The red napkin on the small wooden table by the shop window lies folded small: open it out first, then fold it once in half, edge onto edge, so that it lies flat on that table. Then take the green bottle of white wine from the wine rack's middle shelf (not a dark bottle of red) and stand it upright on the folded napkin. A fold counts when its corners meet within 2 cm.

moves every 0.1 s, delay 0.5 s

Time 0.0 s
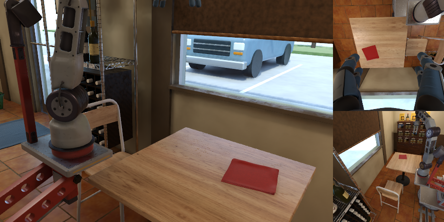C519 R509486490500600500422500562126t518426647i518574647m482574647r482426647e426470493

hold
R508514500500504500500t500504500i500496500m500496500r500504500
R521535501500511500500t500507500i500493500m500493500r500507500
R529549502500515500500t500510500i500490500m500490500r500510500
R530552502500516500500t500510500i500490500m500490500r500510500
R530552502500516500500t500508500i500490500m500490500r500510500
R531551502500516499500t500506500i500490500m500490500r500510500
R530551502500516499500t500505500i500489500m500489500r500511500
R530551502500516499500t500506500i500489500m500489500r500511500
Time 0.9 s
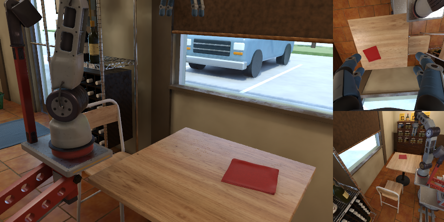C519 R513493490500600500427500568123t518430647i518569647m482569647r482431647e427470493

R531552502500516500500t500507500i500489500m500489500r500511500
R530552501500516500500t500508500i500489500m500489500r500511500
R530552501500516499500t500508500i500489500m500489500r500511500
R530551502500516499500t500508500i500489500m500489500r500511500
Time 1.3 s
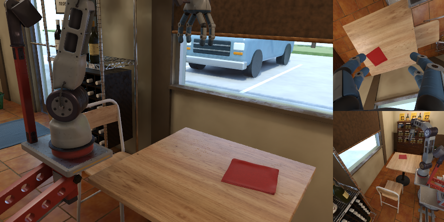C519 R528519491500600500448500585097t518442647i518555647m482555647r482445647e433472493

R531551502500516499500t500508500i500495500m500495500r500505500
R530551502500516499500t500508500i500495500m500495500r500505500
R530551501500516500500t500509500i500496500m500496500r500504500
R530552501500516500500t500505500
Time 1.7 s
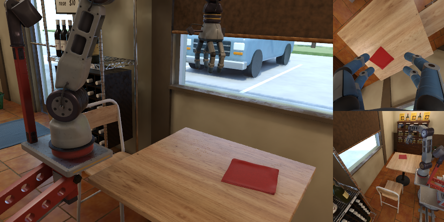C519 R541542492499600500470500595075t518451647i518542647m482542647r482458647e445475493

R531552502500516499500t500505500
R531551502500516499500t500504499i500494499m500494499r500506499
R530551502500516499500t500510498i500486497m500486497r500514497
R530551501500516499500t500502499i500499499m500499499r500501499
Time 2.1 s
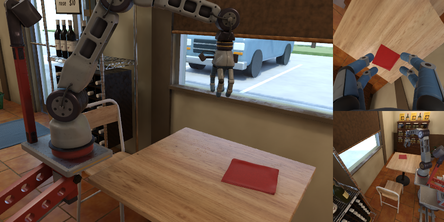C519 R554564493500600500494500600056t518461647i518534647m482534647r482466647e459481493

R530551501500516499500t500499501i500505501m500505501r500495501
R530552502500516500500t500497501i500508501m500508501r500492501
R522538502500511499500
R510517501500505499500
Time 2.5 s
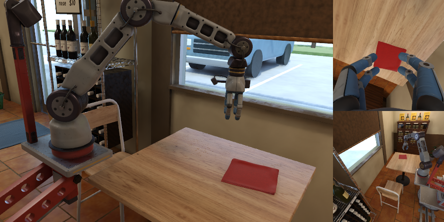C519 R568587493499600500518500598044t518468647i518529647m482529647r482471647e476492493

hold
R500500500
hold
R504512497
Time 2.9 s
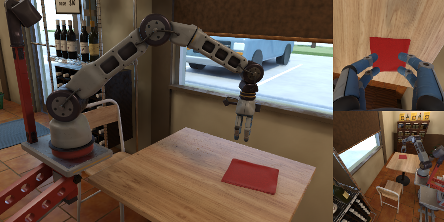C519 R580609494499600500541500591045t518469647i518530647m482530647r482470647e491508494

R509532494
R513546491
R514547491
R513547491500501500500
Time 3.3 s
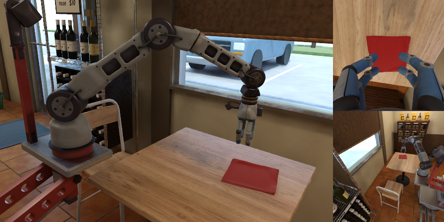C519 R582611494500600500543500590046t518469647i518531646m482531646r482469646e494511494

R513546492
R510538493
R506526496
R502517499
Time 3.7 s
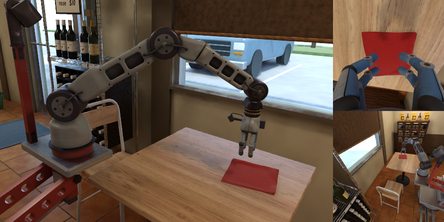C519 R586625491500600500543500590046t518469647i518531646m482531646r482469646e499519493

R500514500
R500508500
R500503500
hold
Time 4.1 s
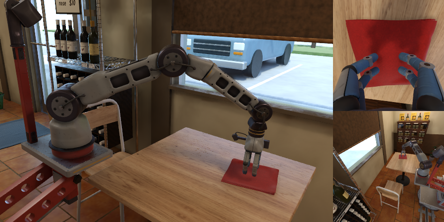C519 R590643488499600500544500590046t518469647i518531646m482531646r482469646e507533491

hold
R485503508500508500500i500500501m500500501r500500501
R470503517500516500500t500499500
R463504522500519500500
R462504522500519501500
R462504521500519501500
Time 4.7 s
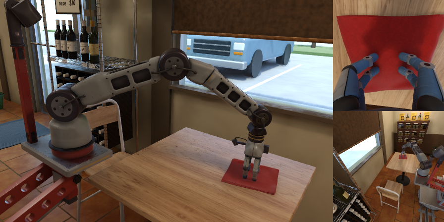C519 R591647488500600500544500590045t518469647i518531646m482531646r482469646e508537491

R462504521500519501500i500501500m500501500
R462504521500519501500
R462504522500519501500
R462504522501519501500i500501501r500498500
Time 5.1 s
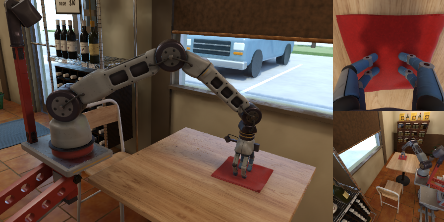C519 R581647494501600500560499580045t518469647i518530647m482531647r482469647e504527494

R462504521501520501500
R462504521500520501500
R462504521500519501500
R461504521500519501500m500499500r500497501
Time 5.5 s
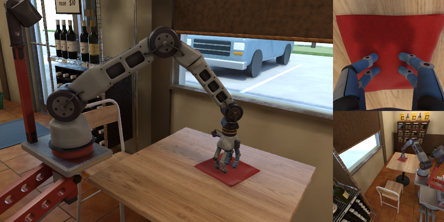C519 R568647501501600500577499563046t518469646i518531646m482531647r482470647e498517499

R461504521500519501500t500499501
R462504521500519501500
R462504521500519501500
R462504521501519501500i500499500
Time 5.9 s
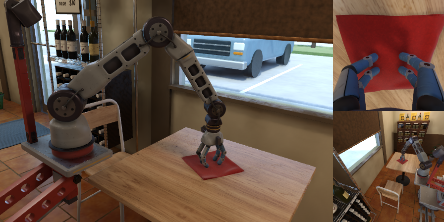C519 R553647510501600500592499539046t518469646i518531647m482532647r482470646e492509504

R463504521501518501500t500498500
R469505517500514501500t500497500m500499500
R477504512500508501500
R487504506500504501500i500499500r500496502
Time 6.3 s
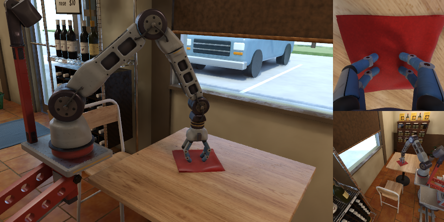C519 R536647520501600500600499508046t518470647i518532647m482531647r482470646e486503510

R494504502
Ri500499500
Rm500498500r500495501
R498503501t500501501i500498500r500500501
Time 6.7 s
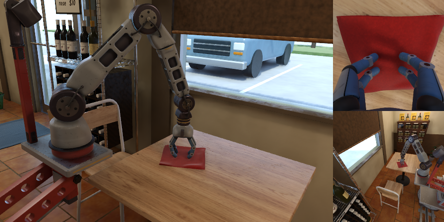C519 R521647529501600500599499483046t518470646i518532647m482532647r482470646e480499516

R498495501t500504500i500495500m500495500r500504500
R497486500t500505500m500495500
R493480501t500502500i500498500m500499500r500501500
R486480503t500512497i500484496m500484496r500517495
R476485505t500502500i500499500m500498500r500501500
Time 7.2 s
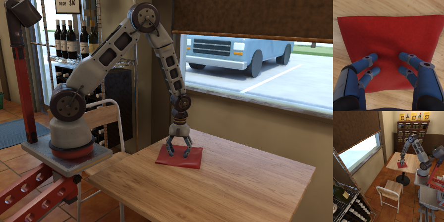C519 R519647530501600500598499479047t518468646i518531647m482531647r482471647e479498517

R469490506t500507498i500491498m500491498r500509498
R465493507t500496501i500505502m500505502r500493502
R467494507i500504501
R480496504
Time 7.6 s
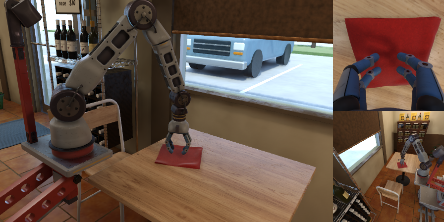C519 R518643530500600500598500480039t518472647i518527647m482527647r482474647e475495516

R493499501
hold
hold
R501505500t500501500i500499500m500497500r500502500
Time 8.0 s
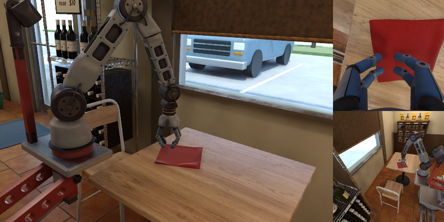C519 R505636533500600500598500479025t518479645i518520645m482520645r482481645e466488517

R502510500t500504500i500495500m500494500r500505500
R502513501
R501512501t500504500i500495500r500505500
R501512500t500501500i500499500m500498499r500502500
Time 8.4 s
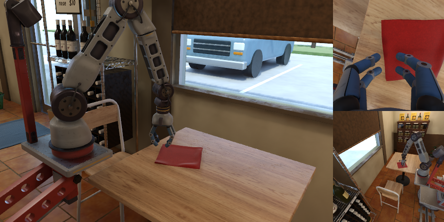C519 R499635534500600500598500480034t518475646i518525646m482524647r482475647e463486518

R501511500t500508497i500489496m500488495r500512496
R501511500t500501500i500499500m500499500r500501500
R501510500t500501500i500497499m500497499r500503499
R500509500t500507498i500489496m500490496r500511496
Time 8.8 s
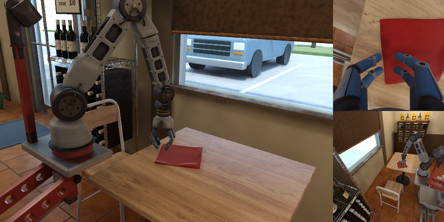C519 R500640534500600500598500479026t518479646i518521646m482519647r482479647e466489519

R500508500t500498501i500502501m500503501r500498501
R500505500t500498501m500507502r500494502
Rt500496502
Rt500497502i500506502m500506502r500492503
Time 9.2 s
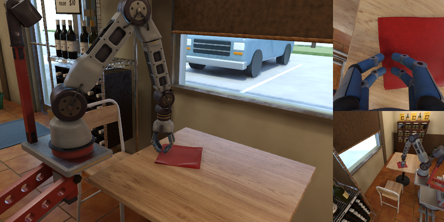C519 R500644534500600500598500480017t518483645i518515645m482514645r482485645e470492521

R499502500i500505502m500505502r500492503
Rt500497501i500505502m500505502r500491503
Rt500497501i500505502r500491503
Rt500500501i500501501m500502501r500496502
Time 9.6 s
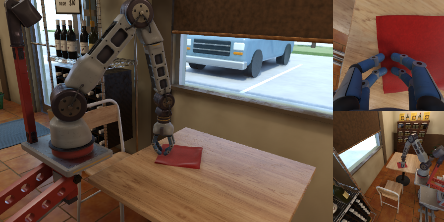C519 R500647534500600500598500480015t518484646i518514645m482514645r482488645e472494522

Rt500504501i500497501m500497501r500502502
Rt500505500r500502501
Rt500506500i500496500m500496500r500503501
Rt500506500i500495500m500495500r500504501
Rt500506500i500495500m500495500
Rt500506499i500495500m500495500r500504500
Rt500507499i500495500m500494500r500505500
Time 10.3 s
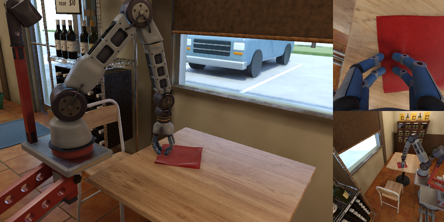C519 R500647534500600500598500479017t518483647i518516646m482516646r482486646e472494522

Ri500495500m500494500r500501500
Rt500501499i500494499m500494499
Ri500498499m500493499r500499500
Rm500493499
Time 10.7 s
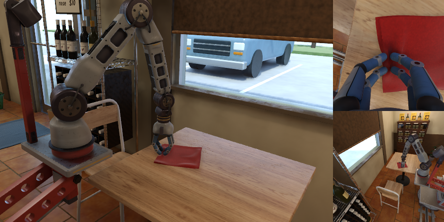C519 R500646534500600500598500479005t518490647i518511647m482512647r482490647e472494522

hold
Rt500508497i500490496m500491496r500509497
Rt500518491i500476487m500477486r500524488
Rt500527484i500463475m500465474r500537476
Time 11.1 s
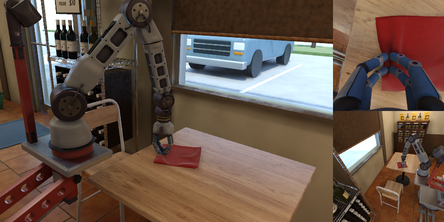C519 R500646534500600500598500480001t518492648i518509647m482507647r482491647e472494522

Rt500529482i500461472m500462471r500539473
hold
hold
Rr500536475
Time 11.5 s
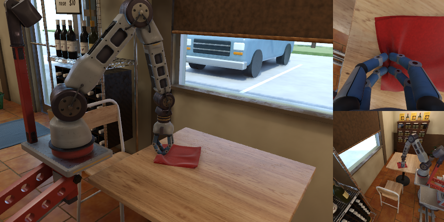C519 R500646534500600500598500479000t518492647i518508647m482505647r482490647e472494522

R500501500
R502494499
R504488499
R505484499
R504483499
R504483499
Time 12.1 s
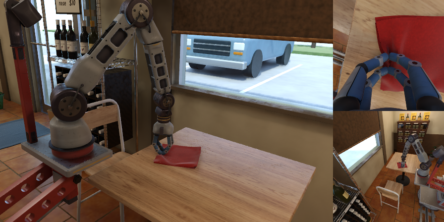C519 R500647534500600500598500479000t518493647i518508646m482503646r482493645e472494522

R504486499
hold
hold
hold
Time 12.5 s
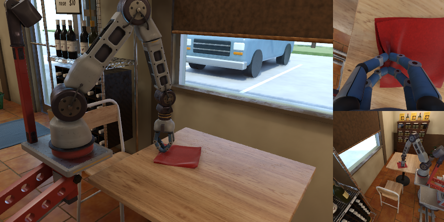C519 R502642534500600500598500480000t518493647i518508646m482503646r482493645e469491520

hold
R511481498500500501500
R522462496500500502500
R529456494501500502500
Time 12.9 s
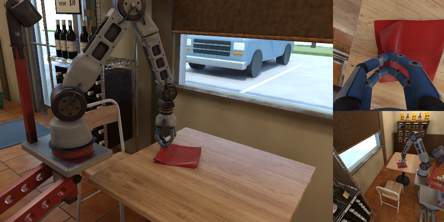C519 R503636533500600500598500479000t518493647i518508646m482503646r482493645e465488517

R534462493501500503500
R539468492500500504500
R543474492500500505500
R547480491501500505500
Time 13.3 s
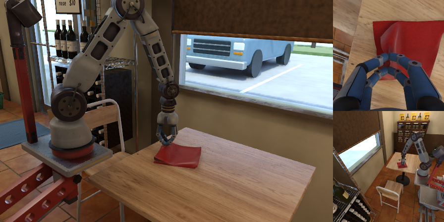C519 R506631533499600500598501480000t518493647i518508646m482503646r482493645e464487516

R549485490501500505500
R550491490501500505500
R551496490501500505500
R551501490501500506500i500461472
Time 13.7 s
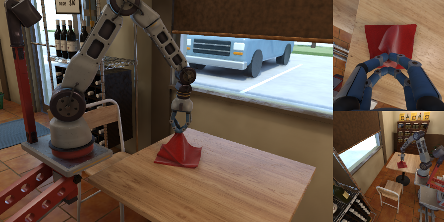C519 R522615530494600501598506479000t518493647i518508646m482503646r482493645e461484510

R551506490501500506500
R550513490501500505500
R548518490501500505500
R545524491501500505500
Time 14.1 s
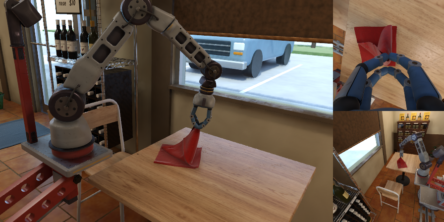C519 R543609526486599503597514480000t518493647i518508646m482503646r482493645e473491508

R542529492501500505500
R537534493501500504500
R531536494501500503500
R522535496501500502500
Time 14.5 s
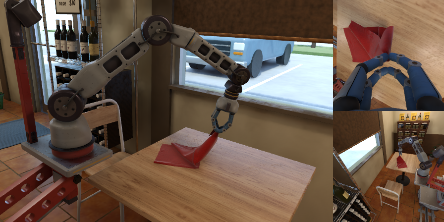C519 R561612522478597504595522480000t518493647i518508646m482503646r482493645e491509506

R515533497501500501500
R511530498501500501500
R509528499500500501500
R505518499
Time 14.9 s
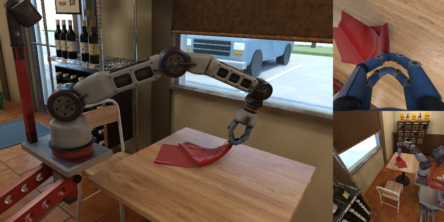C519 R581626517469595506593531480000t518493647i518507646m482503646r482493645e508537504

R502506500
hold
hold
hold
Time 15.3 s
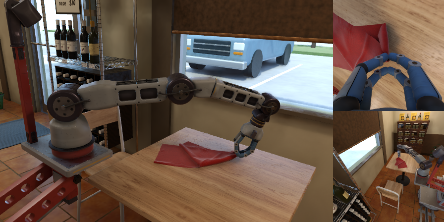C519 R587640516467594507592534481000t518493647i518507646m482503646r482493645e514562503

hold
hold
Rt500522486i500468479m500472480r500529481
Rt500506495i500488493m500492494r500510494
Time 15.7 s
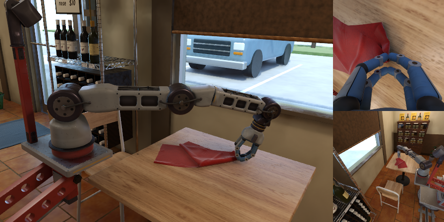C519 R587643516466594507592534481000t518493647i518507646m482503646r482493645e515573503

Rt500491499i500507499m500512500r500492500
Rt500488500i500512500m500516501r500488501
Rt501487501i500515501
Rt500494501i500509502r500493502
Ri500503501r500497501
Rt500501500m500501500
Rt500501500i500499500
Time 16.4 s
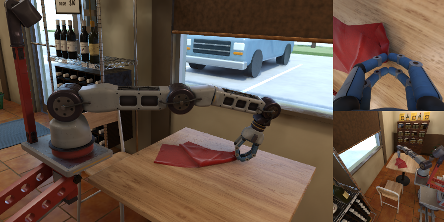C519 R587643516467594507592534481003t518489645i518508645m482508645r482491644e515572503

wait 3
R502485499t500498500i500501500m500502500r500498500
R503472500t500495500i500505500m500505500r500494500
R500474502500499499500t500494500i500507500m500507500r500493500
R495485504500498499500m500505500
R491487504500498498500i500503500
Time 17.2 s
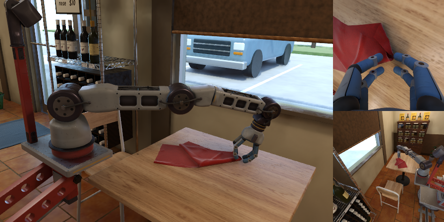C519 R587643516467594507592534481023t518481646i518519647m482519647r482481647e515572503

R491490505500498498500t500499500
R492488505500498498500
R493490505500498499500
R487490508500496498500
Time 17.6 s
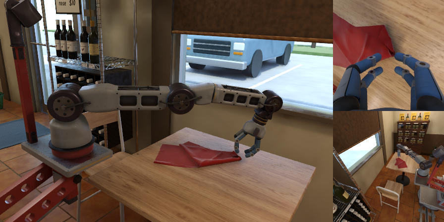C519 R588635517467594507592534481031t518476646i518523647m482523647r482477647e515569504

R476491513500494495500
R468490516500493494500
R464490519500492493500
R456490524500490492500
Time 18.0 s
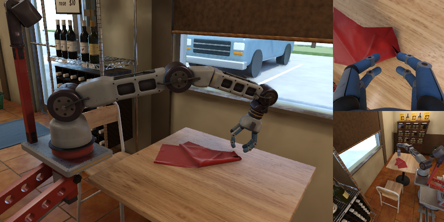C519 R585630518469595506594531484036t518474646i518526647m482526647r482474647e512550505

R448487528500488491500
R444487529500488491500
R444487529501487490500
R444487528501487490500
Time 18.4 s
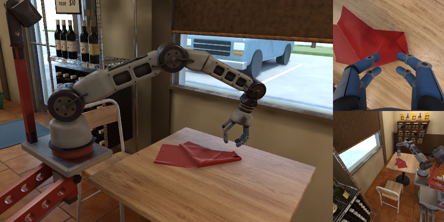C519 R576626523475597503596525492036t518474647i518526647m482526647r482474647e504530508

R451489525500489492500
R472494514500494496500
R492499504
hold
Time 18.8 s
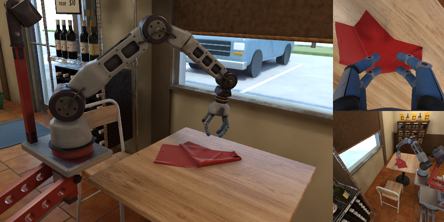C519 R555621535488599500599512508036t518474647i518526647m482526647r482474647e487505514

hold
R498512508500503500500
R497523517500505500500
R496528521500506500500
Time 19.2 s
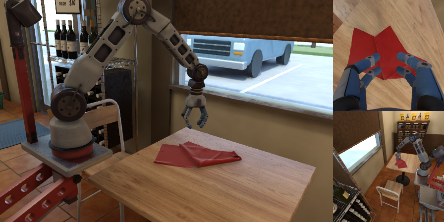C519 R537616545501600500597499523036t518474647i518526647m482526647r482474647e470491518

R496527520500507500500
R495528521500507500500
R496527521500506500500
R496527521500506500500
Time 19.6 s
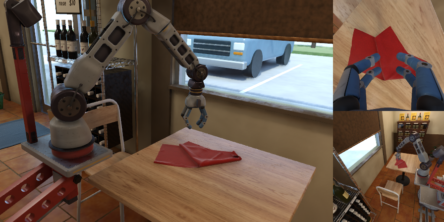C519 R536618546500600500598499522036t518474647i518526647m482526647r482474647e470492519

R496527519500506500500
R496524515501504500500
R498520509501503500500
R499516504
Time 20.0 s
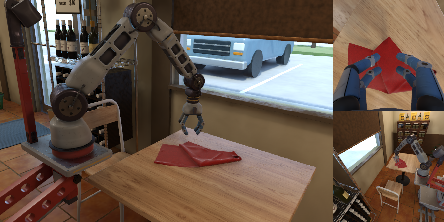C519 R534630555500600500599500512036t518474647i518526647m482526647r482474647e475499526

R500513502
R500507500
hold
hold
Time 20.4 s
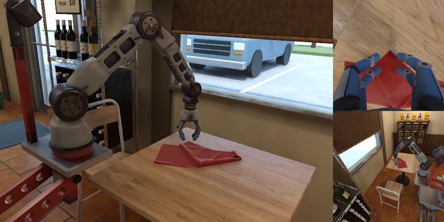C519 R533642563500600500600500504036t518474647i518526647m482526647r482474647e479506533

Rt500502500i500498500m500499500r500501500
Rt500505500i500495500m500496500r500504500
hold
Rt500505500i500495500m500496500r500504500
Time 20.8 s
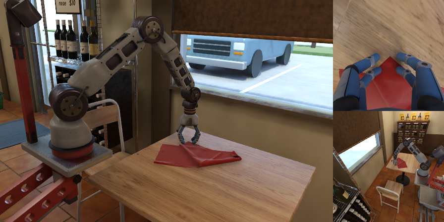C519 R533647564500600500600500502036t518474647i518526647m482526646r482474646e482509535

Rt500505500i500495500m500496500r500504500
Rt500505500i500495500m500496500r500504500
Rt500505500i500495500m500496500
Rt500505500i500495500m500496500r500504500
Rt500505500i500495500m500496501
Rt500505500i500495500m500496501r500503501
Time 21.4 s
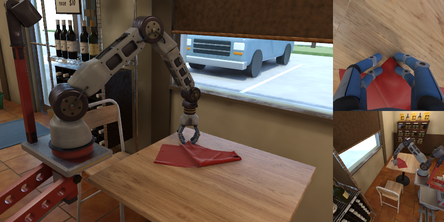C519 R533647564500600500600500502027t518479646i518522647m482523646r482477646e482509535

Rt500505500i500495500m500496500r500503501
R499502500t500505500i500495500m500495500r500504500
Rt500505500i500495500m500495500r500505500
Rt500505500i500495500m500496500r500504500
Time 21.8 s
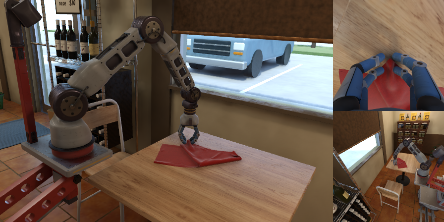C519 R533647564500600500600500502016t518485646i518517647m482518646r482481646e482509535

Rt500505500i500495500m500496500r500504500
Rt500505500i500494500m500496500r500504500
Ri500494499m500495500r500504500
Ri500492499m500495500r500504500
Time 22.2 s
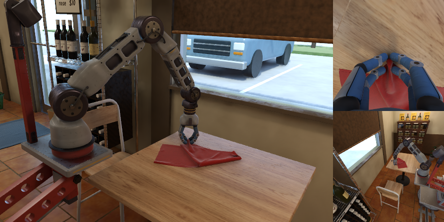C519 R532647564500600500600500503002t518492646i518510647m482513646r482486646e482509535

Rm500495500r500505500
Rm500494499
Rt500505498m500493499r500507499
Rt500515493i500480490m500482491r500517492
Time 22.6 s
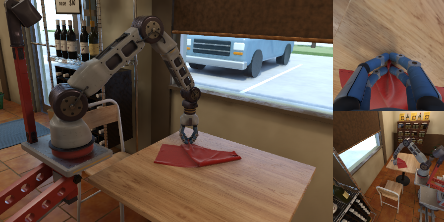C519 R533647564500600500600500502000t518495647i518508647m482509646r482490646e482509535

Rt500525485i500466478m500468479r500532480
Rt500532478i500456466m500458467r500542469
Rm500458468
Ri500457467
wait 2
R501497496
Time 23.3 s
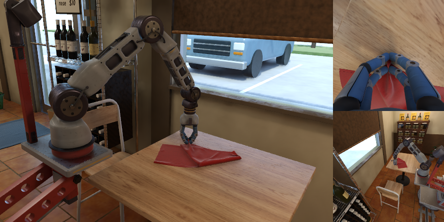C519 R533647564500600500600500502000t518496648i518507649m482506648r482491648e481509535

R502490493
R503485492
R503485492
R503485492
R502486492
R502491495
hold
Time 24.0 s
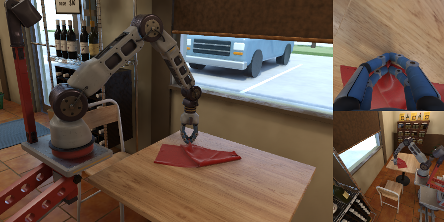C519 R533644563500600500600500502000t518498647i518506648m482506648r482492647e481508534

R500500500
hold
R500499499
R503491492
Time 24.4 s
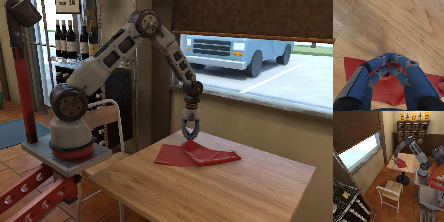C519 R534638559500600500600500502000t518498647i518506648m482506648r482492647e479504530

R507482483501500500500
R509477477503500500500
R509477474504500500500
R510477470505501500500
R512477466506501500500
R514478462509500500500
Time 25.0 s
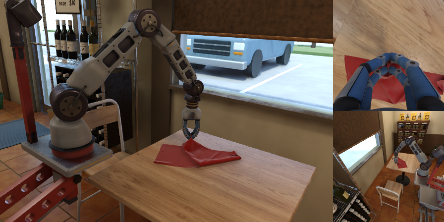C519 R534637559500600500600500503000t518498647i518506648m482506648r482492647e478502529

R516479459512500500500
R516483457514500500500
R516485456514500500500
R516488455516500501500
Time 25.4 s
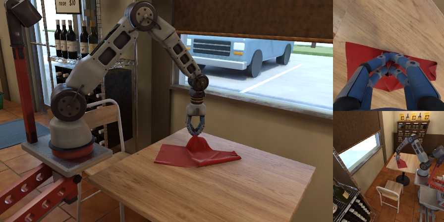C519 R539626547500600506600500502000t518498647i518506648m482506648r482492647e476496519

R517491454518501500500
R517495453518501500500
R516497453518500500500
R517501454519500500500
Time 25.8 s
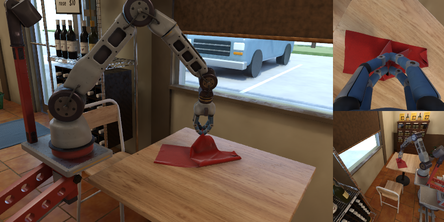C519 R545618532500598520600499502000t518498647i518506648m482506648r482492647e475492504

R517504454519501500500
R517508454518501500500
R516510454518500500500
R516514455516500500500
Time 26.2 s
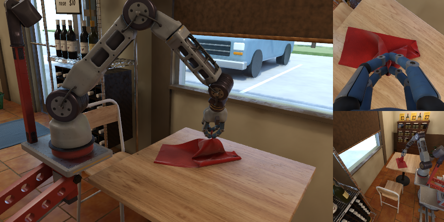C519 R552613510500588547600499500000t518498647i518506648m482506648r482492648e480496487

R516516456514501500500
R515519457513501500500
R515522458513501500500
R515525461510500500500
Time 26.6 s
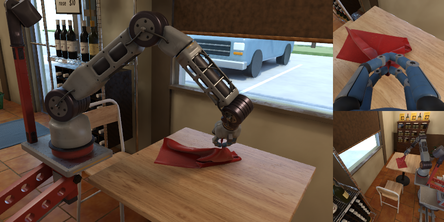C519 R560613491501572569600499499000t518498647i518506648m482506648r482492648e488508469

R514525465508500500500
R511525470506501500500
R510525474504501500500
R509524478503500500500
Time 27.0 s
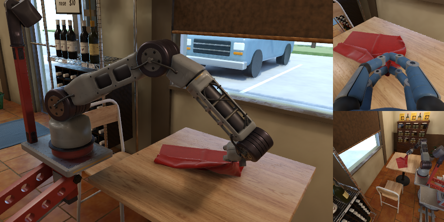C519 R566620472501555584600500499000t518498647i518506648m482506648r482492648e496530452

R508522481
R505513488
R502505496
hold
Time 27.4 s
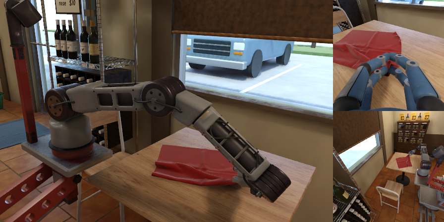C519 R572630456501544590600500499000t518498647i518506648m482506648r482492648e500556441

hold
Rt500530480i500457468m500460470r500541471
Rt500519487i500468479m500470480r500530481
Rt500499496i500493493m500494494r500507494
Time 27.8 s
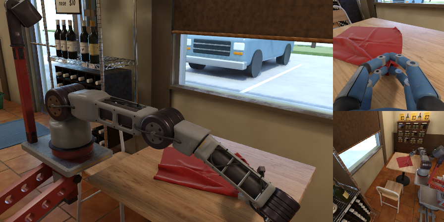C519 R575638449501541591600501499000t518498647i518506648m482506648r482492648e499577438

Rt500484499i500512498m500513499r500490499
Rt500484500i500515499m500516499r500487499
Rm500517501r500485501
Rm500508501r500493501
Rm500502500
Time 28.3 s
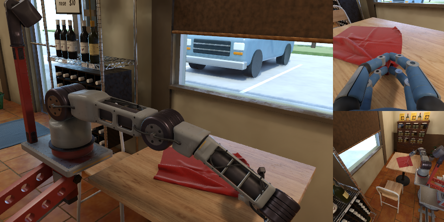C519 R575639448501541591600500499000t518497647i518507648m482506648r482492648e499578438

Rm500499500
hold
hold
hold
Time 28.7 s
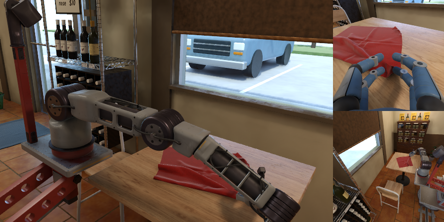C519 R575639448501541591600500499021t518481647i518518646m482520646r482481646e499578438

R500493491490500500500t500496500i500504500m500503500r500497500
R500486484479500500500t500493500i500507500m500507500r500493500
R500476487472500500500t500490500i500510500m500510500r500490500
R498472496469498499500t500491500i500509500m500509500r500491500
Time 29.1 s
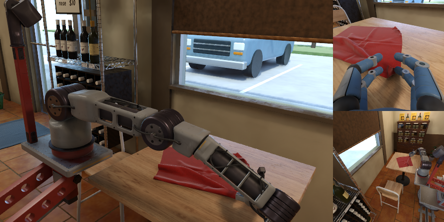C519 R575639448501541591600500499025t518479647i518521646m482521646r482479647e499578438

R493467502469492496500
R488470506472484494500
R480479511477478493500
R473487515483474492500
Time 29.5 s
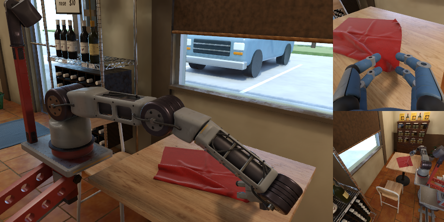C519 R575635444501558581600500498035t518474647i518525646m482525646r482474647e499567438

R470492516489471492500
R470494516494468493500
R470495516496467493500
R470495516496467493500
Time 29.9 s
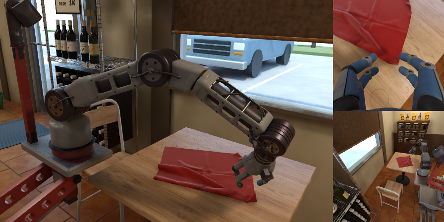C519 R571624444497587549599495516049t518467647i518532646m482532646r482467647e496533450

R470495516495467493500
R470495516496467493500
R469495517496467493500
R469495516496467493500
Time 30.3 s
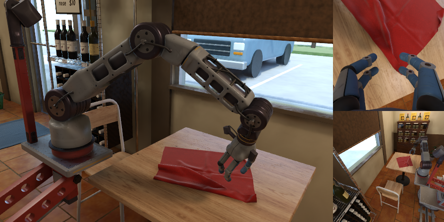C519 R558620451490594533581488558049t518467647i518533646m482533646r482467647e489514460

R469495516495467493500
R469495515495467493500
R469495516496467493500
R470495516496467493500
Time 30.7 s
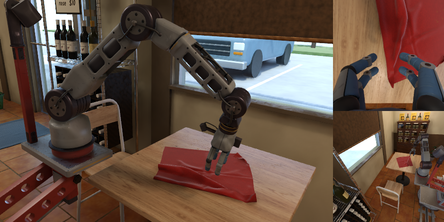C519 R545618457488597521542486590050t518467647i518533646m482533646r482467647e482502468

R469495516496467493500
R470496515496469494500
R481497510497480496500
R493499503499492499500
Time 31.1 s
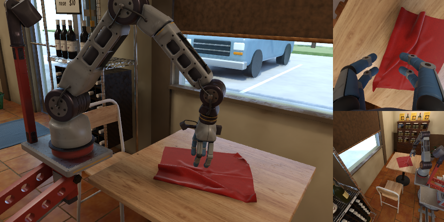C519 R532616464492599508492491599050t518467647i518533646m482533646r482467647e471490476

hold
hold
R518505518500504500500t500502500i500499500m500499500r500502500
R535511536500507500500t500505500i500496500m500495500r500505500
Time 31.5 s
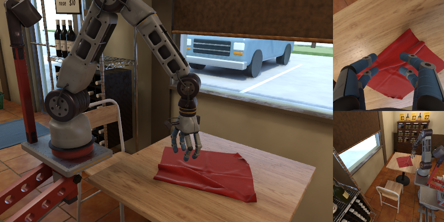C519 R519614470500600500447500585050t518467647i518533646m482533646r482467647e458481483

R542514544500508500500t500508500i500492500m500492500r500509500
R542513543500508500500t500510500i500490500m500490500r500511500
R543513543500508500500t500511500i500489500m500489500r500511500
R542513542501508499500t500504499i500495499m500495499r500506498
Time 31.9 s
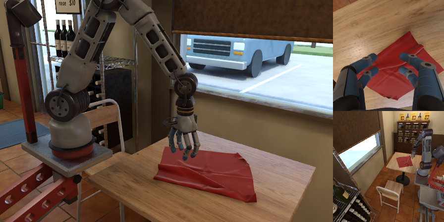C519 R519614471500600500445500584049t518467647i518533646m482533646r482467647e456480484

R541513543501508499500t500513496i500482494m500481494r500519493
R541513543500508499500t500502500i500499500m500499500r500502500
R542513543500508499500i500501501m500501501r500499501
R542513542501508499500t500508498i500489497m500489497r500510497
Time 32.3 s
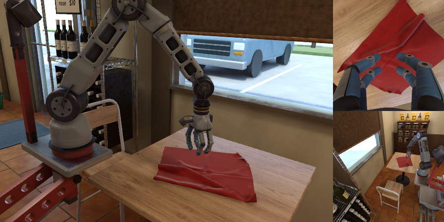C519 R535619487499600499454500589035t518475647i518526646m482526646r482475647e470488491

R542513542501508500500t500499501i500502502m500501502r500497502
R538512540500507500500i500502502m500503502r500496502
R524508525500504499500i500507503
R508502508
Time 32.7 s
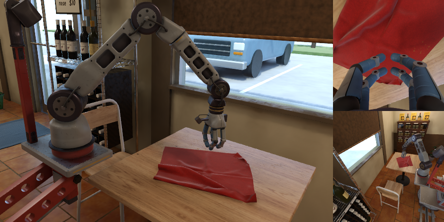C519 R555626508500600499467501594013t518485645i518514644m482514645r482488644e483499500

hold
hold
hold
hold
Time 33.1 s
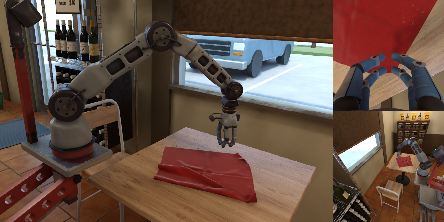C519 R572631526499600499477501597015t518484647i518515646m482515646r482485646e494514510

R505514497
R511528494
R513533493
R511527494
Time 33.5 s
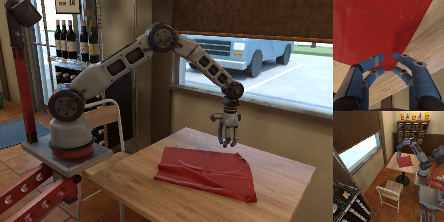C519 R573631526500600500477500597017t518483647i518517647m482517647r482484647e495515511

R510520498
R510513501
R515506503
R521502505
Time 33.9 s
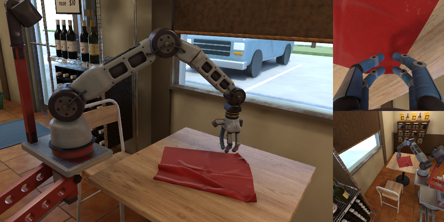C519 R576639524500600500477500597017t518483647i518517647m482517647r482484647e498520511

R524500506
R525500506
R526500506
R526500506
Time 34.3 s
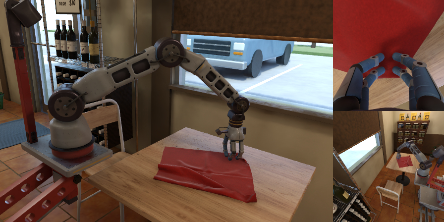C519 R580646524500600500477500597017t518483647i518517647m482517647r482484647e503528510

R525500506
R523498506
R517488504
R508478502500498500500
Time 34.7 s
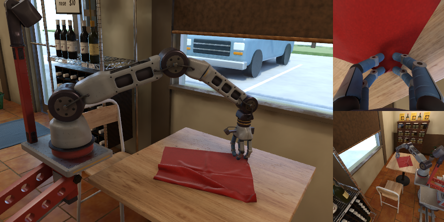C519 R589647526500600500477500597017t518483647i518517647m482517647r482484647e507538511

R490475502500490500500
R473479504500482500500
R461485505500475500500
R454495506500471500500
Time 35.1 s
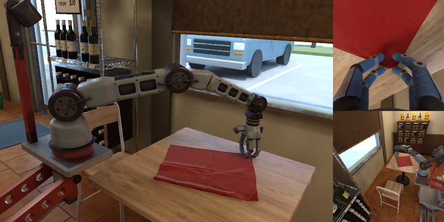C519 R600646528500600500477500597017t518483647i518517647m482517647r482484647e512554512

R451497506500469500500
R451497506500468501500
R451499506500468501500
R451499506500468501500
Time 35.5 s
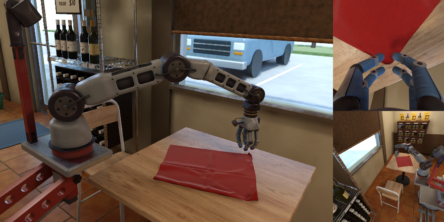C519 R597637530500600500464500593017t518483647i518517647m482517647r482484647e509543513

R451498506500468501500
R453498506500470501500
R470499504500480500500
R489500501
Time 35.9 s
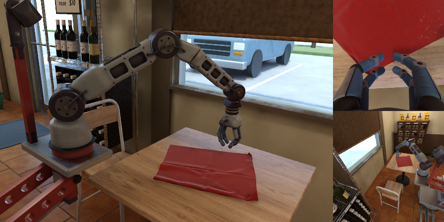C519 R574635533501600500422500563017t518483647i518517647m482517647r482484647e498521514

hold
hold
R501507500t500499500i500501500m500501500r500499500
R500513501500501500500t500496500i500504500m500504500r500495500
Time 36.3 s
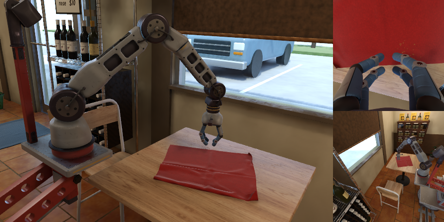C519 R554634536500600500403500523017t518483647i518517647m482517647r482484647e488507516

R500516501t500492500i500508500m500508500r500492500
R500515501500501500500t500490500i500510500m500510500r500490500
R500516501500502500500t500490500i500511500m500511500r500489500
R500516501
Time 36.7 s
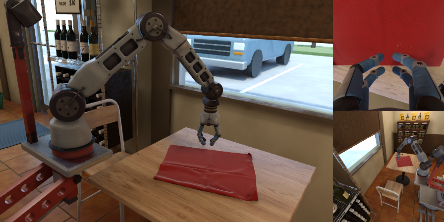C519 R553634535501600500402500520017t518483647i518517647m482517647r482484647e486506516

R500514500
R502512501
R509507505500503500500
R518503509500505500500
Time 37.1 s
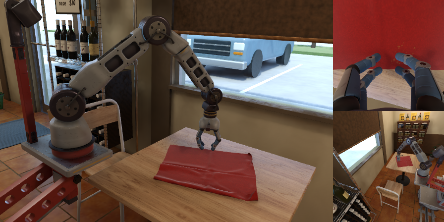C519 R553641536500600500402500522035t518474647i518525647m482525647r482475647e489509517

R525502512500507500500
R528502514500507500500
R528502515500507500500
R528502515500508500500
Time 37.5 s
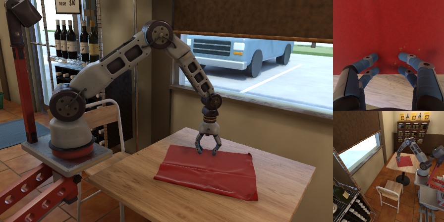C519 R554647536500600500403500523046t518469647i518531647m482531647r482469647e492513518

R529502515500508499500i500499500
R529502515500508499500m500499500
R529502515500508500500
R529501515500508500500
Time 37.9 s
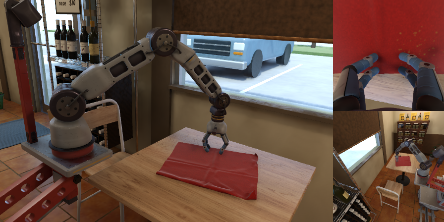C519 R563647541500600500405500531046t518469647i518531647m482531647r482469647e496520520

R529501515500508499500
R528501514500507499500
R524501512500505500500
R518501509
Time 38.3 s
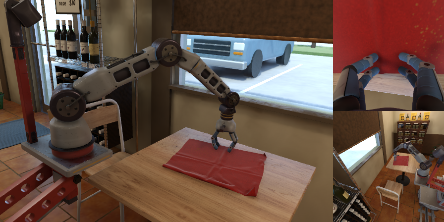C519 R575647547500600500409500542046t518469647i518531647m482531647r482469646e501530523

R509501505
R503501502500500499500
Rm500501500
hold
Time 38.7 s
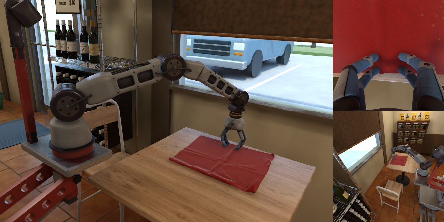C519 R589647554500600500415500553045t518470647i518531647m482531647r482469646e506544526

R500499500t500502500i500498500m500498500r500502500
R500487500500501500500t500506500i500495500m500494500r500505500
R497473499500503500500t500509500i500492500m500491500r500508500
R485469492500511500500t500506500i500490500m500489500r500510500
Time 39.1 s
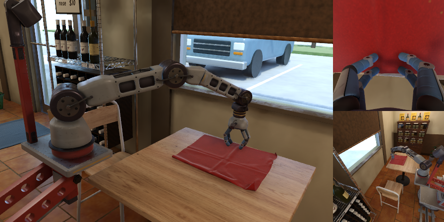C519 R592647556500600500416500554045t518470647i518531647m482530647r482469646e508552527

R471476484500519500500t500506500i500495500m500495500r500505500
R461485479500526500500t500505500i500495500m500495500r500505500
R456494477500530500500t500506498i500492498m500492498r500508498
R454498476500532501500t500516493i500476490m500476490r500524490
R454498475500532501500t500499500i500499500m500501500r500501500
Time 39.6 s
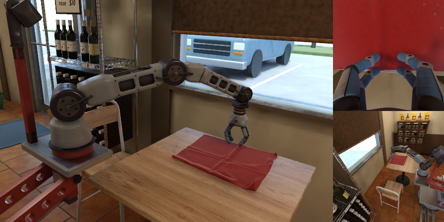C519 R592641556500600500417500556035t518475647i518526647m482526647r482473647e507548527

R454498475500532501500i500506503m500507503
R454498476500532501500t500492504
R454498476500532501500r500495502
R454498476499532501500
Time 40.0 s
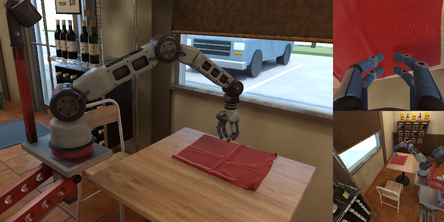C519 R577635548501600500442500582020t518482646i518518646m482518646r482481646e498524522

R455498475499532501500i500501500
R455498476500532500500
R454498476500532500500
R458498478500530501500
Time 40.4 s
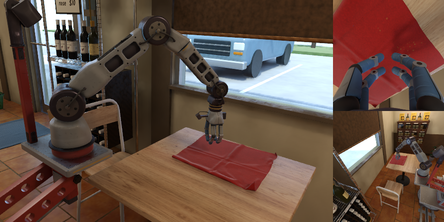C519 R559634538501600501481500598016t518483646i518515646m482515646r482485645e488508517

R474499486500519501500
hold
hold
hold
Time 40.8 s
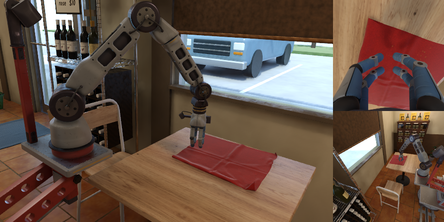C519 R537633526501600500534500594020t518482647i518518647m482518647r482482647e478496511

R500500500
R501502501
R506513506
R511526512
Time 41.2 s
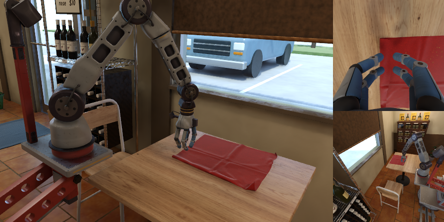C519 R525632520500600500560500580020t518482647i518518647m482518647r482482647e472491508

R512530513
R509526509
R501518500
R493511492
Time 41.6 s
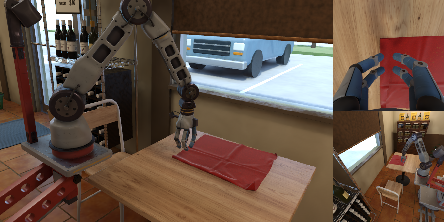C519 R525632520500600500560500580020t518482647i518518647m482518647r482482647e473491508

R486504484
R482501480
R480500478
R480500477
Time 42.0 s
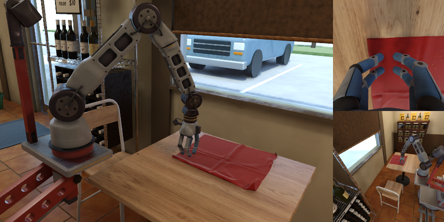C519 R530643525500600500560500580020t518482647i518518647m482518647r482482647e482500513

R480500477
R480500478
R480500478
R481500478
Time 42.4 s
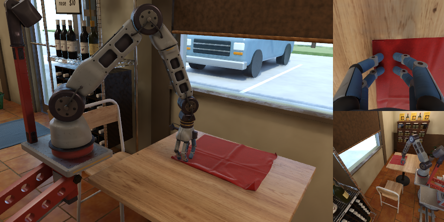C519 R524646519500600500560500580020t518482647i518518647m482518647r482482647e482499510

R481500478
R481499478
R484492481
R490483486
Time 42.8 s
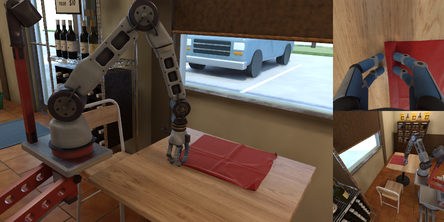C519 R517646511500600500560500580020t518482647i518518647m482518647r482482647e479496504

R504475491
R521472493
R541480491
R556492489
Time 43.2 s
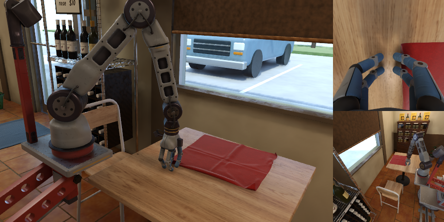C519 R507646500500600500560500580020t518482647i518518647m482518647r482482647e477493498

R563498487
R563498487
R563498487
R563498487
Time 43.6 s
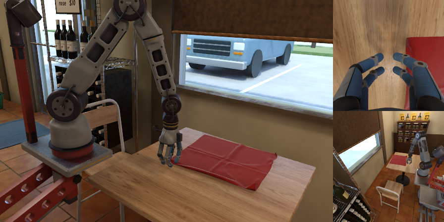C519 R509636495500600500560500580020t518482647i518518647m482518647r482482647e469487494

R563498487
R562498487
R562498487
R559497487
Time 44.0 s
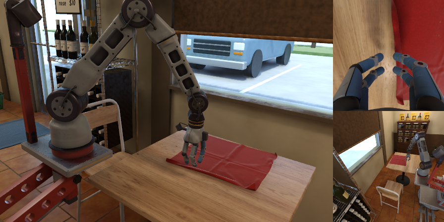C519 R534634490499600500560500580020t518482647i518518647m482518647r482482647e478494491

R537498492
hold
R501499501
hold
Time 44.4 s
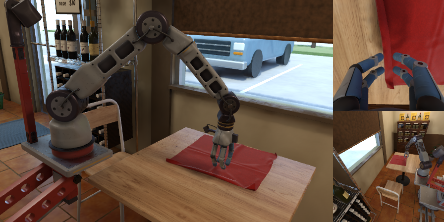C519 R562633484499600500560500580020t518482647i518518647m482518647r482482647e491507488

hold
hold
R509514496
R517527493
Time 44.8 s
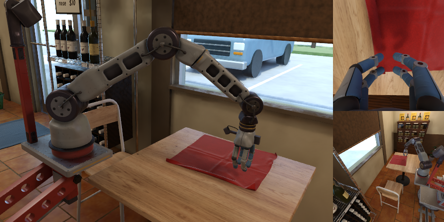C519 R578633480499600500560500580020t518482647i518518647m482518647r482482647e498518487

R516531492
R511525492
R503518490
R494510487
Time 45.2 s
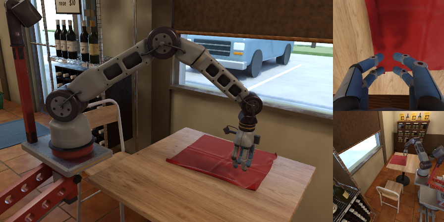C519 R578633480500600500560500580020t518482647i518518647m482518647r482482647e498518487

R488503482
R485501478
R484500475
R484500475
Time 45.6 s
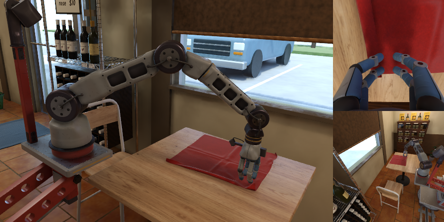C519 R584645477500600500560500580020t518482647i518518647m482518647r482482647e505529485

R484500475
R483500475
R484500475
R485498477
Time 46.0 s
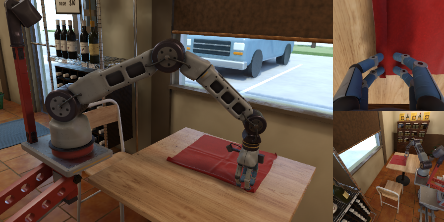C519 R579647468500600500560500580020t518482647i518518647m482518647r482482647e503528480

R488488482500501500500
R491477491500503500500
R490473507500514500500
R486476522500526501500
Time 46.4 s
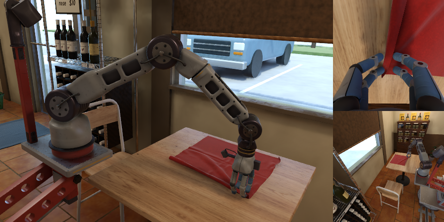C519 R572647459500600500560500580020t518482647i518518647m482518647r482482647e500524474

R484485529500532501500
R483494529500534500500
R483498529500534500500
R483497529500534500500
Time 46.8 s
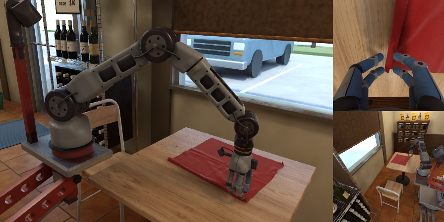C519 R567640452501600500563499577020t518482647i518518647m482518647r482482647e496518470

R484498529500535500500
R484498530500535500500
R483498529501534500500
R483498529501534500500
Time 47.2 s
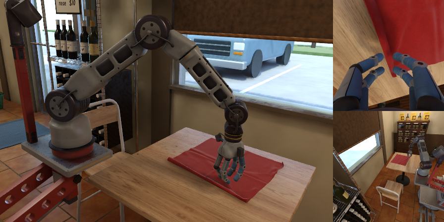C519 R560634464500600500592500540020t518482647i518518647m482518647r482482647e490509477

R483498529500535500500
R485499527500532501500
R490499517501520500500
hold
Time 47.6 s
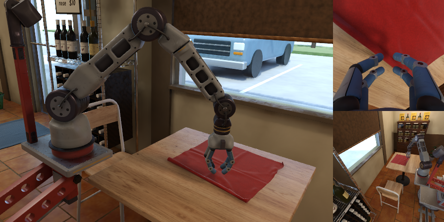C519 R553633477500600499599499489020t518482647i518518647m482518647r482482647e487503484

R500500500500501500500
hold
hold
R498503503500486501500
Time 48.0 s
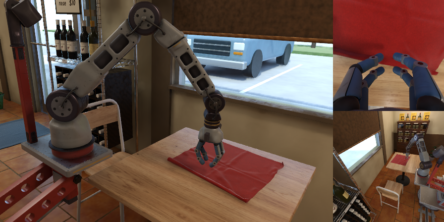C519 R546633488500600500583500445020t518482647i518518647m482518647r482482647e483499490

R497506507500472501500
R497508509500466502500
R497508509500466502500
R497508509500466501500
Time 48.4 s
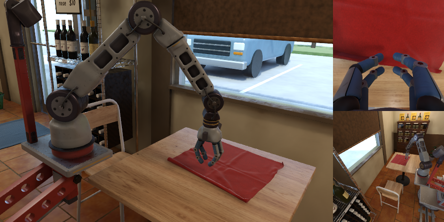C519 R545633489500600500582500443020t518482647i518518647m482518647r482482647e483498491

R496507508500466501500
R496508508500466501500
R497508509500466501500
R496509510500467502500
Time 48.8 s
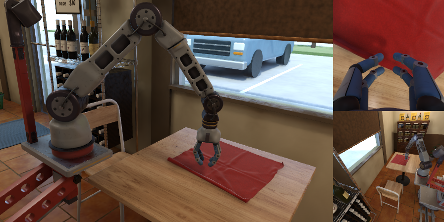C519 R544635491499600500596501472020t518482647i518518647m482518647r482482647e484499492

R496511509500468502500
R498512506500474501500
R499513504500483500500
R499513502500492500500
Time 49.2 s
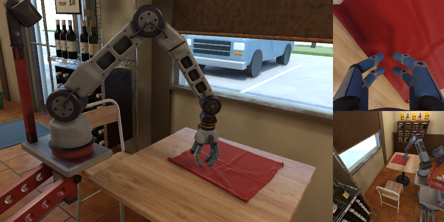C519 R543639495497600498596503529020t518482647i518518647m482518647r482482647e485501495

R500511500
R501506500
R500502500
hold
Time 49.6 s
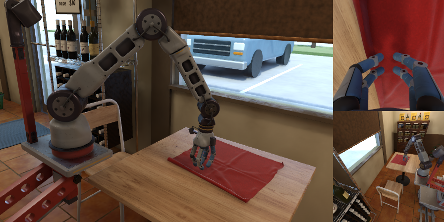C519 R541643499496600497575505566020t518482647i518518647m482518647r482482647e487503498

hold
R498502498t500497500i500505501m500505501r500497500
R497502497t500494500i500510501m500510500r500493500
R496502495500499500500t500491500i500514501m500515500r500491500
R496502495t500489500i500518500m500518500r500489500
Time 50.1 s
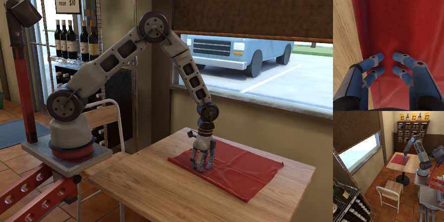C519 R541647499497600497572504569019t518482647i518517646m482517646r482482647e489506498

R496501494t500489500i500521500m500520500r500489500
R496501494499499501500t500489500i500523499m500521499r500488500
R496502493t500489500i500522499m500521499r500488500
R496502492500499500500t500489500i500521498m500520498r500488500
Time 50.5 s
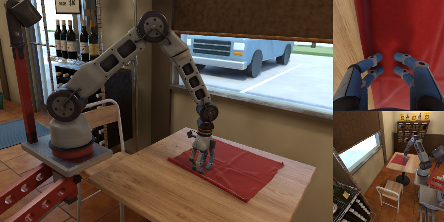C519 R541647499497600497572504569025t518479647i518520646m482520646r482479647e489505498

R496502491500498500500t500489500i500520498m500518498r500488500
R495501491499498500500t500489500i500518498m500516498r500488500
R495500490499498500500t500489500i500515498m500514498r500488500
R495500490500498501500t500489500i500509500m500508500r500489500
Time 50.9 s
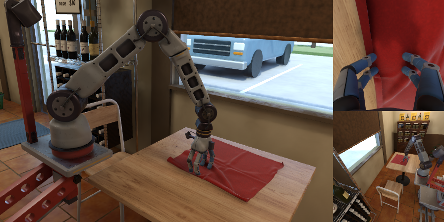C519 R539647496497600497570505571062t518464647i518542645m482542646r482465647e489505496

R495500490500498501500t500489499i500499502m500500502r500489499
R495500490500497500500i500493503m500495503
R495500489500497500500m500494503r500495500
R495500489500498500500i500494502m500494502r500498500
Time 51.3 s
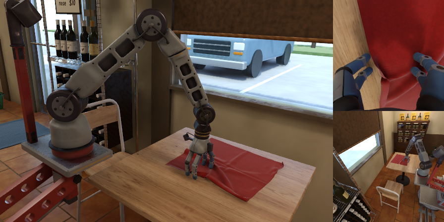C519 R537647492498600497568504573100t518450647i518565644m482564644r482450647e488504494

R495501489499498500500i500495502m500494502
R495501489499497500500i500495502
R495501489500497501500m500495502
R495501489500498501500
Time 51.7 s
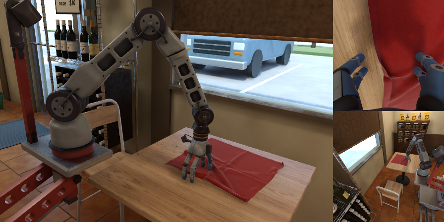C519 R535647488497600497565504576114t518438646i518567645m482567645r482438646e487503492

R495501489499498501500i500495501m500496501
R495501490499497501500
R495502490
R495502490499498500500
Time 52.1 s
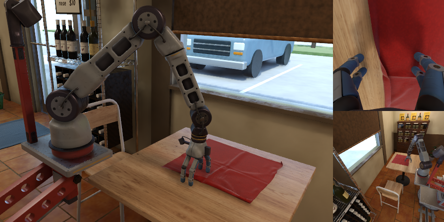C519 R533647483498600497562503578112t518437646i518565646m482564646r482437647e486502489

R496501491499498500500
R496501491499498501500
R497501492i500498500
R497501492499499501500
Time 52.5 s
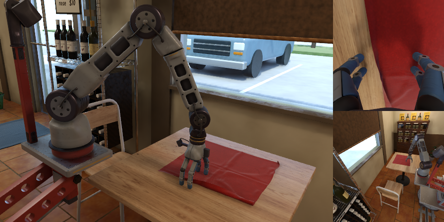C519 R531646479498600497559503581109t518437646i518562647m482562647r482437647e485501486

R497502493500498500500
R497502494i500500501m500499500
R497501495
R497501496499500501500
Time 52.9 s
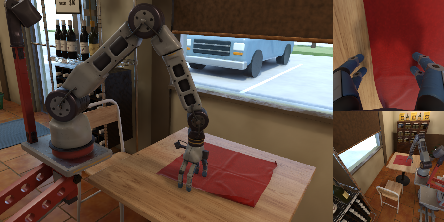C519 R529646475498600497557503582109t518437646i518562647m482562647r482437647e484501483

hold
hold
Ri500497500
Rm500499500
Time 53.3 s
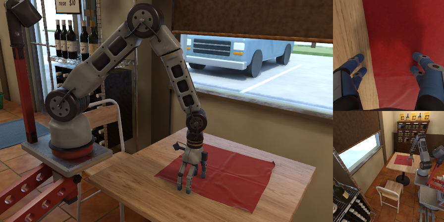C519 R528647472499600498555503583109t518437646i518562647m482562647r482437647e484500481

R500498500t500502500i500498500m500498500r500502500
R500484501t500506500i500496500m500495500r500505500
R501470505499501500500t500509500i500494500m500492500r500509500
R503470521500505500500t500511500i500491500m500490500r500510500
R506479539500509500500i500490500m500489500r500511500
R508488553500512500500t500506500i500489500m500489500r500511500
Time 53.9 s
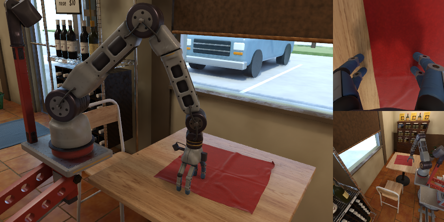C519 R528647471498600497555503583110t518437646i518563647m482562647r482437647e484500481

R509495559501514500500t500504500i500489500m500489500r500512500
R510499562501515499500t500505500i500488500m500489500r500512500
R510499562501515499500t500506500i500488500m500488500r500512500
R510499562501515499500t500508500i500488500m500488500r500512500
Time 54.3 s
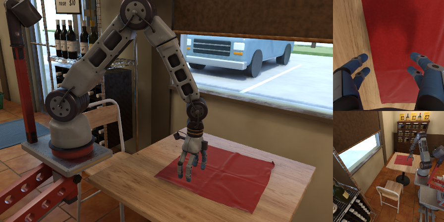C519 R529636477498600497560503580091t518448646i518555647m482553647r482447646e478495484

R510499562501515499500t500508500i500488500m500488500r500511500
R509499562501515499500t500509500i500490500m500495500r500505500
R510499562501515499500t500510500i500495500m500496500r500504500
R510499561502515500500t500511500i500497500m500498500
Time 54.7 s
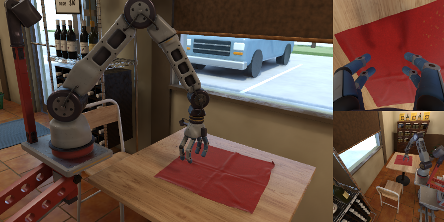C519 R533634503498600497575503566071t518454646i518541647m482539647r482461646e478494498

R510499562502515499500t500503500i500493499m500492499r500507499
R510499562501515499500t500511497i500479494m500480494r500521494
R508499557501514499500t500502500i500499500m500501500r500500501
R505500535501508499500i500506501m500506501r500494501
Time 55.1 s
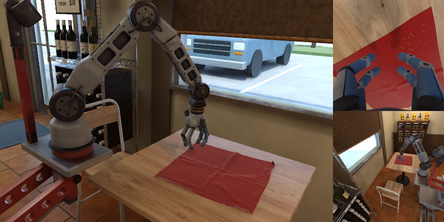C519 R537633530499600498588502548048t518465646i518528647m482528647r482471647e479497512

R502500512
hold
hold
R503510499
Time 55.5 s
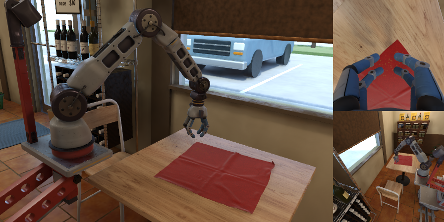C519 R541633554500600499596501529031t518473646i518520645m482520645r482480645e480503526

R506521500500501500500
R507525500
R506521500
R503517499
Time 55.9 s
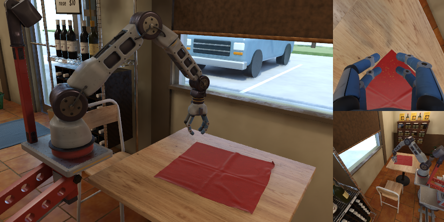C519 R542633563500600500597500522035t518474646i518525646m482525646r482474646e480505531

R502513500
R501510500
R500509500
R500506500
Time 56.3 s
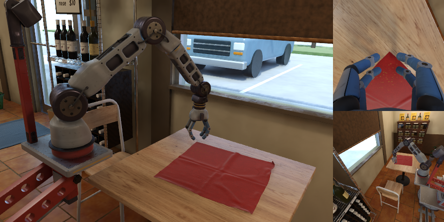C519 R544640563500600500598500521036t518474646i518526646m482525646r482474646e484510532

R500502500
hold
Rm500501501r500500501
Rt500501501i500499501m500500501
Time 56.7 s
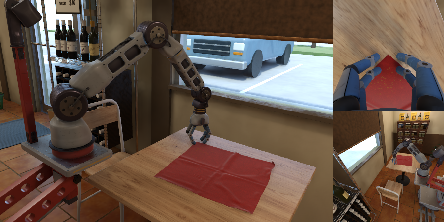C519 R545646563500600500598500521036t518474646i518526646m482525646r482474646e487514533

Rt500504500i500496500m500496500r500504500
Rt500505500i500495500m500495500r500504500
Rt500506500i500495500m500495500r500505500
Rt500505500i500495500m500495500r500504500
Rt500505500i500495500m500495500r500504500
Rt500505500i500495500m500495500r500504500
Rt500505500i500495500m500495500r500504500
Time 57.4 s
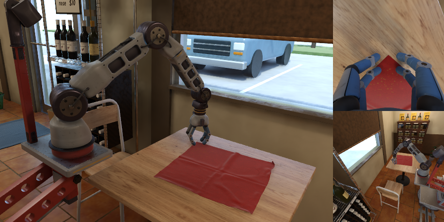C519 R545647563500600500598500521034t518475647i518525647m482525647r482474646e487515533

Rt500505500i500495500m500495500r500504500
Rt500505500i500495500m500495500r500504500
Rt500505500i500495500m500496500r500504500
Rt500505500i500495500m500496500r500504500
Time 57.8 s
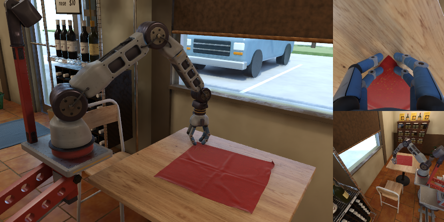C519 R545647563501600500598500521022t518481647i518519647m482520646r482479646e487515533

Rt500505500i500495500m500496500r500504500
Rt500505500i500495500m500496500r500504500
Rt500505500i500495500m500495500r500504500
Rt500506499i500494499m500495500r500504500
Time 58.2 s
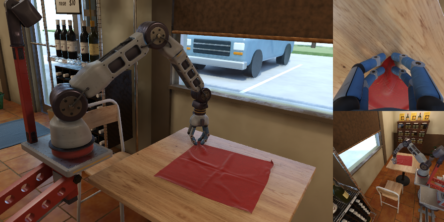C519 R545647563500600500598500521010t518487647i518514647m482514646r482483646e487515533

Rt500506499i500494499m500495500r500504500
Ri500493499m500495500r500504500
Rm500494500r500505500
Rm500494499r500507499
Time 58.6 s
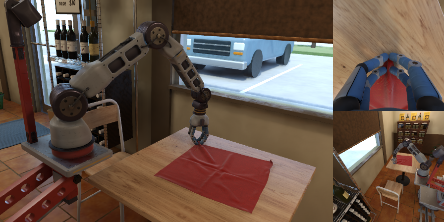C519 R545647563500600500598500521000t518494647i518508647m482509646r482488646e487515533

Rt500504498i500495498m500496498r500504498
Rt500515492i500479489m500480489r500519490
Rt500525485i500465478m500466478r500533480
Rt500532479i500457467m500458468r500542470
hold
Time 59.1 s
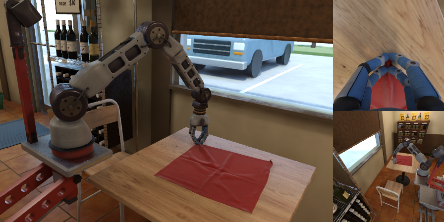C519 R545647563501600500598499521000t518495648i518507649m482506648r482490648e487514533

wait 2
R498496496
R496490493
R496485492
R496484492
R497484492
R497486493
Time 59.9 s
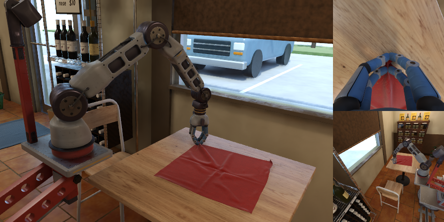C519 R545647563501600500598499521000t518497647i518506648m482505648r482490647e487514533

R498492496
R499497499
hold
hold
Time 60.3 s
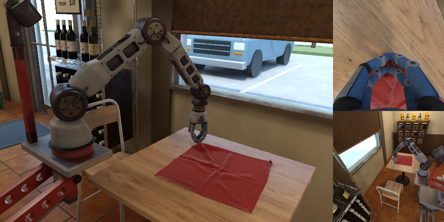C519 R544641559501600500598499522000t518497647i518506648m482505648r482490647e484510531

hold
R496489494501501500500
R492478487502502500500
R488472482504502500500
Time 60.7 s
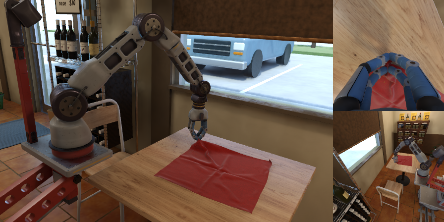C519 R543637558501600500598500521000t518497647i518506648m482505648r482490647e482507529

R486474480506503500500
R484472475509505499500
R481472470511507498500
R479474466515509497500
R478479464518510497500
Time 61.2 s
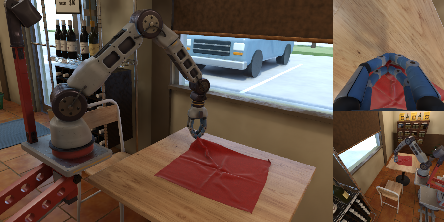C519 R542634556501600501598499520000t518497647i518506648m482505648r482490647e480502526

R478485463520511498500
R478490465522512497500
R478495464523513497500
R477499462524514496500
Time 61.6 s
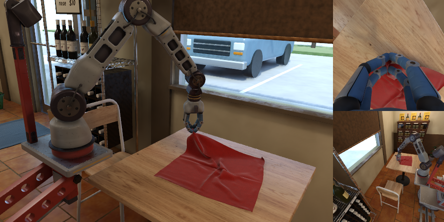C519 R535622546503599512599496514000t518497647i518506648m482505648r482490647e469490514

R477504461525515496500
R477510460525515495500
R477516461523513495500
R478520462520512496500
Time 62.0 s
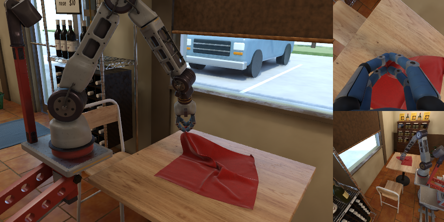C519 R525613530512590541599490493000t518497647i518506648m482505648r482490647e459481499

R479525465516510497500
R479529468513508498500
R481530472511506498500
R485529477508504499500
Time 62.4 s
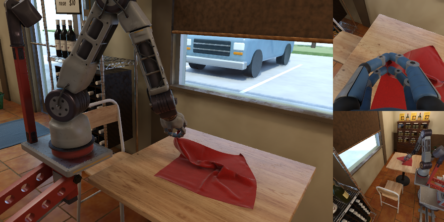C519 R515614514529569566594491468000t518497647i518506648m482505648r482490647e461483481

R488528482505502500500
R489527485502501500500
R493521489501501500500
R497510495
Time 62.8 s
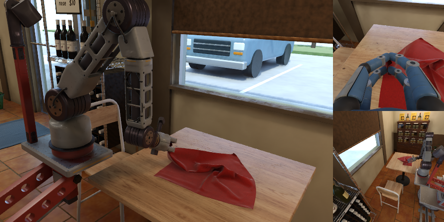C519 R507622500542551575588496453000t518497647i518506648m482505648r482490647e472499455

hold
hold
hold
Rt500526483i500461472m500463473r500538475
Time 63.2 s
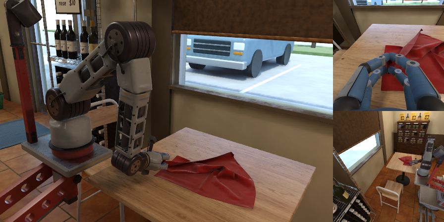C519 R500635491548541578585500448000t518497647i518506648m482505648r482490647e476515436

Rt500509492i500480487m500482487r500520488
Rt500489498i500505496m500506497r500497497
Rt500483500i500515499m500516500r500489500
Rm500517501r500486501
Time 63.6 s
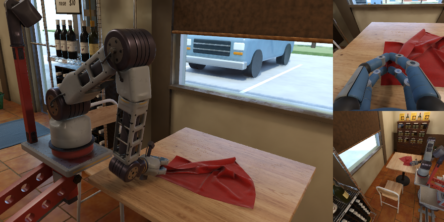C519 R499639489548541578585500447000t518497647i518506648m482505648r482490647e476518433

Rm500513501r500489502
Rm500505500r500496500
Rm500501500
Rm500499500
hold
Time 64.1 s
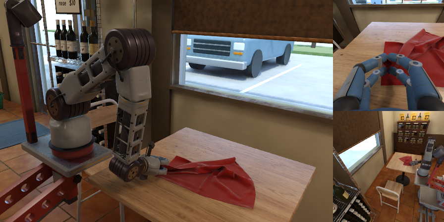C519 R499638489548541578585500447005t518488645i518509645m482510645r482489645e476518434

hold
R495495492492500504500t500496500i500504500m500503500r500497500
R491489486484500510500t500495500i500505500m500505500r500495500
R492481489479500513500
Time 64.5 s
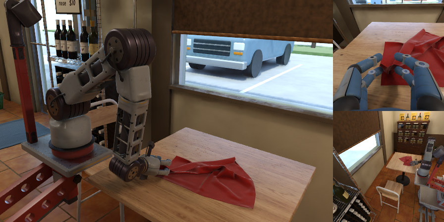C519 R499638489548541578585500447025t518480647i518520647m482522646r482479646e476518434

R497477496477500515500
R503473501476500515500
R508473505476499515500i500501500
R519479508479500513500
R534489513482501511500
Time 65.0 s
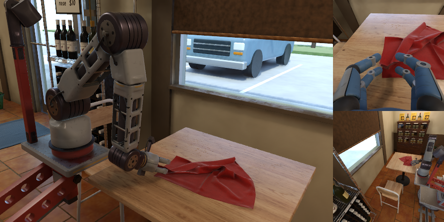C519 R497636485545553572585500447031t518476647i518523647m482523646r482477646e471508438

R545498518486500509500
R552501521490500506500
R554503522492501505500
R554504522493501504500
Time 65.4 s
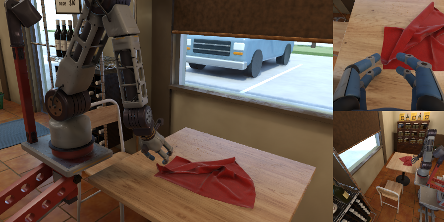C519 R498625485527585545585500448035t518475647i518526647m482526646r482474646e456483467

R554504522493501504500
R554503521493500504500
R555503521493500504500
R555503521493501504500
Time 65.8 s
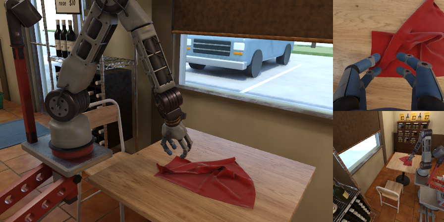C519 R518624492517595527585500448035t518475647i518526647m482526646r482474646e459482483

R554504522493501504500
R554504522493500504500
R555504522493500504500
R555503522493500503500
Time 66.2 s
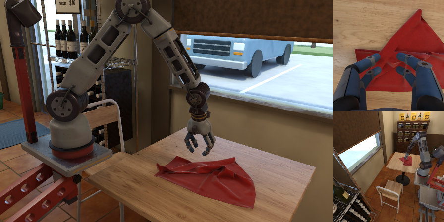C519 R539626500511598518585500448035t518475647i518526647m482526646r482474646e473490491

R545502518494500502500
R523501509
hold
hold
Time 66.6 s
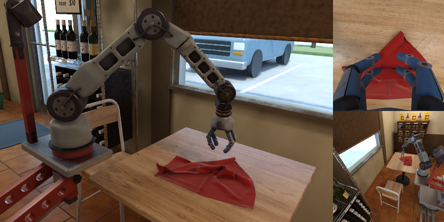C519 R565628510503600506585501448035t518475647i518526647m482526646r482474646e487503499

R500500500
R501502500500506500500
R501506500500516500500
R501509501500524500500
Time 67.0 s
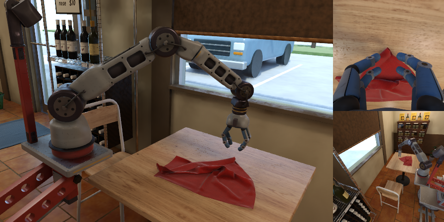C519 R580629516500600499585500448035t518475647i518526647m482526646r482474646e498518506

R501510501500528500500
R501510501500528500500
R502509500500528500500
R502509501500528500500
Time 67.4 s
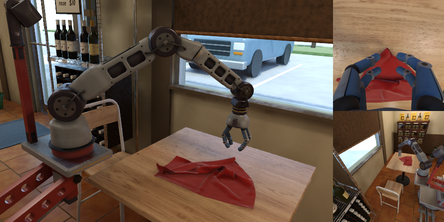C519 R580630516500600500582500442035t518475647i518526647m482526646r482474646e498518505

R501510501500527500500
R501509501500522499500
R501505500500512499500
hold
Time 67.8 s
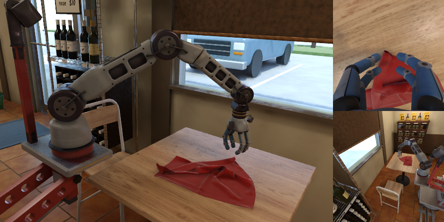C519 R580634516500600500552500415035t518475647i518526647m482526646r482474646e500521506

hold
R497502495501499500500t500502500i500498500m500499500r500501500
R495505489t500506500i500495500m500495500r500504500
R495506486502500501500i500495500
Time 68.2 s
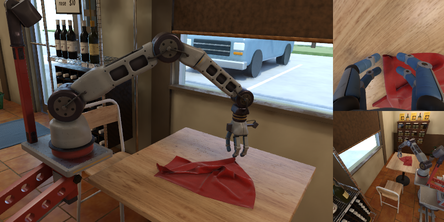C519 R581638517500600500519499402035t518475647i518526647m482526646r482474646e501524506

R495507487t500505500i500495500m500495500r500504500
R495507487501500500500i500496500m500495500r500504500
R495506487502500500500i500497500r500504500
R495506487t500505498i500493498m500494498r500506498
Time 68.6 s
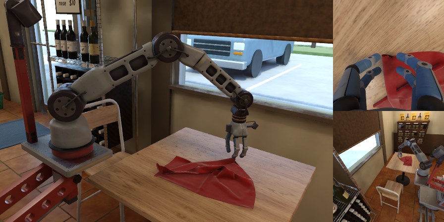C519 R580638515500600500518500402033t518476647i518525647m482526646r482474646e501523506

R495507488501500500500t501500500i500499500m500499500r500502500
R496508490501500500500t500499500
R497508492
R499509497t500499500
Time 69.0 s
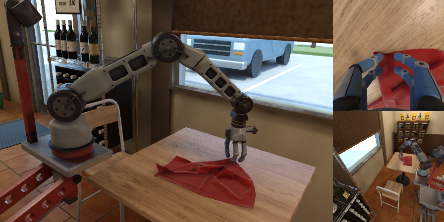C519 R578641510500600502518502402022t518481647i518520647m482520646r482479646e501523502

R500509499
R500506500
hold
hold
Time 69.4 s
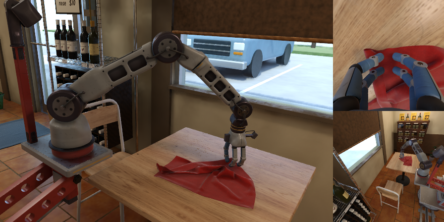C519 R576644505500600504518504402018t519483646i518517646m482517646r482482646e501523498

R500501502t500496500i500505500m500506500r500496500
R500501503t500493500i500510500m500511500r500493500
R500501504t500490500i500515500m500515500r500490500
R499500503t500489500i500518500m500518500r500489500
R499500503t500489500i500520500m500520500r500488500
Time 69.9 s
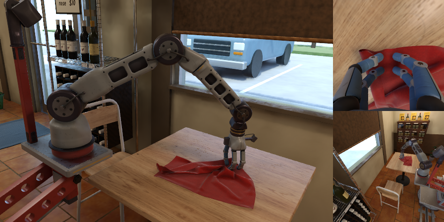C519 R576647504499600505518505402019t518482646i518517646m482517646r482482646e502524498

R500501503t500489500i500520499m500520499r500488500
R500501503t500489500i500520498m500520499r500488500
R499501503t500489500i500519498m500519498r500488500
R499501503t500489500i500517498m500518498r500488500
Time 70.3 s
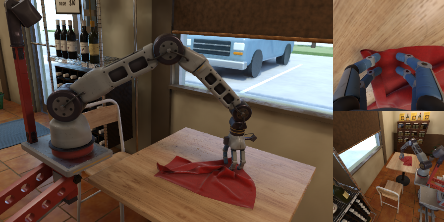C519 R576647505500600504518504402038t518473647i518527646m482527646r482474646e502524498

R499500503t500489500i500504501m500516498r500488500
R499500503t500489500i500500502m500514498r500488500
R500500503t500490500i500499502m500504501r500489500
R500500503t500493500i500500502m500495503
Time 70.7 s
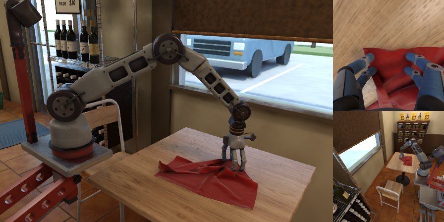C519 R575647507499600504518504402075t518459647i518550645m482550645r482460646e502524499

R499500503m500491503
R499500504m500493502
R499501504i500497501
R499501503499500500500
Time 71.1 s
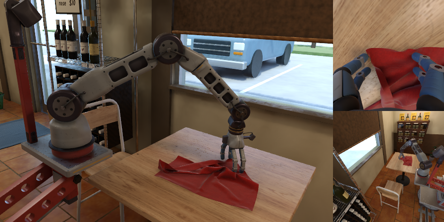C519 R575647508500600504518504402099t518445647i518561645m482569643r482446647e502524500

R499501503i500496501
R500501504
R500500503
R499500503
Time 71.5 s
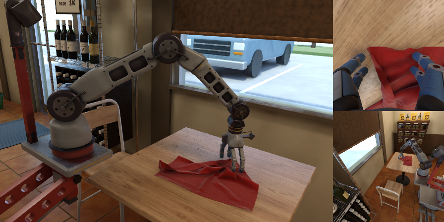C519 R575647509500600504518504402106t518440647i518562646m482562646r482441647e502524501

R499501503
R499501503
R499501503
R500501503
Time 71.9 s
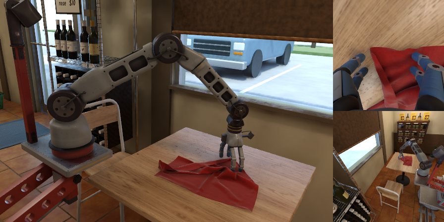C519 R575647511500600503518503402105t518440647i518561647m482561646r482440647e502524502

R500501503i500497500
R499501504
R499500504
R499500504
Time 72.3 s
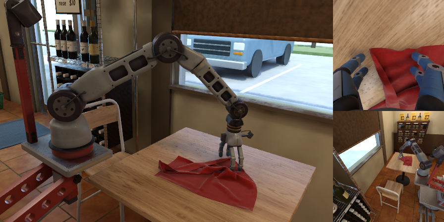C519 R574647512500600503518503402104t518440647i518560647m482561646r482440647e502523503

R500500503
hold
Ri500500501
hold
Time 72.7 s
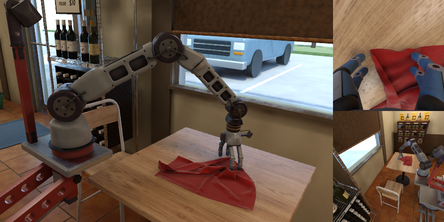C519 R574647513500600503518503402103t518440647i518559647m482561646r482440647e501523504

R500501500
hold
Ri500501500
R500496500t500504500i500498499m500496500r500503500
R500486500t500507500i500495499m500492500r500507500
R500480501500499500500t500510500i500492499m500490500r500510500
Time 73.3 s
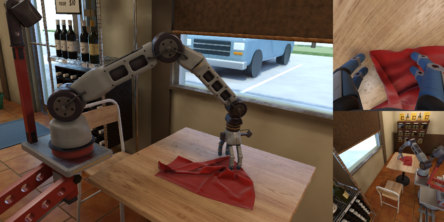C519 R574647514500600503518503402103t518440647i518559647m482561646r482440647e501523504

R501482503499497500500t500509500i500490500m500489500r500511500
R502488505499496500500t500507500i500489500m500489500r500511500
R502494506500497500500t500505500i500489500m500488500r500512500
R502499505500498500500t500505500i500489500m500488500r500512500
R502500505500498500500t500506500i500489500m500488500r500512500
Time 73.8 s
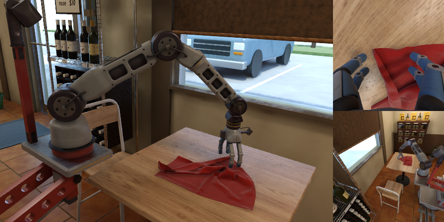C519 R574644514500600503518503402097t518443647i518556647m482557646r482443647e500522504

R502500505499497500500t500507500i500488500m500488500r500512500
R502500505499497500500t500508500i500488500m500488500r500512500
R502500505500497500500t500509500i500488500m500489500r500511500
R502499504500497500500t500510500i500495500m500495500r500505500
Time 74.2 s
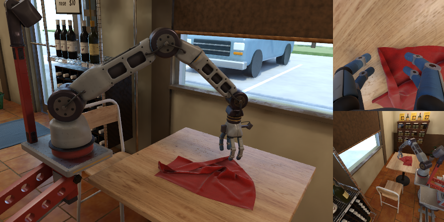C519 R575638517500600502523502403073t518454647i518543646m482542646r482459647e499519505

R502499504500497500500t500511500i500495500m500496500r500504500
R502500504499498500500i500499500m500499500r500501500
R502500504499498500500t500507498i500487497m500488497r500512497
R502500505500497500500t500501500i500499500m500499500r500501500
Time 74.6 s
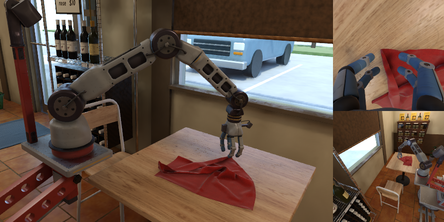C519 R576638519500600501527501404050t518463647i518529646m482528646r482473647e499520507

R502499505500497500500t500502500i500499500m500499500r500502500
R502500504500497500500i500504501m500505501r500495501
R502500504499497499500i500502501m500503501
R502500505
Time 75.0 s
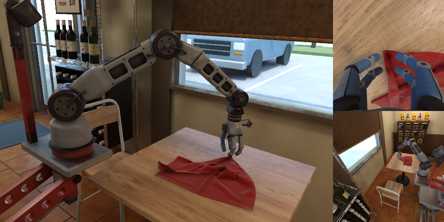C519 R576638520500600501530501405032t518475647i518523646m482523646r482478647e500521508

R501499504500498500500
hold
R500500500
hold
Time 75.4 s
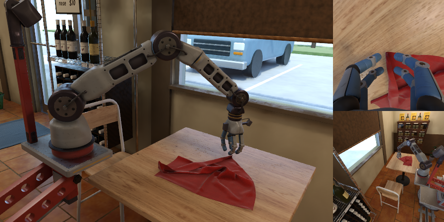C519 R577638522500600500535501406027t518477646i518521646m482521646r482480646e500522509

hold
R504504502
R508508503
R507511502
R503510501500499500500
R501511500
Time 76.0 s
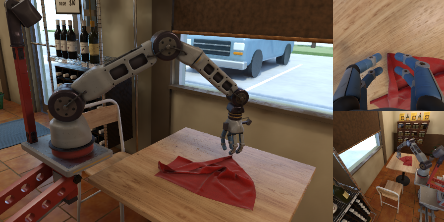C519 R578638523500600500537500407028t518478646i518522647m482522647r482478646e500522510

R501510500
R500510500
R500509500
R500506500
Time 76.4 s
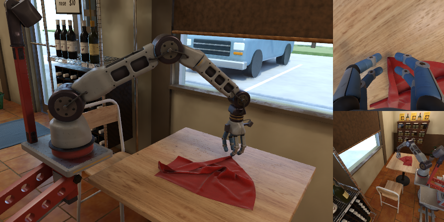C519 R580640524500600500537500407028t518478646i518522647m482522647r482478646e502526510

hold
hold
Rt500501500i500498500m500498500r500501500
Rt500504500i500495500m500495500r500504500
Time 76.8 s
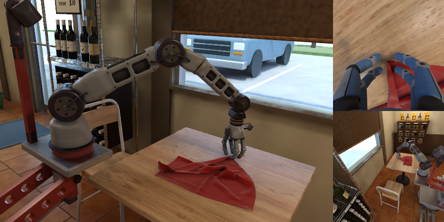C519 R580645524500600500538500407028t518478646i518522647m482522647r482478646e503529511

Rt500504500i500495500m500495500
Rt500504500i500495500m500495500r500504500
Rt500504500i500495500m500495500r500504500
Rt500504500i500495500m500495500r500504500
Rt500504500i500494500m500495500r500504500
Rt500504500i500494500m500495500r500505500
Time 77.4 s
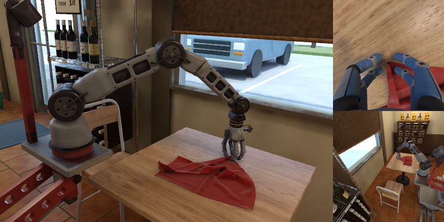C519 R580647524500600500538500407025t518479646i518520647m482520647r482479646e504530511

Rt500504500i500494500m500495500r500505500
Rt500504500i500494500m500495500r500505500
Rt500504500i500494500m500494500r500505500
Rt500504500i500494500m500494500r500505500
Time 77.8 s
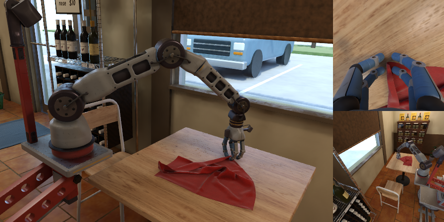C519 R580647524500600500538500407014t518484646i518514647m482514647r482484646e504530511

Rt500504500i500494499m500494499r500505500
Rt500505500i500495499m500493499r500506500
Rt500506500r500507499
Rt500507499m500497498r500503498
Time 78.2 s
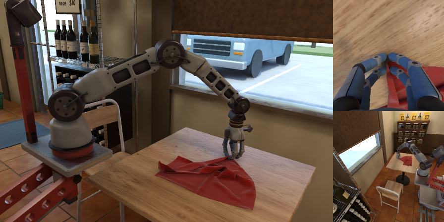C519 R580647524500600500538500407002t518489646i518507647m482509647r482489647e504530511

Rt500504499m500494498r500506498
Rt500511495i500483492m500483492r500517492
Rt500520488i500469481m500469482r500531483
Rt500529481i500458469m500458470r500542471
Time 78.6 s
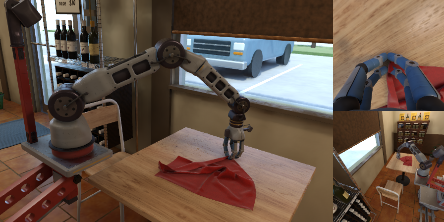C519 R580647524500600500538500407000t518492648i518505648m482506648r482491648e504529511

R500500500t500530480i500457466m500456467r500544468
R499494498
R498487495t500528481m500457467
R498483493
R497484493
R497484494
R498485494
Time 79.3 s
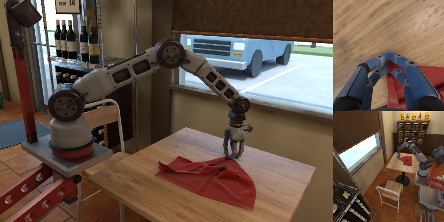C519 R580647524500600500538500407000t518496647i518505648m482505648r482492648e504529511

R499490496
R500496498
hold
hold
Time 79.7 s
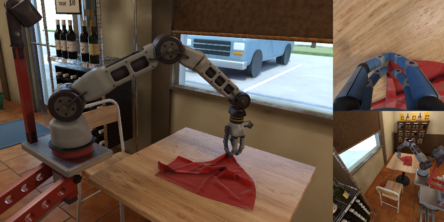C519 R579640522500600500538500407000t518496647i518505648m482506648r482492648e501525509

hold
hold
hold
hold
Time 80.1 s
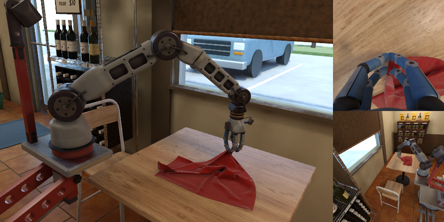C519 R579636520500600500538500407000t518496647i518505648m482505648r482492648e500522508

hold
hold
Rm500459468r500544467
Rm500459469
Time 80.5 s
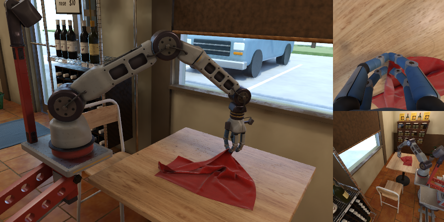C519 R579636520500600500538500407000t518496647i518505648m482505648r482492648e500522508

hold
hold
hold
Rm500461470
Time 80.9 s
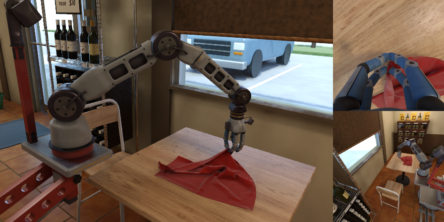C519 R579636520500600500538500407000t518496647i518505648m482504647r482491649e500522508

Rr500546466
hold
hold
hold
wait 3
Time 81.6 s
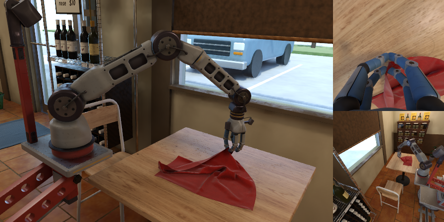C519 R579636520500600500538500407000t518496647i518505648m482502646r482490649e500522508

hold
hold
hold
hold
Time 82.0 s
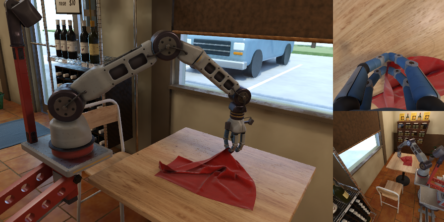C519 R579636520500600500538500407000t518496647i518505648m482502646r482490649e500522508

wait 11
Rm500462471
hold
hold
hold
Rr500547465
hold
hold
hold
hold
hold
hold
hold
R499499499
R498492491500501500500
R497483483501502500500
R497478477503504499500
R497479473504505500500
R497480466505508500500
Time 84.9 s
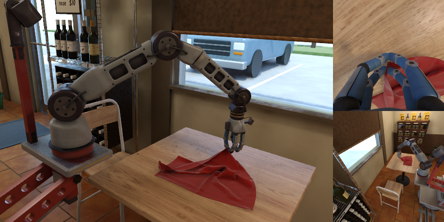C519 R579636520500600500538500407000t518496647i518505648m482500645r482489650e500522508

R497482462507510500500
R497485458509513499500
R498489457510515499500
R498493456511516499500
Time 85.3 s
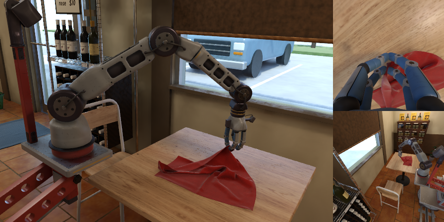C519 R578630514501600502535502406000t518496647i518505648m482500645r482489650e497517504

R498497456513517499500
R499500455513518499500
R499504455513518499500
R499509456513518499500
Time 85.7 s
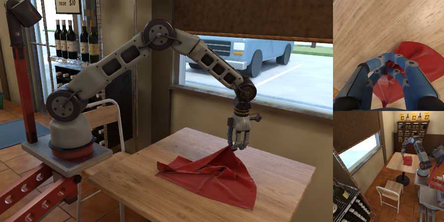C519 R577622498502599512520511403000t518496647i518505648m482500645r482489650e494511492

R500512457512518499500
R500516458511516500500
R501518459509514500500m500464472
R502521461508512499500
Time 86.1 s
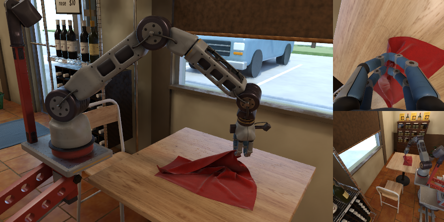C519 R576620479509595528496529404000t518496647i518505648m482500645r482489650e491510477

R501523464507510499500
R502524468505508499500r500548464
R503524474504506500500
R503523478
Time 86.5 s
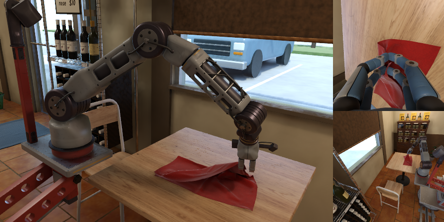C519 R576624463518590541475544414000t518496647i518505648m482500645r482488650e491515462

R503521482501502499500
R502513490
hold
R500500500
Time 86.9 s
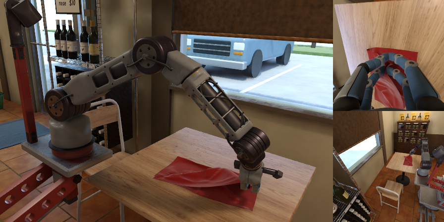C519 R577635445527584547460554426000t518496647i518505648m482499645r482488650e492525451

hold
hold
hold
hold
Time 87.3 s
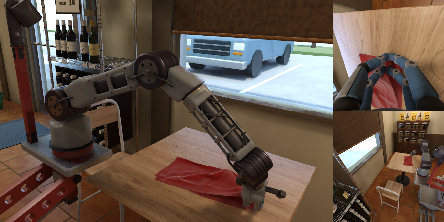C519 R578643438529582549458557429000t518496647i518505648m482499645r482488650e494534445

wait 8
R498500495
R496501491
R495501489
R495501490
R496501493
hold
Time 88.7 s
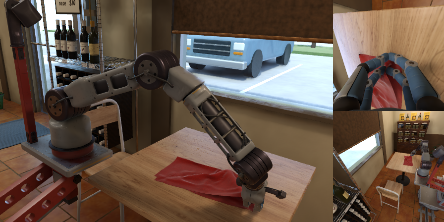C519 R578643438529583548458556429000t518496647i518505648m482499645r482488650e494534445

R500500500
hold
hold
hold
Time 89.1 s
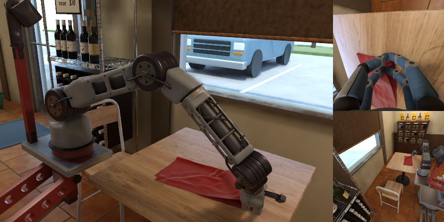C519 R576643433529582548458557429000t518496647i518505648m482499645r482488650e493534443

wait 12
R499501498
R498501495
R498500496
R499500499
hold
hold
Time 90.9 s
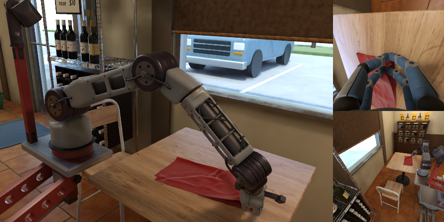C519 R576643433529583548458556429000t518496647i518505648m482499645r482488650e493534442

hold
hold
Rt500523485i500463473m500471479r500542471
Rt500508494i500483488m500491493r500522486
Rt500492499i500505497m500511501r500501495
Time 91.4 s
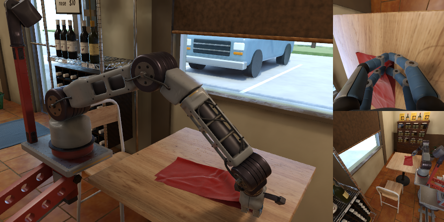C519 R575644432529583548458556429000t518496647i518505648m482499645r482488650e492534442

Rt500489500i500512499m500517503r500496497
Rm500519504r500495497
Ri500508501m500513502
Rm500504500r500497500
Rm500499500r500499501
Rr500500501
hold
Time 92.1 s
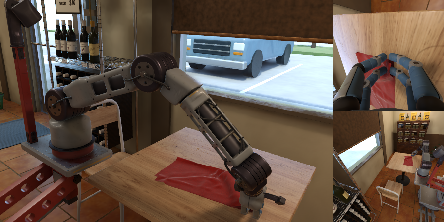C519 R575644432529583548458557429008t518487646i518511646m482510646r482487646e492534442

hold
R496497492496500503500t500498500i500502500m500502500r500498500
R492492485491500505500
R492480486484499508500
R493469494479498511500
R489463507477492511500
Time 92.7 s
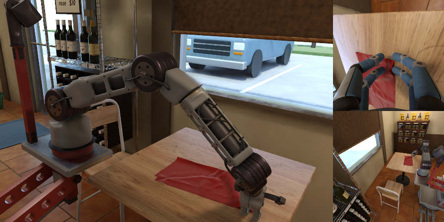C519 R575644432529583548458557429016t518484646i518516647m482516647r482484647e492534442

R482465519478484509500
R475474531484476504500
R469484539492471501500
R467490543496468501500
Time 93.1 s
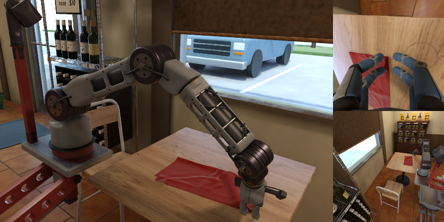C519 R572640427523590537455544422020t518482647i518518647m482518647r482482647e491529444

R467490543497468500500
R467490543497468500500
R467490542497468500500
R468491542497468500500
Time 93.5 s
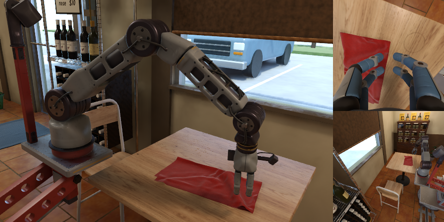C519 R565626433508599512471514405020t518482647i518518647m482518647r482482647e487512458

R467490542497468500500
R467490542497468500500
R467490542497468500500
R468491542497469500500
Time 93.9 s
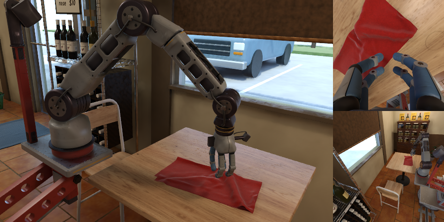C519 R548621454503600508524507403020t518482647i518518647m482518647r482482647e479498470

R470492539497471500500
R481495524498482500500
R493498508
R500500500500499501500
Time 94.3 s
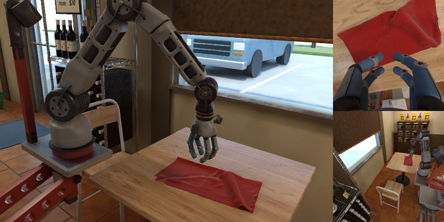C519 R536618470501600504562503422020t518482647i518518647m482518647r482482647e469488481

hold
R500500500
R498501500501503500500t500498500i500502500m500502500r500498500
R489508499501513500500t500495500i500506500m500505500r500495500
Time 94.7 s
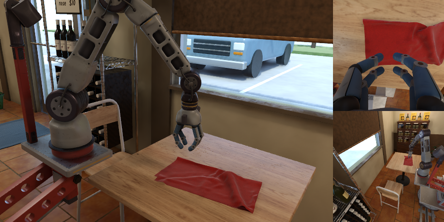C519 R524614485501600499588499452020t518482647i518518647m482518647r482482647e459481490

R479515497500523500500t500494500i500507500m500507500r500494500
R474518497500527500500t500495500m500505500r500495500
R474518497500529500500
R474519497500529500500
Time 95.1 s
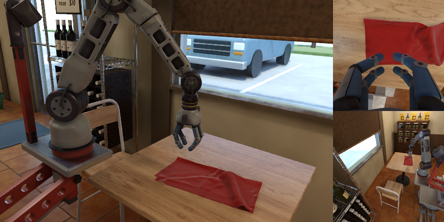C519 R524614485500600500588500452020t518482647i518518647m482518647r482482647e459481490

R473519497500528500500
R473519497500528500500
R473518497500529500500
R473518497500529500500
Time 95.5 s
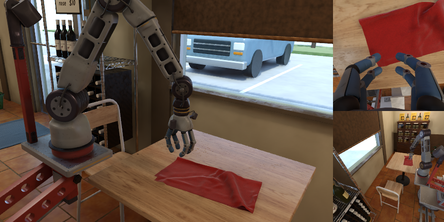C519 R515620484500600500567500426033t518475647i518525647m482524647r482476647e459481489

R476517497500527500500
R485511498500516500500
R495503499500506500500
R499500500
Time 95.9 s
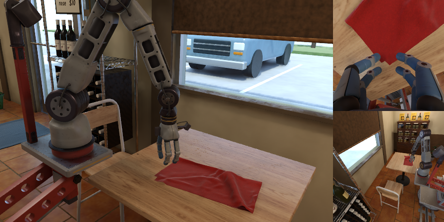C519 R503629483500600500530500405034t518475647i518525647m482525647r482475647e459481488

hold
R499501500t500502500i500498500m500498500r500502500
R497508501500500501500m500499500r500501500
R493515502500501502500t500508498i500489497m500489497r500512497
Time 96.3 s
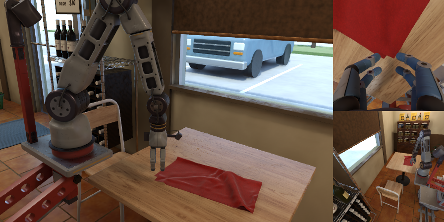C519 R495634482501600500499500400034t518475647i518525647m482525647r482475647e461483486

R491518502500501503500t500501500i500499500m500499500r500502500
R491518501500501502500t500502499i500496499m500496499r500504499
R494517501500501501500t500511497i500484495m500484495r500515495
R495515501500501501500t500500501i500501501m500501501r500499501
R497512501r500495502
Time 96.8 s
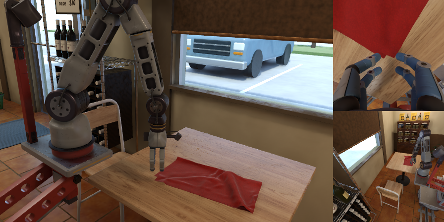C519 R495635482500600500498500400032t518476647i518524647m482524647r482476647e463483486

R499509500
hold
hold
R500503501t500500501i500501501m500498500r500502500
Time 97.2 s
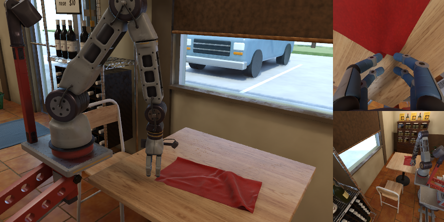C519 R491643483497600500497500400018t518482645i518516645m482516645r482484645e470488486

R500503502t500504501i500497501m500495500r500505500
R500503503
R500503503t500504500m500495500r500505500
R500503503t500505500i500496500m500495500r500505500
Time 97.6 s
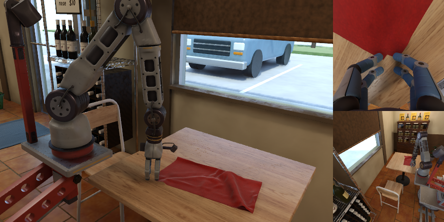C519 R490647483496600500496500400021t518481646i518518646m482520647r482480647e473491485

R500503503i500496500m500495500r500505500
R500503503t500504501m500495500r500505500
R500503503t500504501i500497501m500495500r500505500
Rt500504501i500497501m500495500r500505500
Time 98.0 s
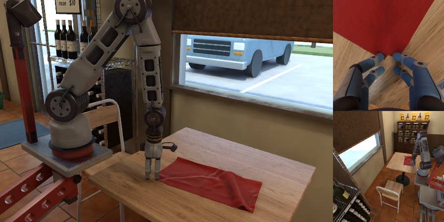C519 R490647483497600500496500400018t518483646i518517646m482518647r482483647e473491486

R500503501t500504501i500496501m500495500r500506500
Rt500505500i500496500m500494500r500506500
Rt500501500i500495500m500494499r500506499
Rt500501500i500499500m500495499r500505499
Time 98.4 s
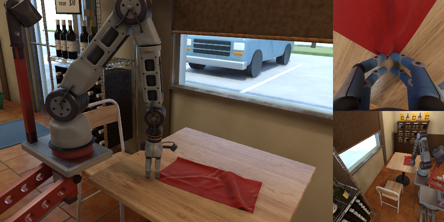C519 R490647485497600500496500400006t518489646i518512646m482511647r482489647e473491487

Rt500512494i500483492m500482490r500518490
Rt500517491i500477488m500476486r500525485
R500500501t500509494i500485492m500485490r500515490
R499496502t500495499i500500498m500502497r500498497
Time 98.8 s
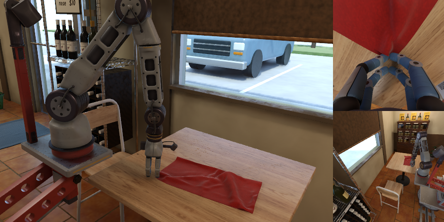C519 R490646486497600500496500400000t518494647i518510647m482507648r482494648e473491487

R500495503t500486500i500511500m500514500r500485500
R500495503t500485501i500514501m500515501r500485501
R500491505
R500485506500501500500t500496500i500505500
R503482506500506500500i500501500
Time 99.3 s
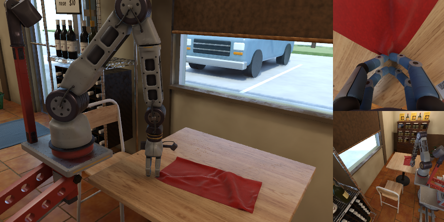C519 R490646486497600500496500400000t518494646i518508646m482506646r482495646e473491487

R506483505500513499500r500499500
R511488504500520499500
R514493504499525499500
R516496503499528498500
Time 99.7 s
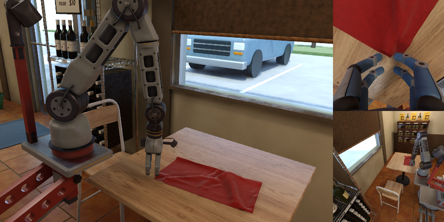C519 R490644487496600500496500400024t518479647i518520646m482519647r482481647e470488489

R515496503499527498500
R509498502500517498500
R503499501500506499500
hold
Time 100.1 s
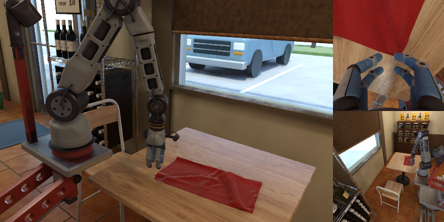C519 R494637490498600500473500404026t518479646i518521646m482521647r482479647e464484491

hold
R500502501500500500500t500498500i500502500m500502500r500498500
R500503502500501500500t500495500i500505500m500505500r500494500
R500503503t500492500i500509500m500509500r500491500
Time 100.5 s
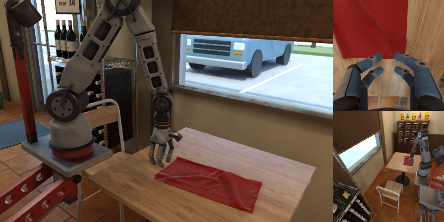C519 R499635491500600500446500416026t518479646i518521646m482521647r482479647e464484492

R500502503501501501500t500490500i500511500m500511500r500489500
R500503503t500489500i500511500m500511500r500489500
R501503503t500489500i500511500m500511500r500489500
R501503504500501500500t500489500i500512500m500512500r500488500
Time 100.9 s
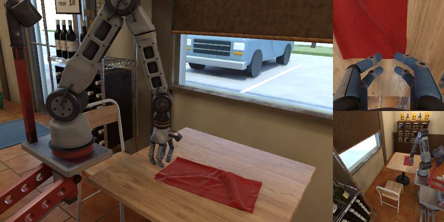C519 R499636491500600500444500417028t518478646i518522646m482522647r482478647e464484492

R500502504t500489500i500512500m500512500r500488500
R500502503t500489500i500512500m500512500r500488500
R500502503500501500500t500489500i500512500m500512500r500488500
R500503503t500489500i500512500m500512500r500488500
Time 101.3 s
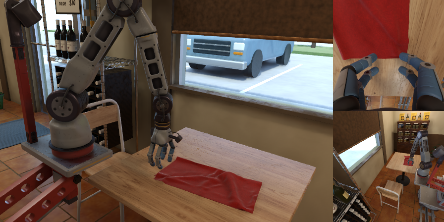C519 R499637492499600501443500418052t518466646i518534646m482534647r482466647e465485492

R500503503501501500500t500490500i500510500m500510499r500490499
R500503503
R500503503500501501500
R500503503500501501500
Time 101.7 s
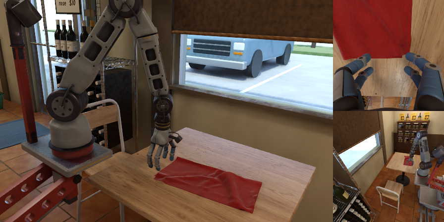C519 R499638494499600501443500418077t518453647i518546647m482546647r482454647e467486493

R501502503m500501500
R501502504
R500502504500501500500
R500502503
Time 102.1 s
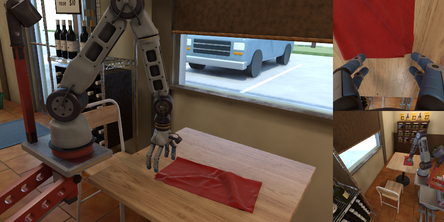C519 R499639495499600501441501419102t518441647i518559647m482559647r482441647e468486494

R500503503501501500500
R501503503
R500503503500501500500
R500503503
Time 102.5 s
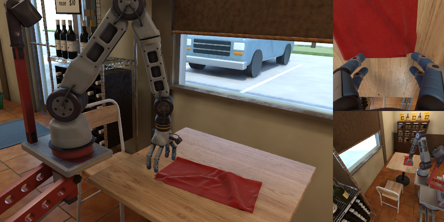C519 R499640497498600501441500420104t518440647i518559647m482560646r482440646e469487495

R500502503500501501500
R501502503
R501503503501501500500
R500503503
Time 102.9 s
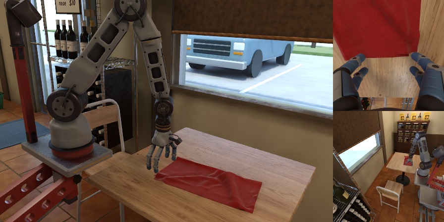C519 R499641498498600502439501420104t518440647i518559647m482560646r482440646e470488496

R500503503
R500504503
R500505502500501501500
R500506501
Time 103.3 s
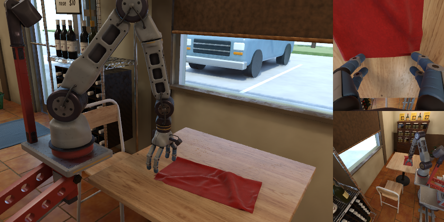C519 R499642499497600502438500421104t518440647i518559647m482560646r482440646e471489497

R500507500
R500507500
R500506500
hold
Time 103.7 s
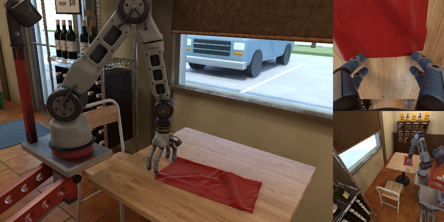C519 R499644501498600503438501422104t518440647i518559647m482560646r482440646e473490497

R500503500
hold
Rt501500500
Rt501499500i500501500m500501500r500499500
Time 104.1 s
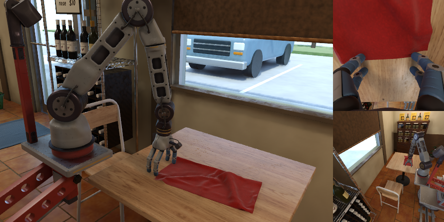C519 R499647501497600503437500422104t518440647i518560646m482560646r482440646e476492497

R500503501t501495500i500505500m500504500r500495500
R501503502t500491500i500510500m500508500r500492500
R502503503t500488499i500515499m500510500r500490500
R502503503501500500500t500486498i500516498m500509500r500491500
Rt500491499i500513498
R502502502t500498500i500503500
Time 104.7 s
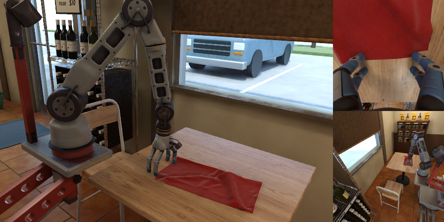C519 R499647501497600502437500422105t519439646i518560646m482561646r482440646e476492498

R502501503t500503501i500497501
R502501503t500504502i500495502
R502501503t499504502i500495502
R502501503i500495502
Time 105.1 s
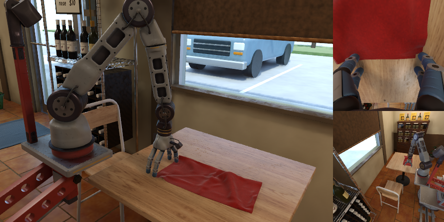C519 R500647502497600503437500422126t519427646i518575646m482571646r482429646e476493498

Rt499503501i500495502
Ri500495501
Rt500502501i500495502
Ri500495501
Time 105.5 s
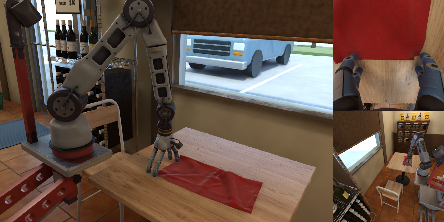C519 R501647503498600503437501422126t519425646i518578645m482574646r482427646e477493499

R500500500
R500493500i500496501
R499485499i500497501
R494481492t500499499i500501500
R490481484i500502499
R486484478i500503499
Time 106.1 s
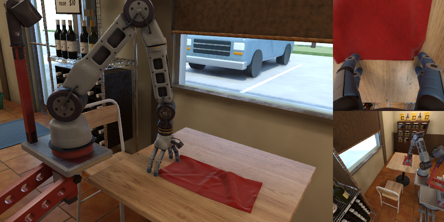C519 R501647503498600503437501422126t518427647i518574646m482574646r482427646e476493499

R485487478t500499500
R491492486i500501500
hold
hold
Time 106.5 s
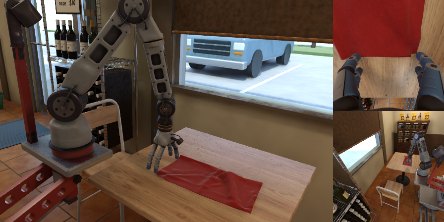C519 R500642502497600503437501422126t518428647i518571647m482574646r482427646e471489498

hold
R521498489
R543495477
R553494472
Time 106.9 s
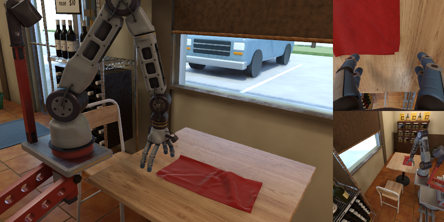C519 R495636494497600503437501422126t518427647i518573646m482574646r482427646e464484492

R552493473
R552494473
R551494474499499499500
R551496475499498499500
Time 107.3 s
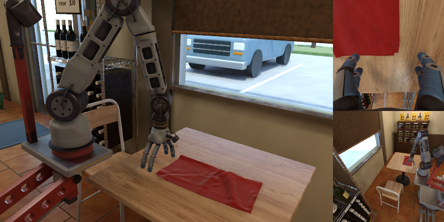C519 R498636492497600503437501422126t518426647i518573646m482574646r482427646e465485492

R550497476
R549500477499498499500
R548502478
R548503479499497499500
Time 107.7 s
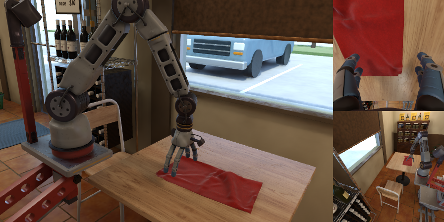C519 R518633482497600503437501422126t518426647i518573646m482574646r482427646e472490485

R548503479499496499500
R548504480499496498500
R547504479499497498500
R547504479499496498500
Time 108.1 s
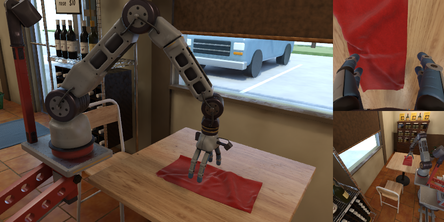C519 R543632469497600502440500420126t518426647i518573646m482574646r482427646e482498480

R544504481499496499500
R528503488
hold
hold
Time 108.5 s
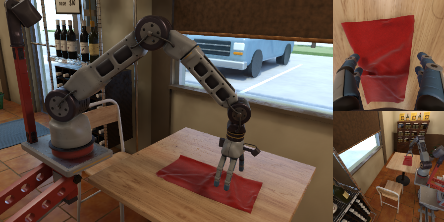C519 R564633460498600501444500417126t518426647i518573646m482574646r482427646e492511475

R500499501500500499500
R499501501
R495510507500499500500
R492520513500498500500
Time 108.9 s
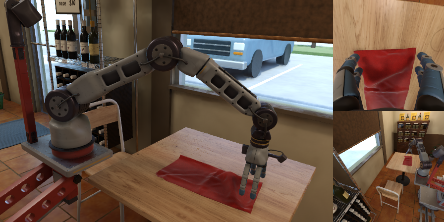C519 R581635452499600500448499415126t518426647i518573646m482574646r482427646e501526472

R492523513500498500500
R493520509
R496516505
R499512502
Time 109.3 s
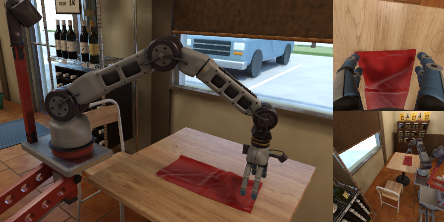C519 R581635452500600500448500415126t518426647i518573646m482574646r482427646e500525472

R500507500
hold
hold
R500501497500501500500
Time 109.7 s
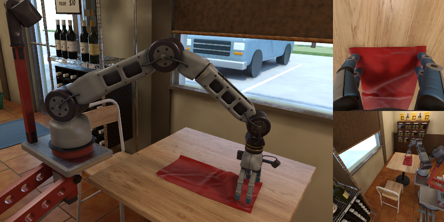C519 R577644457500600500450500414126t518426647i518573646m482574646r482427646e501526474

R500501494500503500500
R500501492500504500500
R500500491500505500500
R500500490500506500500
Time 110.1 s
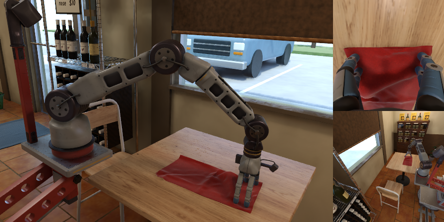C519 R577647458500600500450500414126t518426647i518573646m482574646r482427646e502528474

R500501491500505500500
R501501491500505500500
R501500492500505500500
R500500495
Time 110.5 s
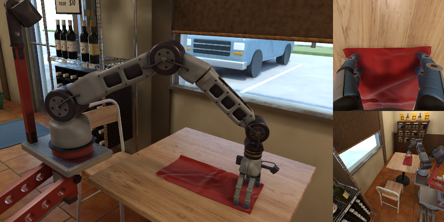C519 R577647455500600500446500416126t518426647i518573646m482574646r482427646e502528473

R500500498t500501500
hold
hold
hold
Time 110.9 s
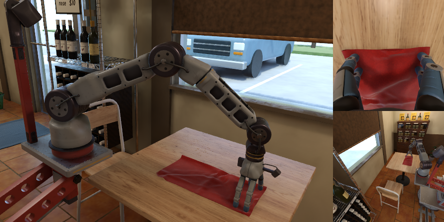C519 R577647451500600500439500421126t518426647i518573646m482574646r482427646e502529470

R500493500
R500484500
R497479502
R494479504
R492477507
R491478508
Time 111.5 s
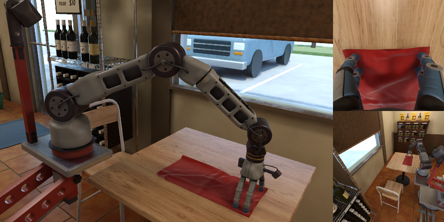C519 R577647450500600500438500422126t518427647i518573646m482574646r482427646e502530470

R493486505
hold
hold
hold
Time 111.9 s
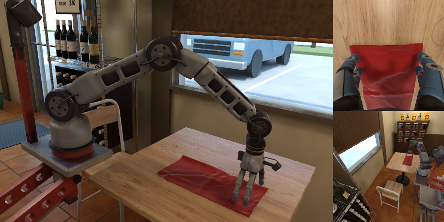C519 R577641451500600500438500422126t518427647i518573646m482574646r482427646e499524471

R479499513
R456499526
R447497532
R447499531
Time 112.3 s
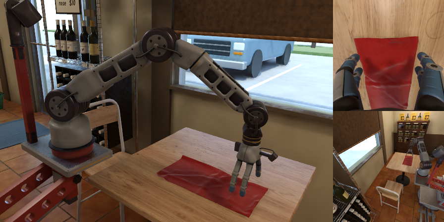C519 R574633453500600500438500422126t518427647i518573646m482574646r482427646e496518472

R448498531
R449499530
R450501529
R451503529
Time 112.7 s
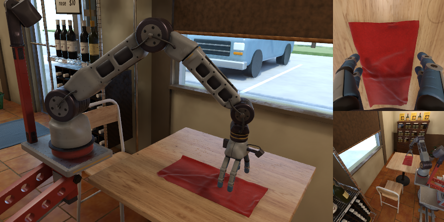C519 R562633460500600500438500422126t518427647i518573646m482574646r482427646e492511475

R452505528
R453506527
R453507526
R453507526
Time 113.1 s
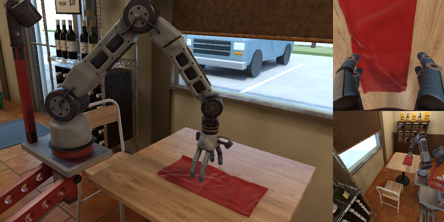C519 R542632472501600500438500422126t518427647i518573646m482574646r482427646e480497482

R454507527
R457506525
R473504515
hold
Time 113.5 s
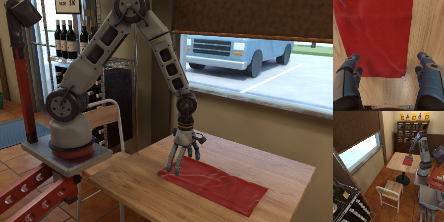C519 R521634484500600500438500422126t518427647i518573646m482573646r482427646e472490489

hold
hold
R510504500502501498500
R519507500505500497500
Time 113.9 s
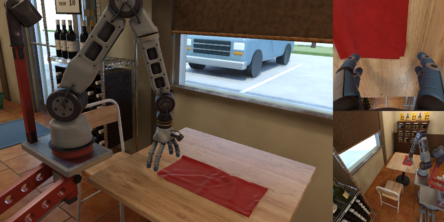C519 R499637497500600500438500421126t518427647i518573646m482574646r482427646e466486495

R523509499506500496500
R523509499505500496500
R517509499504500497500
R510510499502500498500
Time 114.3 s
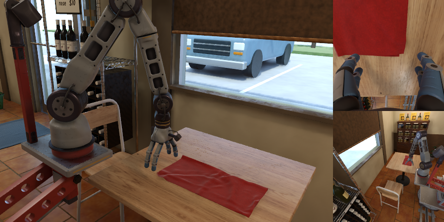C519 R499637497500600500438501422126t518427647i518573646m482574646r482427646e466485496

R504509500501500498500
R501508500
hold
hold
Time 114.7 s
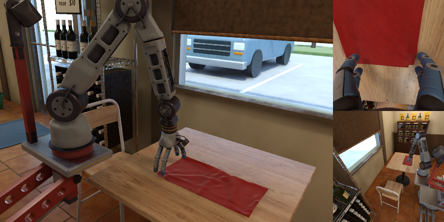C519 R509641497506600508438510422126t518427647i518573646m482573646r482427646e472489493

hold
hold
R500500502
R500500504
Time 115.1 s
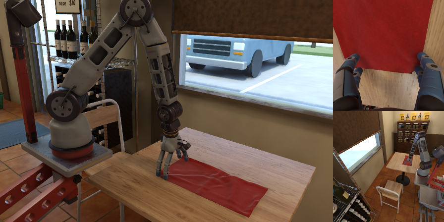C519 R511645497508599509438512422126t518427647i518573646m482573646r482427646e476492492

R499500505m500500501
R499500505i500499501m500499501
R499500505
R500500505i500498501
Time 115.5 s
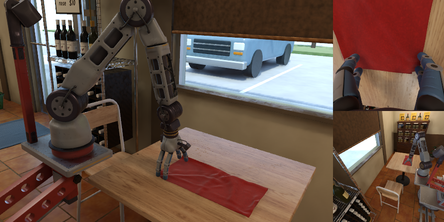C519 R510645497507599509438512422126t518427647i518574646m482574646r482427646e476492492

R500500504i500497501m500497501
Ri500496501m500496501
Ri500496502m500495502
Ri500496502
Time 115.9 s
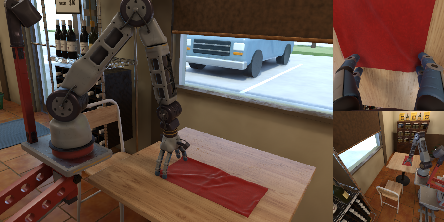C519 R510645498507599509438511422126t518427647i518575646m482576646r482427646e476492493

R501498501i500495502m500495502
R501492501m500495502
R500486501501501500500
R493484504499500501500i500499500m500499500
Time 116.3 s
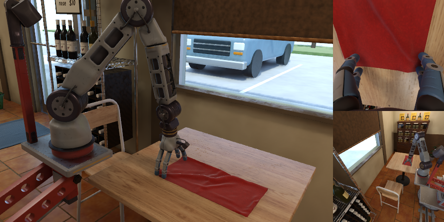C519 R509645499507599508438511422126t518427647i518575646m482576646r482427646e476492494

R485486507498500502500i500502499m500502499
R478489510497500503500
R475492511496500503500
R473494512495500504500
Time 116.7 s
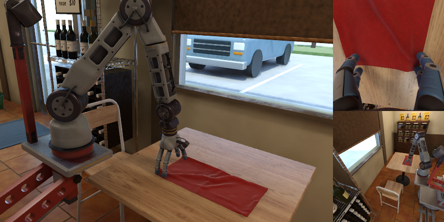C519 R509643500507599509438511422126t518427647i518571647m482571647r482427646e475492494

R475495511496500504500i500501500
R485497507497500502500m500501500
R495499502
hold
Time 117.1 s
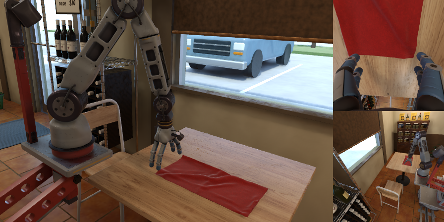C519 R502638503504600505438506422126t518427647i518572647m482572647r482427646e468486497

hold
R502499507501497498500t500504500i500497500m500497500r500504500
R504497515501493496500t500505500i500493500m500493500r500506500
R505496524502488494500t500505500i500491500m500490500
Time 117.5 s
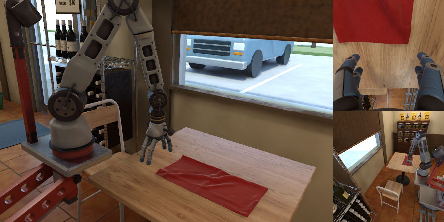C519 R494636506500600500438500422126t518427647i518574647m482573647r482427646e463484502

R506495531502485492500t500503500i500496500m500496500r500505500
R506494535502485491500t500503500i500496500m500496500r500505500
R506493536502485491500
R505493534503486491500t500503500
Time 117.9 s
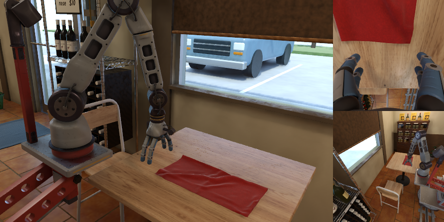C519 R494636507501600500439501421126t518428647i518573647m482573647r482428647e462483502

R504493532502487491500t500502501i500495501m500495501r500506501
R502493534503487492500t500511502i500482502m500482502r500519502
R501492539503486491500t500501500i500501500m500501500r500499500
R501490543504485490500t500498499i500506499m500506499
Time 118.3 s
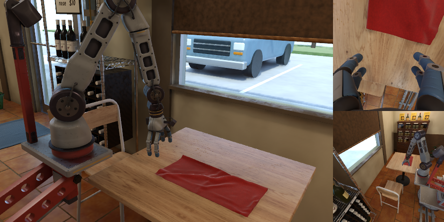C519 R497633522514599504459510409113t518434647i518564647m482564647r482436647e458482508

R500489544504485490500i500510498m500510498
R498488545504485489500t500498499
R496488545504486489500
R495487546504486489500
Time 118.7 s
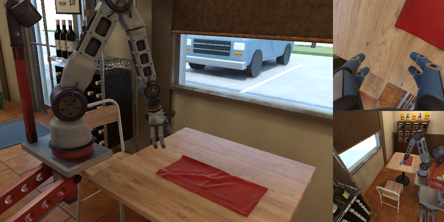C519 R499630537525596512480517403096t518442648i518553649m482553649r482447648e454481514

R494486547504486488500
R491484547505486488500
R489484547505487488500
R488483548505487488500
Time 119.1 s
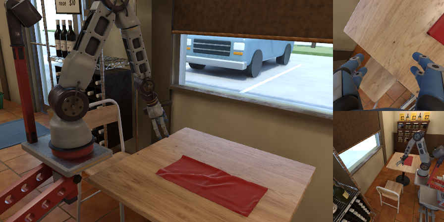C519 R499625556536590523505523403109t518437647i518563647m482563647r482438647e449480520

R486483548505488489500
R484482546505489489500
R483481545505489488500
R481480545506490488500
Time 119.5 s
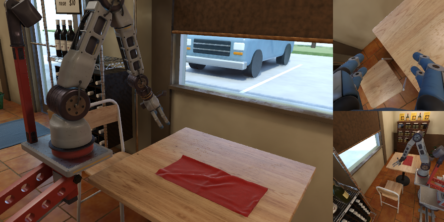C519 R497619574544583535527525407110t518437647i518563647m482563647r482438647e443480527

R479480544506490489500
R477481542506491489500
R475480541506492489500
R473480540506493489500
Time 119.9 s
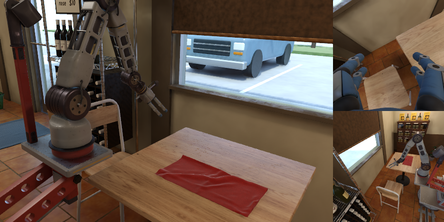C519 R490611598550570550549524416110t518437647i518563647m482563647r482438647e437480532

R472479539506493489500
R470479538506494490500
R468479536506494490500
R466479534506495490500
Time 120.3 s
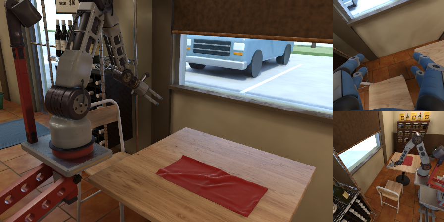C519 R483603615553558561563521425110t518437647i518563647m482563647r482438647e431481538

R464479532507496490500
R462480530507497490500
R461480529506497490500
R458480526506498491500
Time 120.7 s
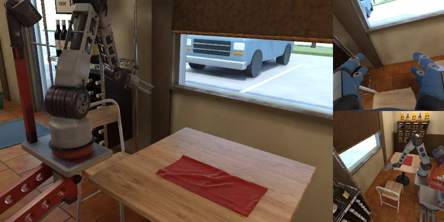C519 R470593632555544571573516433110t518437647i518563647m482563647r482438647e423482543

R457481523506499491500
R455482521506500491500
R453484518506501492500
R451485515505501493500
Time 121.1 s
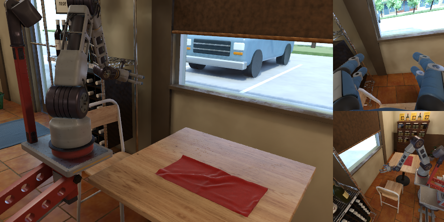C519 R453582648556527578579510439110t518437647i518563647m482563647r482438647e415484549

R450486512505502493500
R455488508504502494500
R465492504503502496500
R479495501502501498500
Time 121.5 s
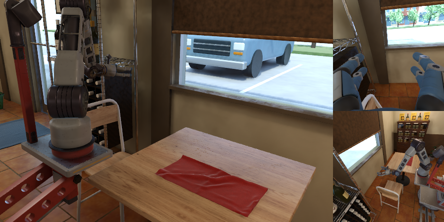C519 R434574658559513580580504441110t518437647i518563647m482563647r482438647e404487553

R491499501
R498500501
hold
hold
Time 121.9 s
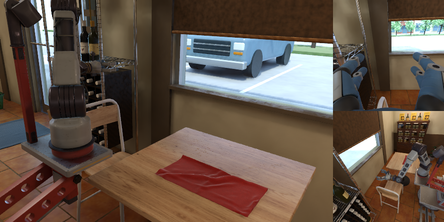C519 R414568662562502579579500438110t518437647i518563647m482563647r482438647e392491557

B500502500
B500510500
B500520500
B500531500
B500541501
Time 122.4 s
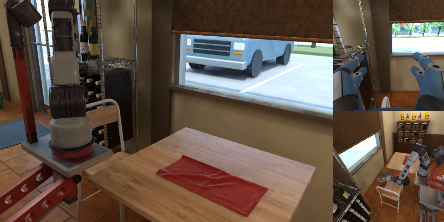C519 R410567663562500578578500438110t518437647i518563647m482563647r482438647e389492557

B501549501
B501556501
B500561500
B500565500
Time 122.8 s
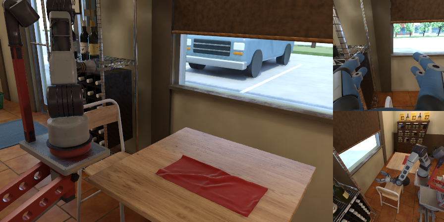C519 R407567665562500579579500438110t518437647i518563647m482563647r482438647e386492560

B500567500
B501568501
B501566501
B500563501
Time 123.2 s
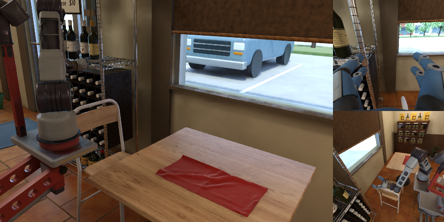C519 R388567680562500579579500438110t518437647i518563647m482563647r482438647e370492573

B500558501
B501552500
B501544500
B500535500
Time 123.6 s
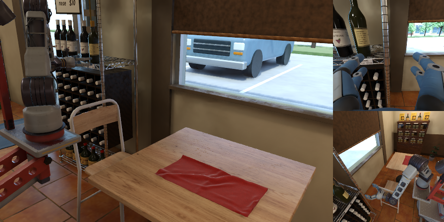C519 R365567699562501579579500438110t518437647i518563647m482563647r482438647e347492591

B500525500
B500515500
hold
hold
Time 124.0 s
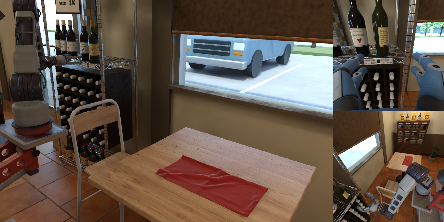C519 R345567714562501579579500438110t518437647i518563647m482563647r482438647e327492607

hold
hold
hold
R508486508t500503500i500498500m500498500r500502500
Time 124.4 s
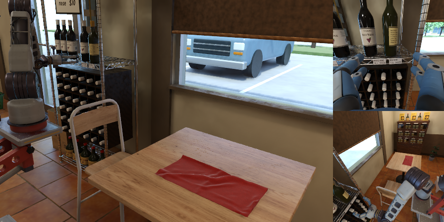C519 R337567720562500579579500438110t518437647i518563647m482563647r482438647e317492615

R515472515t500506500i500495500m500495500r500504500
R518466517500501500500r500504500
R518467518i500495500m500495500r500504500
R519471520t500499500i500499500m500499500r500501500
R520476521t500506501i500487501m500487501r500512501
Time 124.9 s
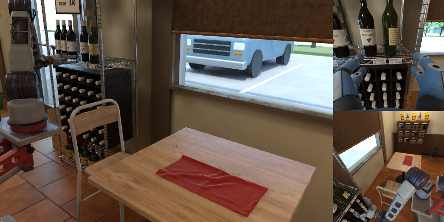C519 R338567720562500579579500438110t518437647i518563647m482563647r482438647e317492615

R520485523t500499500i500499500m500499500r500501500
R520491524t500501500i500498500m500498500r500502500
R520496524501500499500t500498499i500505499m500505499r500496499
R519497522
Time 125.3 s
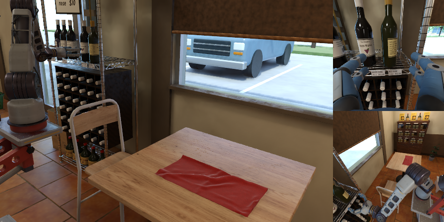C519 R345554727562501578578500438099t518443647i518558647m482558647r482442647e323489611

R512500514500500500500
hold
R500500500
hold
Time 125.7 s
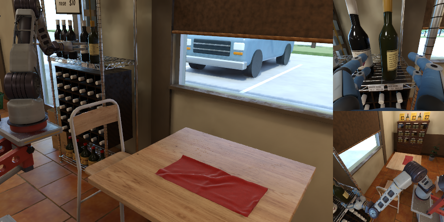C519 R354547737562501578578500438094t518444647i518553647m482553647r482446647e327489613

R501500502
R506500508
R512500515
R515500519
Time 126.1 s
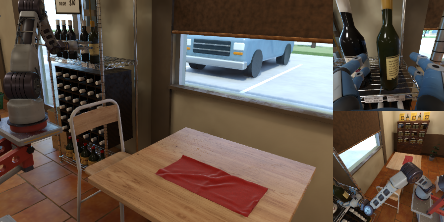C519 R359546743563500578578500437097t518443646i518556646m482556646r482444646e329492617

R515499519
R516500519
R515500518
R512501515
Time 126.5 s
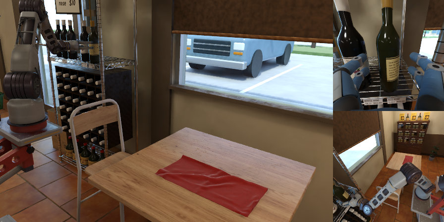C519 R360546745563500578578500437097t518443646i518556646m482556646r482444646e330492618

R508499511
R506499509
R506500508
R504500505
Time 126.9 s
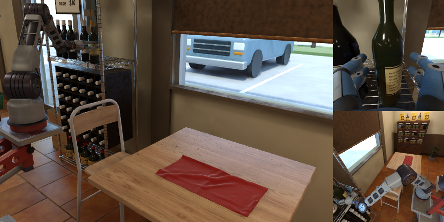C519 R367546753563500578578500437097t518443646i518556646m482556646r482444646e333497623

hold
hold
Rt500505500i500497500m500497500r500502500
Rt500508500i500494500m500494500r500505500
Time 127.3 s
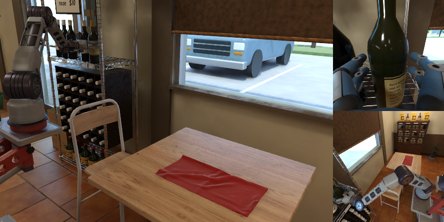C519 R371546758563500578578500437097t518443646i518556646m482556646r482444646e335500626

Rr500505500
Rt500503500i500494500m500494500r500505500
Ri500494500m500494500r500505500
Ri500494500m500494500r500506500
Rt500502500i500494500m500494500r500505500
Rt500503500i500494500m500494500r500505500
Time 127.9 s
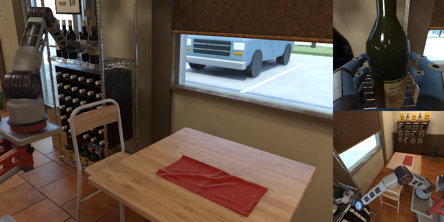C519 R372546760563500578578500437090t518448646i518554646m482554646r482446646e335501627

Rt500504500i500494500m500494500r500505500
Rt500504500i500495500m500495500r500505500
Rt500504500i500495500m500495500r500505500
Rt500505500i500495500m500495500r500505500
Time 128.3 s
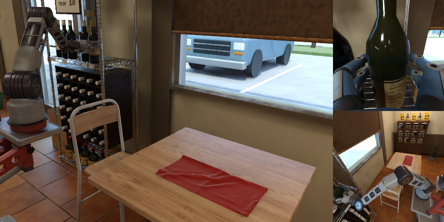C519 R372546760563500578578500437080t518451646i518547646m482547646r482452646e335501627

R500500500t500505500i500500501m500500501r500505500
Rt500505500i500501500m500501500r500505500
Rt500501500i500498500m500498500r500502500
Rt500511499i500479496m500479496r500517497
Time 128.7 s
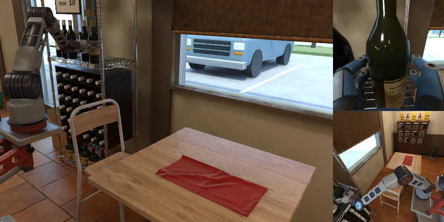C519 R372546760563500578578500437070t518454646i518541646m482541646r482457646e335501627

Rt500522495i500463489m500463489r500533491
Rt500530492i500455483m500455483r500544484
Rt500528492i500459484m500459484r500541485
Rm500460484
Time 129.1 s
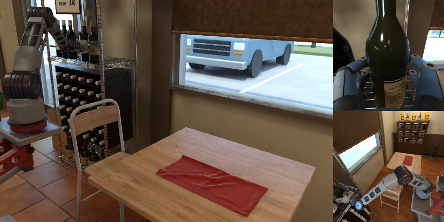C519 R372546760563500578578500437064t518459646i518539647m482539647r482461646e335501627

Rt500523494i500460484m500459484r500537486
hold
hold
R499495499
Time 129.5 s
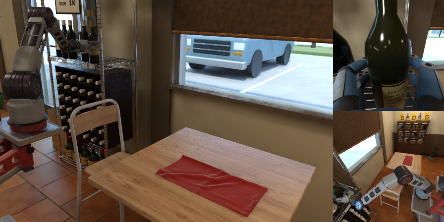C519 R372546760563500578578500437051t518466645i518533646m482533646r482467646e336501627

R498490499
R498486498
R499484498
R500483499
R500483499
R499488499
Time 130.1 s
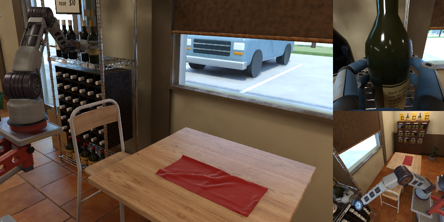C519 R372546760563500578578500437050t518467645i518533646m482534646r482468645e336501627

R500494499
hold
hold
hold
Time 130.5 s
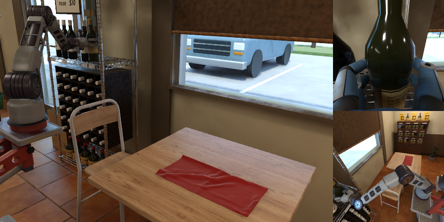C519 R372541759562500578578500438046t518470644i518532645m482532646r482470645e335499625

hold
R500497499499500501500
hold
hold
R500498499499500500500
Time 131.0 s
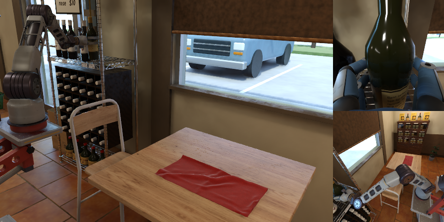C519 R372539759563499578578500437046t518470644i518532645m482532646r482470645e335498624

hold
hold
R491496488t500519495i500461484m500460483
R481496475499500501500
R472495464498500501500
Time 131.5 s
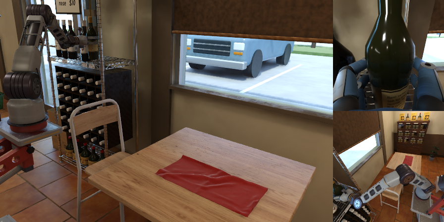C519 R372539759563500578578500437046t518470644i518532645m482532646r482470645e335498624

R469498460497500501500
R466498457497500501500
R468499457497501502500
R475500454498503502500
R485501451498505501500
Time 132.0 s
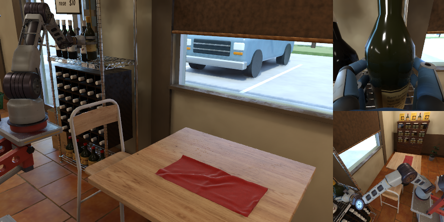C519 R369538756563500578578500437046t518470644i518532645m482532646r482470645e334494620

R504503453497505501500
R523504457497505501500
R538506462498506501500
R543506467499507501500
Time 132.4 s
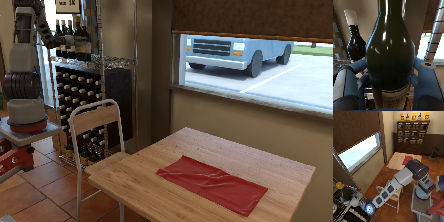C519 R354538736562503578578499438046t518470644i518531645m482532646r482470645e328485608

R545506470499508501500
R545506470499508501500
R545506470499508500500
R545505470499508500500
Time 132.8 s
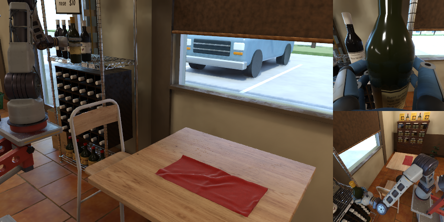C519 R355540716567505574574498433046t518470644i518531645m482532646r482470645e328479596

R545506470499508501500
R545506470499507501500t500519496
R544506470499508501500
R543506469500508500500
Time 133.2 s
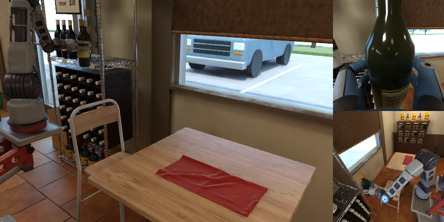C519 R374543702574506567567498426046t518470644i518531645m482532646r482470645e334476590

R542507468500508500500
R542507467499508501500
R540507466499508501500
R539508465499508501500
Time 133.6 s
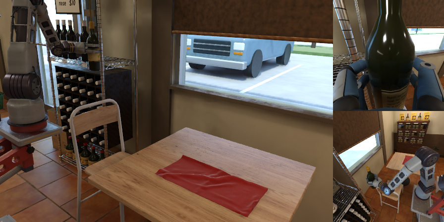C519 R394546689581506558558498419046t518470644i518531645m482532646r482470645e340475586

R539509464499508501500
R538509463500508501500
R537510462500508501500
R536510462499508500500
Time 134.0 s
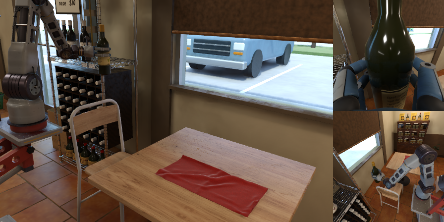C519 R413550675587505549549498413046t518469644i518531645m482532646r482470645e345474584

R534510461499508500500
R533510460500508501500
R533510459500508501500
R533512459499508501500
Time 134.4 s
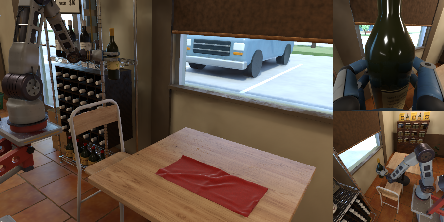C519 R430555659592506538539498408046t518469644i518531645m482532646r482470645e351474583

R533511459499508501500
R533511459500508501500
R532511459500508501500
R532511459500508501500
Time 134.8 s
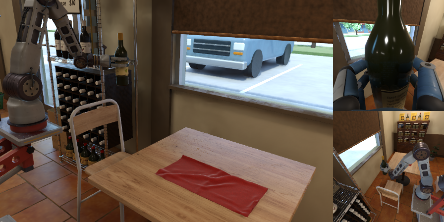C519 R445560642596505528528498404046t518469644i518531645m482532646r482470645e358475582

R532510459500507501500
R532510459500506500500
R531510458499506500500
R531511457499506501500
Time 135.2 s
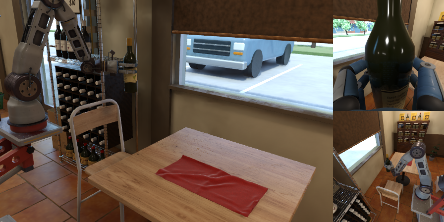C519 R458565626598505518518497402046t518469644i518531645m482532646r482470645e368478582

R530510456500506501500
R530509456500506501500
R529509456500506501500t501518496m499460482r499535486
R528509456500506501500
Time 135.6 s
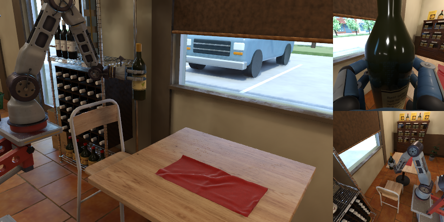C519 R472570608600505508508498400046t518469644i518531645m482532646r482470645e379481579

R527509455500506501500
R527507454500505501500
R526508454500505501500
R525508453500506501500
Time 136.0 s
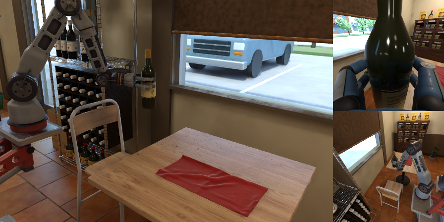C519 R488576586600505498498497400046t518469644i518531645m482532646r482470645e391486573

R525508453500505501500
R525507453500504501500
R524507453500503501500
R524507453500503501500
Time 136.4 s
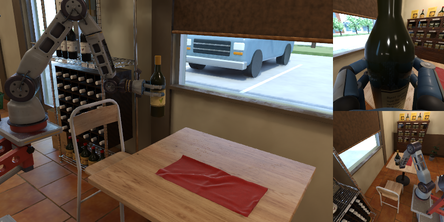C519 R500581566599505490490498401046t519469644i518531645m482531646r482470645e401490565

R524507453500504501500
R524507453500504501500
R524507453500503501500
R525507453500503501500
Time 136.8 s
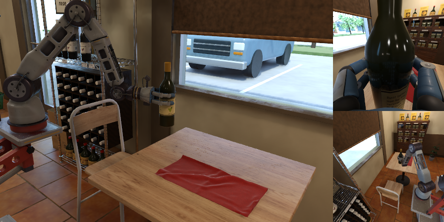C519 R511586545598505483483497402046t519469644i518531645m482531646r482470645e409496554

R525507453500503501500
R525507453500503500500
R524507453500503500500
R524507453500503501500
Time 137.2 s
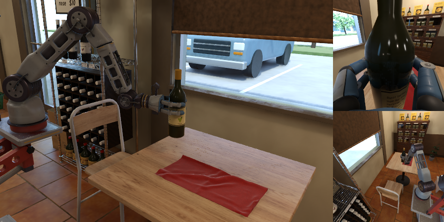C519 R522590525597505478478497403046t519469644i518531645m482531646r482470645e415503543

R524506453500503501500
R524507456501503501500
R522507461
R519507467500502501500
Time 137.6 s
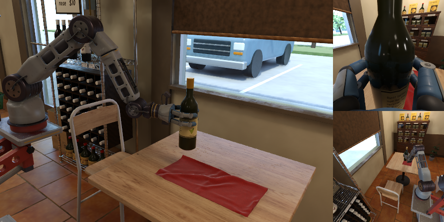C519 R533594504596505474474497404046t519469644i518531645m482531646r482470645e421512532

R516507471t500518497i500461483
R514508476i500465485
R509502486t500520493i500483495m500478492r500523491
R503499496i500485497r500523492
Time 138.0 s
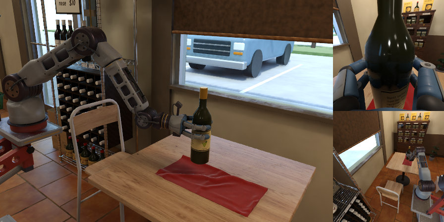C519 R543599483595505469470497405046t519469644i518531645m482531646r482470645e425522522

Ri500483496m500478491
Ri500481493m500477490
R500497501501500502500
R500497501
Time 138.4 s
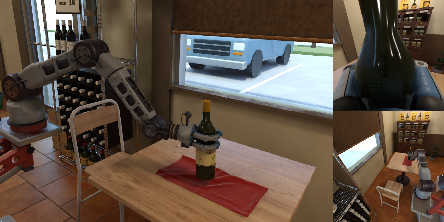C519 R551603470595505468468497405012t519479643i518507636m482511638r482487639e429533515

R502498499503500503500
R506501496505500505500
R509503494506500506500
R509504494506500507500
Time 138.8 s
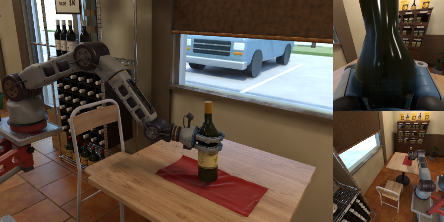C519 R551604468595505468468497405011t519481642i518509639m482511640r482487640e429534514

R506504496504500506500
R503503498503500504500
R501504500
R499504500
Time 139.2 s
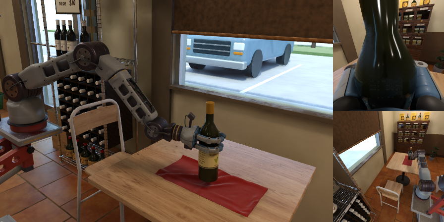C519 R553604468594508468468500405011t519481642i518508638m482511640r482487640e429534514

R499505500
R499505500
R500502500
R500499500
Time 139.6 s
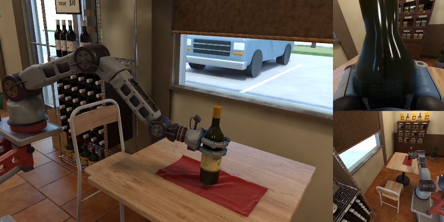C519 R556607466594516469468504405011t519481642i518508638m482511640r482487640e429537513

hold
Rt499518494i500481492m500476489
hold
hold
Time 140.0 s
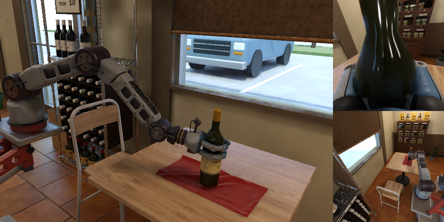C519 R556610466594516469468504405011t519481642i518508638m482511640r482487640e430538513

R499499500
R499500500
R500501500
R500500500
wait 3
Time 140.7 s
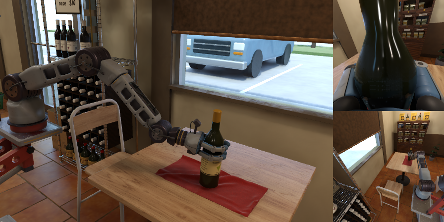C519 R556611466594516469468504405011t518481643i518508638m482511640r482487640e430539513

R499500501
R499503501
hold
R500500500i500482494m500476488
hold
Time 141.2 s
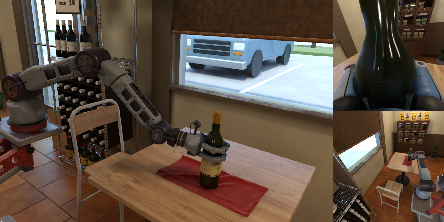C519 R556612466594516469468504405011t518481643i518508638m482511640r482487640e431540513

hold
R500502500500500500500t500513496i500486495m500481492r500518494
Rt500505499i500495499m500493498r500506499
Rt500499500i500500499m500500501r500500501
Ri500500499m500501500r500500499
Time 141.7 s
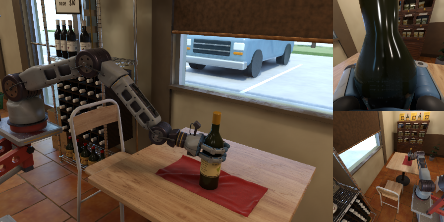C519 R556613466594516469468504405011t518481643i518508638m482511640r482487640e431540513

Ri500499499r500501499
Rt500501500i500499500r500501499
Rt500499500i500501501m500501500r500499500
Rt500492502i500511504m500511503r500491503
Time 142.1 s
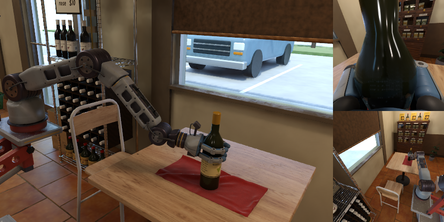C519 R556613466594515469468504405015t518479643i518510639m482512640r482485641e431541513

Rt500485503i500522507m500521505r500482505
Rt500479503i500530506m500526505r500475505
Rt501477501i500526504m500521503
Rt501478499i500516501m500515501r500486501
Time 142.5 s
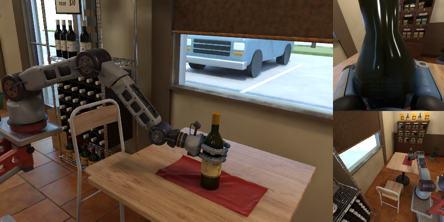C519 R556613466594515469468504405019t518477643i518512639m482514641r482483641e431541513

Rt501480498i500509500m500511500r500490500
Rt500483497i500508500m500511500r500489500
Rt500496500i500510500m500511500r500489500
Rt499500502i500511500m500512500r500488500
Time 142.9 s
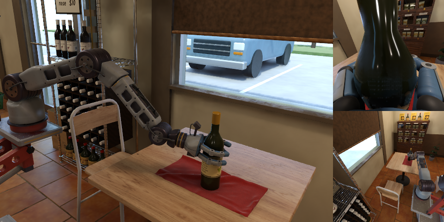C519 R556613466594516469468504405063t518458647i518537646m482536646r482463646e431541513

Rt500499502i500511500m500511500r500489500
Rt500494501i500511500m500511500r500489500
Rt500493501i500509500m500509500r500491500
Rt500497501m500505500r500495500
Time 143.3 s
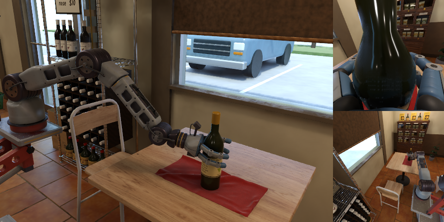C519 R556613466594516469468504405102t519433644i518552647m482551647r482449647e431541513

hold
Rt500501500
Rt500501499
hold
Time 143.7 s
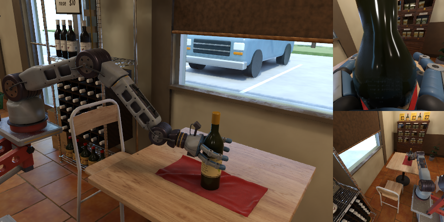C519 R556613466594516469468504405119t519430646i518566647m482566647r482434647e431541513

hold
hold
hold
hold
hold
Rt499500500
hold
hold
hold
Rt500499500
hold
Rt501500501
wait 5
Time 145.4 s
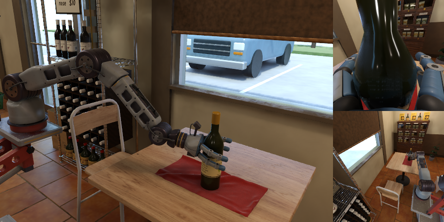C519 R556613466594516469468504405125t518429647i518569647m482569647r482431647e431541513

hold
Rt500500499
hold
Rt500499499
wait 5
R496500501t500500501
R491500503
R485499505t500501501
R481500506t500502500
R475500508t500503500
R471500510
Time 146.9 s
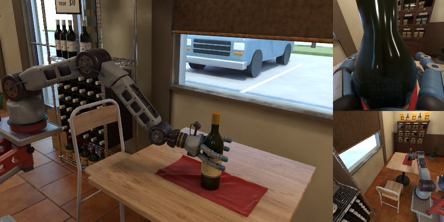C519 R556613466594516469468504405125t519428646i518569647m482569647r482431647e431541513

R469499510
R468501510
R467501511
R466500513
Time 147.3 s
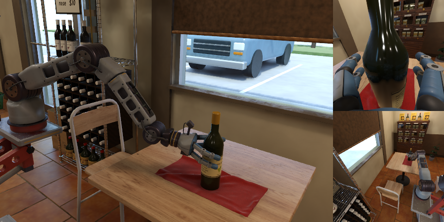C519 R549614468594516469468504405123t519430647i518569647m482569647r482431647e429536513

R463499516500501500500
R460499518
R458499521499502501500
R457498523499503501500
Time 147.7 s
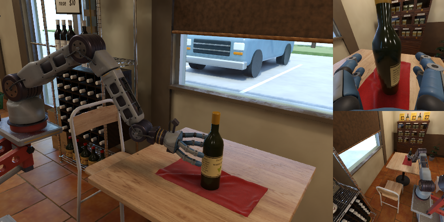C519 R535613473594516469468504405122t519431647i518569647m482569647r482431647e425527514

R457498525499503501500
R457498525499503500500
R457498525499503500500
R457498525499503501500
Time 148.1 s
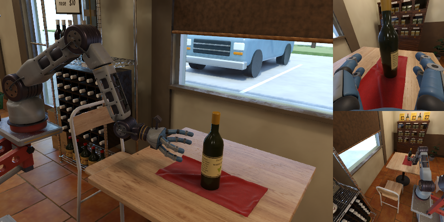C519 R518613480593516468467504406122t519431647i518569647m482569647r482431647e421519516

R457497524499503501500
R460498523499503501500
R475499514
hold
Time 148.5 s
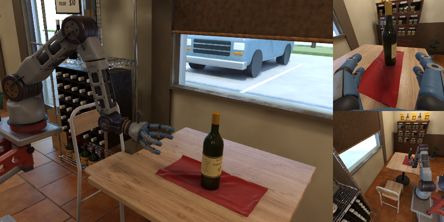C519 R499612491592516463462502407122t519431647i518569647m482569647r482431647e417511522

hold
hold
R500500500
hold
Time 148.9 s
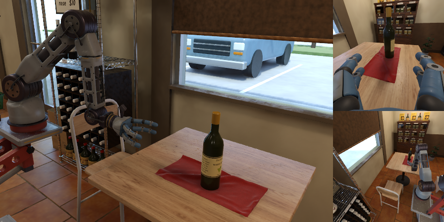C519 R483611500590517459459500409122t519431647i518569647m482569647r482431647e415506528

hold
R500501500
hold
hold
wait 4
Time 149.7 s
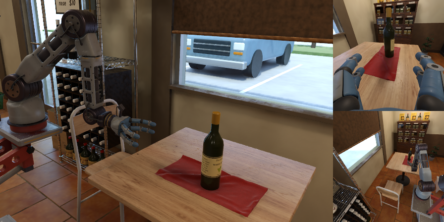C519 R481611501590517459458500409122t519431647i518569647m482569647r482431647e415505529

hold
hold
hold
hold
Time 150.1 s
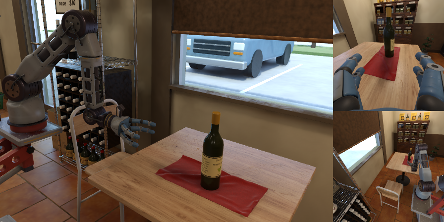C519 R481611501590517459458500409122t519431647i518569647m482569647r482431647e415506529

hold
hold
hold
hold
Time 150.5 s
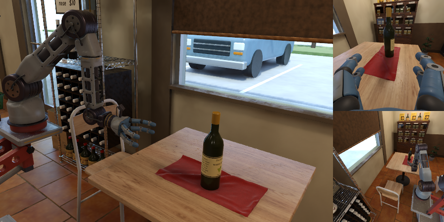C519 R481611501590517459458500409122t519431647i518569647m482569647r482431647e415506529

done
